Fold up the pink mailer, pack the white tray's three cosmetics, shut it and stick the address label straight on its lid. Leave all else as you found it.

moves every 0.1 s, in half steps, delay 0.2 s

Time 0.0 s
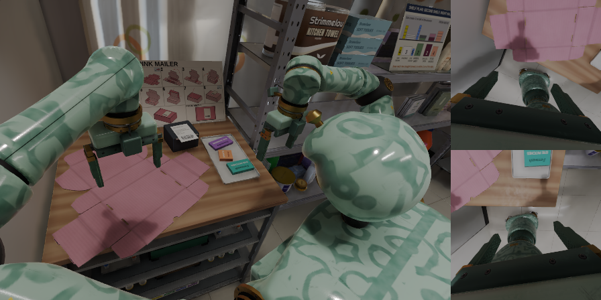C538 R549599377499600500580500559110e615558405 L462597340500600501580499560110e446561272

hold
B501497505
B504491518
L502500499 B509482535
R501500502 L501500502 B513475550
B516470560
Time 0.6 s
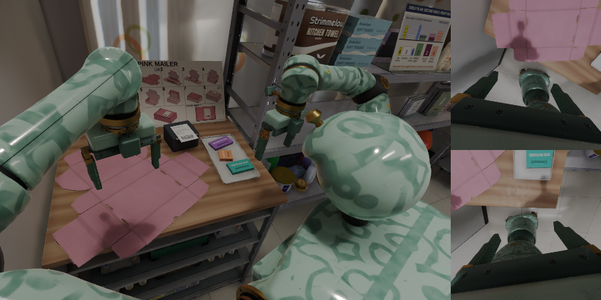C538 R546599378499600500577500564110e610558411 L461597337500600501577499564110e449561268

B517467565
B516467564
B515471558
B512476548
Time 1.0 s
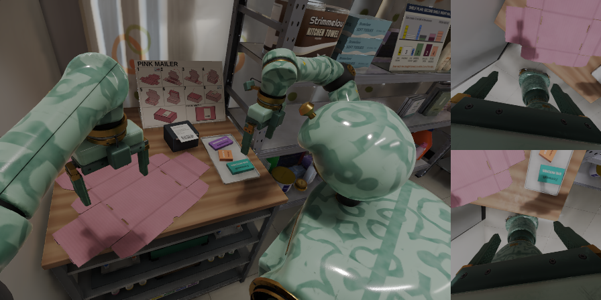C538 R536599384499600500566500576110e596558424 L459597330500600501565499576110e456561260

B508483533
B504492516
hold
hold
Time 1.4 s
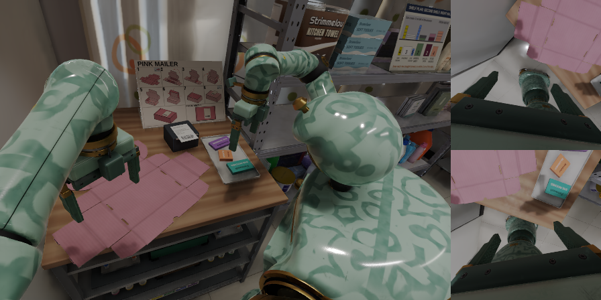C538 R527599387499600500555500583110e578558436 L458597323500600501555499584110e466561253

hold
hold
R486512503 L491514510501502502460
R465528504 L475532520501504502460
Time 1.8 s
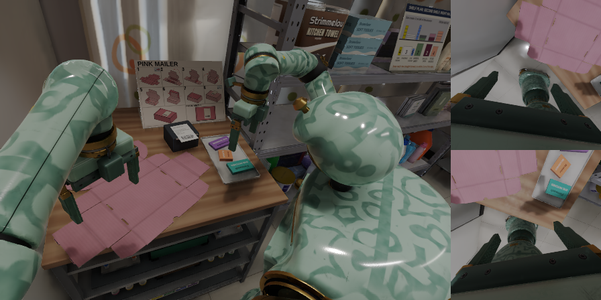C538 R527599387499600500555500583110e579558436 L457597323500600501555499584110e465561253

R443546508500502500500 L459552534503508503460
R429556510 L449564542504510505460
R424562512500502500500 L444572546504512505460
R422564513 L443574548504512505469
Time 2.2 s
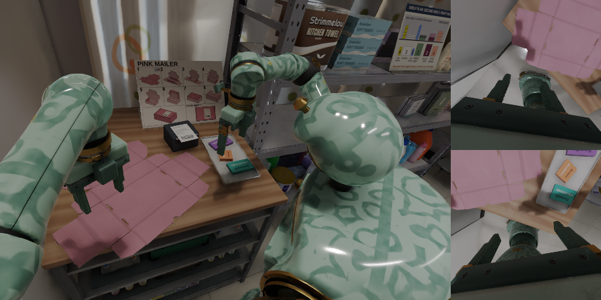C538 R516608388500600500556500583110e571562435 L449607330498600502559499581032e461568258

R419564512501502502500 L443574548505512507500
R419564512501502502500 L443572548506512506500
R421564511501502502500 L443572548506512506500
R420564514501502502500 L443574548505510507500
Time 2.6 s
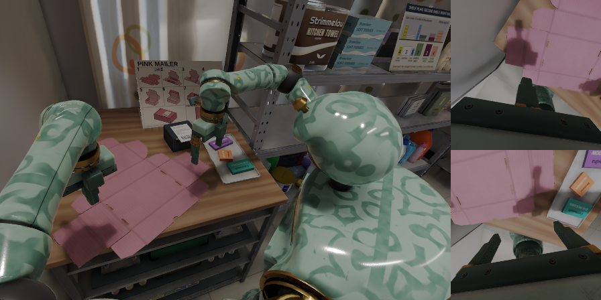C538 R500620391500600500557500582110e561567432 L438622339495600505565500576000e458577265

R420564514 L443572548505510507500
R419564512501502502500 L446568545505512507500
R421562511501504502500 L455556535505510507500
R423564511 L469540526504506505500
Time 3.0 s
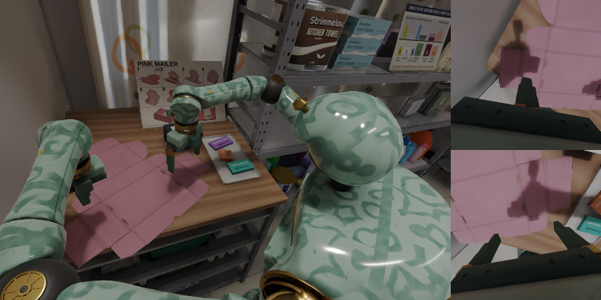C538 R481636394501600500559499581110e546577425 L424639350493599508572500570000e456591278

R433562509 L484520514
R450560507
R474554503
R492546501
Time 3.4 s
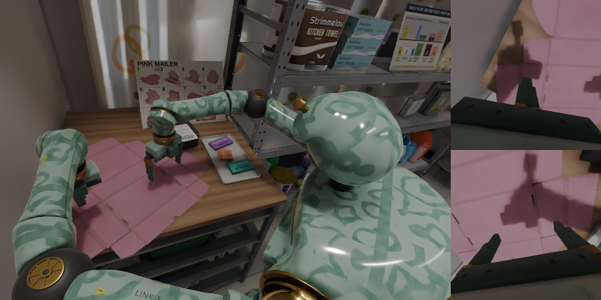C538 R466650397501600500560499580110e536587415 L420645354491599510574500568000e456595283

R500526500
R500508500
R500500500498502501500
R502498499
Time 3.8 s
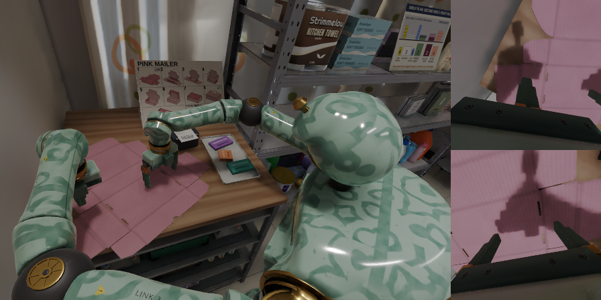C538 R465657397500600500560500580110e535591414 L420645354491599510574500568000e456595283

R502498499500500500500
hold
L502496499
hold
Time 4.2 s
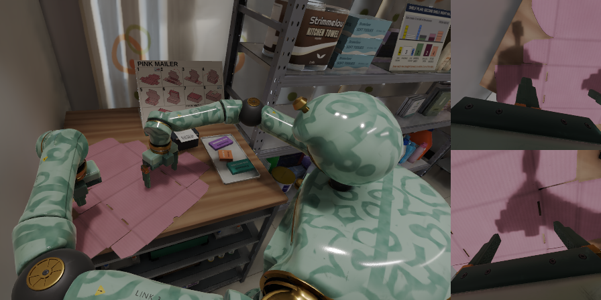C538 R465657397500600500560500580110e535591414 L420645354491599510574500568000e456595283

hold
hold
R496516501 L498500501
R495532504500502500500 L496504501
R497532503 L492508503
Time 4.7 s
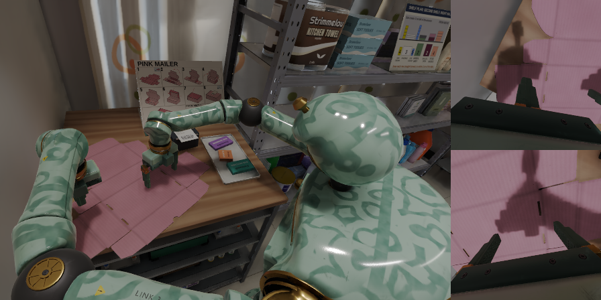C538 R465657397500600500560500580110e534592414 L420645354491599510574500568000e456595283

R500524500 L489508504501500502500
R500516500 L487510505
R500512500 L485516505503500501500
L479520507
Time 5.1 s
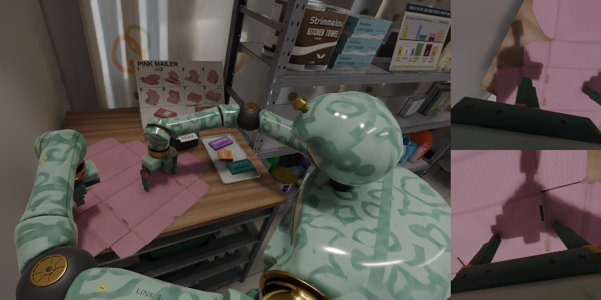C538 R464663398500600500561500579110e534596413 L418647355490599510574500568000e456596285

R502510499 L476520509501500502500
R506510494500504500500 L476522509501500502500
R510510486500508500500 L476520511
R517510475499512498500 L477518508503500501500
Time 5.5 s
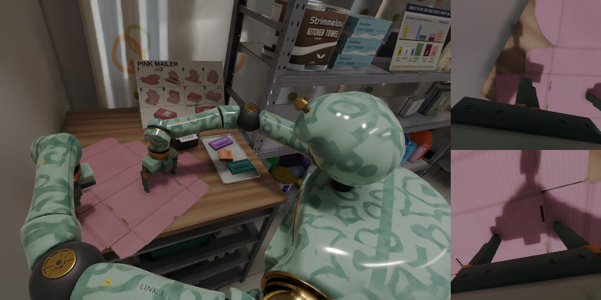C538 R464663398500600500561500579110e534596413 L413651356490599511574500568000e458599289

R522510467499516498500 L482514509503500503500
R525510463499518498500 L485514505
R525510463499516498500 L487510505
R521510469497514499500 L490506501
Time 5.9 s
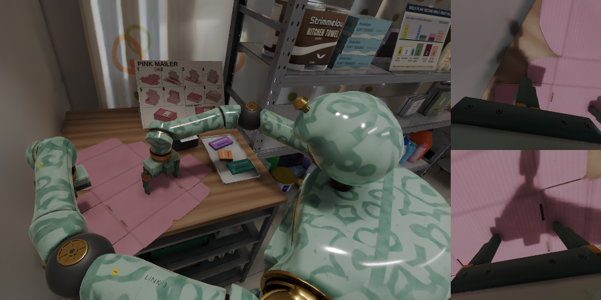C538 R467663394499600501567500574110e535595415 L409655358489599513574500568000e459601293

R517510477497510499500 L492504503
R510510486
hold
R504510494
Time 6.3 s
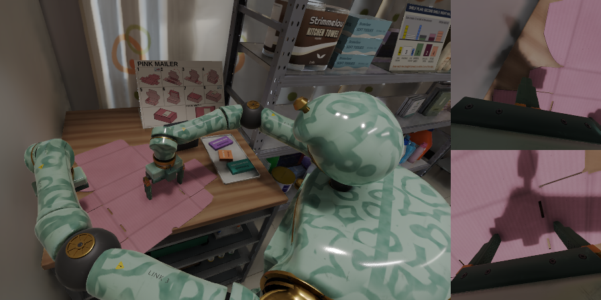C538 R470663388499600501574500567110e536595416 L407657359489599513574500568000e460602296

hold
L501502497
R503512497 L505514490500492500500
R502514499 L507526483500486500500
L505528485500490500500
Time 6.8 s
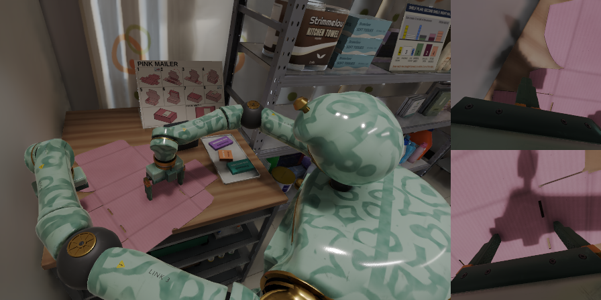C538 R470664388499600500574500567110e536595416 L407657359488598513573500568000e459602295

L502524495500496500500
L500520500
L500518500
L500512500
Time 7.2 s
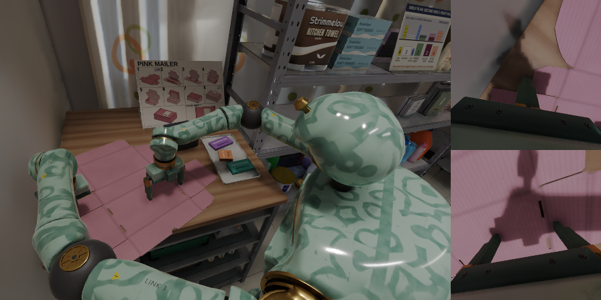C538 R470664388500600500574500567110e536595416 L408662356487598512569500573000e459605292

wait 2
L501504502
L501502504
L505502509
L511500513
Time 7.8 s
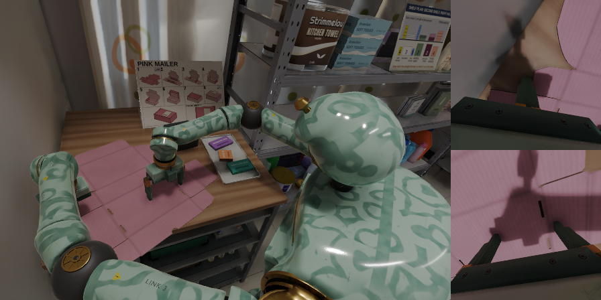C538 R470664388500600500574500567110e536595416 L408664356487598512569500573000e459606292

L511492513
L508480510
L511468513
L514462516
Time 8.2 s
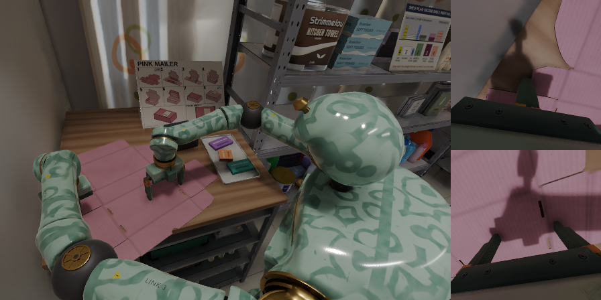C538 R470664388500600500574500567110e536595416 L409662357487598511568501573000e459605293

L522454526
L532452535
L542462546
L548478551
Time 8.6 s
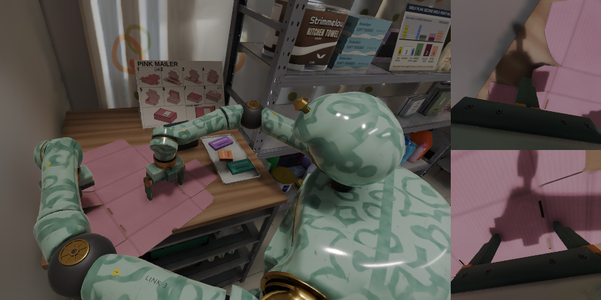C538 R470664388500600500575500567110e536595416 L412652361486598511568501573000e459600294

L549496553
L543506548
R502514499500500500500 L539522543e512502528
L535532538
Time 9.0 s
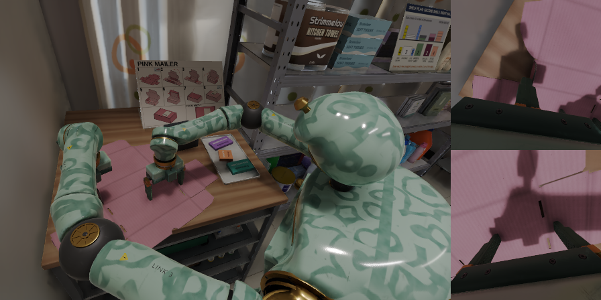C538 R471664388500600500575500567110e536595416 L421650370487598512569500573000e460598298

L527538528
L520542520
L512538515
L507534508
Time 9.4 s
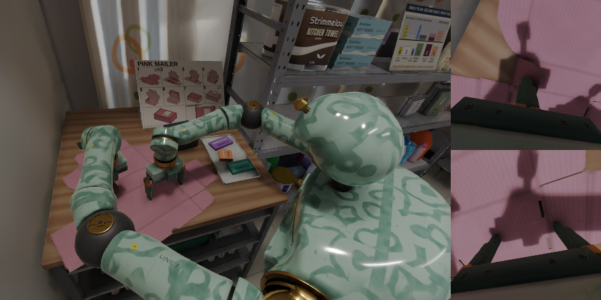C538 R471664388500600500575500567110e536595416 L428657377487599512569500573000e463600304

L504520505
L501504502
L497488499
L494466494
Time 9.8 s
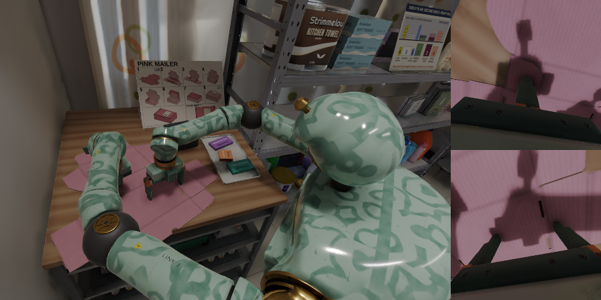C538 R471664388499600500575500567110e536595416 L429662379487598512569500573000e464604306

L483444483
L475432473
L476442464
L484456455499500496500
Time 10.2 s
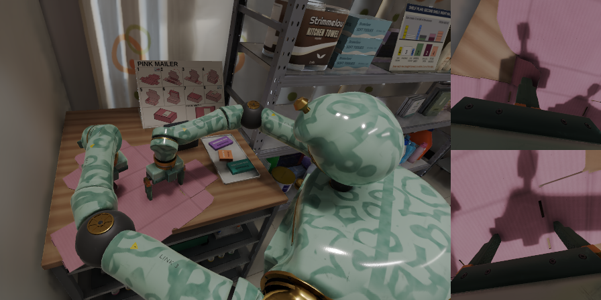C538 R471664388500600500575500567110e536595416 L427653376487598512569500573000e463600304

L494468436496500495500
L503474420494500494500
L514488410491500493500
L525504410493500492500
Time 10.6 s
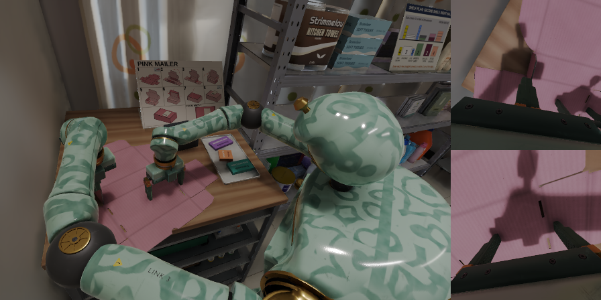C538 R471664388500600500575500567110e536595416 L425643362490599510569500573000e458595290

L533522414493500492500e489498415
L541534417493500492500
L544540421493500492500
L546542420494500494500
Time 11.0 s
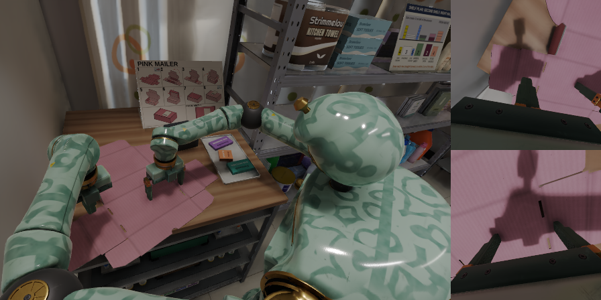C538 R471664388499600500575500567110e536595416 L430645346494600506569500573000e455594276

L544540421495500493500
L541538426495500493500
L533532439495500493500
L523522458496500495500
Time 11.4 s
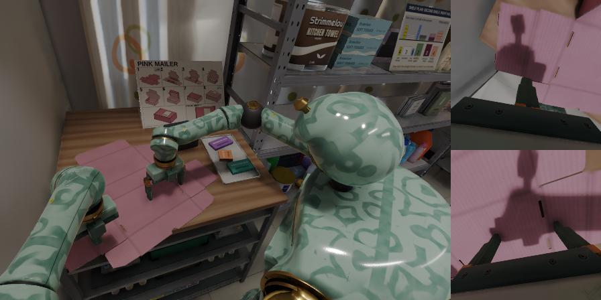C538 R471664388499600500575500567110e536595416 L441654327498600502569500573000e456597255

L513514478
hold
hold
hold
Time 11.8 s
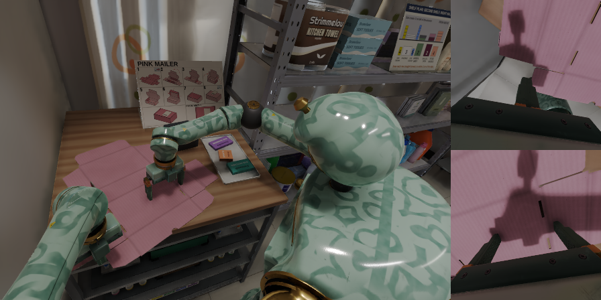C538 R471664388499600500575500567110e536595416 L444657321500600500569500572000e458599249

hold
hold
L498502501
L496502501
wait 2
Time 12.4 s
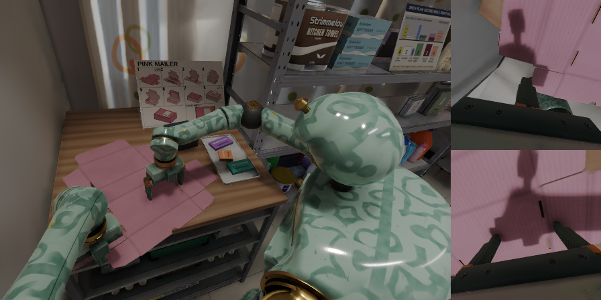C538 R471664388500600500575500567110e536595416 L444658321500600500569500573000e457599250

hold
L500516500
L498532501
L498538501
L501534502
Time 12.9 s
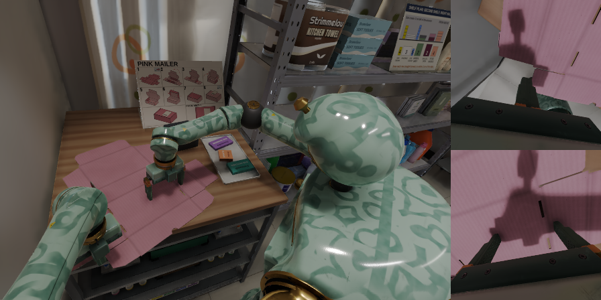C538 R471664388499600500575500567110e536595416 L444659321500600500569500573000e458599250

L505520507
L508504512
L508492510
L504486505
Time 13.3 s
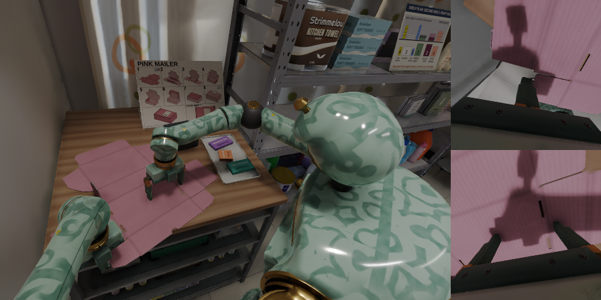C538 R471664388500600500575500567110e536595416 L444666322500600500569500573000e457603251

L504484505
L504482505
L505474509
L508464512
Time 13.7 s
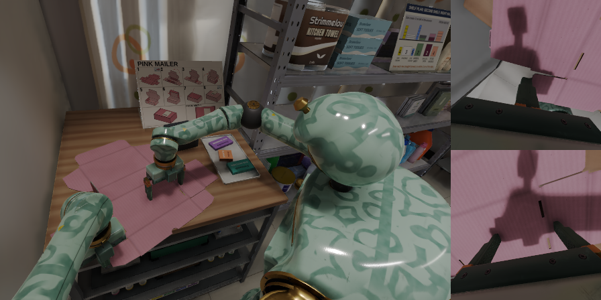C538 R471664388500600500575500567110e536595416 L445663323499600500569501573000e457601252

L518456521
L526452531
L536460542
L543474548
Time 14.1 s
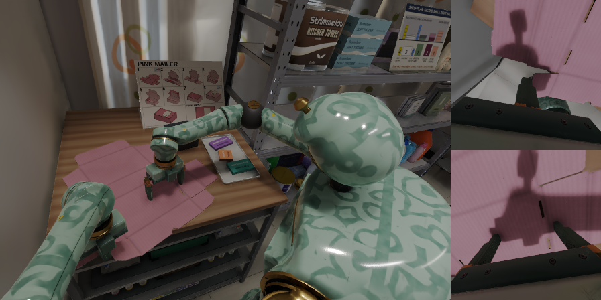C538 R471664388499600501575500567110e536595416 L447655325499600500569501572000e456596254

L545494550
L542506546
L538520542
L534532537
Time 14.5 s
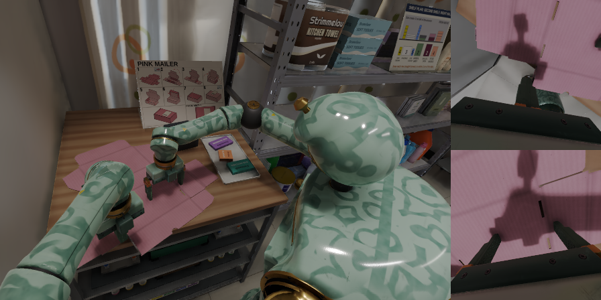C538 R471664388500600500575500567110e536595416 L457650335500600500569500572000e455593264

L528540530
L520542520
L513538512
L510534509
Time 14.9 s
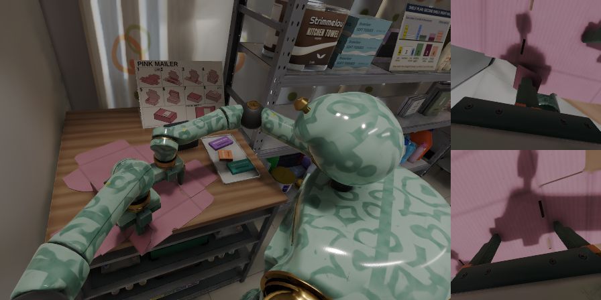C538 R471664388500600500575500567110e536595416 L463657342500600500569500573000e455597271

L504520505
L501506502
L497488499
L494468494
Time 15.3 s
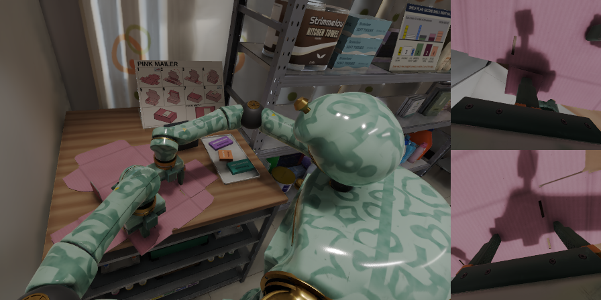C538 R471664388499600501575500567110e536595416 L465662344500600500569500573000e455600272

L483444483
L472430476
L465436481501500502500
L462448490503500503500
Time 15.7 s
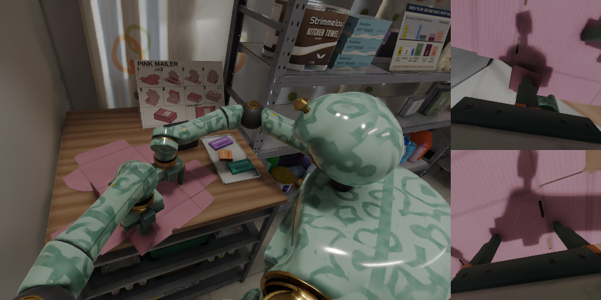C538 R471664388500600500575500567110e536595416 L463654341500600500569500572000e455593268

L464458500504500505500
L469468507504500505500
L481482507
hold
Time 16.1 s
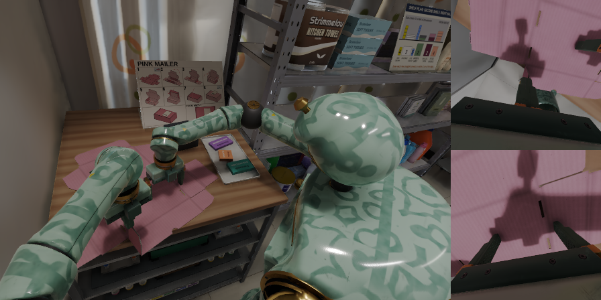C538 R471664388499600500575500567110e536595416 L456643339498600503569500572000e455589266

L499500503
hold
hold
R501496502499498498460 L482506515501500502540
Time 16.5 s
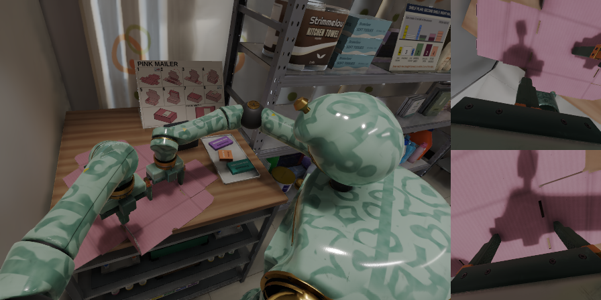C538 R471664388500600500575500567110e536595416 L454641340496600503569500572000e455588266

R501476504499494498460 L463512532502500506540
R506454506500490500460 L445516554505500507540
R517444507500490500460 L434518564505500509540
R536456506500494500460 L435526562505500509540
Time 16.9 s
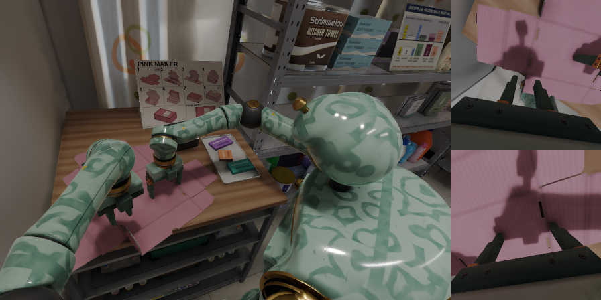C538 R470662388500600500573500568080e536593416 L450643344495600504569501573040e455590269

R557478505500498500460 L446534551505500509530
R577490506500498500470e551494554 L467550533
R591492506 L488564515
R598496505 L497566503
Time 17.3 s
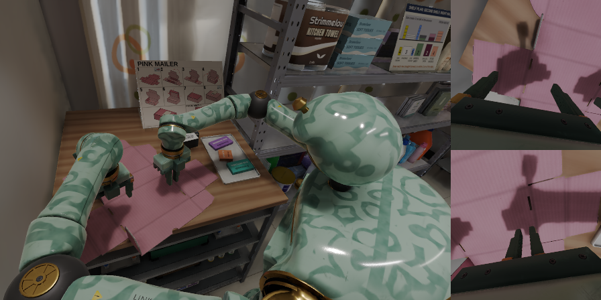C538 R480653390500600501569500572000e544587426 L435649357490599507569502573110e456597283

R596500506 L499556498
R587516507 L502540499
R577530508 L502528499501500502500
R560534508 L502524499
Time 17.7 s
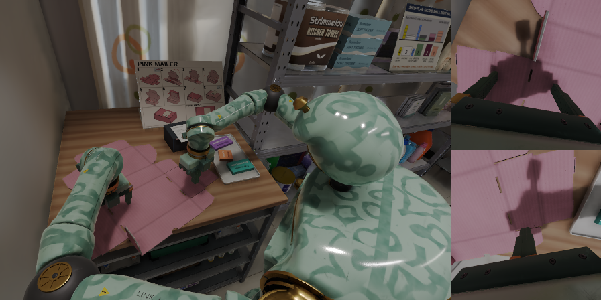C538 R497652391499600501569500572000e555586434 L434661358489599508569502573110e457603283

R540530505 L499532498
R518518504 L499534498
R503508503
hold
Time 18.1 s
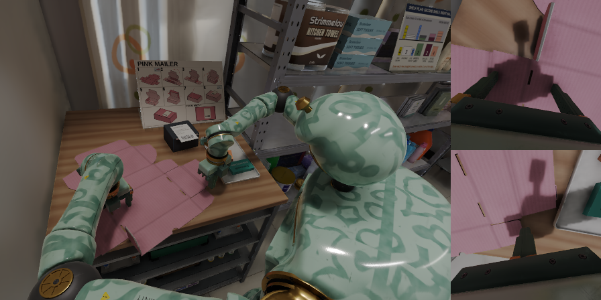C538 R511658392499600501569500572000e563589440 L434663358489599511569500573110e457604283

hold
hold
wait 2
R495502504
hold
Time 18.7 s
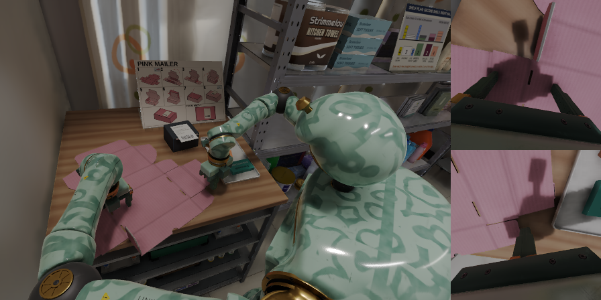C538 R511659393500600501569500572000e564590440 L434663358490599510569499573110e457605283

hold
R496500501
hold
R496512501
R496532501
R495534498
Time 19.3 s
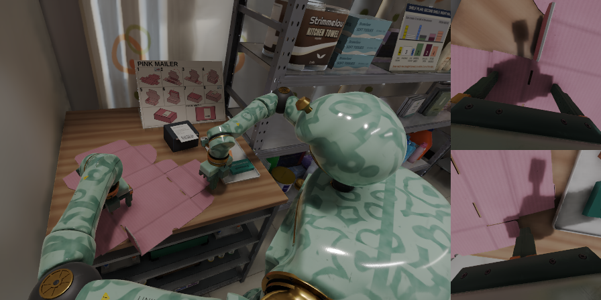C538 R511659393500600501569500572000e563590440 L434663358490599510569499573110e457605283

R488518491498502501500
R488498491
R492486494
R490474495
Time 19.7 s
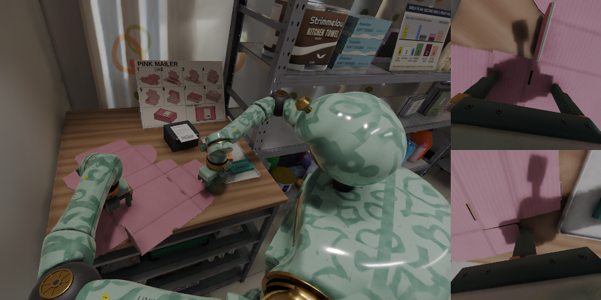C538 R510664392500600500570500572000e562593439 L434663358490599510569499573110e457605283

R487466492
R480460486
R470454477
R460456465
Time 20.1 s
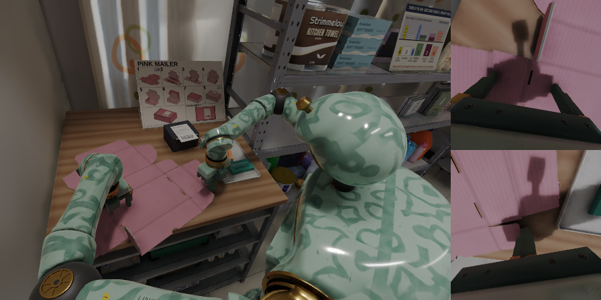C538 R509658391500600501570499571000e560589438 L434663358490599510569499573110e457605283

R450468456
R447490453
R450506454
R455514457
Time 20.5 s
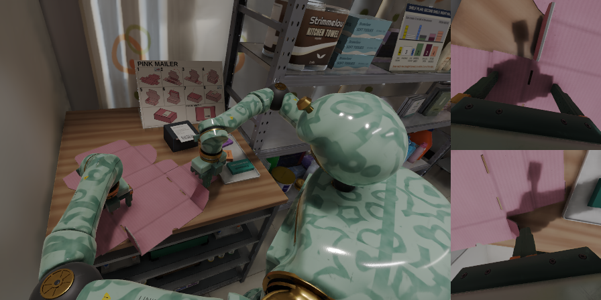C538 R502650383500600500570500572000e551585431 L434663358490599511569499573110e457605283

R458526460
R465538468500498500500
R473544478
R482542485
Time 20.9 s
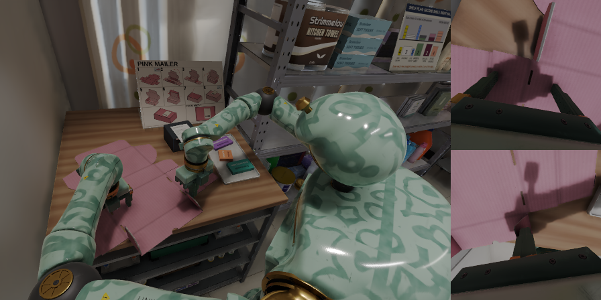C538 R494652375500600500570500572000e544587425 L434663358490599510569499573110e457605283

R488538490
R492528494
R496514499
R497496503
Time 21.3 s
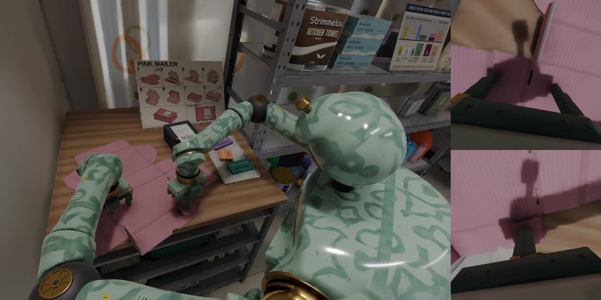C538 R490662371500600500569500572000e539593420 L434663358490599510569499573110e457605283

R500478506
R507456514e514478514
R517440524
R526436525
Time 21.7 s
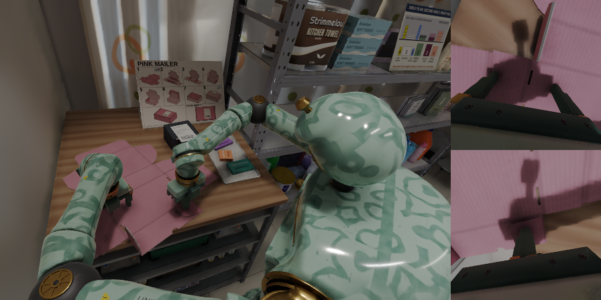C538 R490659371500600500569500572000e541590422 L434663358490599510569499573110e457605283

R533440520
R542458504
R553482481
R552508468
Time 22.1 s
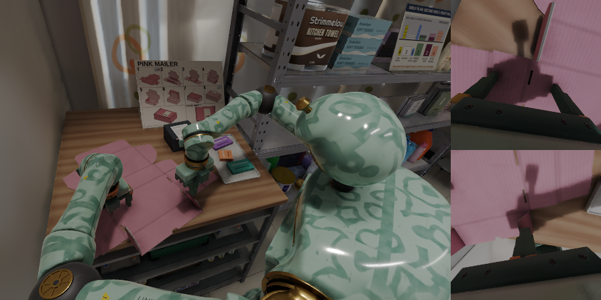C538 R496646375499600500569500572000e546584426 L434663358490599511569499573110e457605283

R540532471
R525552480
R507564491
R493542505
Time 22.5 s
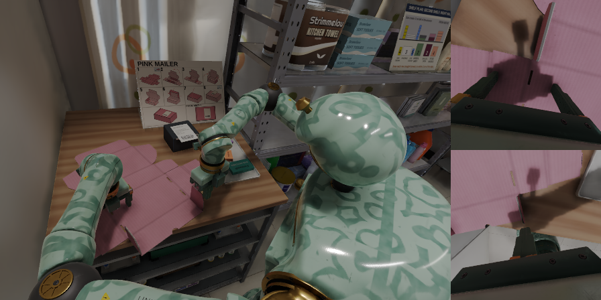C538 R507648369499600500569500572000e547586428 L434663358490599511569499573110e457605283

R481496518
R473466525
R471460525
R467464531
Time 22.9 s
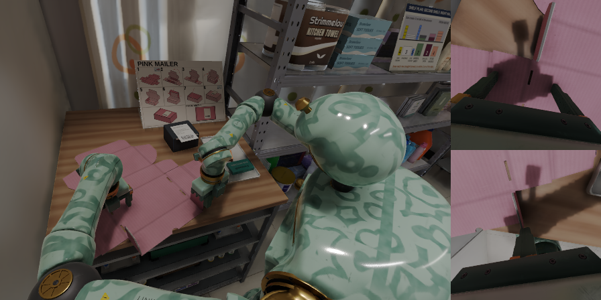C538 R506653371500600500569500572000e547586428 L434663358490599510569499573110e457605283

R460470538
R454480542
R450490545
R453500547
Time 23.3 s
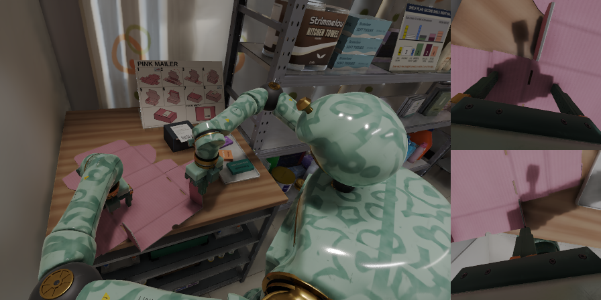C538 R501645375500600500569500572000e549582428 L434663359489599511568499573110e457605283

R453506547
R451514547
R450520545
R454530542
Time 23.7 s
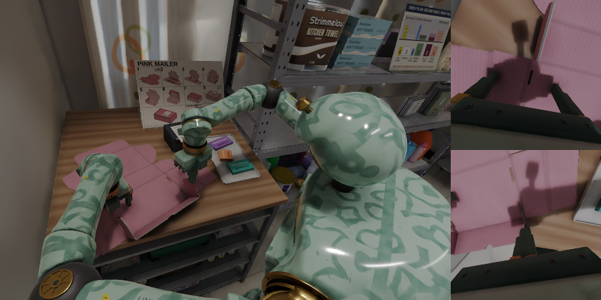C538 R490643385500600500569500572000e548581427 L434663359490599511568499573110e457605283

R457538541
R468536530
R484524514
hold
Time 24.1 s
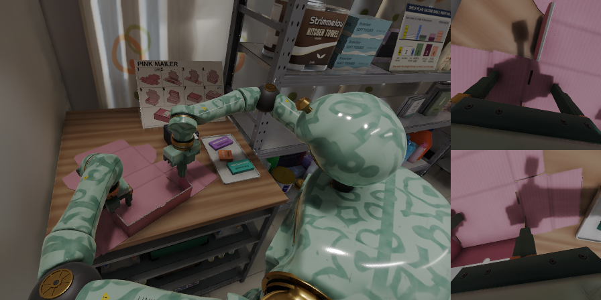C538 R482648393500600500569500572000e545584426 L434663359490599510568499573110e457605283

hold
L501530497505502515500
L501526497516502526500
L501526497522500531500
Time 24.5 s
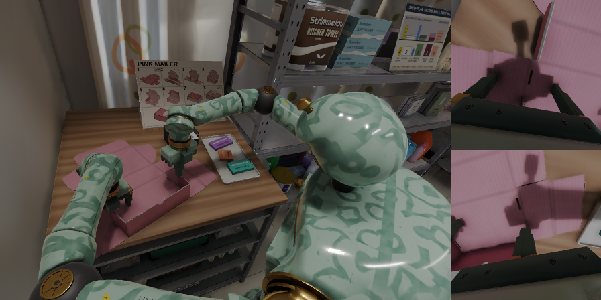C538 R481649395500600500569500572000e545585425 L434663359488599512568499573110e456605280

L501526497521500529500
R497512503 L502526499519500529500
L502528499518500526500
L502528499508500516500
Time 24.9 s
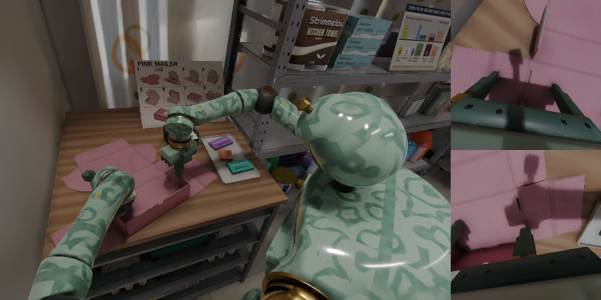C538 R481649395500600500569500572000e545585425 L434662358467589531568500573109e456609268

R497508503
R497490503
R498472505
R500466511501500502500
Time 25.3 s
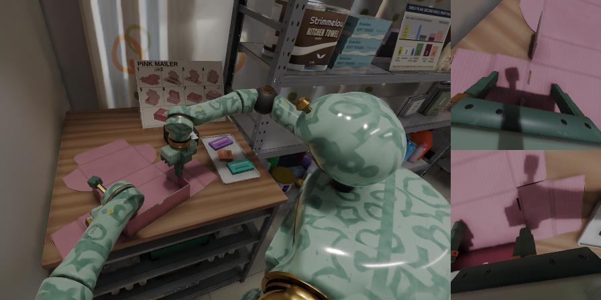C538 R481649395500600500569500572000e545585425 L434662358459583538568500573110e456610265

R503476526503500503500
R508490559506500506500e531496527
R511504583507500508500e541506536
R504520594508500510500
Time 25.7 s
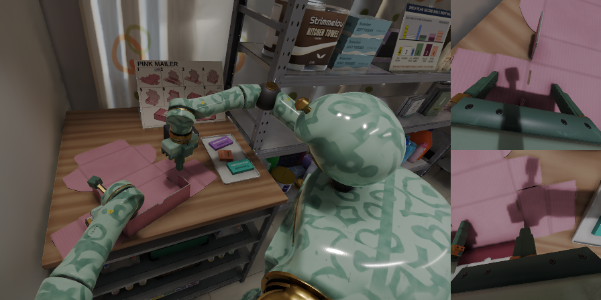C538 R481643398499600501569500572000e547581427 L434662358459583538568500573110e456610265

R494534591510500509500
R478554580509500507500
R465566568509500507500
R467560550506500506500
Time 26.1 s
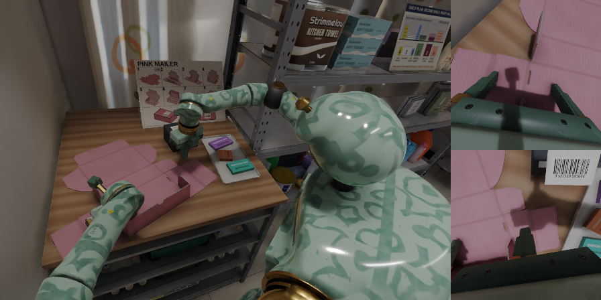C538 R482646416492599507569501572000e555584434 L434662358459583538568500573110e456610265

R475544537
R485526518
R493510505501500502500
R498502501
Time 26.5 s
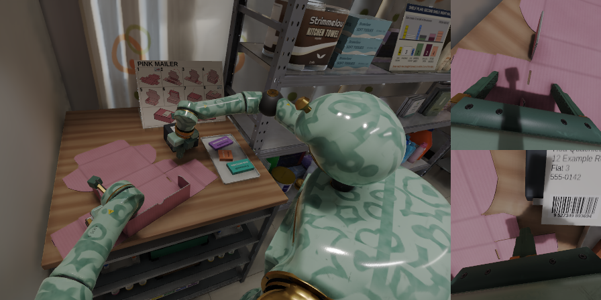C538 R476659429488599511569500572000e552592433 L434662358459583538568500573110e456610265

hold
hold
hold
hold
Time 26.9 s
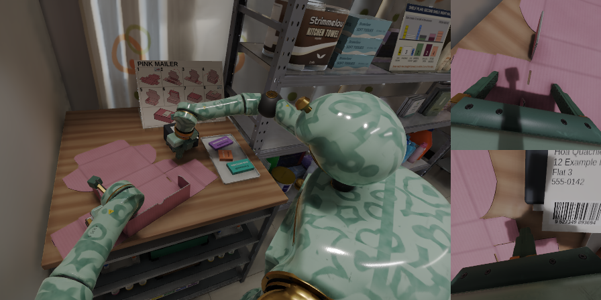C538 R476659429487598512569500572000e552592433 L434662358459583538568500573110e456610265

R497504499
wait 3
R496520499
R490536497
R487528492
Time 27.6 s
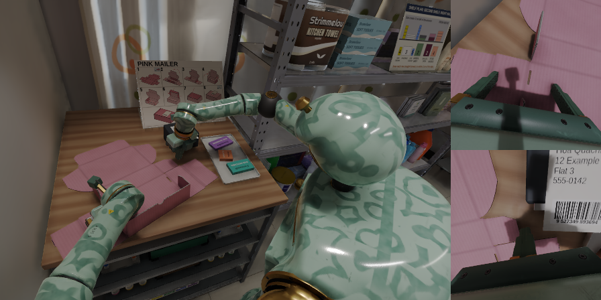C538 R475660429487598512569500572000e552593433 L434662358459583538568500573110e456610265

R486510490
R488496490
R491484493
R488470491
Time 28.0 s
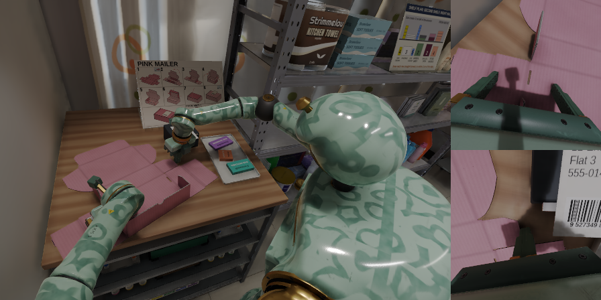C538 R474664427488599512569500572000e550595431 L434662358459583538568500573110e456610265

R485462486
R477456476
R467454467
R457464456
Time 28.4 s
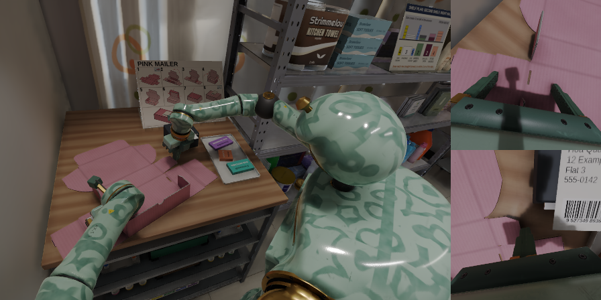C538 R472657426488598513570499572000e548590429 L434662358459583538568500573110e456610265

R450480450
R448500451
R452506456
R457520458
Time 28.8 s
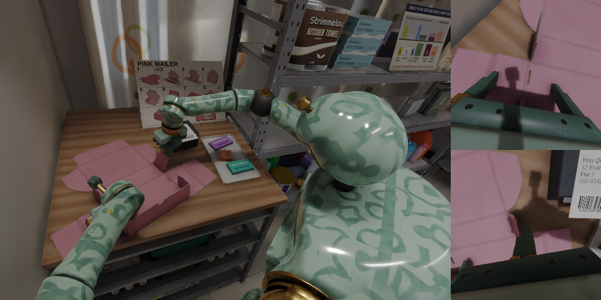C538 R464650417488599512569500572000e540588421 L434662358459583538568500573109e456610266

R463534462
R471542472
R479544482
R485540488
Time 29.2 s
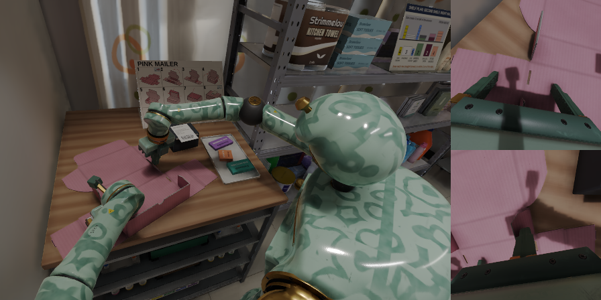C538 R456653409488599512569500572000e534591413 L434662358459583538568500573110e456610266

R488534491
R492522496
R497508499
R501490502
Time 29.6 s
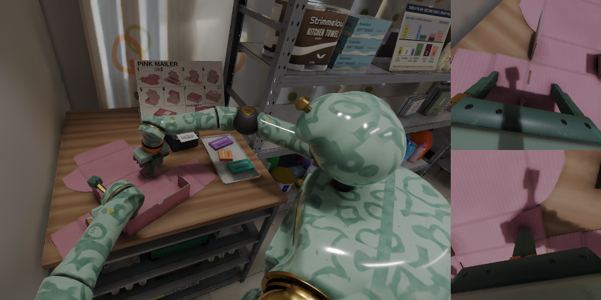C538 R453661406488599512569500572000e531596408 L434662358459583538568500573110e456610266

R505468507
R513444519
R521436529
R519440536
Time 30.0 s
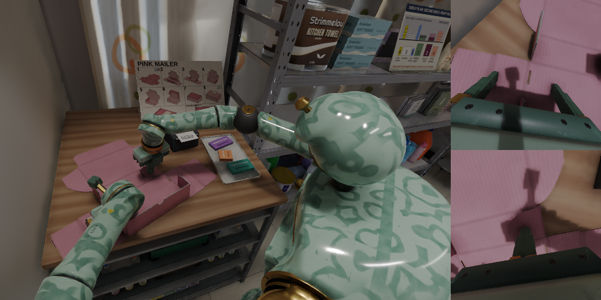C538 R454657407487598512569500572000e532592411 L434662358459583538568500573110e456610266

R509448542
R485470552
R465494557502500499500
R462522548
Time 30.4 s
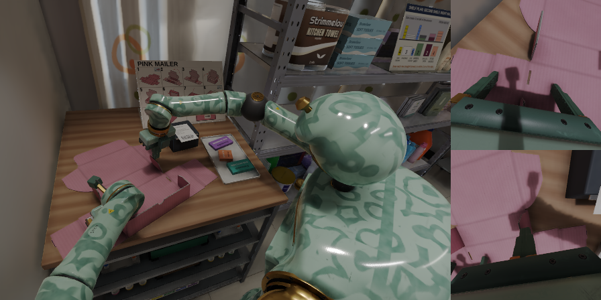C538 R457645413487598512569501572000e536586415 L434662358459583538568500573110e456610266

R466542536
R481560519
R493562505
R506528494
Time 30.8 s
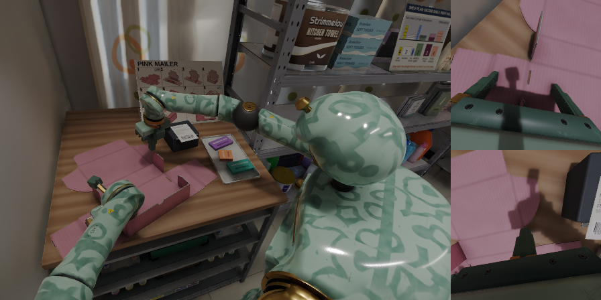C538 R451648423487599512569500572000e528592403 L434662358459583538568500573110e456610266

R517484481500500500500
R524460479
R527460475
R532466470
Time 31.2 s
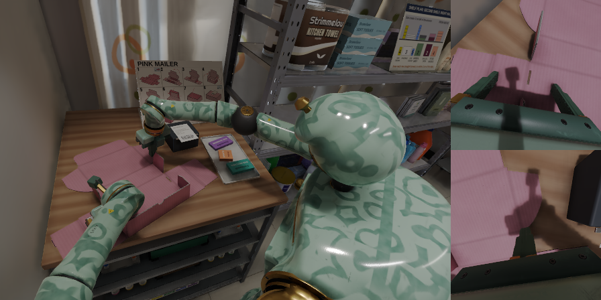C538 R452653422487598512569500572000e530594407 L434662358459583538568500573110e456610265

R536476464e529476539
R539486461
R542496457
R546504456
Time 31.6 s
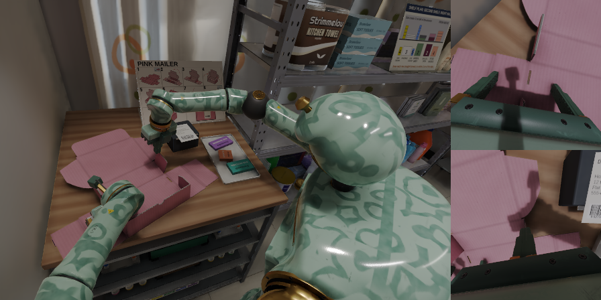C538 R459643415486598513569500572000e539584419 L435662359460583538569500573110e456610265

R546512456
R544524457
R542532457
R541542460
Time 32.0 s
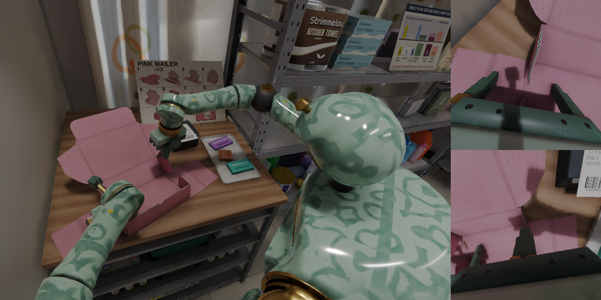C538 R468642407486598513569500572000e543582423 L435662359460583538569500573110e456610265

R537546466
R522536479
R507522495
hold
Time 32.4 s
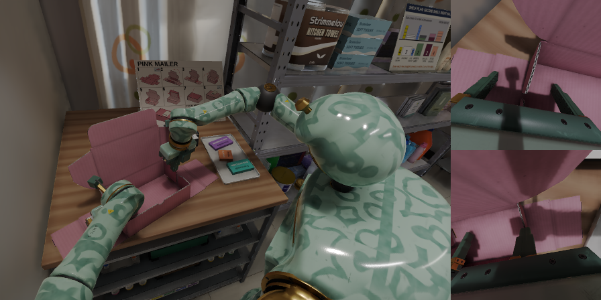C538 R477649398486598513569500572000e546583427 L435662359460583538569500573110e456610265

hold
R498512501 L499520498499500503460
R495506504 L499512498501500502460
R493506505 L497508499501500502460
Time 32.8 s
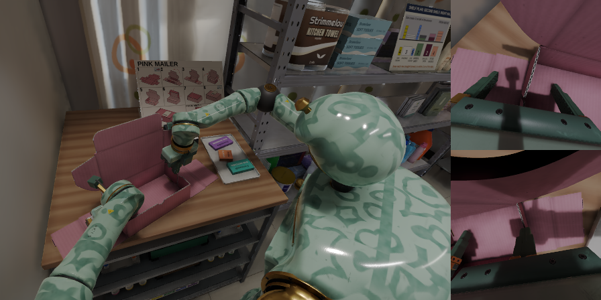C538 R477649398485598513569501572000e546583427 L435662359460583538569500573110e456610265

L497504499501500502460
L500504500501500502460
R497508503 L500504500501500502471
hold
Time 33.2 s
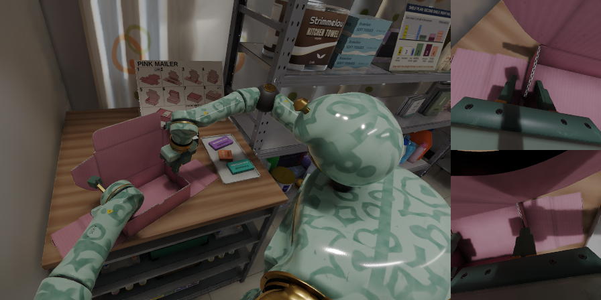C538 R477648398487598512569500572000e546583426 L435662358460583538569500573016e456610265

hold
L497510499
R499506503 L497514499
R500490500 L497516499
R502474499 L497518497
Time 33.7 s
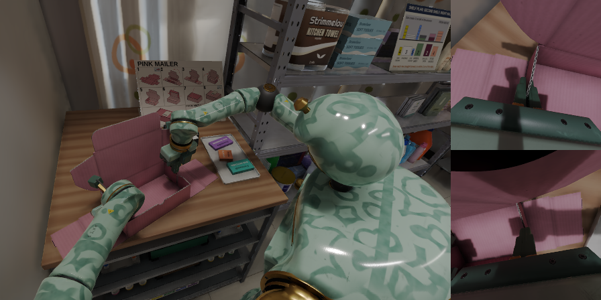C538 R477648398487598512569500572000e546583426 L435662359460583539569500572003e456610265

R508466504499500498500 L497520497501500502500
R517472513497500497500
R531484533496500495500 L497520499
R545494554495500493500
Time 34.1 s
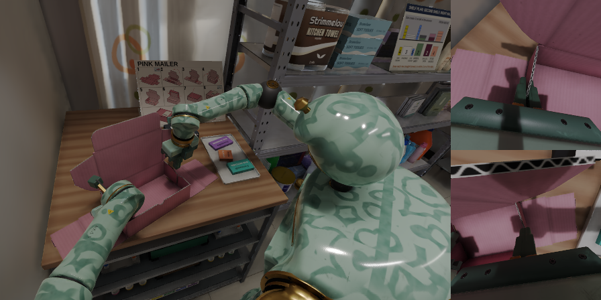C538 R479642399488599511569500572000e548579428 L435662358460583539569500572003e456610265

R556498567494500494500
R562502571494500494500
R561516569495500493500
R557534564495500493500
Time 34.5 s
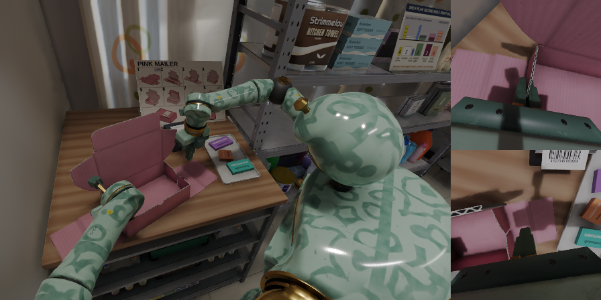C538 R491641413492599507569501572000e561579437 L435662358460583539569500572003e456610265

R549556555
R539568543
R528560530499500498500
R518544521
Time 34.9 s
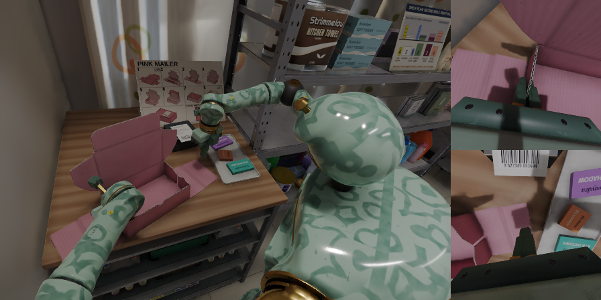C538 R501650424494600505569500572000e570582442 L435662358459582539569500572003e456610265

R510522509
R503506503
hold
hold
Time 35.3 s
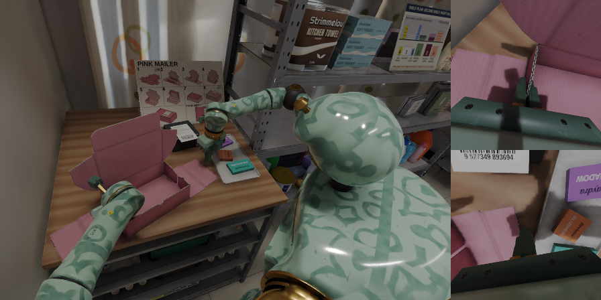C538 R505658428495600505569500572000e575587445 L435662359459582539569500572003e456610265

R497514499 L497516499501500502500
R497528497500502500500 L498514501501500504500
R498534494 L496510501504500505500
R497530492500502500500 L496508501505500507500
R492518490 L494506502507500508500
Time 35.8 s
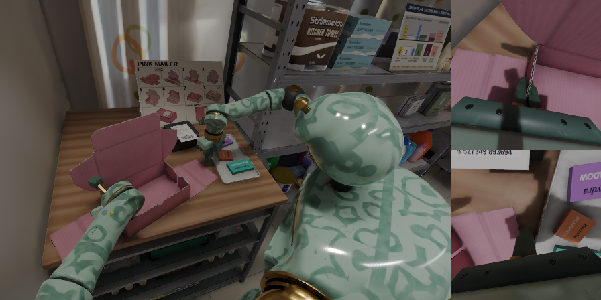C538 R504662427495600505570500572000e574590444 L435662359459582540569500572003e456611264

R487504488 L495506504508500510500
R488494490 L495508504507498508500
R490482491
R487468488 L495510504504500505500
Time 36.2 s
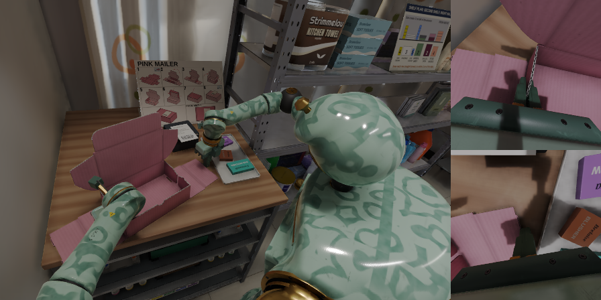C538 R504664426496600505570499571000e572590444 L435661359458581541569500572003e456611264

R485458482 L499512503
R477452476
R467452467 L501512504504498505500
R454464455 L501510504
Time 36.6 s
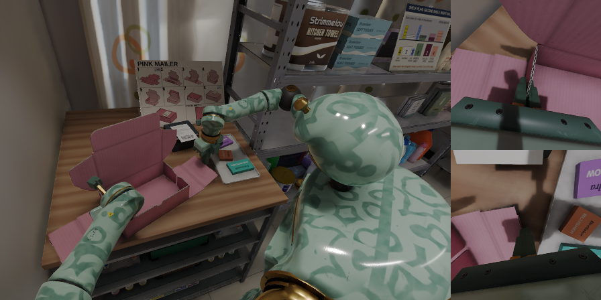C538 R502657424496600506570499571000e570586443 L434661358458581540569500572003e456611264

R449486448
R456512454
R470520470
R490536489
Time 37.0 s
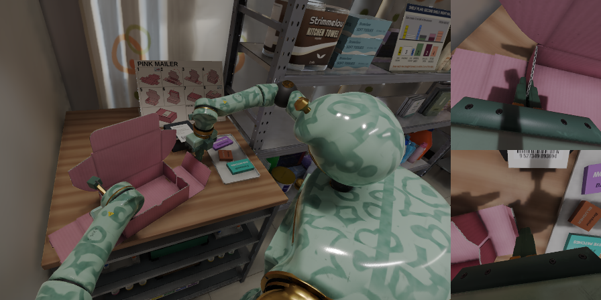C538 R493651415496600505570499572000e560584438 L434662358458582539569500573003e456611264

R503554501
R509566507
R508568510
R501528502
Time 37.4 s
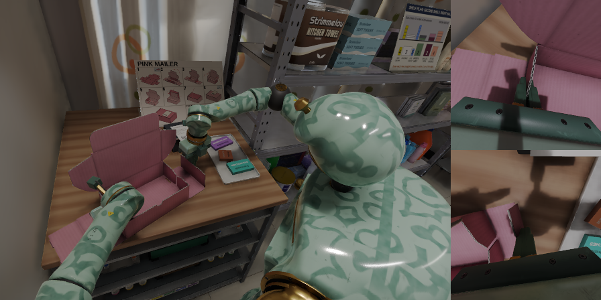C538 R491656413495600505570500571000e559587437 L434662358458582540569500573003e456611264

R495506493 L499508503505500507500
R495494491
R495482491e499496498
R493466492e499490498
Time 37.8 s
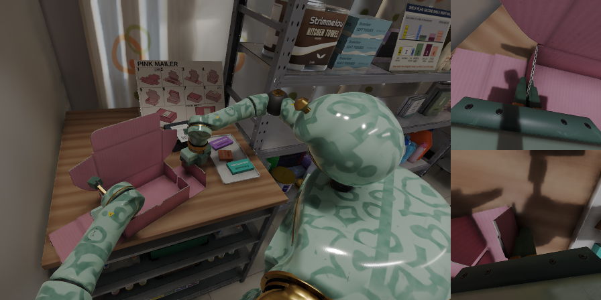C538 R492664414495600505570500571000e559591438 L434662358458581540569500572003e456611264

R490456489
R480450480
R470442468
R460444459
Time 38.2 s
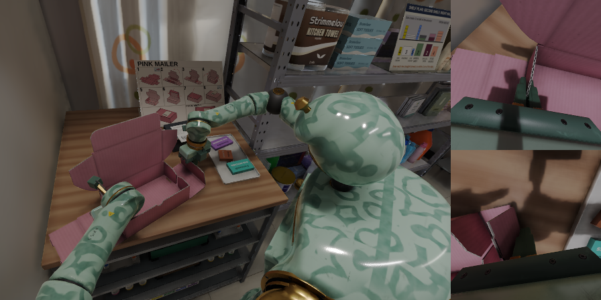C538 R491659413495600505570500571000e558589437 L434662359459581540569499572003e457611264

R459452455
R466460465
R477462476
R488472490
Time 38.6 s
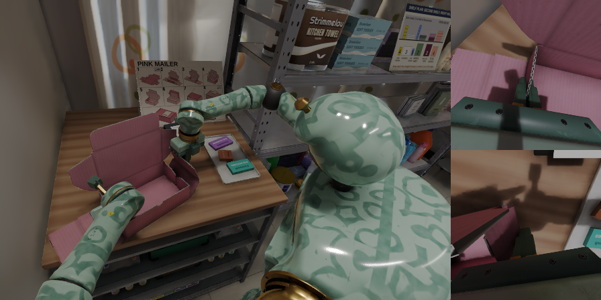C538 R483646405495600505570500571000e550582430 L434662358458582540569500572003e456611264

hold
hold
R500498500
hold
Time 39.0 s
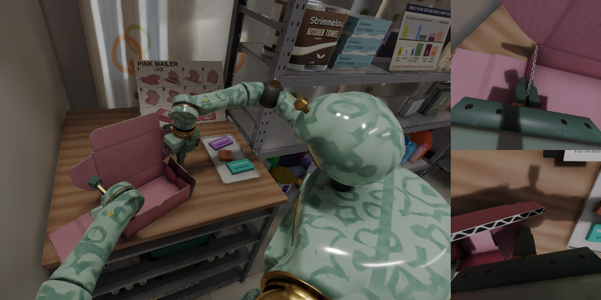C538 R481642403495600505570500572000e549580429 L434662359458582540569500572003e456611264

hold
hold
R500498500
hold
hold
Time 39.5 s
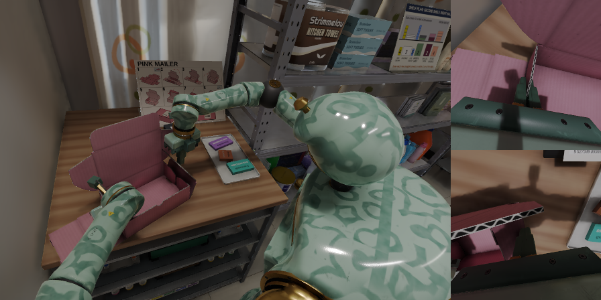C538 R481642403495600505570500571000e549580429 L434662359458582540569500572003e456611264

R500500500
hold
R494502494503500501540
R483504483504500505540
R476514475507500508540
R476528475513500512533
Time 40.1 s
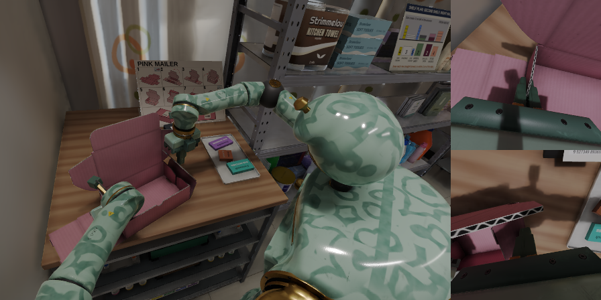C538 R480642402495600505570500571012e549580428 L434662359458582540569500572003e456611264

R485538482517500517500
R496544495520500520500
R503536501517500517500
R503518501
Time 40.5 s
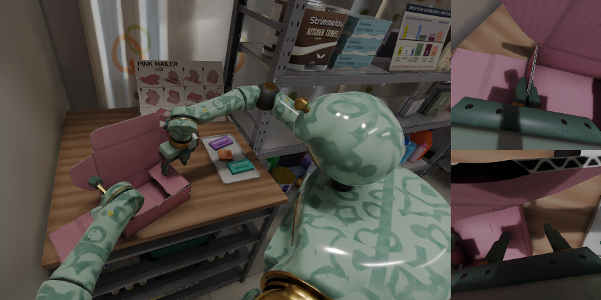C538 R476646398485598515570500571073e545582426 L434662359458581540569500572003e456611264

hold
hold
R499512503506498506463
R496520506513498512500
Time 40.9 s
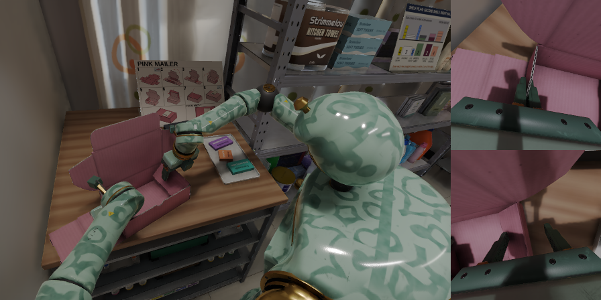C538 R476651398478595522570500571073e546583426 L434662359458581540569500572003e457611264

R493526511517500517500
R496530518519502519500
R494530513519502517500
R494532513517502513500
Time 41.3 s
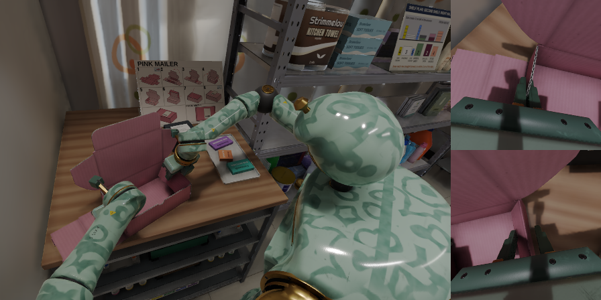C538 R475654399467589530570501572037e546585426 L435662359458581540569500573003e457611265

R497522510511500507500
hold
R500510506
R500508506
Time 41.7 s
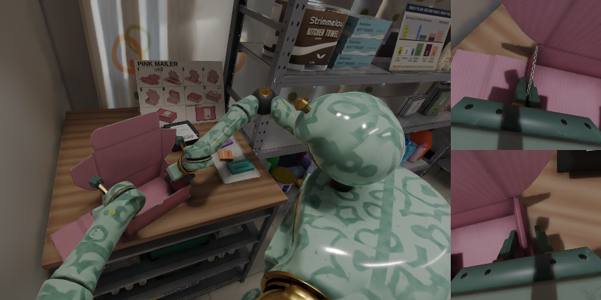C538 R474658400459583538569501572037e544586425 L435662359458581540569500573003e456611265

R502506506501502497463
hold
hold
hold
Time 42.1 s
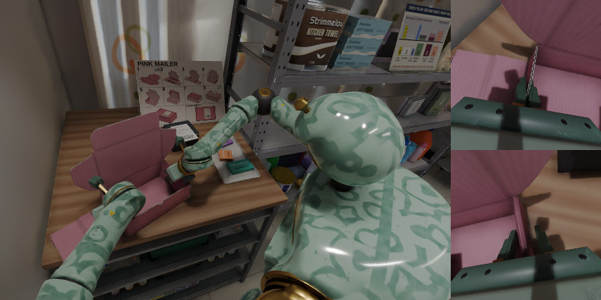C538 R474658400459583538569501572033e544586425 L435662359458581540569500573003e456611265

hold
hold
R500502506
R500504506
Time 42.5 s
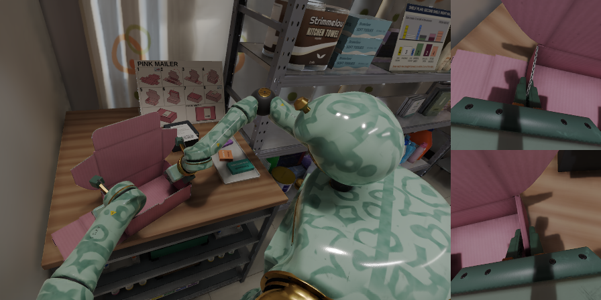C538 R474658400459583538569501572013e544586425 L435662359458581540569500573003e456611265

R499506504
R499514504
R501520504
R501528504
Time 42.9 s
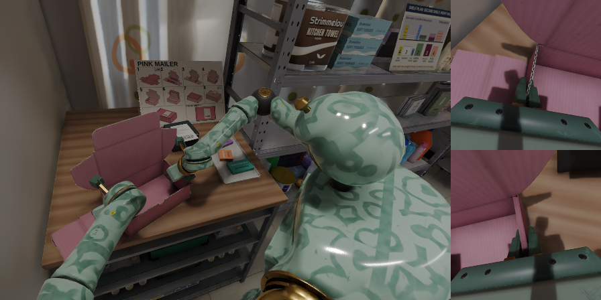C538 R474659400459583538569501572010e544586425 L435662359458581540569500573003e457611265

R501534504
hold
hold
R499538503500502500508
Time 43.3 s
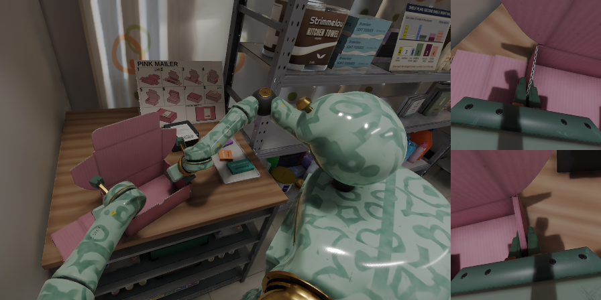C538 R474659400459583539569500572009e544587425 L435662359458581540569500573003e457611265

R499540503
R499540503499502498508
hold
hold
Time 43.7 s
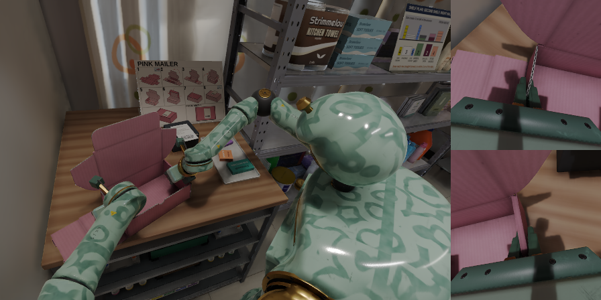C538 R474660400459582539570500572010e544587425 L435662359458581540569500573003e457611265

R498528505
hold
hold
R500528506508504497522
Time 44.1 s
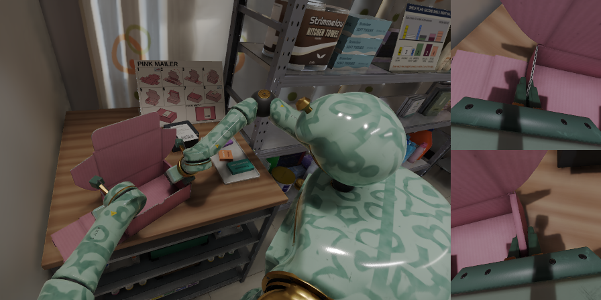C538 R474661400461584538570501571010e544588425 L435662359458581540569500573003e457611265

R501528510514508493500
R501526510518512491500
R501526510518514491500
R498528507515510495500
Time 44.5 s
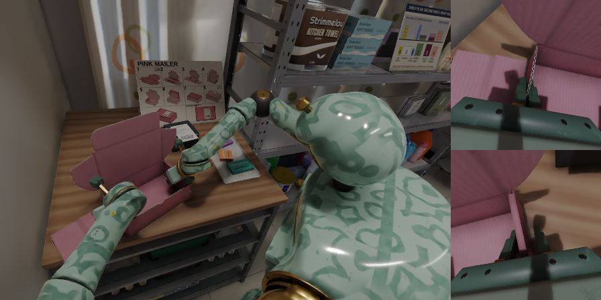C538 R475661400466584542572495569032e541587422 L435662359458581540569500573003e457611265

R495528504512506498500
R493528505
hold
R491522503506502506500
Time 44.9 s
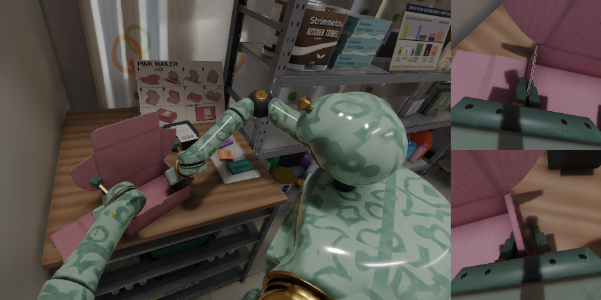C538 R476661401471584545574490567032e540586420 L435662359458581540569500573003e457611265

R490514501501496510500
R489508500497494514500
R492502501497492514500
R494502502500494511500
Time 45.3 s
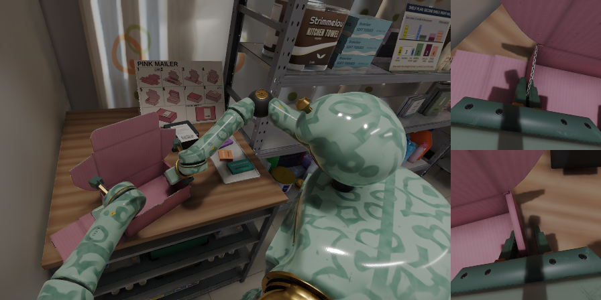C538 R475661400466584541572495569032e542587423 L435662359458581540569500573003e456611264

hold
hold
R499504504503500501475 L497510499501500502510
R499502504 L497508499499500498507
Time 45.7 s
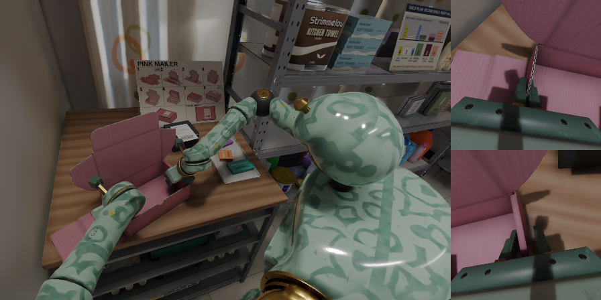C538 R474660400460583538570500572032e543587425 L434662359458581540569500573003e456611264

R499500504 L499508498497500497500
L501502497495502498500
L503486497491500493500
R501500504503500501497 L502462495487500488500
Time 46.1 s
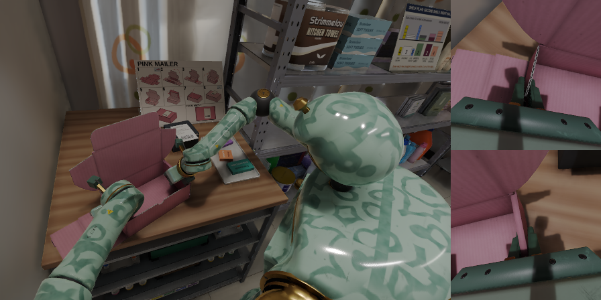C538 R474660400460583538570500572009e544587425 L434662358460583538569500573009e456610265

L506432492480500480500
L507418489476500475500
R500502500 L503424486476500475500
R503502501 L495444480477504476500
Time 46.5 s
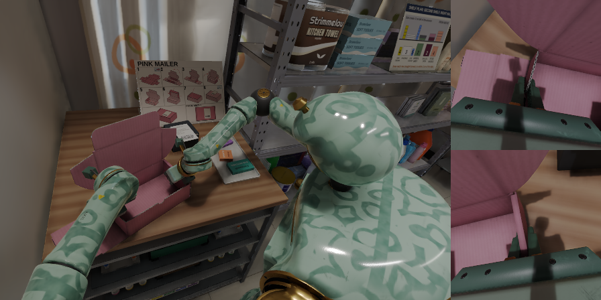C538 R474660400460583539570500572009e544587425 L435652357471592528569500572009e455600270

R513502506500502500500 L484470472477508478500
R523502511500504500500e514504514 L473490467481510481500
R529502515 L470508464484508485500
R531500516503504501500 L471520466488506490500
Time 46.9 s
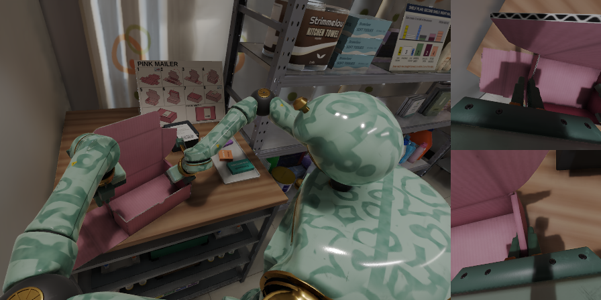C538 R476660401461583539571500571009e545587427 L433642352488598512572500569009e455593275

R533500516 L475532473492504494500
R533500516502504499500 L479540478
R532502518500504500500 L481544481
R531500516501504502500 L481544481
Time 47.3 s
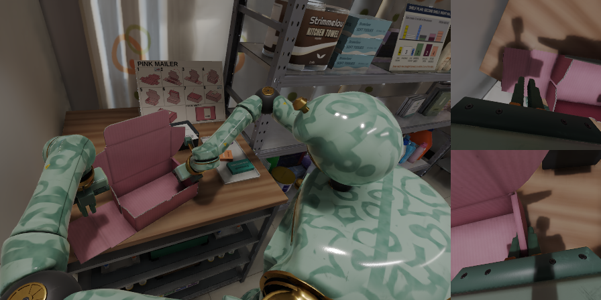C538 R482660404462583540572500569009e550586430 L427647346495600505575500566009e455596274

R533500516503504501500 L483540483
R533500516502504499500 L486534486
R531502516 L491520493
R526502514503504501500
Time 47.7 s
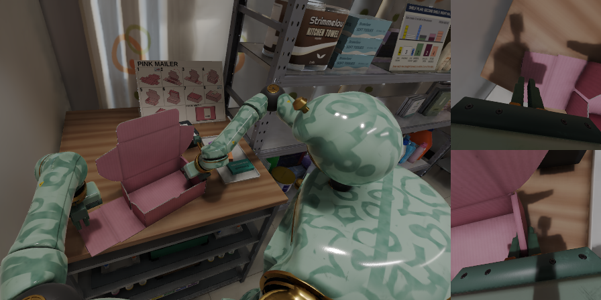C538 R488660407462583541574500567009e554585433 L423655342495600505575500566009e455600273

R517504507
R508508504502500499500
hold
R503508501
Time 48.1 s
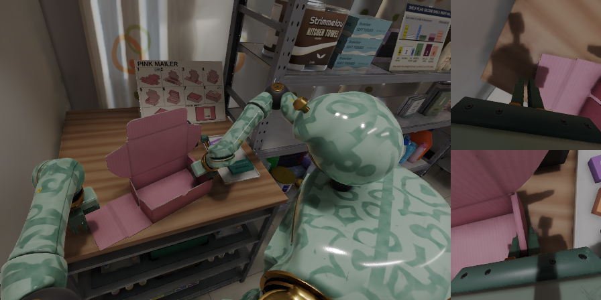C538 R494660410463583542576500565009e557584436 L422658341495600505575500566009e455602272

hold
hold
hold
L502498499
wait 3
L501512502
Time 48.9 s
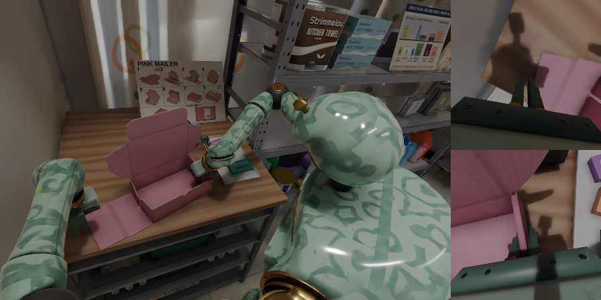C538 R494660410464583542576500565009e557585436 L422658341495600505575500566009e455602272

L500526506
L501532508500502500500
L501528510
L506516511
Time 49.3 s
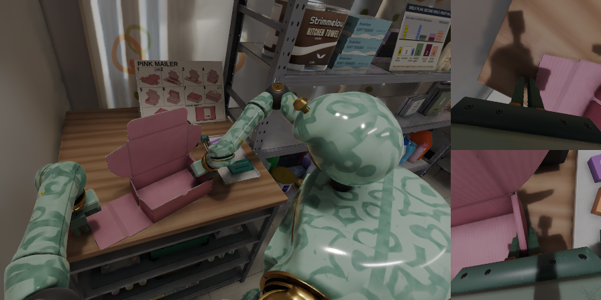C538 R494660410464583542576500565009e557585436 L422662342495600505575500566009e455603273

L513504512
L512492510
L512482509
L513466512
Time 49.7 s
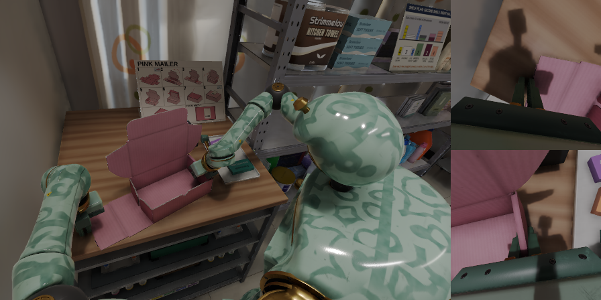C538 R494660410464583542576500565009e558584436 L423664343494600504575501566008e456605275

L516458515
L526452525
L537452533
L550466546
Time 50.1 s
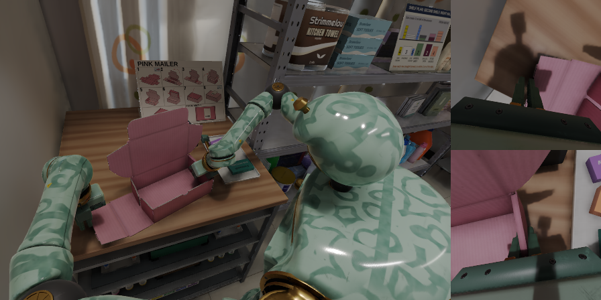C538 R494660410465583542576499565009e557584436 L425657345494600504575502566008e455602275

L556486550
R495508498501498502500 L552512545
L532522529
L512538510
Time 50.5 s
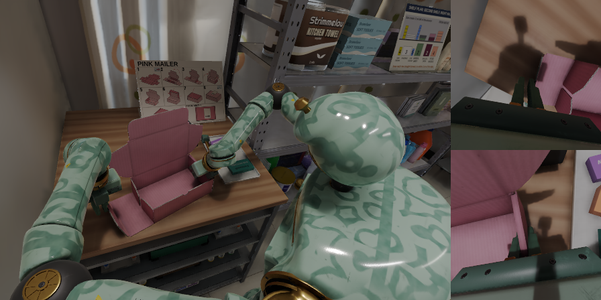C538 R494660410464583542576500565009e558584436 L435651354494600505575501566009e456598281

L497554497
L492562490
L491548493
L500526500
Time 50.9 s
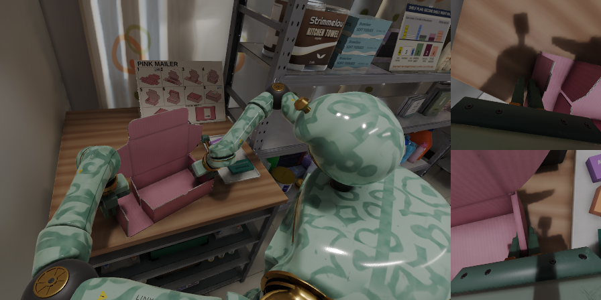C538 R494660410464583542576500565009e557584436 L436661355495600505575501566009e456603282

L506508506
L507492508
L506480506
L506466506
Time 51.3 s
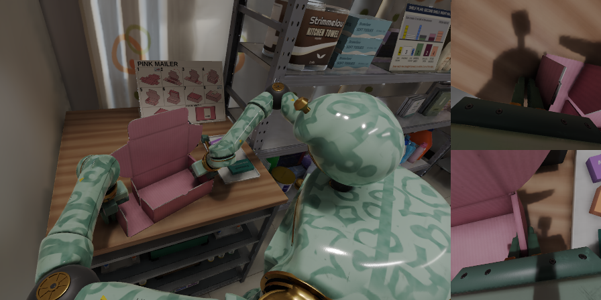C538 R494660410464583542576500565009e557584436 L436664355495600505575501566009e456605282

L512458510
L522450520
L532444529
L541448538
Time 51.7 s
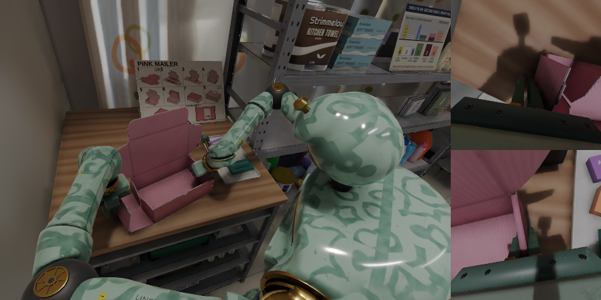C538 R494660410464583542576499565009e557584436 L438655356495600505575501566008e456600283

L545454541
L538458535
L525462523
L512472509
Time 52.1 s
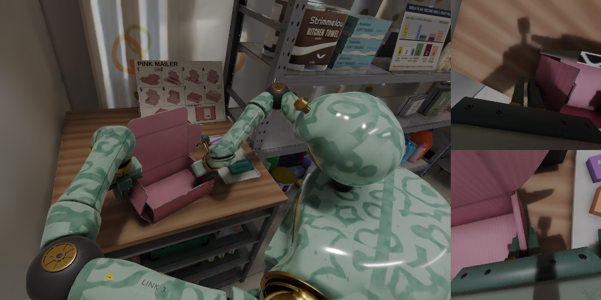C538 R494660410464583542576500565009e557584436 L446646363495600505575501566009e457595288

hold
hold
hold
L499500503
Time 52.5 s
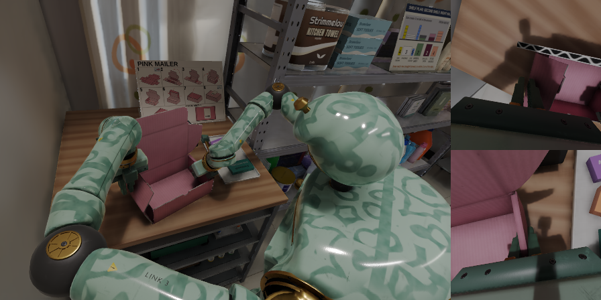C538 R494660410464583542576500565009e558584436 L448642365495600505575501566009e458591290

hold
L507502508503500501540
L522502520505500502540
L530512525509500507540
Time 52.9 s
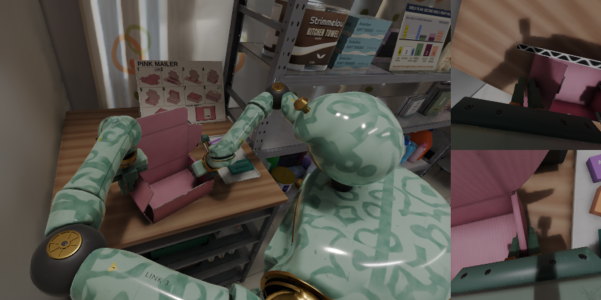C538 R494660410464583542576500565009e557584436 L448642366495600506575500566029e458591290

L528528524513500512525
L519540517518500515500
L506544506523500517500e490530467
L499536498518500515500
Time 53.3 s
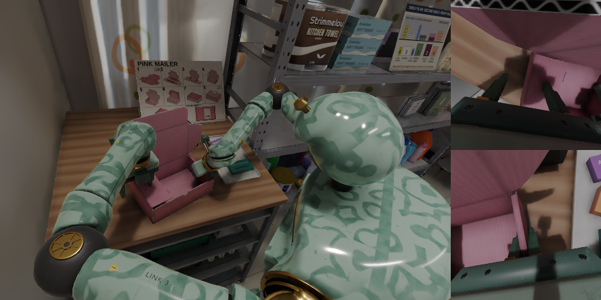C538 R494660410464583542576500565009e557584436 L453645370488598513575501566073e458593291

L499518496509500507500
hold
L500502500
hold
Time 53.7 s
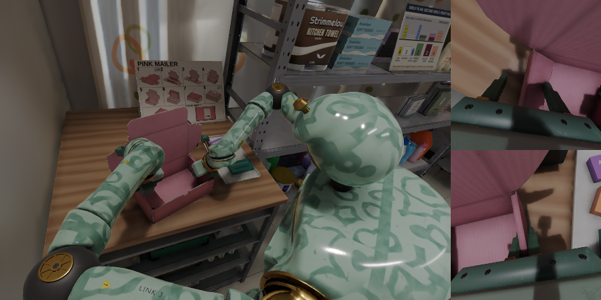C538 R494660410464583542576500565009e558584436 L454651370479595524575500566074e456598285

L498508501503502503463
L495516504510502509500
L491522505515500514500
R504508505 L479528501518498519500
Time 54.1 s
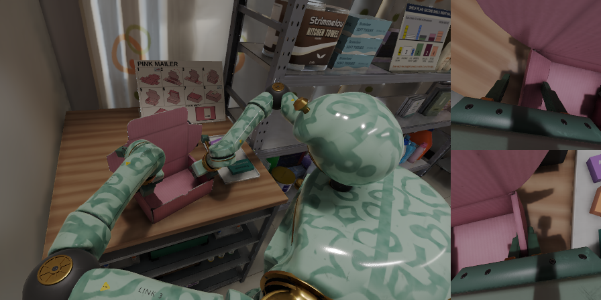C538 R494660410464583542576500565009e557584436 L454652371479594527576499565052e456599285

L485526505520498520500
L486530507518498519500
L487528507511500513500
hold
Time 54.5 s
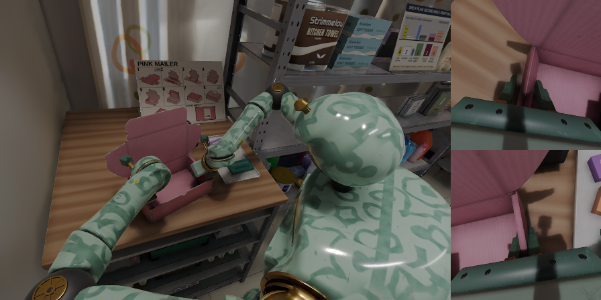C538 R494660410464583542576500565009e557585435 L452656372466585541575499566037e456606279

hold
hold
hold
hold
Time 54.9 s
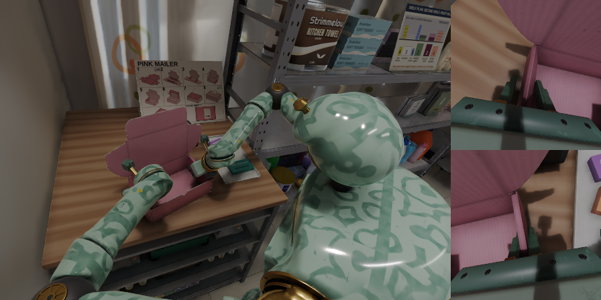C538 R494660410464583542576500565009e557585436 L452658373464583543576499565037e456608279

L495506498499498503463
hold
hold
L490502497
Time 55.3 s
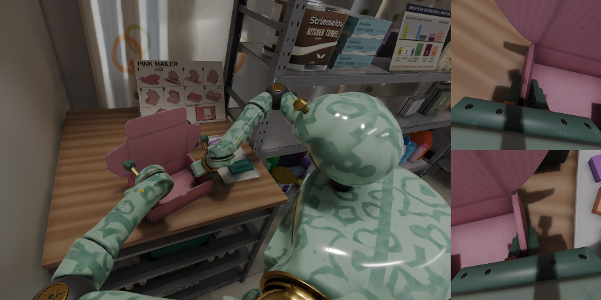C538 R493660410464583542576500565009e557585435 L452659373464583543576499565019e456608279

hold
hold
hold
L494504500
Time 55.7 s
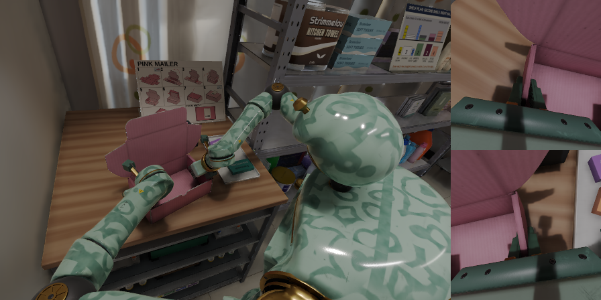C538 R493660410464583542576500565009e557585436 L452659373464583543576499565014e456608279

L496510499
L496518499
L497524499
L497532499
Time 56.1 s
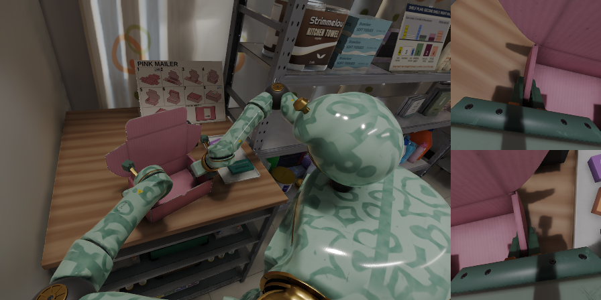C538 R494660410464583542576500565009e557585436 L452659373464583543576499565011e456608279

L498534501
L498534501
hold
hold
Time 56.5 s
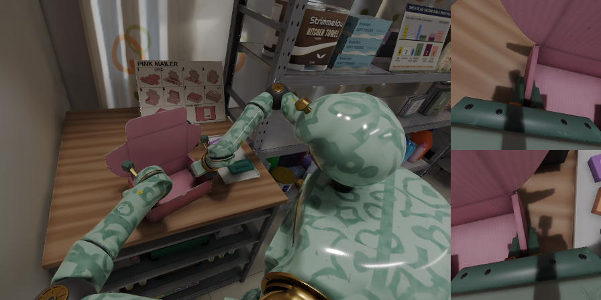C538 R494660410464583542576500565009e557585436 L451659372463583543576500565009e456608278

L498536501498498501508
L498540501
hold
L498536501497500499508
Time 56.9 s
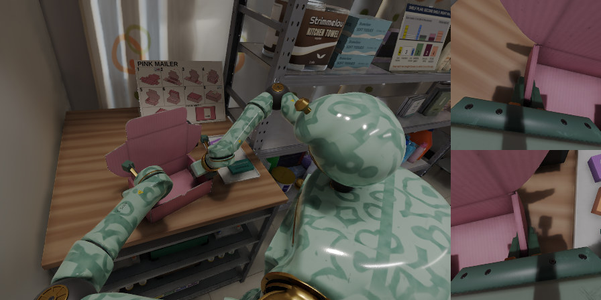C538 R494660410464583542576500565009e557585436 L451659372463582543575500566010e456609279

hold
hold
hold
L496532501498494507523
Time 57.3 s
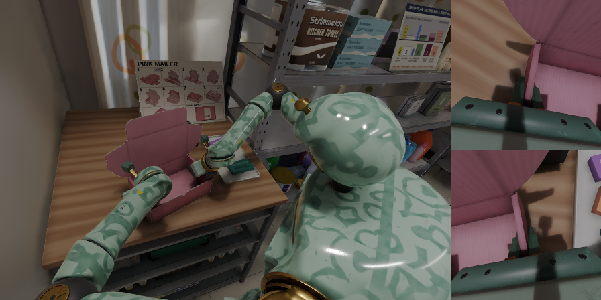C538 R494660410464583542576500565009e557585435 L451660372464583542576500565010e456609279

L493530498493490511500
L493528498491488516500
L492528501492488518500
L495530504495490515500
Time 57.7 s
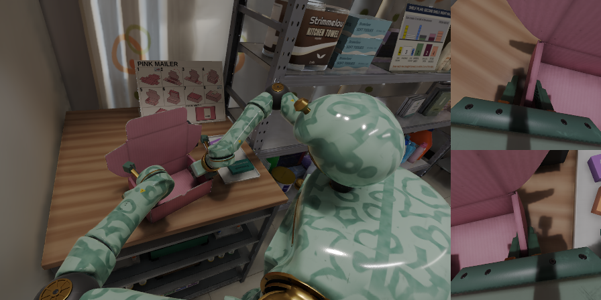C538 R494660410464583542576500565009e557585436 L450661371458584535572507569033e457608282

L498532505
hold
hold
hold
R499508503503498501511 L502520506507500502486
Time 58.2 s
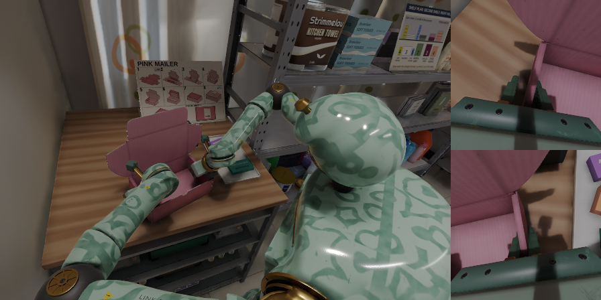C538 R494660410464583542576500564009e557585436 L450661371455584532571511570033e457608284

L506510506511504496500
L506500504511506496500
L501492504512506498500
L501492502510504499500
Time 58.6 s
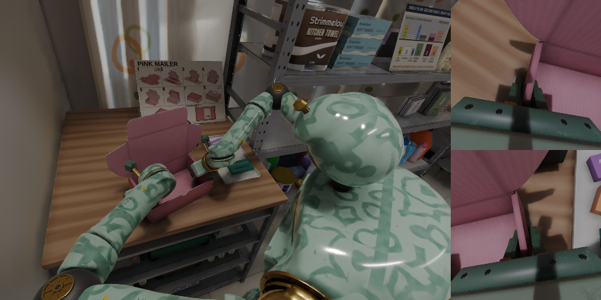C538 R494661410464583542576500565020e557585436 L452660372462584538574503567019e457608281

L498496501505502502500
hold
hold
L494502502501500502481
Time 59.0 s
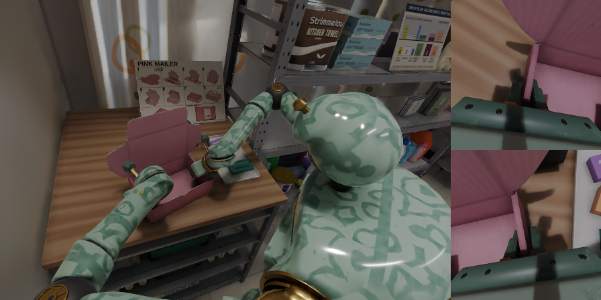C538 R494660410464583542576500565020e557584436 L452659372463583542575500566019e456609279

L494502506
L496508506
L496514501500498500500
L496522501
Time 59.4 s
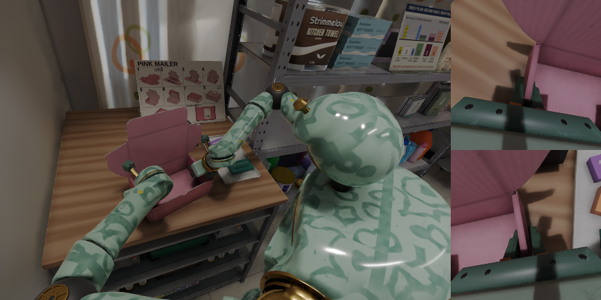C538 R494660410464583542576500565020e557584436 L452659373464583543576500565009e457609279

L496528501
L496530501
hold
hold
L496534501498498501510
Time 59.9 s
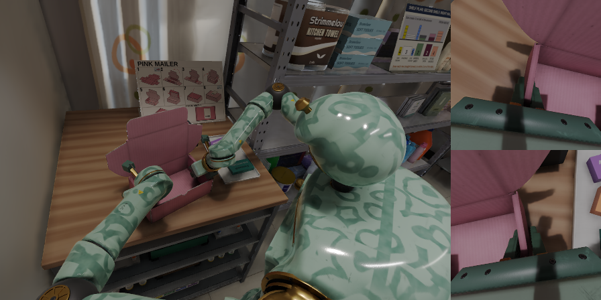C538 R494660410464583542576500565020e557585435 L452659373464583543576500565009e457609279

L496536501498498501504
L496538501
hold
L494532500
hold
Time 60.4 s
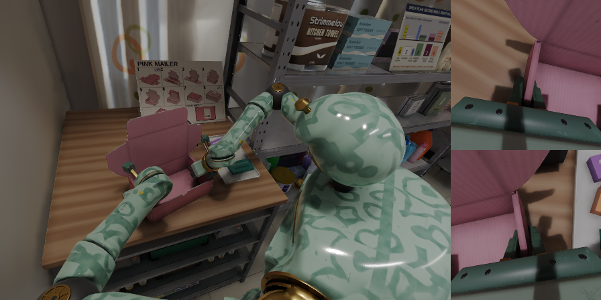C538 R494660410464583542576500565020e557585436 L452661373465583542576499565013e457610279

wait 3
L494530500501498504497
hold
L494532500499498504497
L494532500499498504497
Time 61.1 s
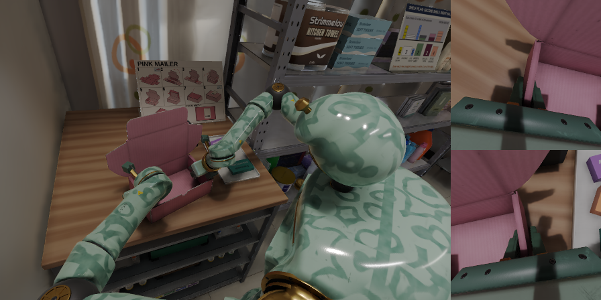C538 R494660410464583542576500565020e557585436 L452661373465584542576499565012e457610279

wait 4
L494534500
hold
hold
L493532498498496507500
L491532499497494510500
L490532497493492511500
L490532497492490513500
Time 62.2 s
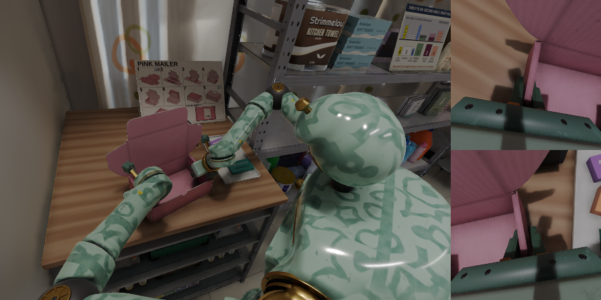C538 R494660410464583542576500565020e557585436 L452661373465584542576499565012e457610279

L488532496492488513500
L488532496493488515500
hold
L488532496494488513506
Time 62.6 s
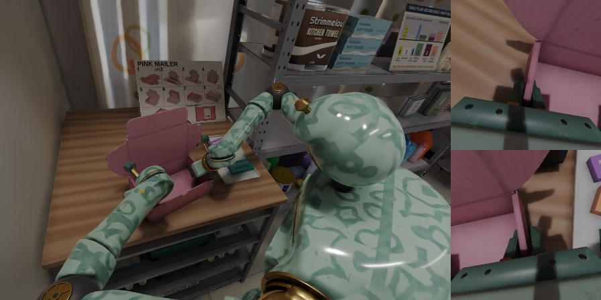C538 R494660410464583542576500565020e557585436 L452661373463584540575501566013e457610280

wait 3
L489532498494490513500
hold
hold
L490534497496490512508
L490538497
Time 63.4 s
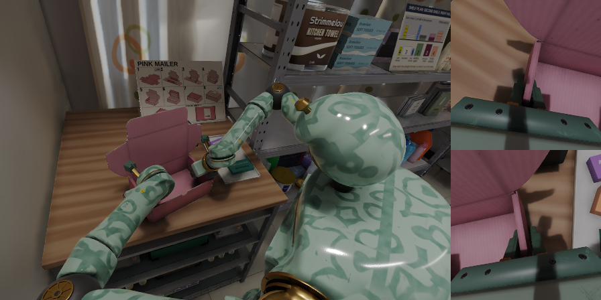C538 R494660410464583542576500565020e557585436 L452661373462584540575502566013e457610281

L490540497497492510500
L491542499
hold
hold
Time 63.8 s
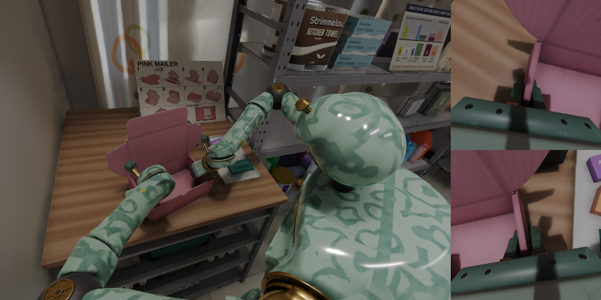C538 R494660410464583542576500565020e557585436 L452661373462584539574503567014e457610281

L491532499
L490520497e503502509
L491506499
L491496499
L494494500498496507507
hold
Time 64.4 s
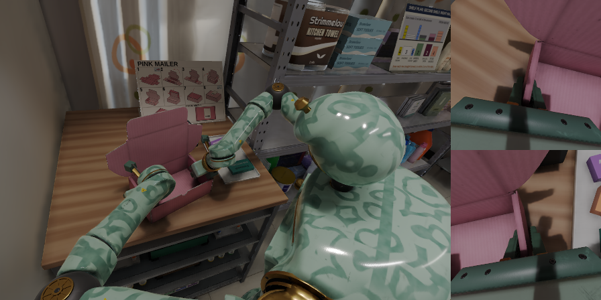C538 R494661410464583542576500565020e557584436 L451661372461584538574504568014e457609281

hold
hold
hold
L494500502502498506507
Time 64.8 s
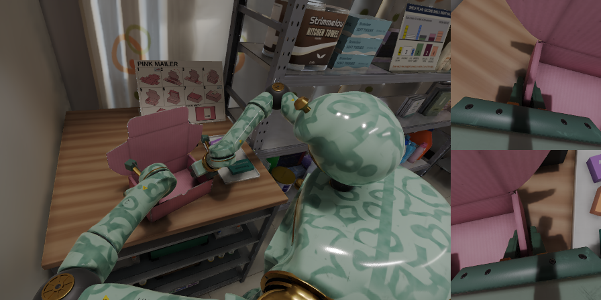C538 R494660410464583542576500565020e557584436 L451660372460584537573505568013e457608282

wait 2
L496502499
L496504499
L496512499499496504500
L496520499498496507500
L496524499
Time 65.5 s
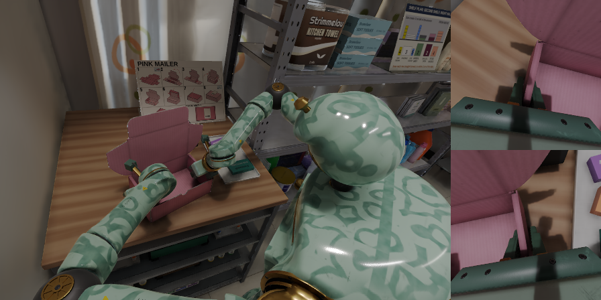C538 R494660410464583542576500565020e557584436 L451660372460583538573505568013e457608281

L496528499
L494532500499494509500
hold
L494534500
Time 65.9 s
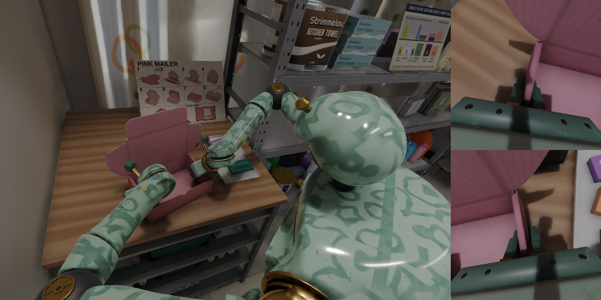C538 R494660410464583542576500565020e557584435 L451661372460584537574505568013e457609282

hold
hold
hold
hold
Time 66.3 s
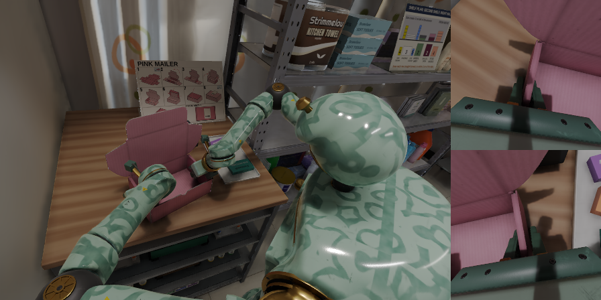C538 R494661410464583542576500565020e557585435 L451661372460584537574505568013e457609282

hold
L494534500499492509510
L494534500497492510504
L494534500498492511500
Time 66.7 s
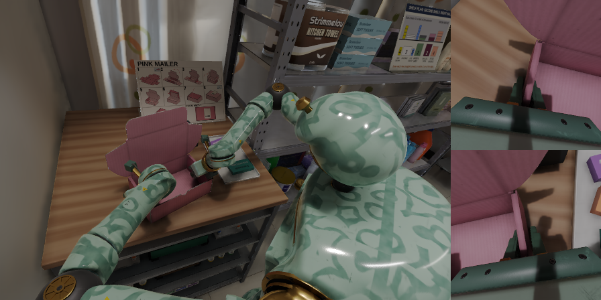C538 R494661410464583542576500565020e557585435 L451661372460584537573506568014e457609282

hold
hold
hold
hold
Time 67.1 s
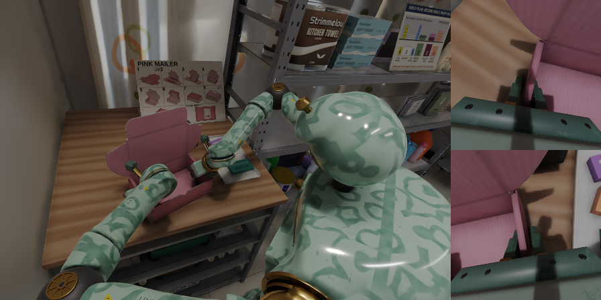C538 R494661410464583542576500565020e557585435 L451661372458584534572508569018e457609283

R499508503501498502540 L499518503507500502540
R499508503501498502540 L501500504509504497540
R501508502503500501540 L503470501504502494540
R501504502 L503436497499502492500
R503486501499498498500 L506412494494502489500
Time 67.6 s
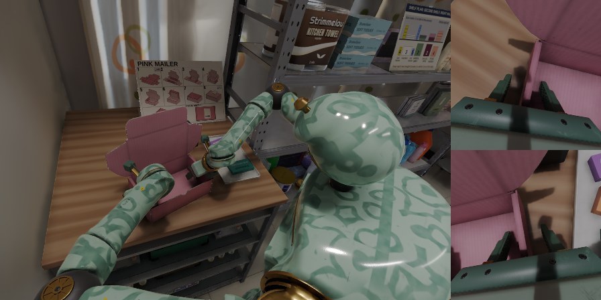C538 R494661410464583542576500565060e558585436 L451660372463585537574503567071e457609281

R504464499494498496500 L507412489489506487500
R504434494491500493500 L499424479486520484500
R507418491488500490500 L488442466484538480500
R511424494488500490500 L479452452483554476500
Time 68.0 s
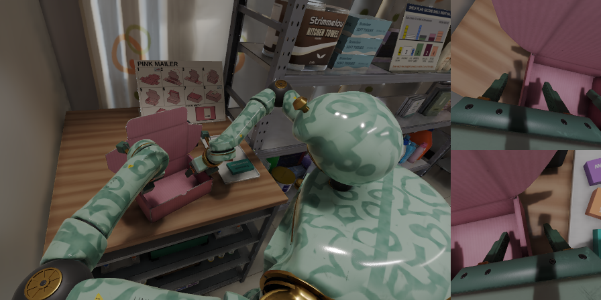C538 R495653410467586538576500565072e560580436 L452641369475591533579500561072e456596279

R520444503488502490500 L473454448480564475500
R541466519488504491500e548494521 L470456451484570478500
R566482536488506491500 L467458461491572482500
R592488548486510490500 L462466484506570494500
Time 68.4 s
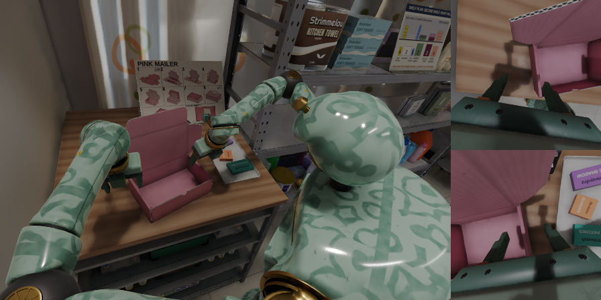C538 R500640410474592530577501564072e569574439 L446631359505597526597490520072e455592274

R606488558483514489500 L459476510523568505500
R605492567483522489500 L460488529536562511500
R592496573483534489500 L464494543541556509500
R561500576487552492500 L480504552540546500500
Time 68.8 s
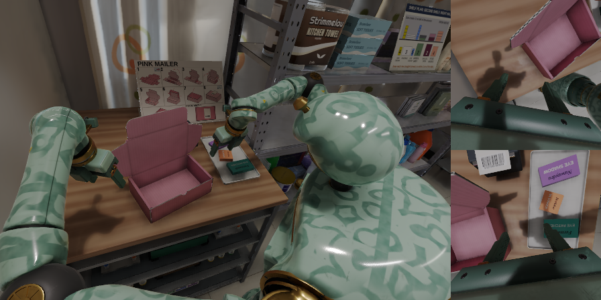C538 R518638421481596522581502558072e586575445 L439625358518594530596490474072e455594277

R530506577491568493500 L499514556535534490500
R503510573497576492500 L511522547528518488500
R486512567501580496500 L517522536519506489500
R475512560503580497500 L513512519513500493500
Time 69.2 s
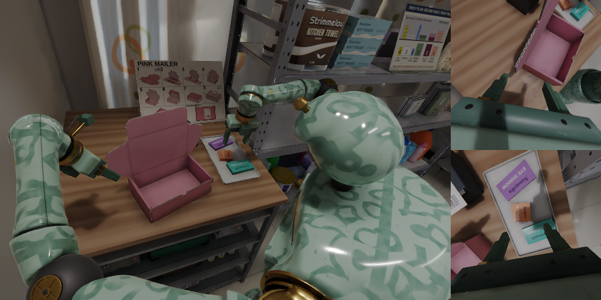C538 R529638439496598517599501513072e601579447 L436627370534580549583500444072e457604285

R470512558504578499500
R467514556506578498500
R467516556506576498500
R470526551509562495500
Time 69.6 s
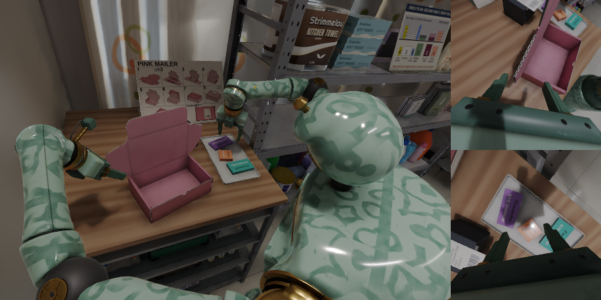C538 R523641451509598517589500455072e590580447 L438629373536576554583500444072e457607285

R475538543514544491500
R483544529517524488500
R492540518517508488500
R497526510510500492500
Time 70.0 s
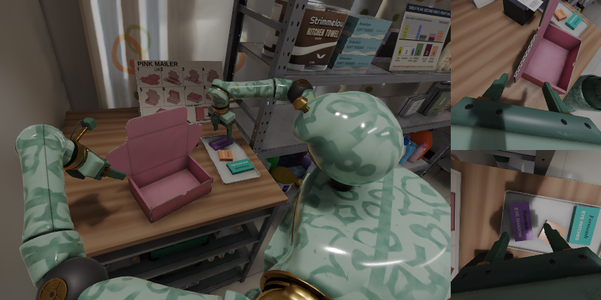C538 R518648461521596519568499427072e577583445 L438629373536577553583500444072e457607285

hold
hold
hold
R501512502500504500495
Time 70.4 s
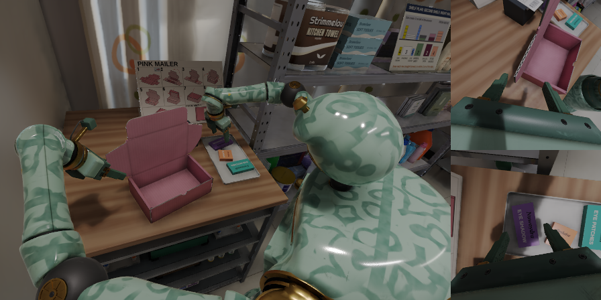C538 R517652462525594523568500427072e574584444 L438629373536577553583500444072e457607285

R504524505500508500500
R504534505500506500500
R503536503500504500500
R500530500
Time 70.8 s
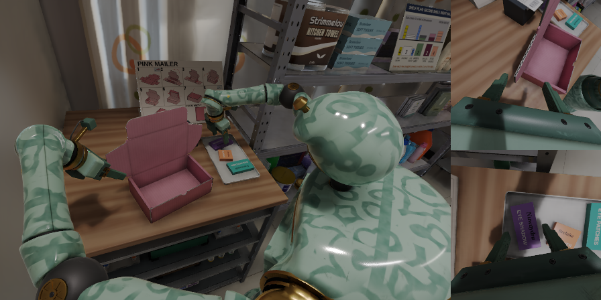C538 R518656463526594522565500424067e573587444 L438629373536577553583500444072e457607285

R500524500
hold
R502504499
hold
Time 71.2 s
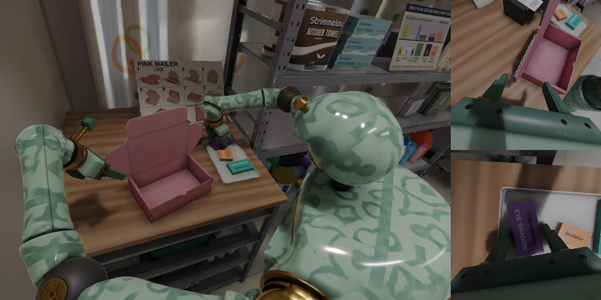C538 R518662463526594522564500424067e572590444 L438629373536577553583500444072e457607285

hold
R499498498500500500497
hold
R502498499500500500497
hold
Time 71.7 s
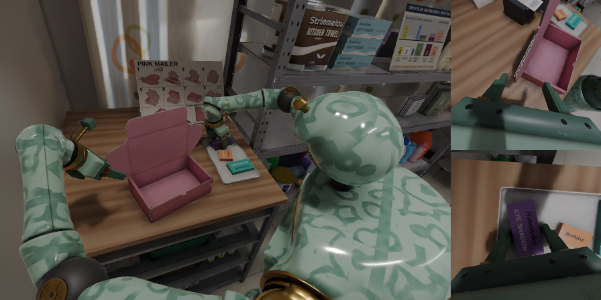C538 R517662463526594522565500424064e572590444 L438629373536577553583500444072e457607285

R502500499500500500497
hold
R500498500500500500497
R500498500
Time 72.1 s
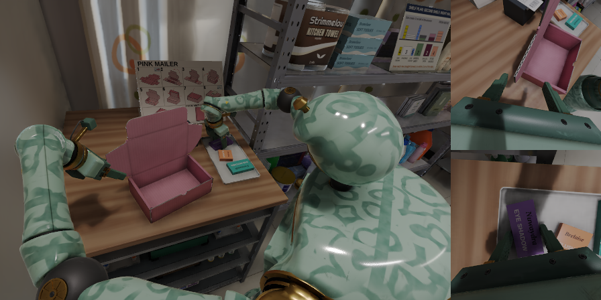C538 R518662463526594522565500424057e572590444 L438629373536577553583500444072e457607285

R500498500500500500497
hold
R501500497500500500497
hold
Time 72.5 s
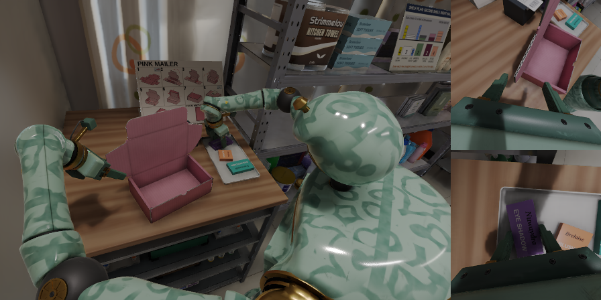C538 R517662463526594522565500424053e572590444 L438629373536577553583500444072e457607285

hold
hold
R503478497499500503500
R506454492496500506500
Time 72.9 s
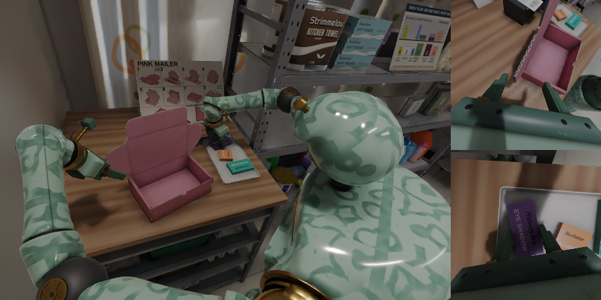C538 R517662463526594522564500424053e572590444 L438629373536577553583500444072e457607285

R508428482493494509500
R513414472489484510500
R521426458490464508500
R529448449492442507500
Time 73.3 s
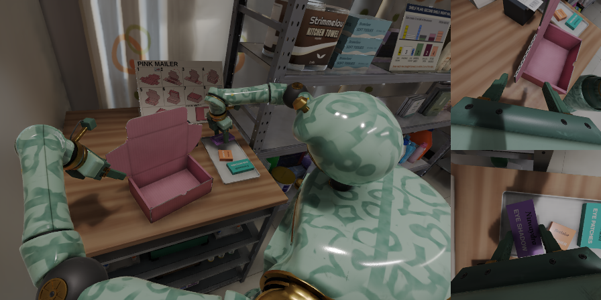C538 R519648459519596518569500427053e580583445 L438629373536576553583500444072e457607286

R531466444493428505500
R530478442494424502500
R528486441496422499500
R526488442496422501500
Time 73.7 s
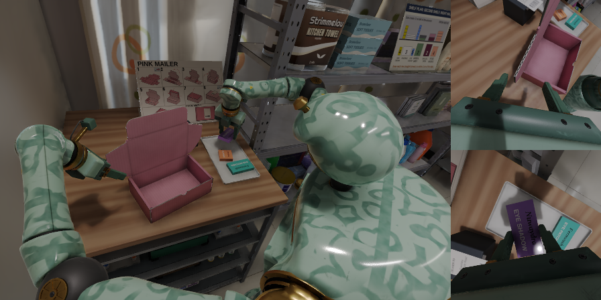C538 R525640448506598520595501469053e593579447 L438629373536576553583500444072e457607286

R518488438496424501500
R509488431496428501500
R487488422498434501500
R463490415501440502500
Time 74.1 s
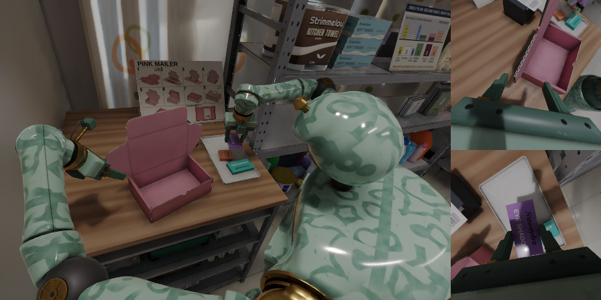C538 R529638434494598518597501525053e600578447 L438629373536576553583500444072e457607286

R435496413503458503500
R412498415505476502500
R400500417506486504500
R396502418506492504500
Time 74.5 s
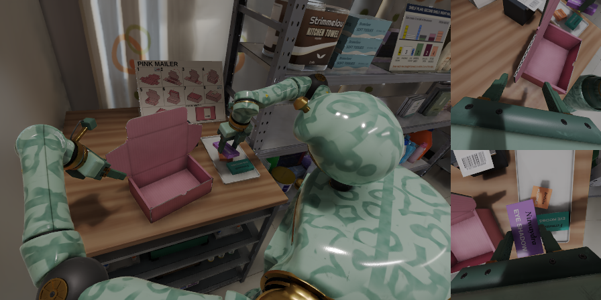C538 R516636416487597518583501555053e584574444 L438629373536577553583500444072e457607285

R394502419506494504500
R393500421506494506500
R393500421506494506500
R393500421506496506500
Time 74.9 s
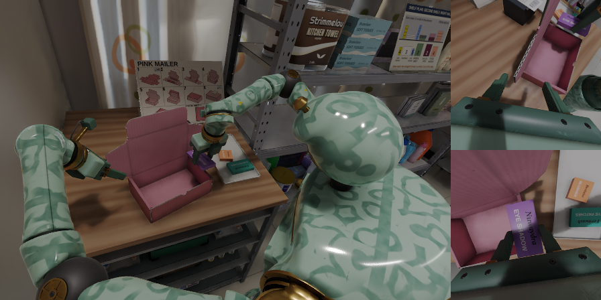C538 R493637399483596522580500560053e557572432 L438629373536577553583500444072e457607286

R402504427506496506500
R418508436505496507500
R442522457504496505500
R465542474
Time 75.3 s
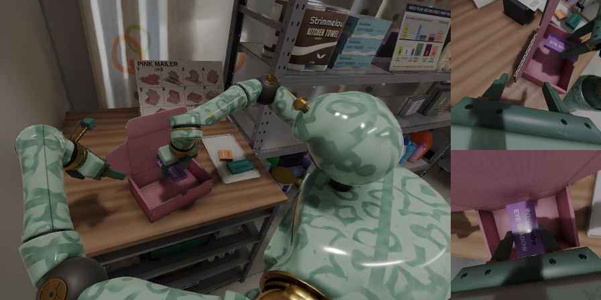C538 R474637385480595525578499563053e542573419 L438629373536577553583500444072e457607286

R483568489
R495584498
R502578499
R502560499
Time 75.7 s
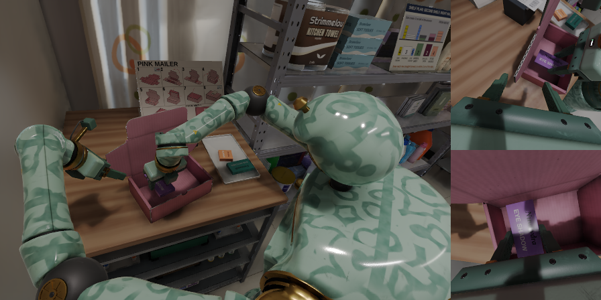C538 R468649380479594526577499564053e534579410 L438629373536577553583500444072e457607286

R502542499
R502526499
R502512499
hold
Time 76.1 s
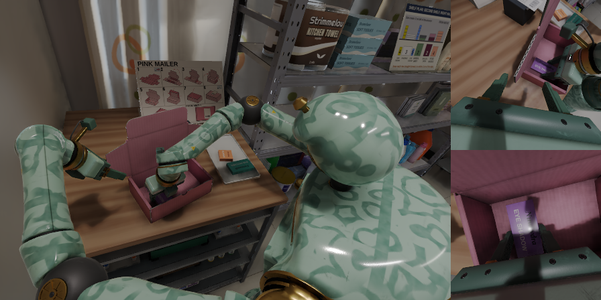C538 R468662380478594526577500564053e532588410 L438629373536577553583500444072e457607285

hold
R502500499500500500514
hold
hold
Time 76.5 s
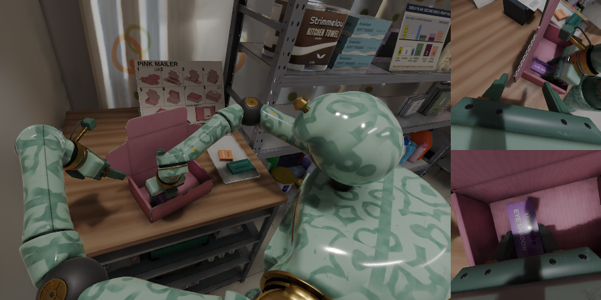C538 R468662380478594527577500564067e532589410 L438629373536576553583500444072e457607285

R499498498
hold
hold
R502488499
R503468501
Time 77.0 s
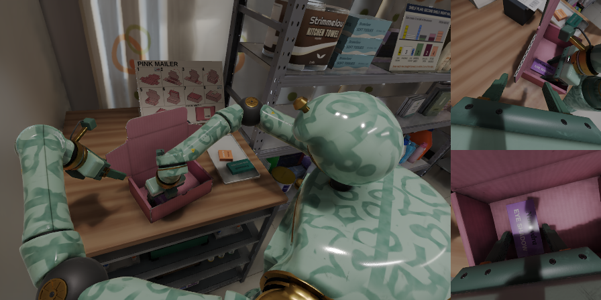C538 R468662380478594527577500564067e532589410 L438629373536576553583500444072e457607285

R501440502
R500412500
R503404503
R512418509
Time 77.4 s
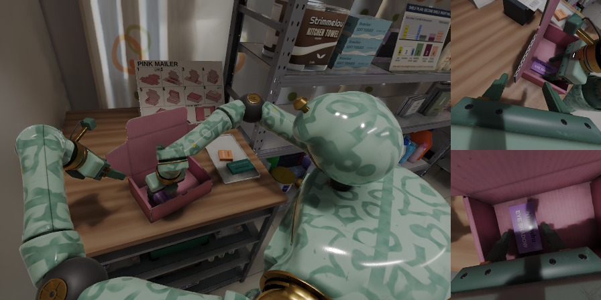C538 R468655380478594527577500564067e533584410 L438629373536576553583500444072e457607285

R528442520497500499500
R550468537497500497500
R573486555496500495500
R591494569494500494500e579500584
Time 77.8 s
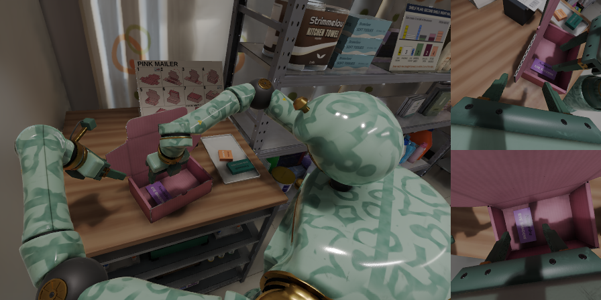C538 R472637383478594525577500564067e540572416 L438629373536576554583500444072e457607285

R602498576493500492500e592504586
R604500577493502492500
R604498577493502492500
R604498577494502494500
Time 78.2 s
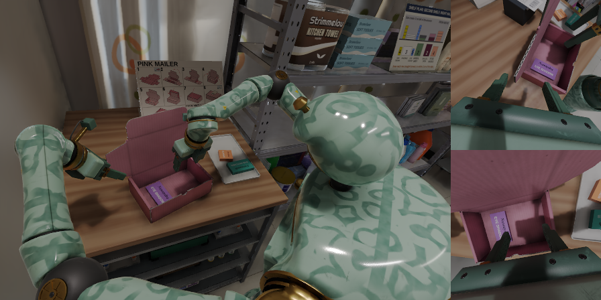C538 R489636396481596522576500564067e554572430 L438629373536576554583500444072e457607285

R604500575494514494500
R602504572494534494500
R591508563494552494500
R574508548496568495500
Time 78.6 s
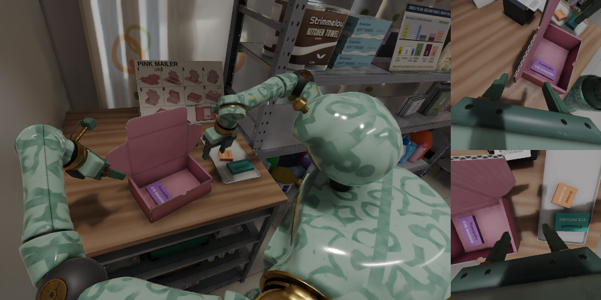C538 R514636415487598517581501558067e585574444 L438629373536576553583500444072e457607285

R557510535499578496500
R542510523501580497500
R533510516501578497500
R527508511500578500500
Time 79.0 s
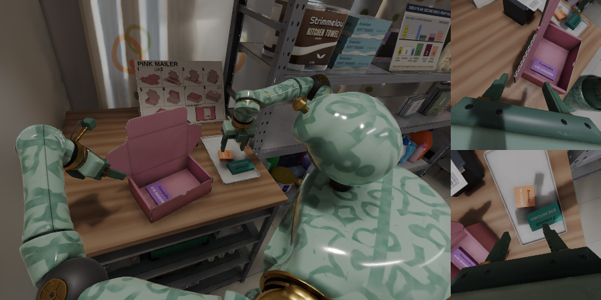C538 R527638424496598517598501518067e594577446 L438629373536576553583500444072e457607285

R525508510500578500500
R525510510501578497500
R522510509501578497500
R524510508500576500500
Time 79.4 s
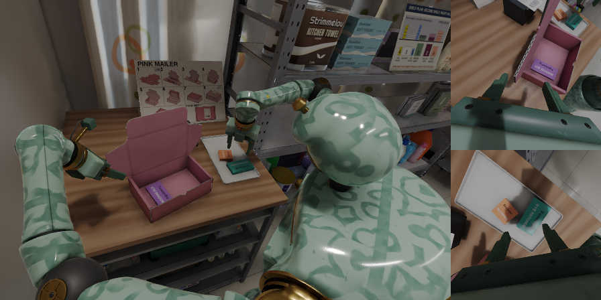C538 R534640427506599516592500460067e596580447 L438629373536576553583500444072e457607285

R522514507501566502500
R517526505502552499500
R510536503502532499500
R504542501500514500500
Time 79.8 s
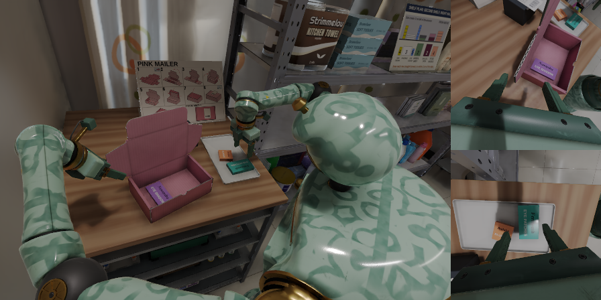C538 R539643429514599509557500418067e599583448 L438629373536577553583500444072e457607285

R504534499
R502516499
hold
hold
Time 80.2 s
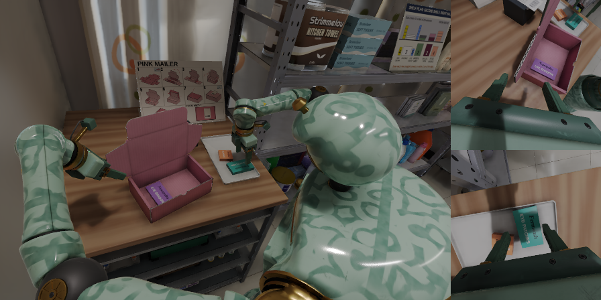C538 R540651429516598507543500410067e599588449 L438629373536577553583500444072e457607285

R503512497500500500507
R505526496
R505532496
R503534497
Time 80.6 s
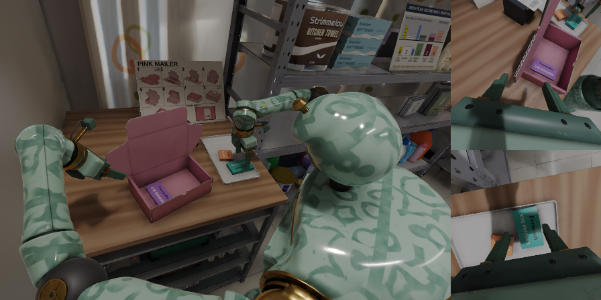C538 R540653429516598508544500410074e599588449 L438629373536577553583500444072e457607285

R501530497
R501524497
R502512499
R502504499
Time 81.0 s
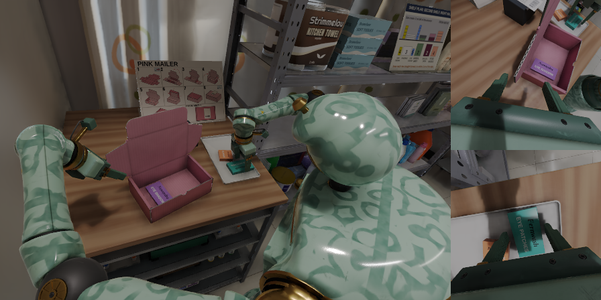C538 R541661429516598508544500410074e598592449 L438629373536577553583500444072e457607285

hold
hold
R500498500500500500497
hold
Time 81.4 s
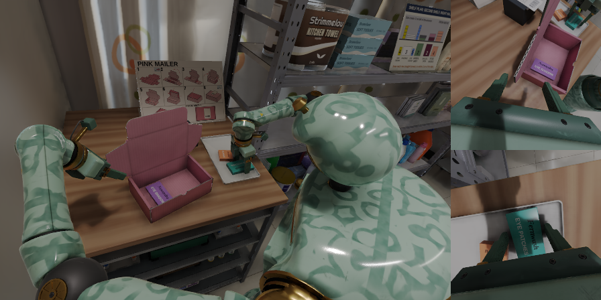C538 R541662429516598508544500410074e598593449 L438629373536577553583500444072e457607285

R500500500500500500497
hold
R501498497500500500497
R501498497
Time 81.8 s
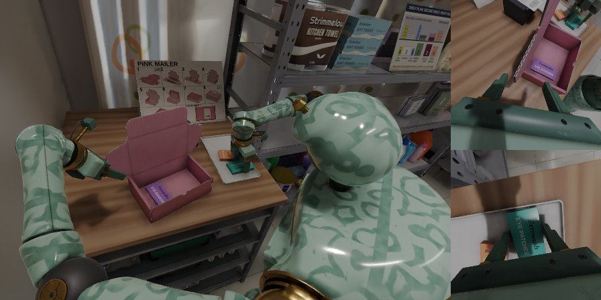C538 R541662429516598508544500410068e598593449 L438629373536577553583500444072e457607285

R500498500501500502497
hold
R502500499500500500497
hold
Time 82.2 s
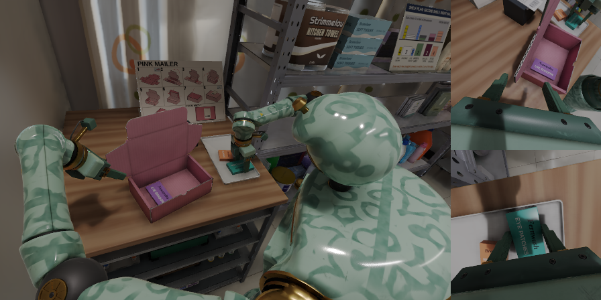C538 R540662429515599508544500410062e598593449 L438629373536577553583500444072e457607285

R502500499500500500497
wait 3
R500478500
R500454500500498500500
R499428498500494500500e505462496
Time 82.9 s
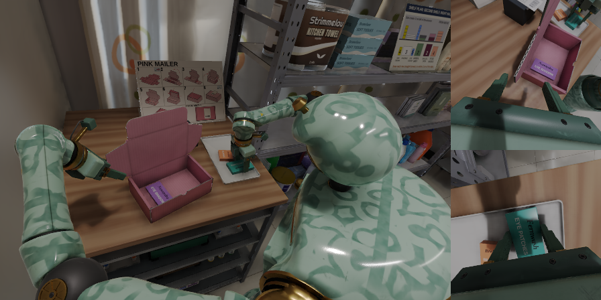C538 R541662429516598508544500410058e598593449 L438629373536577553583500444072e457607285

R495416498500484500500e502454495
R490430495500464500500
R485454493500446500500
R478472493500432500500
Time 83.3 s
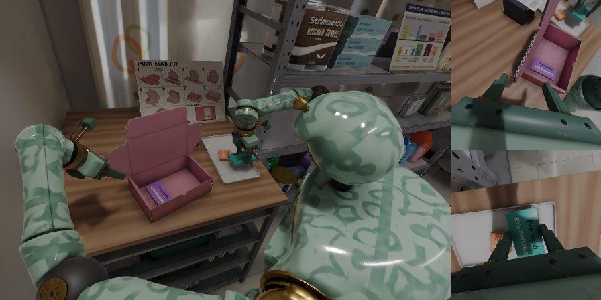C538 R540646428514599509552500415058e599584448 L438629373536576553583500444072e457607286

R478482491500424500500
R477488489500422500500
R477490489500422500500
R475490490500422500500
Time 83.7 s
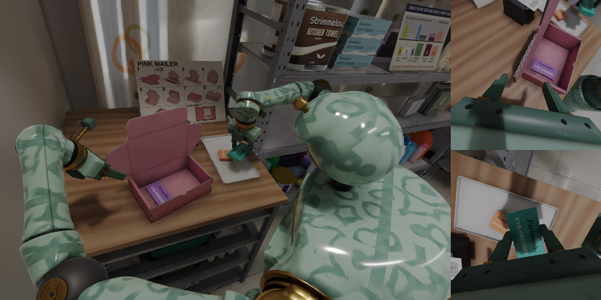C538 R535640427508598515588500452058e596579447 L438629373536577553583500444072e457607286

R474488488500424500500
R469488486498426501500
R461490480498428501500
R447492472500430500500
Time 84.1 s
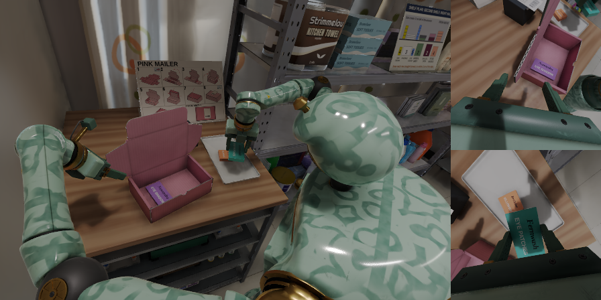C538 R529638424499598518600500508058e594577446 L438629373536577553583500444072e457607285

R433494462500436500500
R414494450500452500500
R399496438498468501500
R391500433499484503500
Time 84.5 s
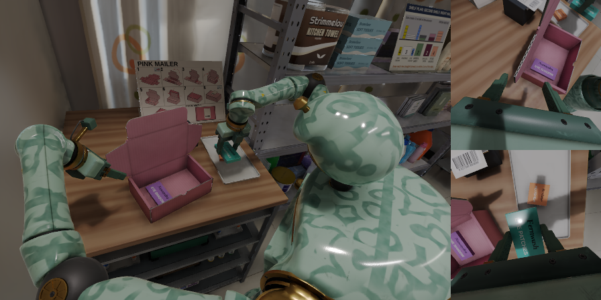C538 R519637419492598515586500551058e586575445 L438629373536577553583500444072e457607285

R393502432
R403502437501500502500
R417506447
R442524463
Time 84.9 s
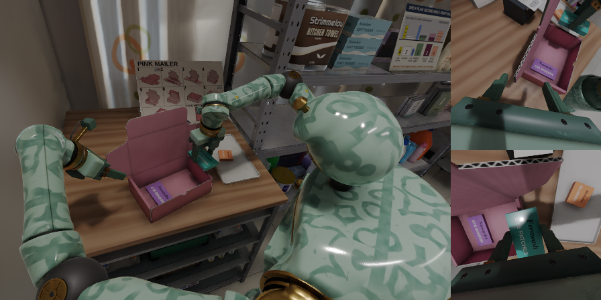C538 R493637403489599513577500564058e557574433 L438629373536577553583500444072e457607286

R467544478
R486568490
R497584497
R502578499
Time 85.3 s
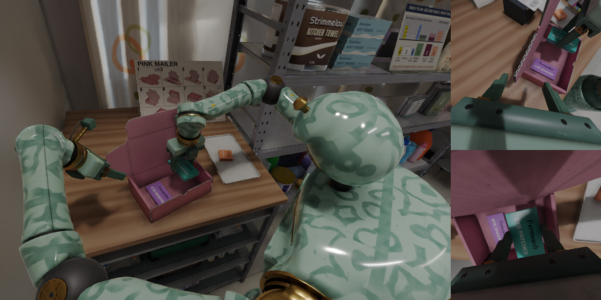C538 R482644396489598514577500564058e548580427 L438629373536577553583500444072e457607286

R503560501
R502540499
R504524499
R502512499
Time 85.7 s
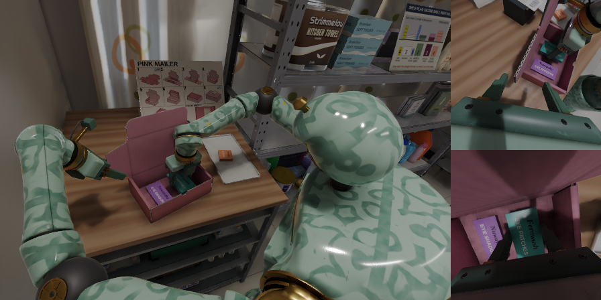C538 R482659396489598514577500564058e546587427 L438629373536577553583500444072e457607285

hold
hold
hold
R502502499500500500513
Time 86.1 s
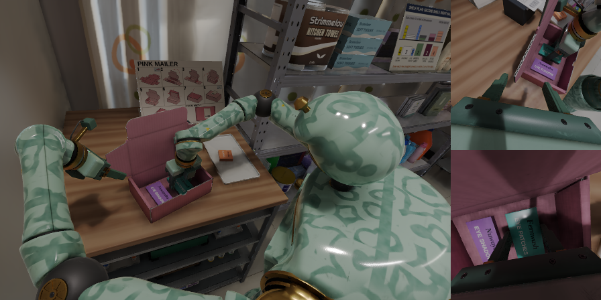C538 R482662396489598514577500564058e546589427 L438629373536577553583500444072e457607285

hold
R500500500
hold
hold
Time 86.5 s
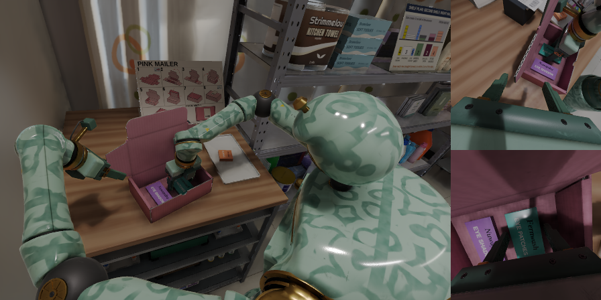C538 R482662396489598514577500564071e546589427 L438629373536576553583500444072e457607286

hold
R502486499
R502466499
R500438500
R500412500
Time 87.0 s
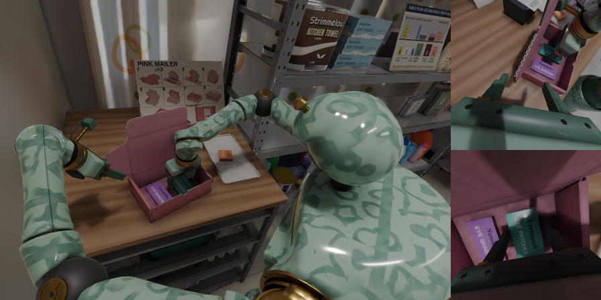C538 R482660396489598514577500564071e546588427 L438629373536576553583500444072e457607285

R506404504
R513418508
R533444520
R555468535
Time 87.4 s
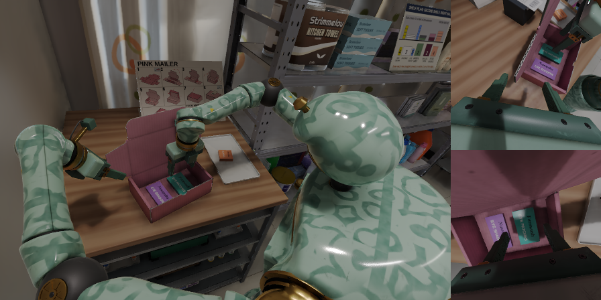C538 R483642397489598514577500564071e548578427 L438629373536576554583500444072e457607285

R580486550
R599494562
R610498569
R612500570
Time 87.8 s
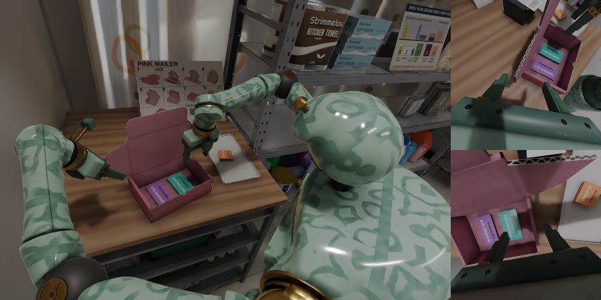C538 R496636405488598514577500564071e560573434 L438629373536576553583500444072e457607286

R600502572502508499500
R582508579504524499500
R556518584506542500500
R528526590510562503500
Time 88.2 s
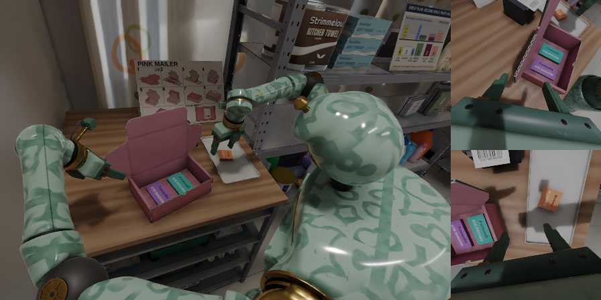C538 R518636421488598515580501560071e586574445 L438629373536576554583500444072e457607285

R510534581510564503500
R503542563509552501500
R502546540507532502500
R502548516503514501500
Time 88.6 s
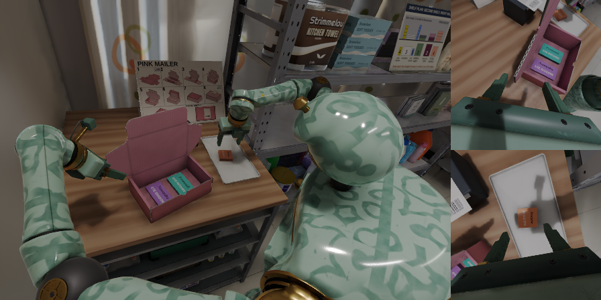C538 R524644440495597524598500519071e595579447 L438629373536577553583500444072e457607285

R501538504
hold
hold
R501498497
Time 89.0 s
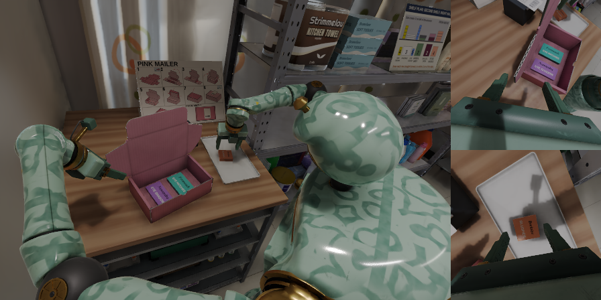C538 R524652443497597525599500513071e594583448 L438629373536577553583500444072e457607285

hold
R500506500
R500518500
R500528500
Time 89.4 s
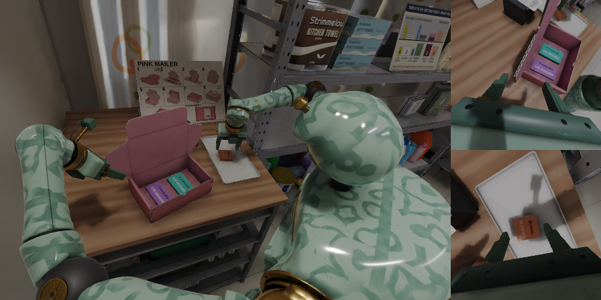C538 R524652442497597525599500513071e594583448 L438629373536577553583500444072e457607285

R500534500
R500534500
R500528500
R502518499
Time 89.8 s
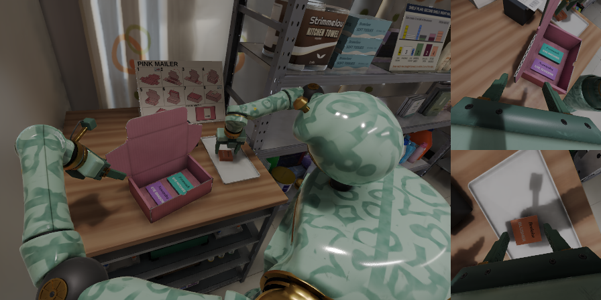C538 R523659443497597525599500513071e592586448 L438629373536577553583500444072e457607285

hold
hold
hold
hold
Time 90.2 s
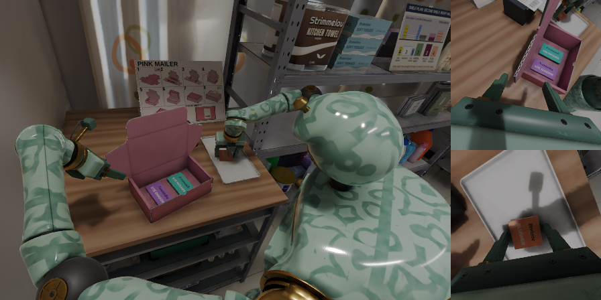C538 R524662443497597525599500513071e592588448 L438629373536577553583500444072e457607285

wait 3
R502498499500500500497
hold
R499498498500500500497
hold
R502500499500500500497
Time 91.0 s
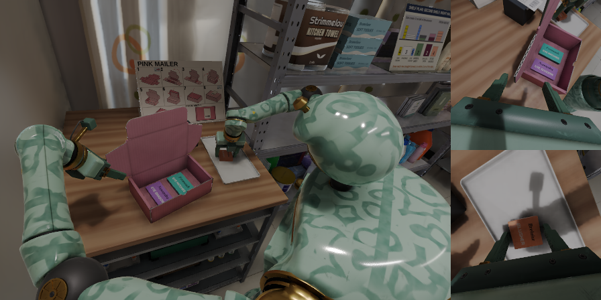C538 R524662443497597525599500513065e592588448 L438629373536577553583500444072e457607285

R502500499
R502498499500500500497
R500498500
R500498500500500500497
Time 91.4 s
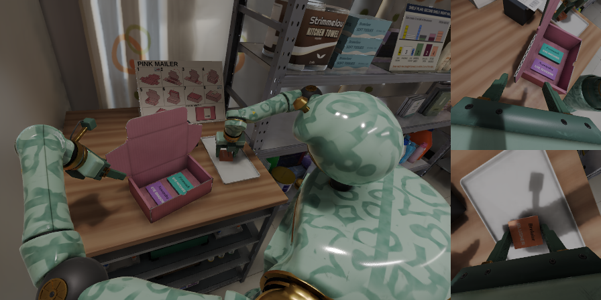C538 R524662443497597525599500513059e592588448 L438629373536577553583500444072e457607285

hold
R502500499501500502497
hold
hold
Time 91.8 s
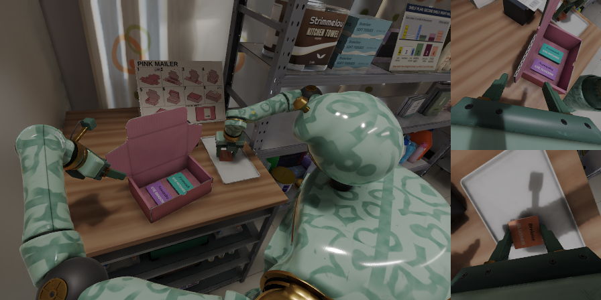C538 R523661443497597525599500513057e592588448 L438629373536577553583500444072e457607285

hold
R500478500
R499454498
R500428494500496500500
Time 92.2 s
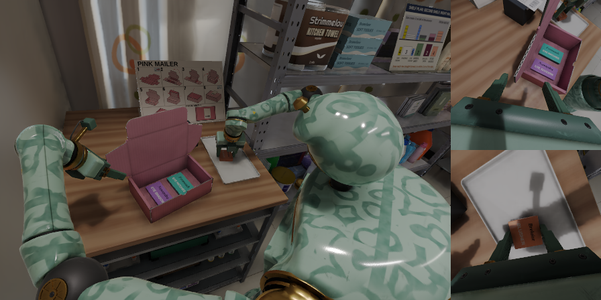C538 R524661443496597525599500513057e592587448 L438629373536577553583500444072e457607285

R501412485499488498500
R501420461497468497500
R501438438492450496500
R492454420492440496500
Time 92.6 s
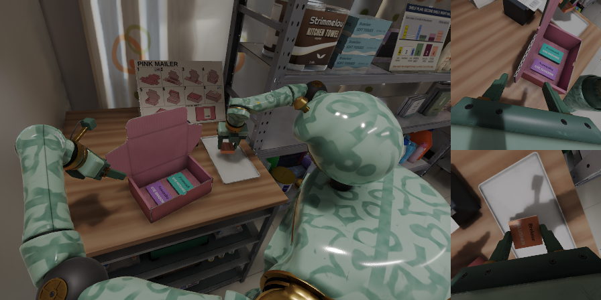C538 R523645440495597524598500521057e595580447 L438629373536576553583500444072e457607285

R476468409492440496500
R447484411496456499500
R420494418500478500500
R402500423503492503500
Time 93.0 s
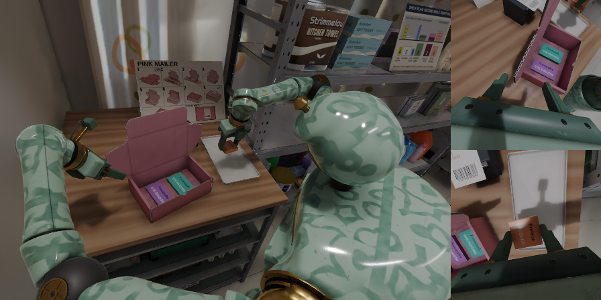C538 R520636422489598516581500559057e588575445 L438629373536577553583500444072e457607286

R393502421504498505500
R396504425504500505500
R403504431504500505500
R423514445502500506500
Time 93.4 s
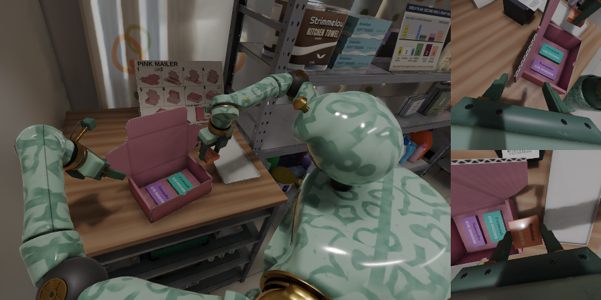C538 R501636408487598518577499564057e568573438 L438629373536577553583500444072e457607286

R446528462
R472554480501500504500
R488574491
R497574497
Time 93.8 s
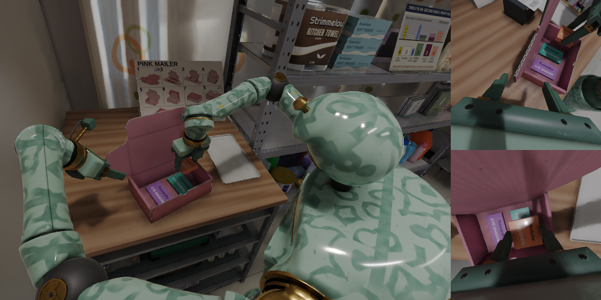C538 R485639396485597520577499564057e550575428 L438629373536577553583500444072e457607286

R502560499
R502542499
R501528497
R501514497
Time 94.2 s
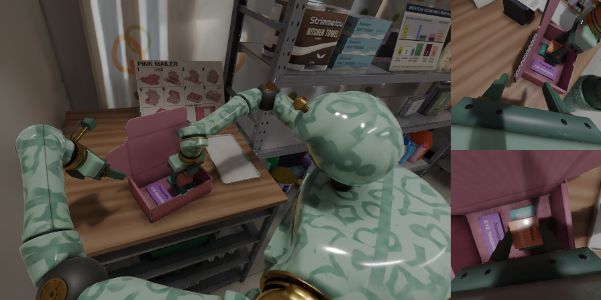C538 R483654395484597520577499564057e547583427 L438629373536577553583500444072e457607285

hold
hold
R502502499498500501514
hold
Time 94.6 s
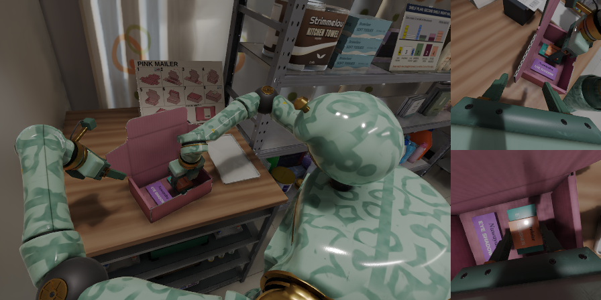C538 R483658395483596520577500564057e546585427 L438629373536577553583500444072e457607285

R500500500
hold
hold
R502498499
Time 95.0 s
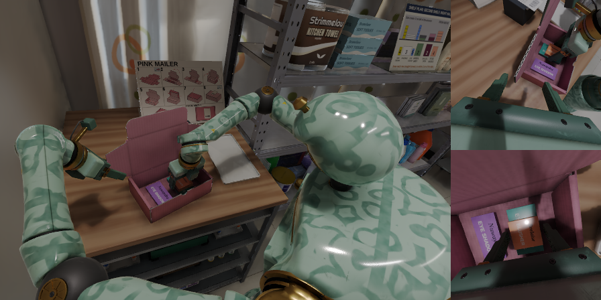C538 R483658395483597520577500564071e546586427 L438629373536576553583500444072e457607285

R502486499
R502466499
R500442500
R501418502
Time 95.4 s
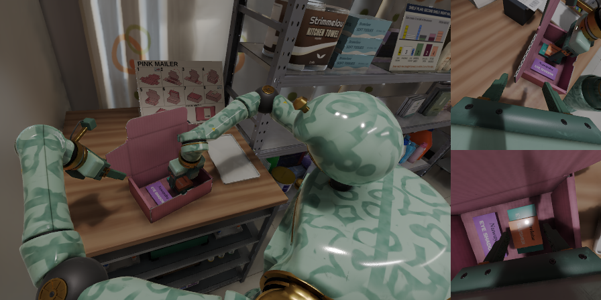C538 R483655395483597520577501564071e547584427 L438629373536576553583500444072e457607285

R509412507497504499500
R524424515493512498500
R544444527487522498500
R564460541480530497500
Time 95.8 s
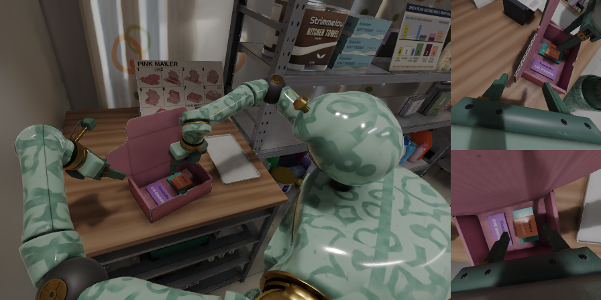C538 R485638396484597518579502561071e552574429 L438629373536576554583500444072e457607285

R576468551473536497500
R582472556471540497500
R576474553473544497500
R565474551475550496500
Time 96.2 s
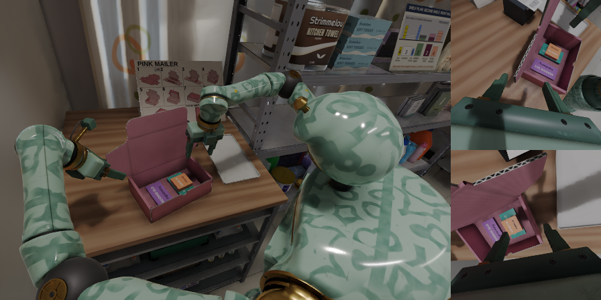C538 R500630407488599503592510538071e570574440 L438629373536576553583500444072e457607285

R545478548477558495500
R519482542483566495500
R498486537488572496500
R486488533490576495500
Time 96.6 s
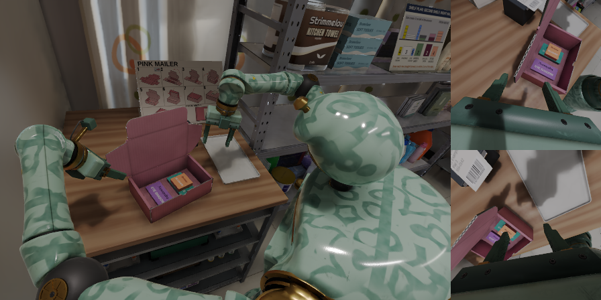C538 R510626416489599492599512501071e583577445 L438629373536576554583500444072e457607285

R482488532490578495500
R477490532492576496500
R476490528492574496500
R476488523492572496500
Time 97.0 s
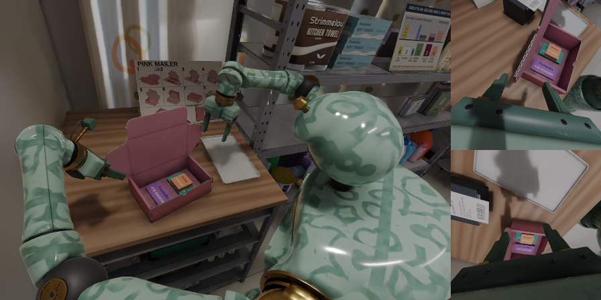C538 R506623424486599491580506440071e584578445 L438629373536577553583500444072e457607285

R471490513495558498500
R460494495497540499500
R455498482497524499500
R458498477500512500500
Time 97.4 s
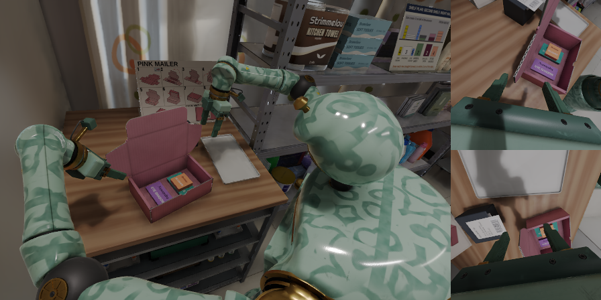C538 R499621427485599492547500412071e578578444 L438629373536577553583500444072e457607285

R470498481501506502500
hold
hold
hold
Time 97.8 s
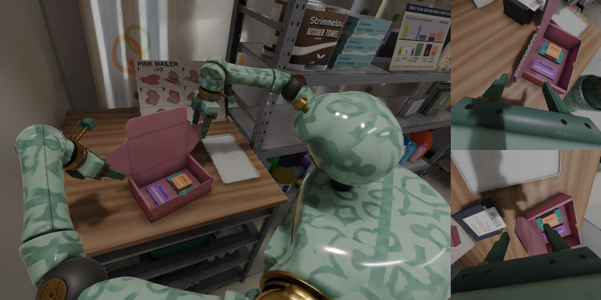C538 R493621423484598493541500409071e572578442 L438629373536577553583500444072e457607285

hold
R506500500500494500460 L498498507500506500460
R509500501500492500460 L497498516500510500460
R509498501500496500460 L500498513500506500460
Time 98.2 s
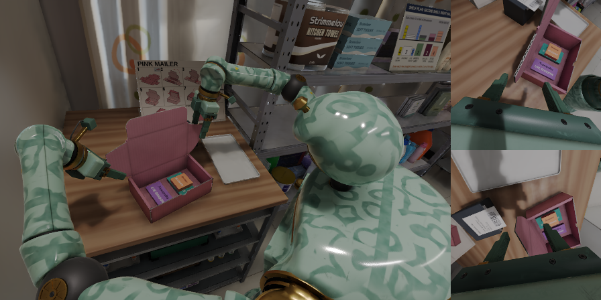C538 R493621423484598492543500410069e572578442 L437629373537576553582500443052e458606287

R506498498500502500462 L503498503500498500468
R503498497500506500500 L503498497500494500500
R503498497500510500500 L504498494501490502500
R504498494500520500500 L508500493501478502500
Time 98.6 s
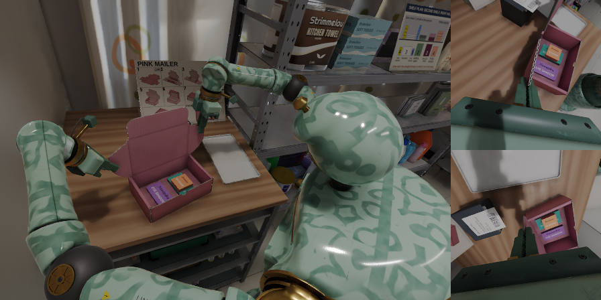C538 R494621423484598492543500410002e573578442 L438629375538576552581500442002e458606289

R504498488500534500500 L512500492498466501500
R506498481500550500500 L520500491498452501500
R505498477500560500500 L526500491498440501500
R503498473503568501500 L533500490501434502500
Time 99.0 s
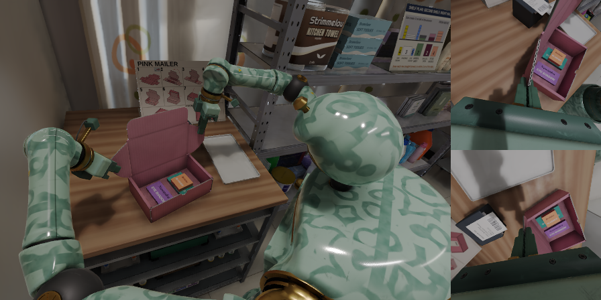C538 R495621422483598495525500403002e573578442 L439629374527576559591500459002e457608282

R503500471503572501500 L536502493501430504500
R498500471503574503500 L537502497501430504500
R494500470501574504500 L535502502503430501500
R492500471502570506500 L532502507505432502500
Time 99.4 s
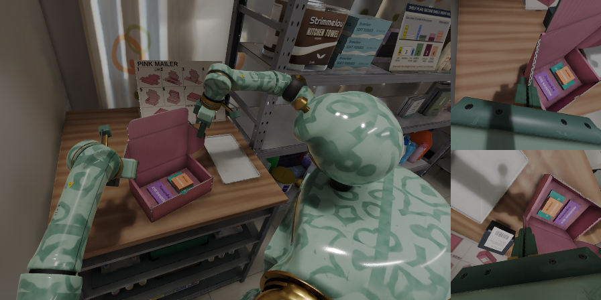C538 R495622416482598506474501403002e572578441 L446629372492575565599501510002e456610268

R492502473505564507500 L531504508508438504500
R497506474508554512500 L528508507513448506500
R501508474512542517500 L524510502519458510500
R508514474519526523500 L520516497525474517500
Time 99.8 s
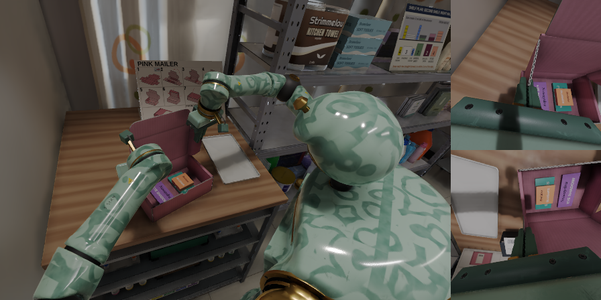C538 R493622410482596520427501432002e564577438 L453630374456570557580501561002e456607274

R514520474527514527500 L518522491531488521500
R518524472529506528500 L517524488532496525500
R519524476528500526500e485486486 L514524486530500525500e514554469
R517522481527498522500e481476481 L511524490527500522500e511544473
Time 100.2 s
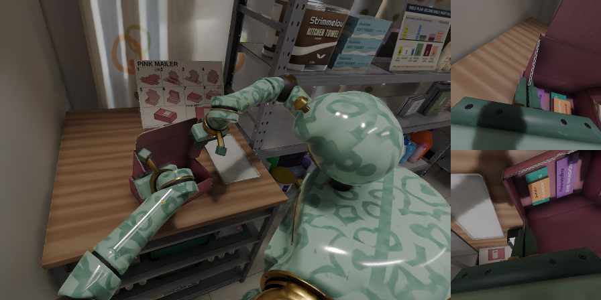C538 R496627405468586541418497443002e561577436 L457634372439548563571497570002e458617273

R512520485521498516500e479474478 L508520493521500518500e512536479
R506512492512500509500e486482486 L505512496
L502504499503502503500
R502500499500500500500
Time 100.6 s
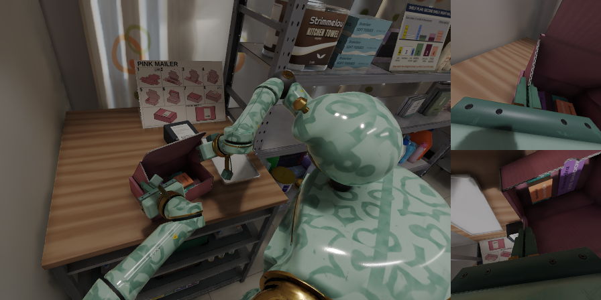C538 R498631402457573553419495442002e558572432 L458638370434529569571495570002e460624268

hold
hold
R499498498500498500540
R499498498500498500540
R499498498500500500540
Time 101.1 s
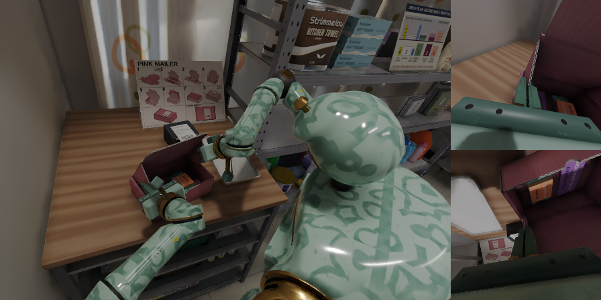C538 R498631402457573553419495442002e558572432 L458638370434529569572496570002e460624268

R500498500500500500529
hold
hold
R503498497
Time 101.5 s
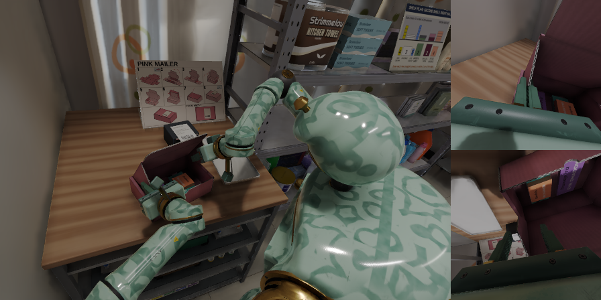C538 R498631401457573553419495441064e558572432 L459638370434529570572496569002e460624268

R512486487501498497500e499478490
R524472477502494495500e505456483
R527456469501488491500 L500500500
R524440466500482483500
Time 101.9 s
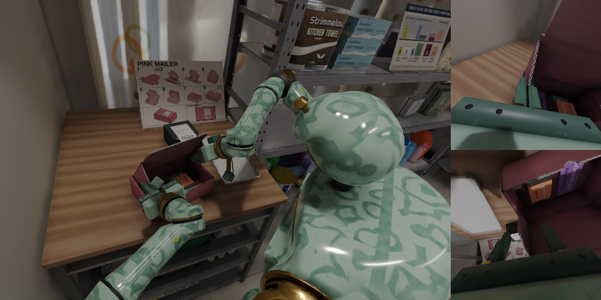C538 R500629400457573553420496440064e558567431 L459638370434529570572496569002e460625268

R513424470497470469500
R502410476493458458500
R493410479492450454500
R485420482495446455500
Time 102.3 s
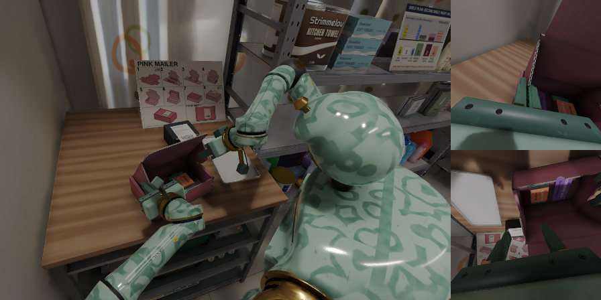C538 R504615393461581544433508426064e564558429 L458638370434529570572496569002e460624268

R471444489500438460500
R458466496504430464500
R452480502506426468500
R451488505506426470500
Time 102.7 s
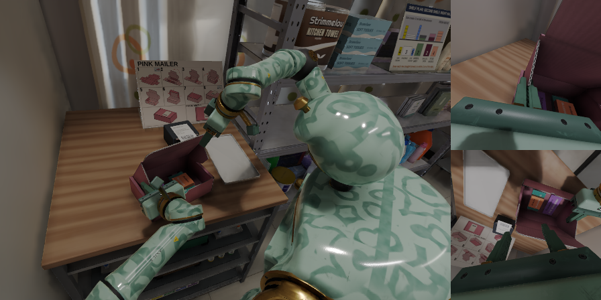C538 R499600390474592528475522406064e564552424 L458638370434529570572496569002e460624268

R448496508505428473500
R445504511505432477500
R443512514503440480500
R450518514501448485500
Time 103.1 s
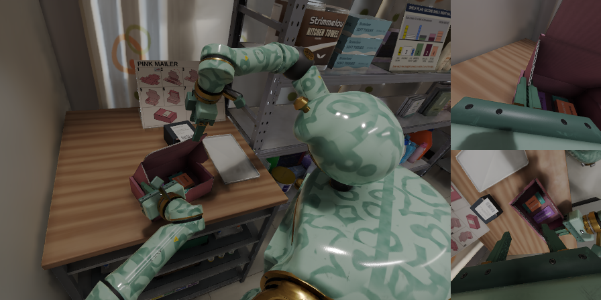C538 R488598391482596520533525409064e557551419 L458638370434529570572496569002e460624268

R473528501501466491500
R500536487501484497500
R515542478
R521550475
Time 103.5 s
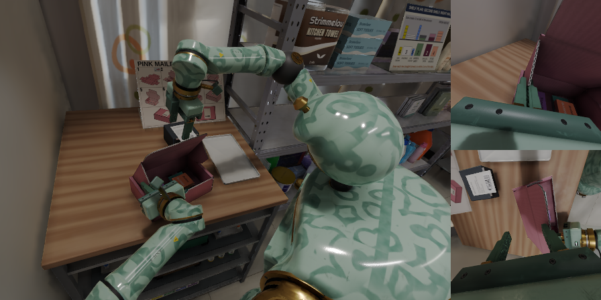C538 R480602393487598516561521424064e552554416 L458638370434529570572496570002e460624268

R515560484500500500500
R507564495
R496560508
R488554519
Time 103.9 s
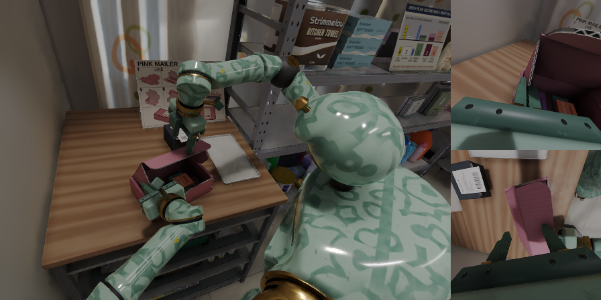C538 R483611388487598515563520425064e551558419 L458638370434528570572496570002e461625268

R483544525
R483532523
R489518517
R498508505500500500500
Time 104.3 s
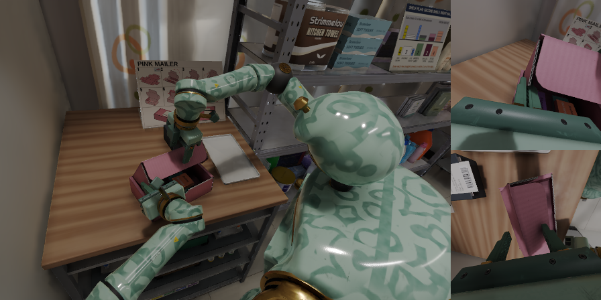C538 R480622391487598515563520425064e549564421 L458638370434529570572496570002e460625268

R508496493494500494500
R517486483488500490500
R517476483484500485500
R514474485482500485500
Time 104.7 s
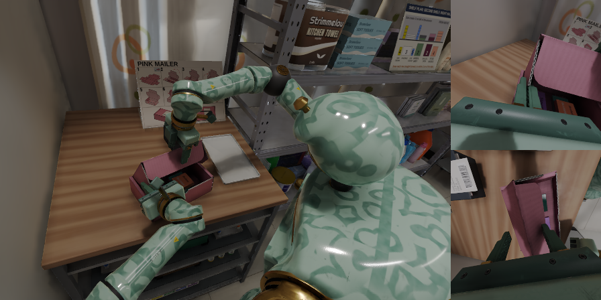C538 R480623391490599511564515425064e548565421 L458638370434529569572496570002e460624268

R507482491488502491500
hold
hold
R500500500500500500500
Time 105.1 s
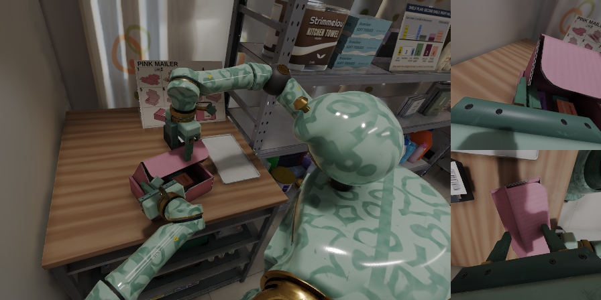C538 R482619389498600501565502424064e548565421 L458638370434529569572496570002e460624268

hold
hold
L502500499501500497540
L502500499501500497540
L502500499500500500540
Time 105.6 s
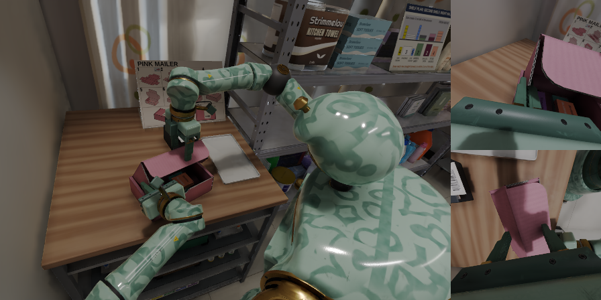C538 R483619389499600501565502424064e548565420 L458638370434529569572496570002e460624268

L500498500500500500540
L500498500500500500540
L500498500500500500517
L503498497
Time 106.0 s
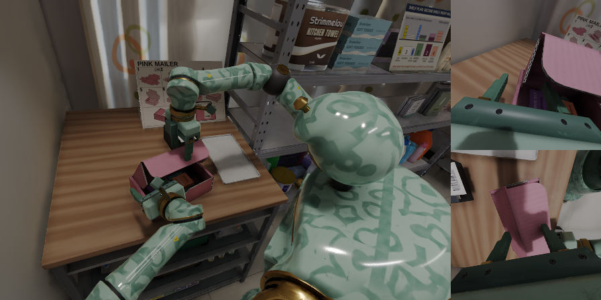C538 R482619389499600501565502424064e548565420 L459638370434530569572495570096e460625268

L514500485501502502500
L523502468499506503500
L523502462494508502500
L513502459487508500500
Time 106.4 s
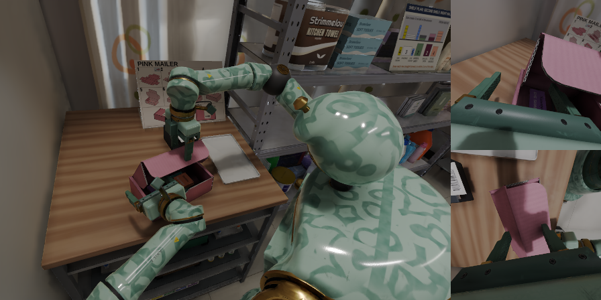C538 R482619389499600501565502424064e548565420 L460638368435529570572496569100e461625265

L485500459472512499500e487444452
L457494456458516496500
L438490452449518493500
R501502497 L434490452444522492500
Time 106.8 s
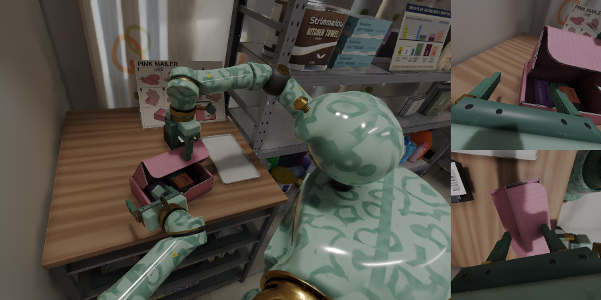C538 R482619389499600501565502424064e548565420 L461639360439537571577504564100e460620258

R508510493506500504500 L440488462444528499500
R512522487509500507500 L447488477449536506500
R515528484510500509500 L456490501454548514500
R517530481512500510500 L465494521459560521500
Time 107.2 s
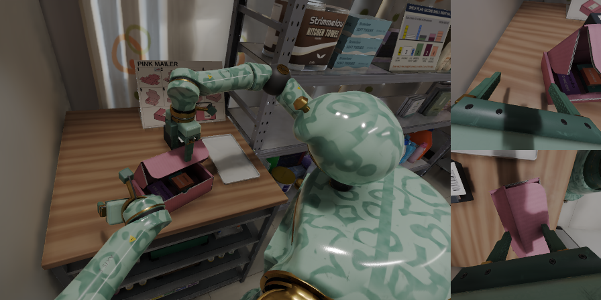C538 R483621388497600504564505424064e548565421 L446636350454567558588526540100e458599247

R517530481515500514500 L468494530462566524500
R515528484518500515500 L471492532464566524500
R514526485521500516500 L471492532465566525500
R512524487519500517500 L469494532465566525500
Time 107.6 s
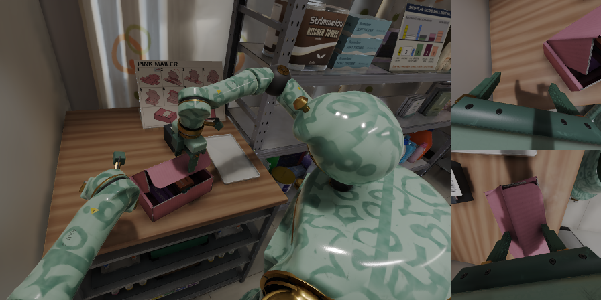C538 R486626385489599512563516424064e549566422 L439635354466577554590543496100e457595252

R507514491512498509500 L469494532465566525500
L472492534465566525500
R502502499500500500500 L472492534465566525500
R502500499 L472492534465566525500
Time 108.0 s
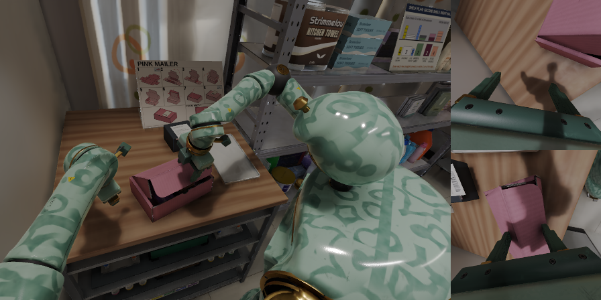C538 R488631382479595525561533428064e548565420 L432634361476586546566549443100e455592264

L480494539467566527500
L492496548471568525500
L515502559478570523500
L536508570488570519500e517506564
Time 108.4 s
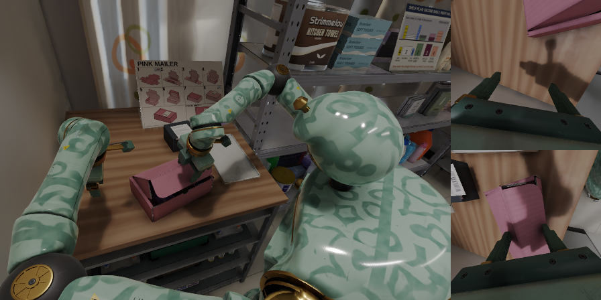C538 R488631382479595525561533428064e548565420 L427632370480593532513535407100e457590285

L553512577495564515500
L564512577500560511500
L570512577503558508500
L568514576503556508500
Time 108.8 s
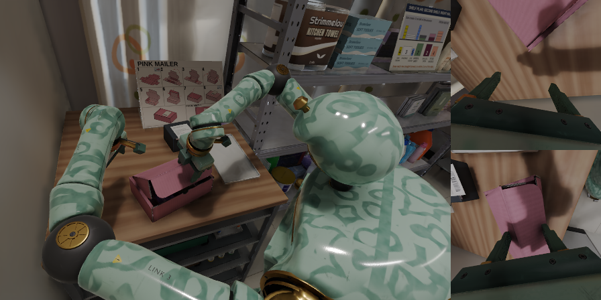C538 R488631382479595525561533428064e548565420 L433634384484593532468526409100e460592296

L564516571503552508500
L558524560501546504500
L544540539497532499500
L529558515494518496500
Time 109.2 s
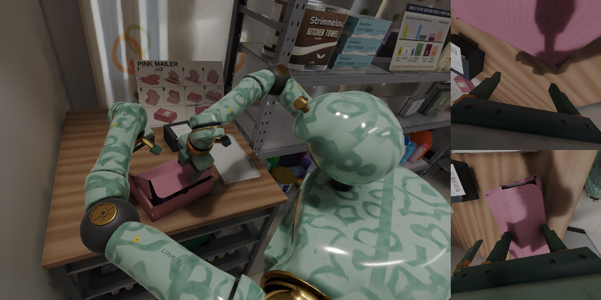C538 R488631382479595525561533428064e548565420 L449638402495592538429524434100e467598312

L515558501494508496500
L509548495494502496500
L504526494
hold
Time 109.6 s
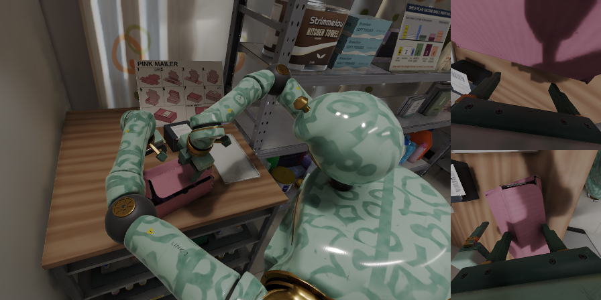C538 R488631382479595525561532428064e548565420 L455650405502594535422523442100e471604316

hold
L502500499
R500500500503500501486
R499498503512500509500 L506498494e492496494
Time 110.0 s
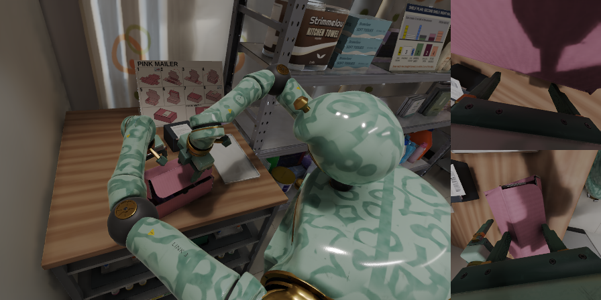C538 R488631382479595525561532428064e548565420 L455652405503594534422523442100e471605316

R496498506519500517500 L510498488e486496486
R494506506522500520500 L512498485499500498500e487498481
R494516508521500518500 L512498485
R494518508515500514500 L507500491
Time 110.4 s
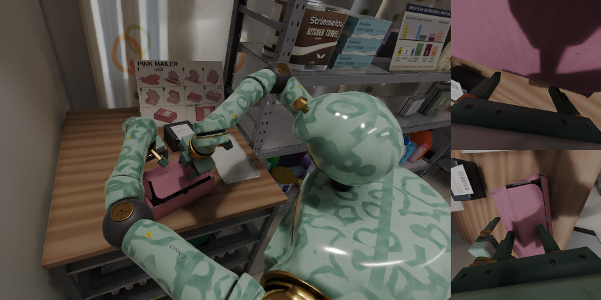C538 R487631383470588535557547432050e547563418 L457652403503594534422523442100e469604313

R496514506509500507500
R498514505505500502500
R499516503503500501500
R499518503
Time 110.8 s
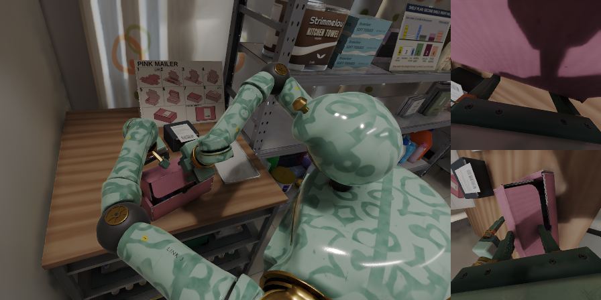C538 R486635384464583542554555436050e545563416 L457652402503594534422524441100e468604312

R501518502
R500516500
R502516499
R502514499497500497500
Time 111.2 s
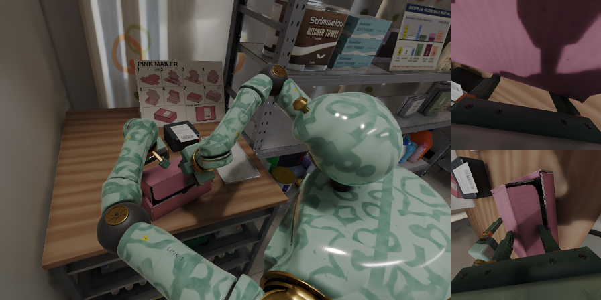C538 R487637384463583543553556437050e544564415 L457652402503594534423524441100e468604312

R503514497491500493500
R504514494482500485500
R507514491475500479500
R509514490472500476500
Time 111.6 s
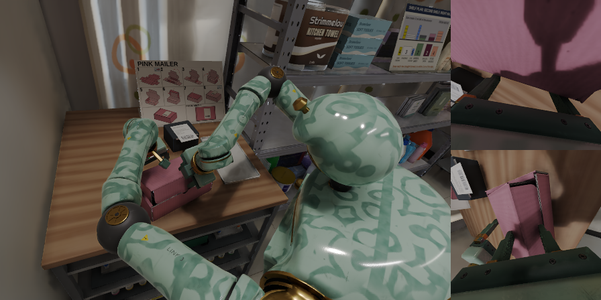C538 R487640383468587538556550434050e544566417 L457652402503594534422524441100e468604312

R509512490472500476500
R506508494481500483500
hold
R503500497497500499500
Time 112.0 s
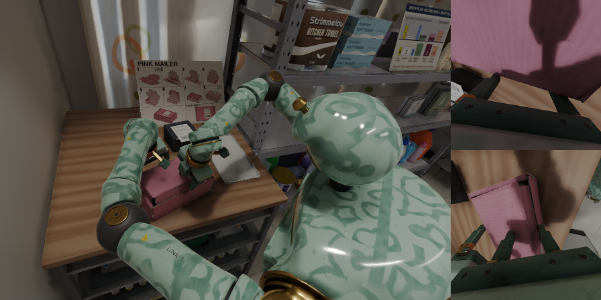C538 R489642381482596522562529427050e545571421 L458652402504594533422524442100e468604312

hold
hold
hold
R509508490493500492530 L502498499500500500460
R515516484485500488500 L502498499500500500460
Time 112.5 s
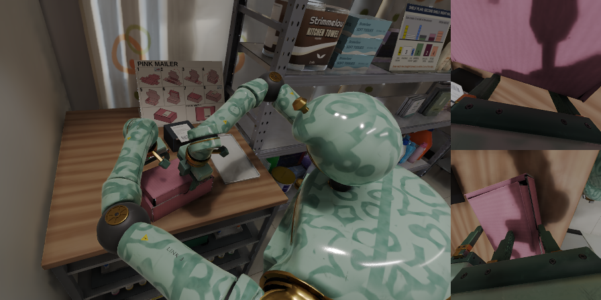C538 R489642381482596521562528427050e545572422 L458652402504594533422524442100e468604312

R510520488485500488500 L500500500500500500460
R506520494488500490500 L500500500501500502465
R502520495
R501516497497500497500 L501498497500500500500
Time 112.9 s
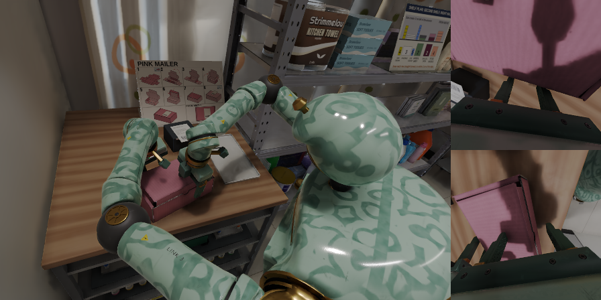C538 R491645379488598514563518425080e545575423 L458652402504594533422524442045e468604312

R501510497
R502502499
R503486501
R504464505
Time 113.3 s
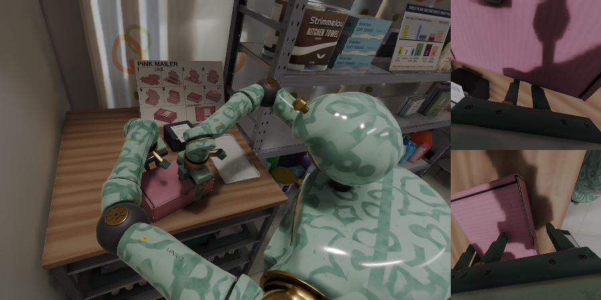C538 R491648379491599511564515424080e545577423 L458652402503594534422523442025e468604311

R510446511498500501500
R522440520 L500496500
R542450534494500502500 L494484508
R560464544490500501500 L492468518500498500500
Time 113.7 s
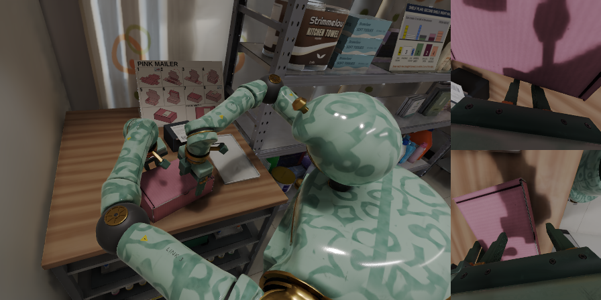C538 R493639381491599510564514424080e549572426 L458652402503594534422523442025e468604312

R575470554488500502500 L499454528505486502500
R582472558488500502500 L512444534510470503500
R584472557491500503500 L527440539514456503500
R584472557490500501500 L541442543520446501500
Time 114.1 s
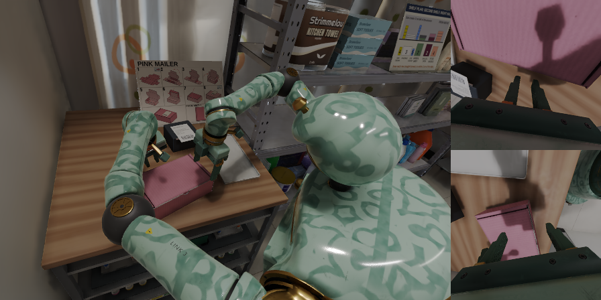C538 R506631391488599503564510424080e569571438 L457645406500593536426524437025e470599315

R583472559488500502500 L550454544526444497500
R583472559488500502500 L552468545533444492500e506478504
R582472558490498501500 L554482544542446487500
R576474553490498501500 L558490543547450483500
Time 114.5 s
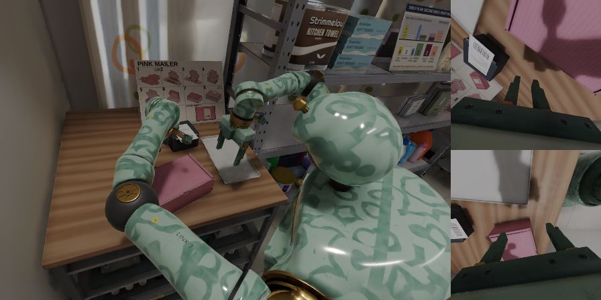C538 R524625404485599494564505423080e596575446 L466634416484587548456537418025e471593317

R562482542492500501500 L558496543549452482500
R542488529494500500500 L556498544549452482500
R522492515 L557500546551450482500
L555498542549452482500
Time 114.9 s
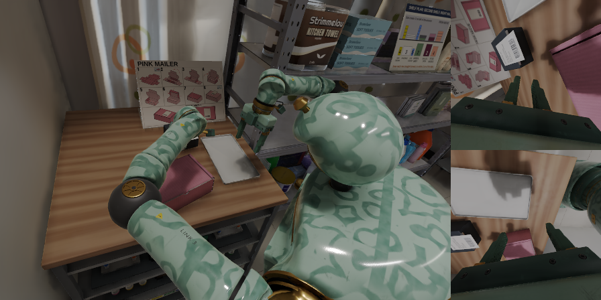C538 R538621413484598488564501423080e613579446 L476632424473572564488564424025e472594319

L549496536541460485500
L537496527535470490500
L520496514520482495500
hold
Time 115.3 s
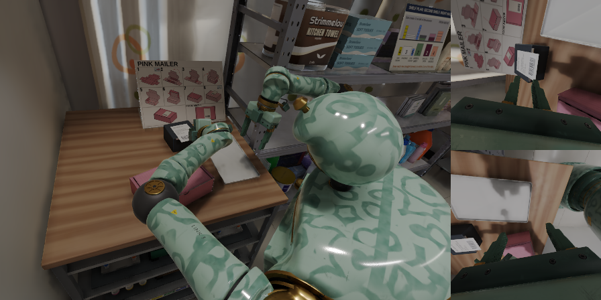C538 R541620415484598486565500424080e616581446 L489632434456550574521586454025e482605328

hold
hold
hold
hold
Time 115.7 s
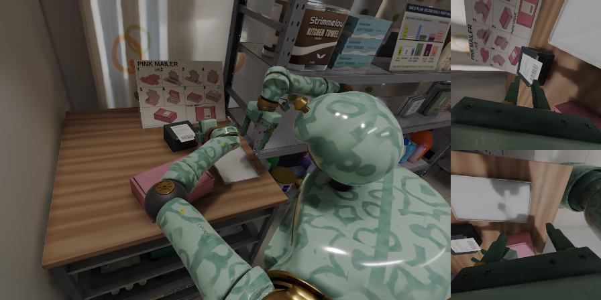C538 R541620415484598486565500424080e616581446 L490632435453547575525588460025e483605329

L499518503
L498538505
L496550508
L493552511
L491540516
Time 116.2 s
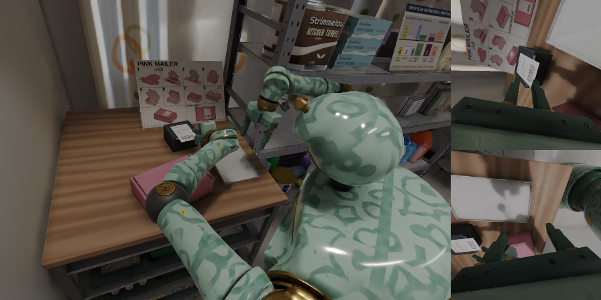C538 R541620415484598486565500424080e616581446 L490637436453547574525588460025e485609330

L488522519
L485510522
L487502522
L488492519e513486512
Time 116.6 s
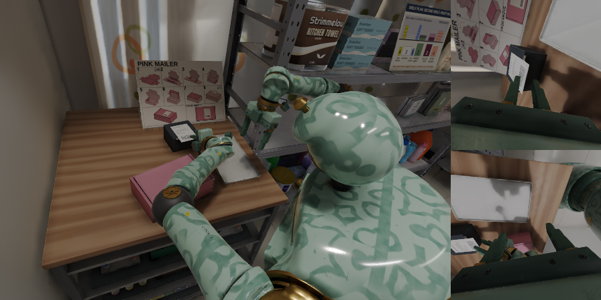C538 R541620415484598486565500424080e616581446 L487645439452547574525588460025e487612331

L492486513
L496490506
hold
hold
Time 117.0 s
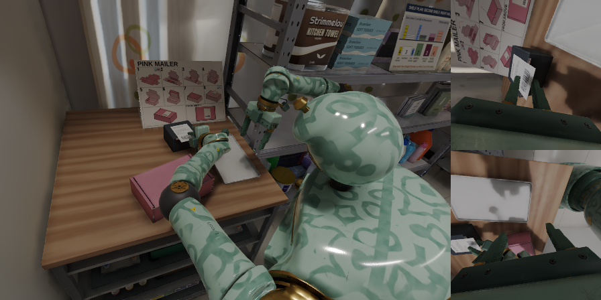C538 R541620415484598486565500424080e616581446 L485644444453547574525588460025e490609334

hold
L500496500500498500495
L498494501
L500494500
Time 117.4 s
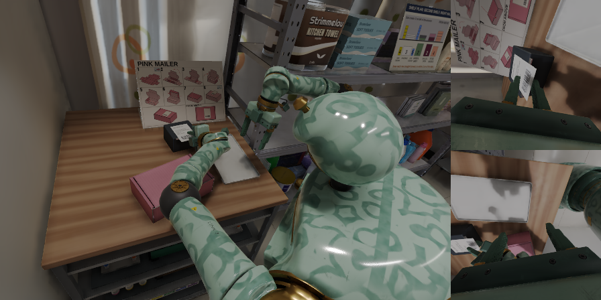C538 R541620415484598486565500424080e616581446 L485644444453547574525588460025e490609334

L502494499502500499495
hold
L500498500500500500496
hold
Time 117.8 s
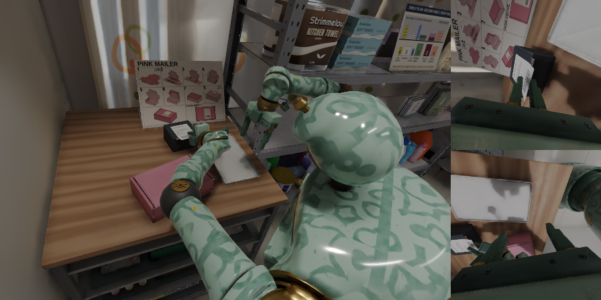C538 R541620415484598486565500424080e616581446 L484643444452547574525588461015e491609334

L500498500500500500497
hold
L502500499500500500497
hold
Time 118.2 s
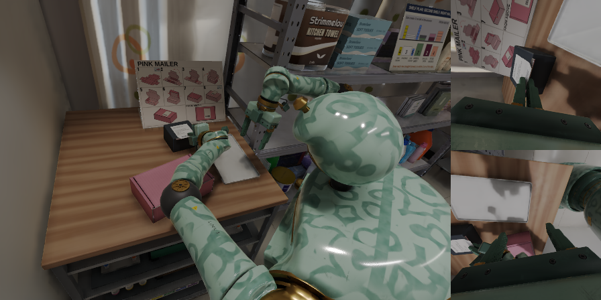C538 R541620415484598486565500424080e616581446 L484643444452547574526588461005e491609334

L502502499
hold
hold
R500500500500500500460 L500490500
R500500500500500500460 L501474502
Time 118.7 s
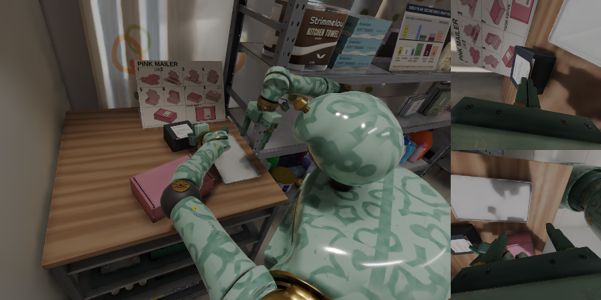C538 R541620415484598486565500424080e616581446 L484643444452546574525589461000e491609334

R502498499500500500464 L502456499
L506452492501502502500
L514448474503502503500
L525446457505500502500e464478477
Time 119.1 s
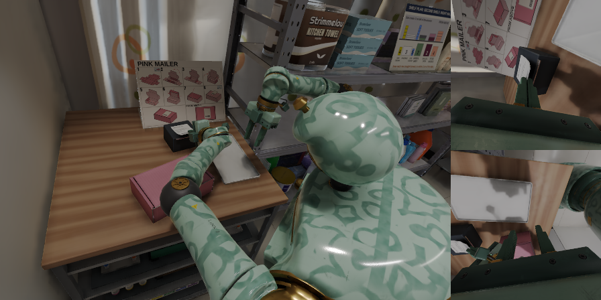C538 R541620415484598486565500424024e616581446 L485637444452547574525588460000e489606334

L532446446505498502500
R497498497 L530448440506498504500
R479498495499500504500 L521458429506498504500
R459498493496500508500 L511470418506496504500
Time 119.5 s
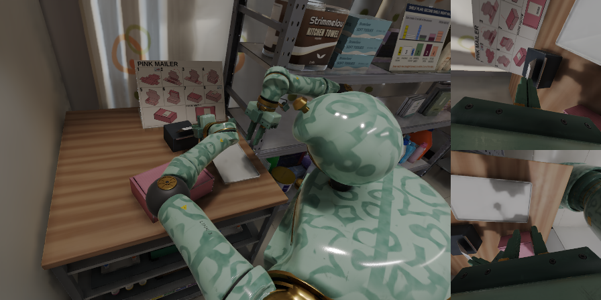C538 R541620415484598486565500424024e616581446 L490625435451543576523590463000e482602328

R445498490493500509500 L497488408505492502500
R436498489491500512500 L485500404505490502500e456514448
R433498490492500513500 L479508401503492503500e458514443
R434498488492500513500 L479508401503492503500e462520441
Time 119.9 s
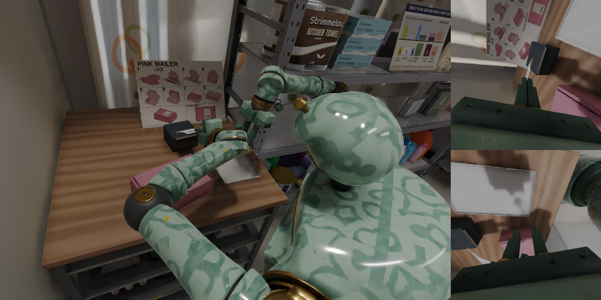C538 R531620414479596483565500424024e609580447 L491620416448539576522592468000e472604318

R434496488492500513500 L480510403503490501500e466524442
R435498489491500512500 L480512407503490501500e471526442
R435498489491500512500 L484508425503492501500e479520452
R435498489492500513500 L489506445501494502500e487514464
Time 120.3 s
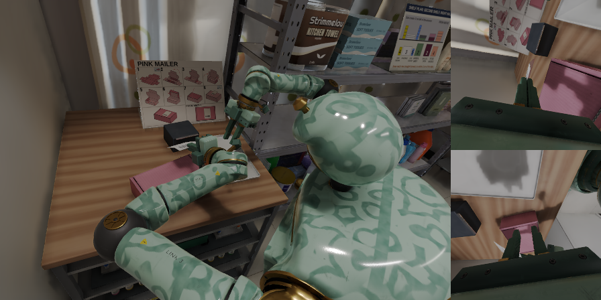C538 R518620411471593477565501424024e601579447 L488622398443536574522593472000e466607308

R435496489492500513500 L494504470
R435498489492500513500 L499502490500498500500
R435498489492500513500
R435498489492500513500
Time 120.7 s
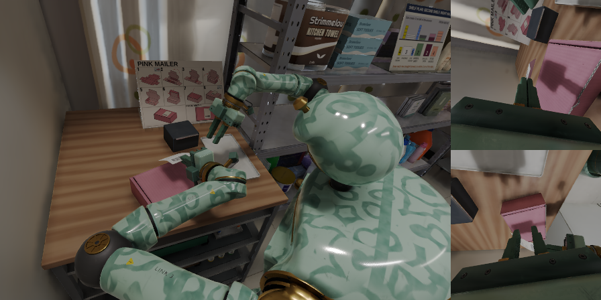C538 R502619409463588471565502424024e589581447 L485623386440534572522594473000e463610300

R441498489493500511500
R452498492493500509500
R473498495
hold
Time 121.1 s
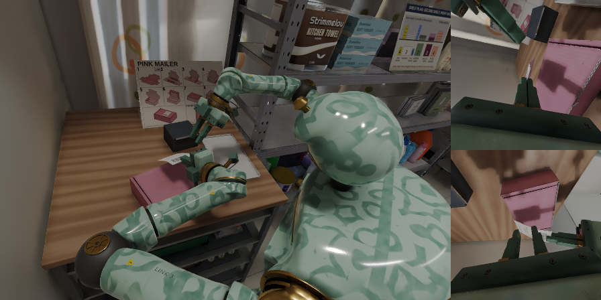C538 R488619407456583466565503424024e581583445 L485623386440534572522594474000e463611300

R502498499501502502500
hold
hold
L510514499500496500500
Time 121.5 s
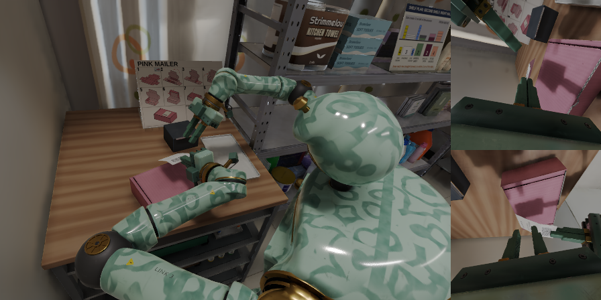C538 R486619407454582465564503423024e580583445 L485623386440534572522594474000e463611300

L518530496501494502500
L518536496
R499500498 L513534495500498500500
R492512488e490498497 L511532494
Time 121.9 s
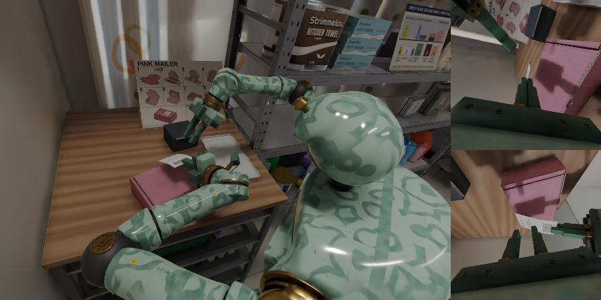C538 R486619407454582465564503423024e580583445 L487627385438534570522594474000e465616302

R482530479 L508528493
R469552467 L506528492
R460566459 L506528494e502510499
R464570464 L504526494
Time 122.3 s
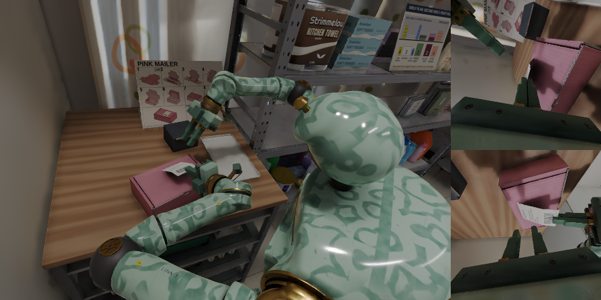C538 R484622405454582465564503423024e578584445 L489634384437534570522594474000e466619302

R473566473 L504522494
R485554482 L505514496
R492542490
R499532496
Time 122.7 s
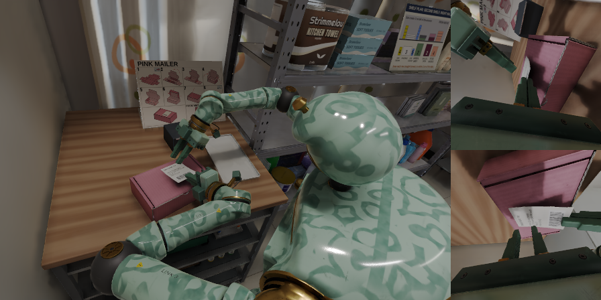C538 R476637397454582465564503423024e569590442 L489639383437534570522594474000e466622301

R502524499
R502512499
hold
hold
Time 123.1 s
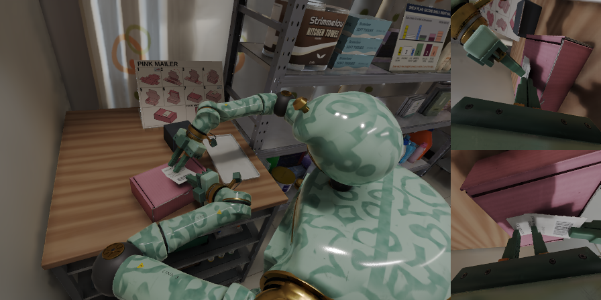C538 R475644396454582465564504423024e567594442 L490640383437534570523594474000e466622301

L501496497501500502514
hold
hold
L500500500
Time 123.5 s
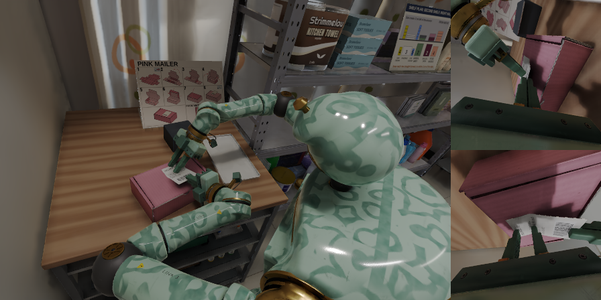C538 R475645396454582465564503423024e567594442 L490640383437534570522594474014e466622301

hold
hold
L506498494
L515496482
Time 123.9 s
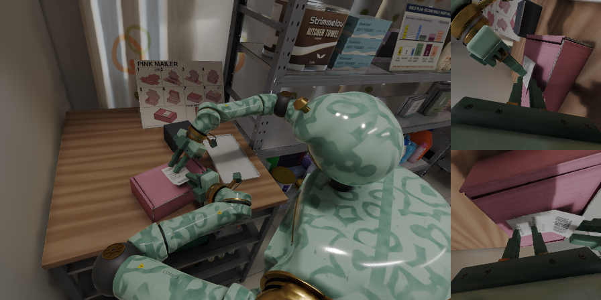C538 R475645396454582465564504423024e567594442 L490640383437534570522594475014e466622301

L512492474497500499500
L501486472497500497500
L477472470496500495500e476474468
L449458465493502492500
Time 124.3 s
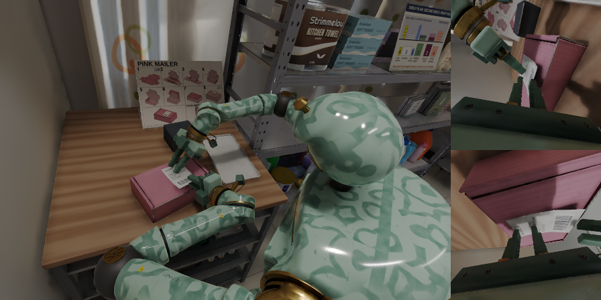C538 R475645396454582465564504423024e567594442 L492639379437535570523594473014e467625299

L428450460490502491500
L417452458488500490500
R500498500 L411460460488500490500
R502484499 L406468462488500491500
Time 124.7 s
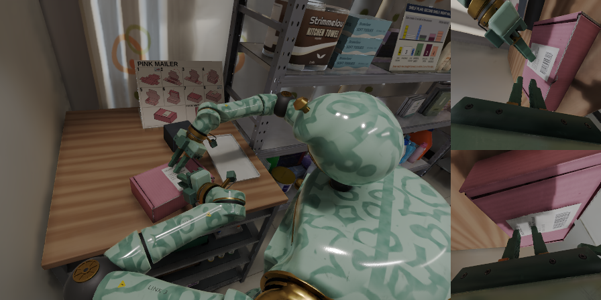C538 R475645396454582465564504423024e567594442 L480630371441543568528591468014e458611283

R509474490 L402474463490500491500
R521476475500498500500 L403476460490500491500
R531488463 L415478465491500493500
R541494454e512486504 L434484475494500494500
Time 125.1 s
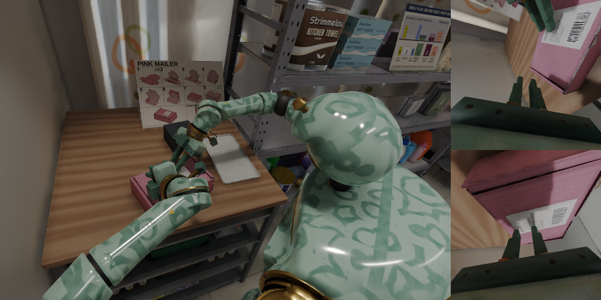C538 R476641395454582465564504423024e568592442 L459623363444552564534585461014e456603262

R539504456 L459490485497500497500
R527514469 L482494492
R514522485
R505524496
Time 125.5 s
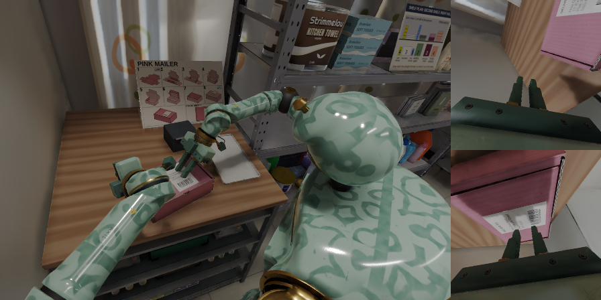C538 R484641386454582465565504424024e570591443 L447620358446557562538582457014e457600254

R502518499
R500508500
R500498500
R500484500
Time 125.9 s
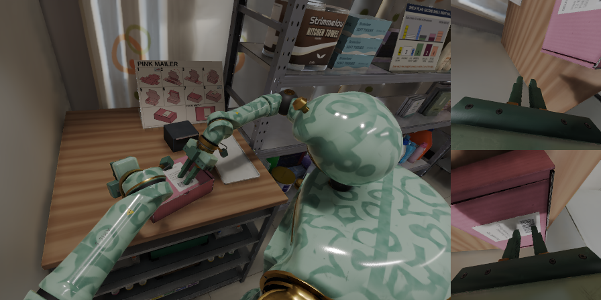C538 R485645385454582465565504424024e570593443 L447620358446557562537582457014e457600254

R500478500
hold
L502498499
hold
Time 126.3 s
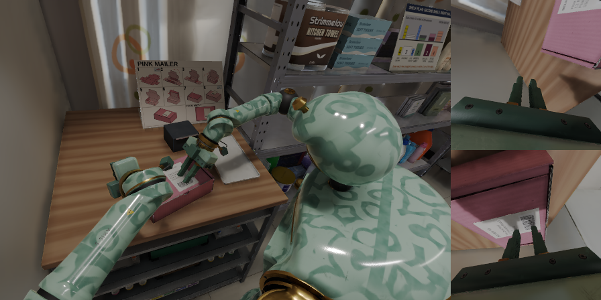C538 R485643385454582465565504424024e570592443 L447620358446557562537582457014e457600255

hold
R504480501500500500540 L490490491497500497540
R508462506500500500540 L479480482494500496540
R516442515500500500540 L475476477494500496540
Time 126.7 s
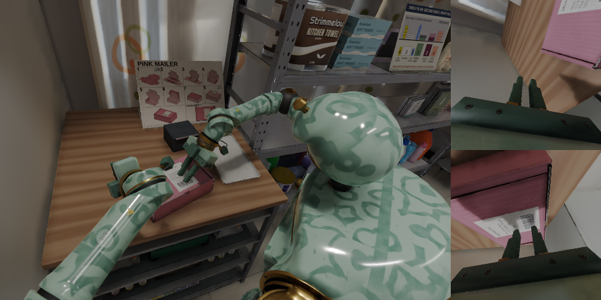C538 R485642385455582465565503424024e570591443 L447620358447557562538582457014e457600255

R528432526500500500514 L477476478494500496523
R539432539 L486484486
R547438549
R551442554
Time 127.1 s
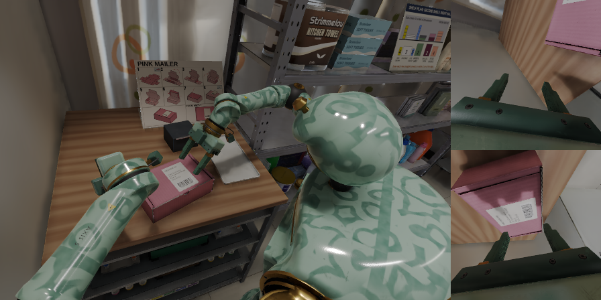C538 R489630389454582465565504424070e576586445 L441615353448562560540579453070e457597251

R548446551 L502500499
R538456540
R527470527e534484500
R514484514e519488500
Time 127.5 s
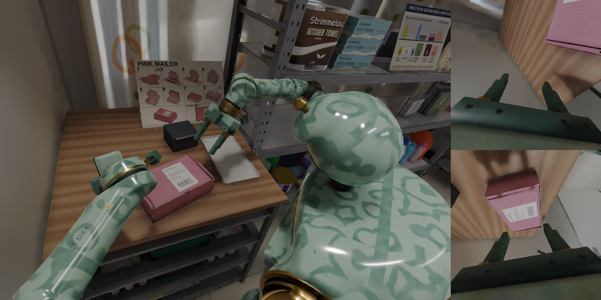C538 R501616401454582465565503424070e592583447 L441615353448562559540579453070e457596250

hold
hold
hold
hold
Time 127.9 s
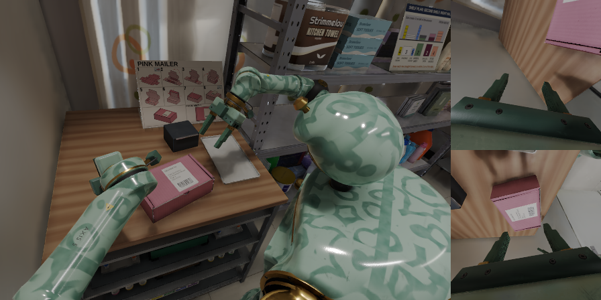C538 R502615403454582465565503424070e594581447 L441615353448562559540579453070e457596250

hold
hold
hold
hold
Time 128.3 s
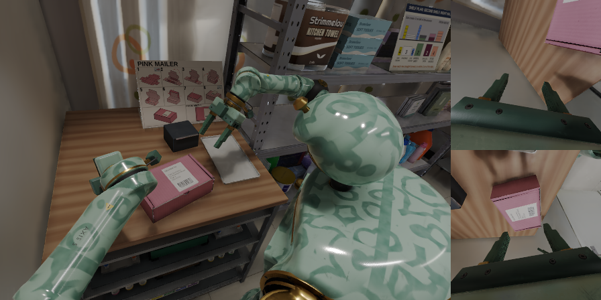C538 R502615403454582465565503424070e594581447 L441615353448562559540579453070e457596250

hold
hold
hold
hold
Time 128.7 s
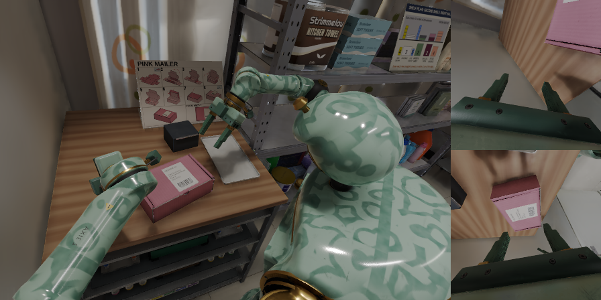C538 R502615403454582465565503424070e594581447 L441615353448562559540579453070e457596250

done
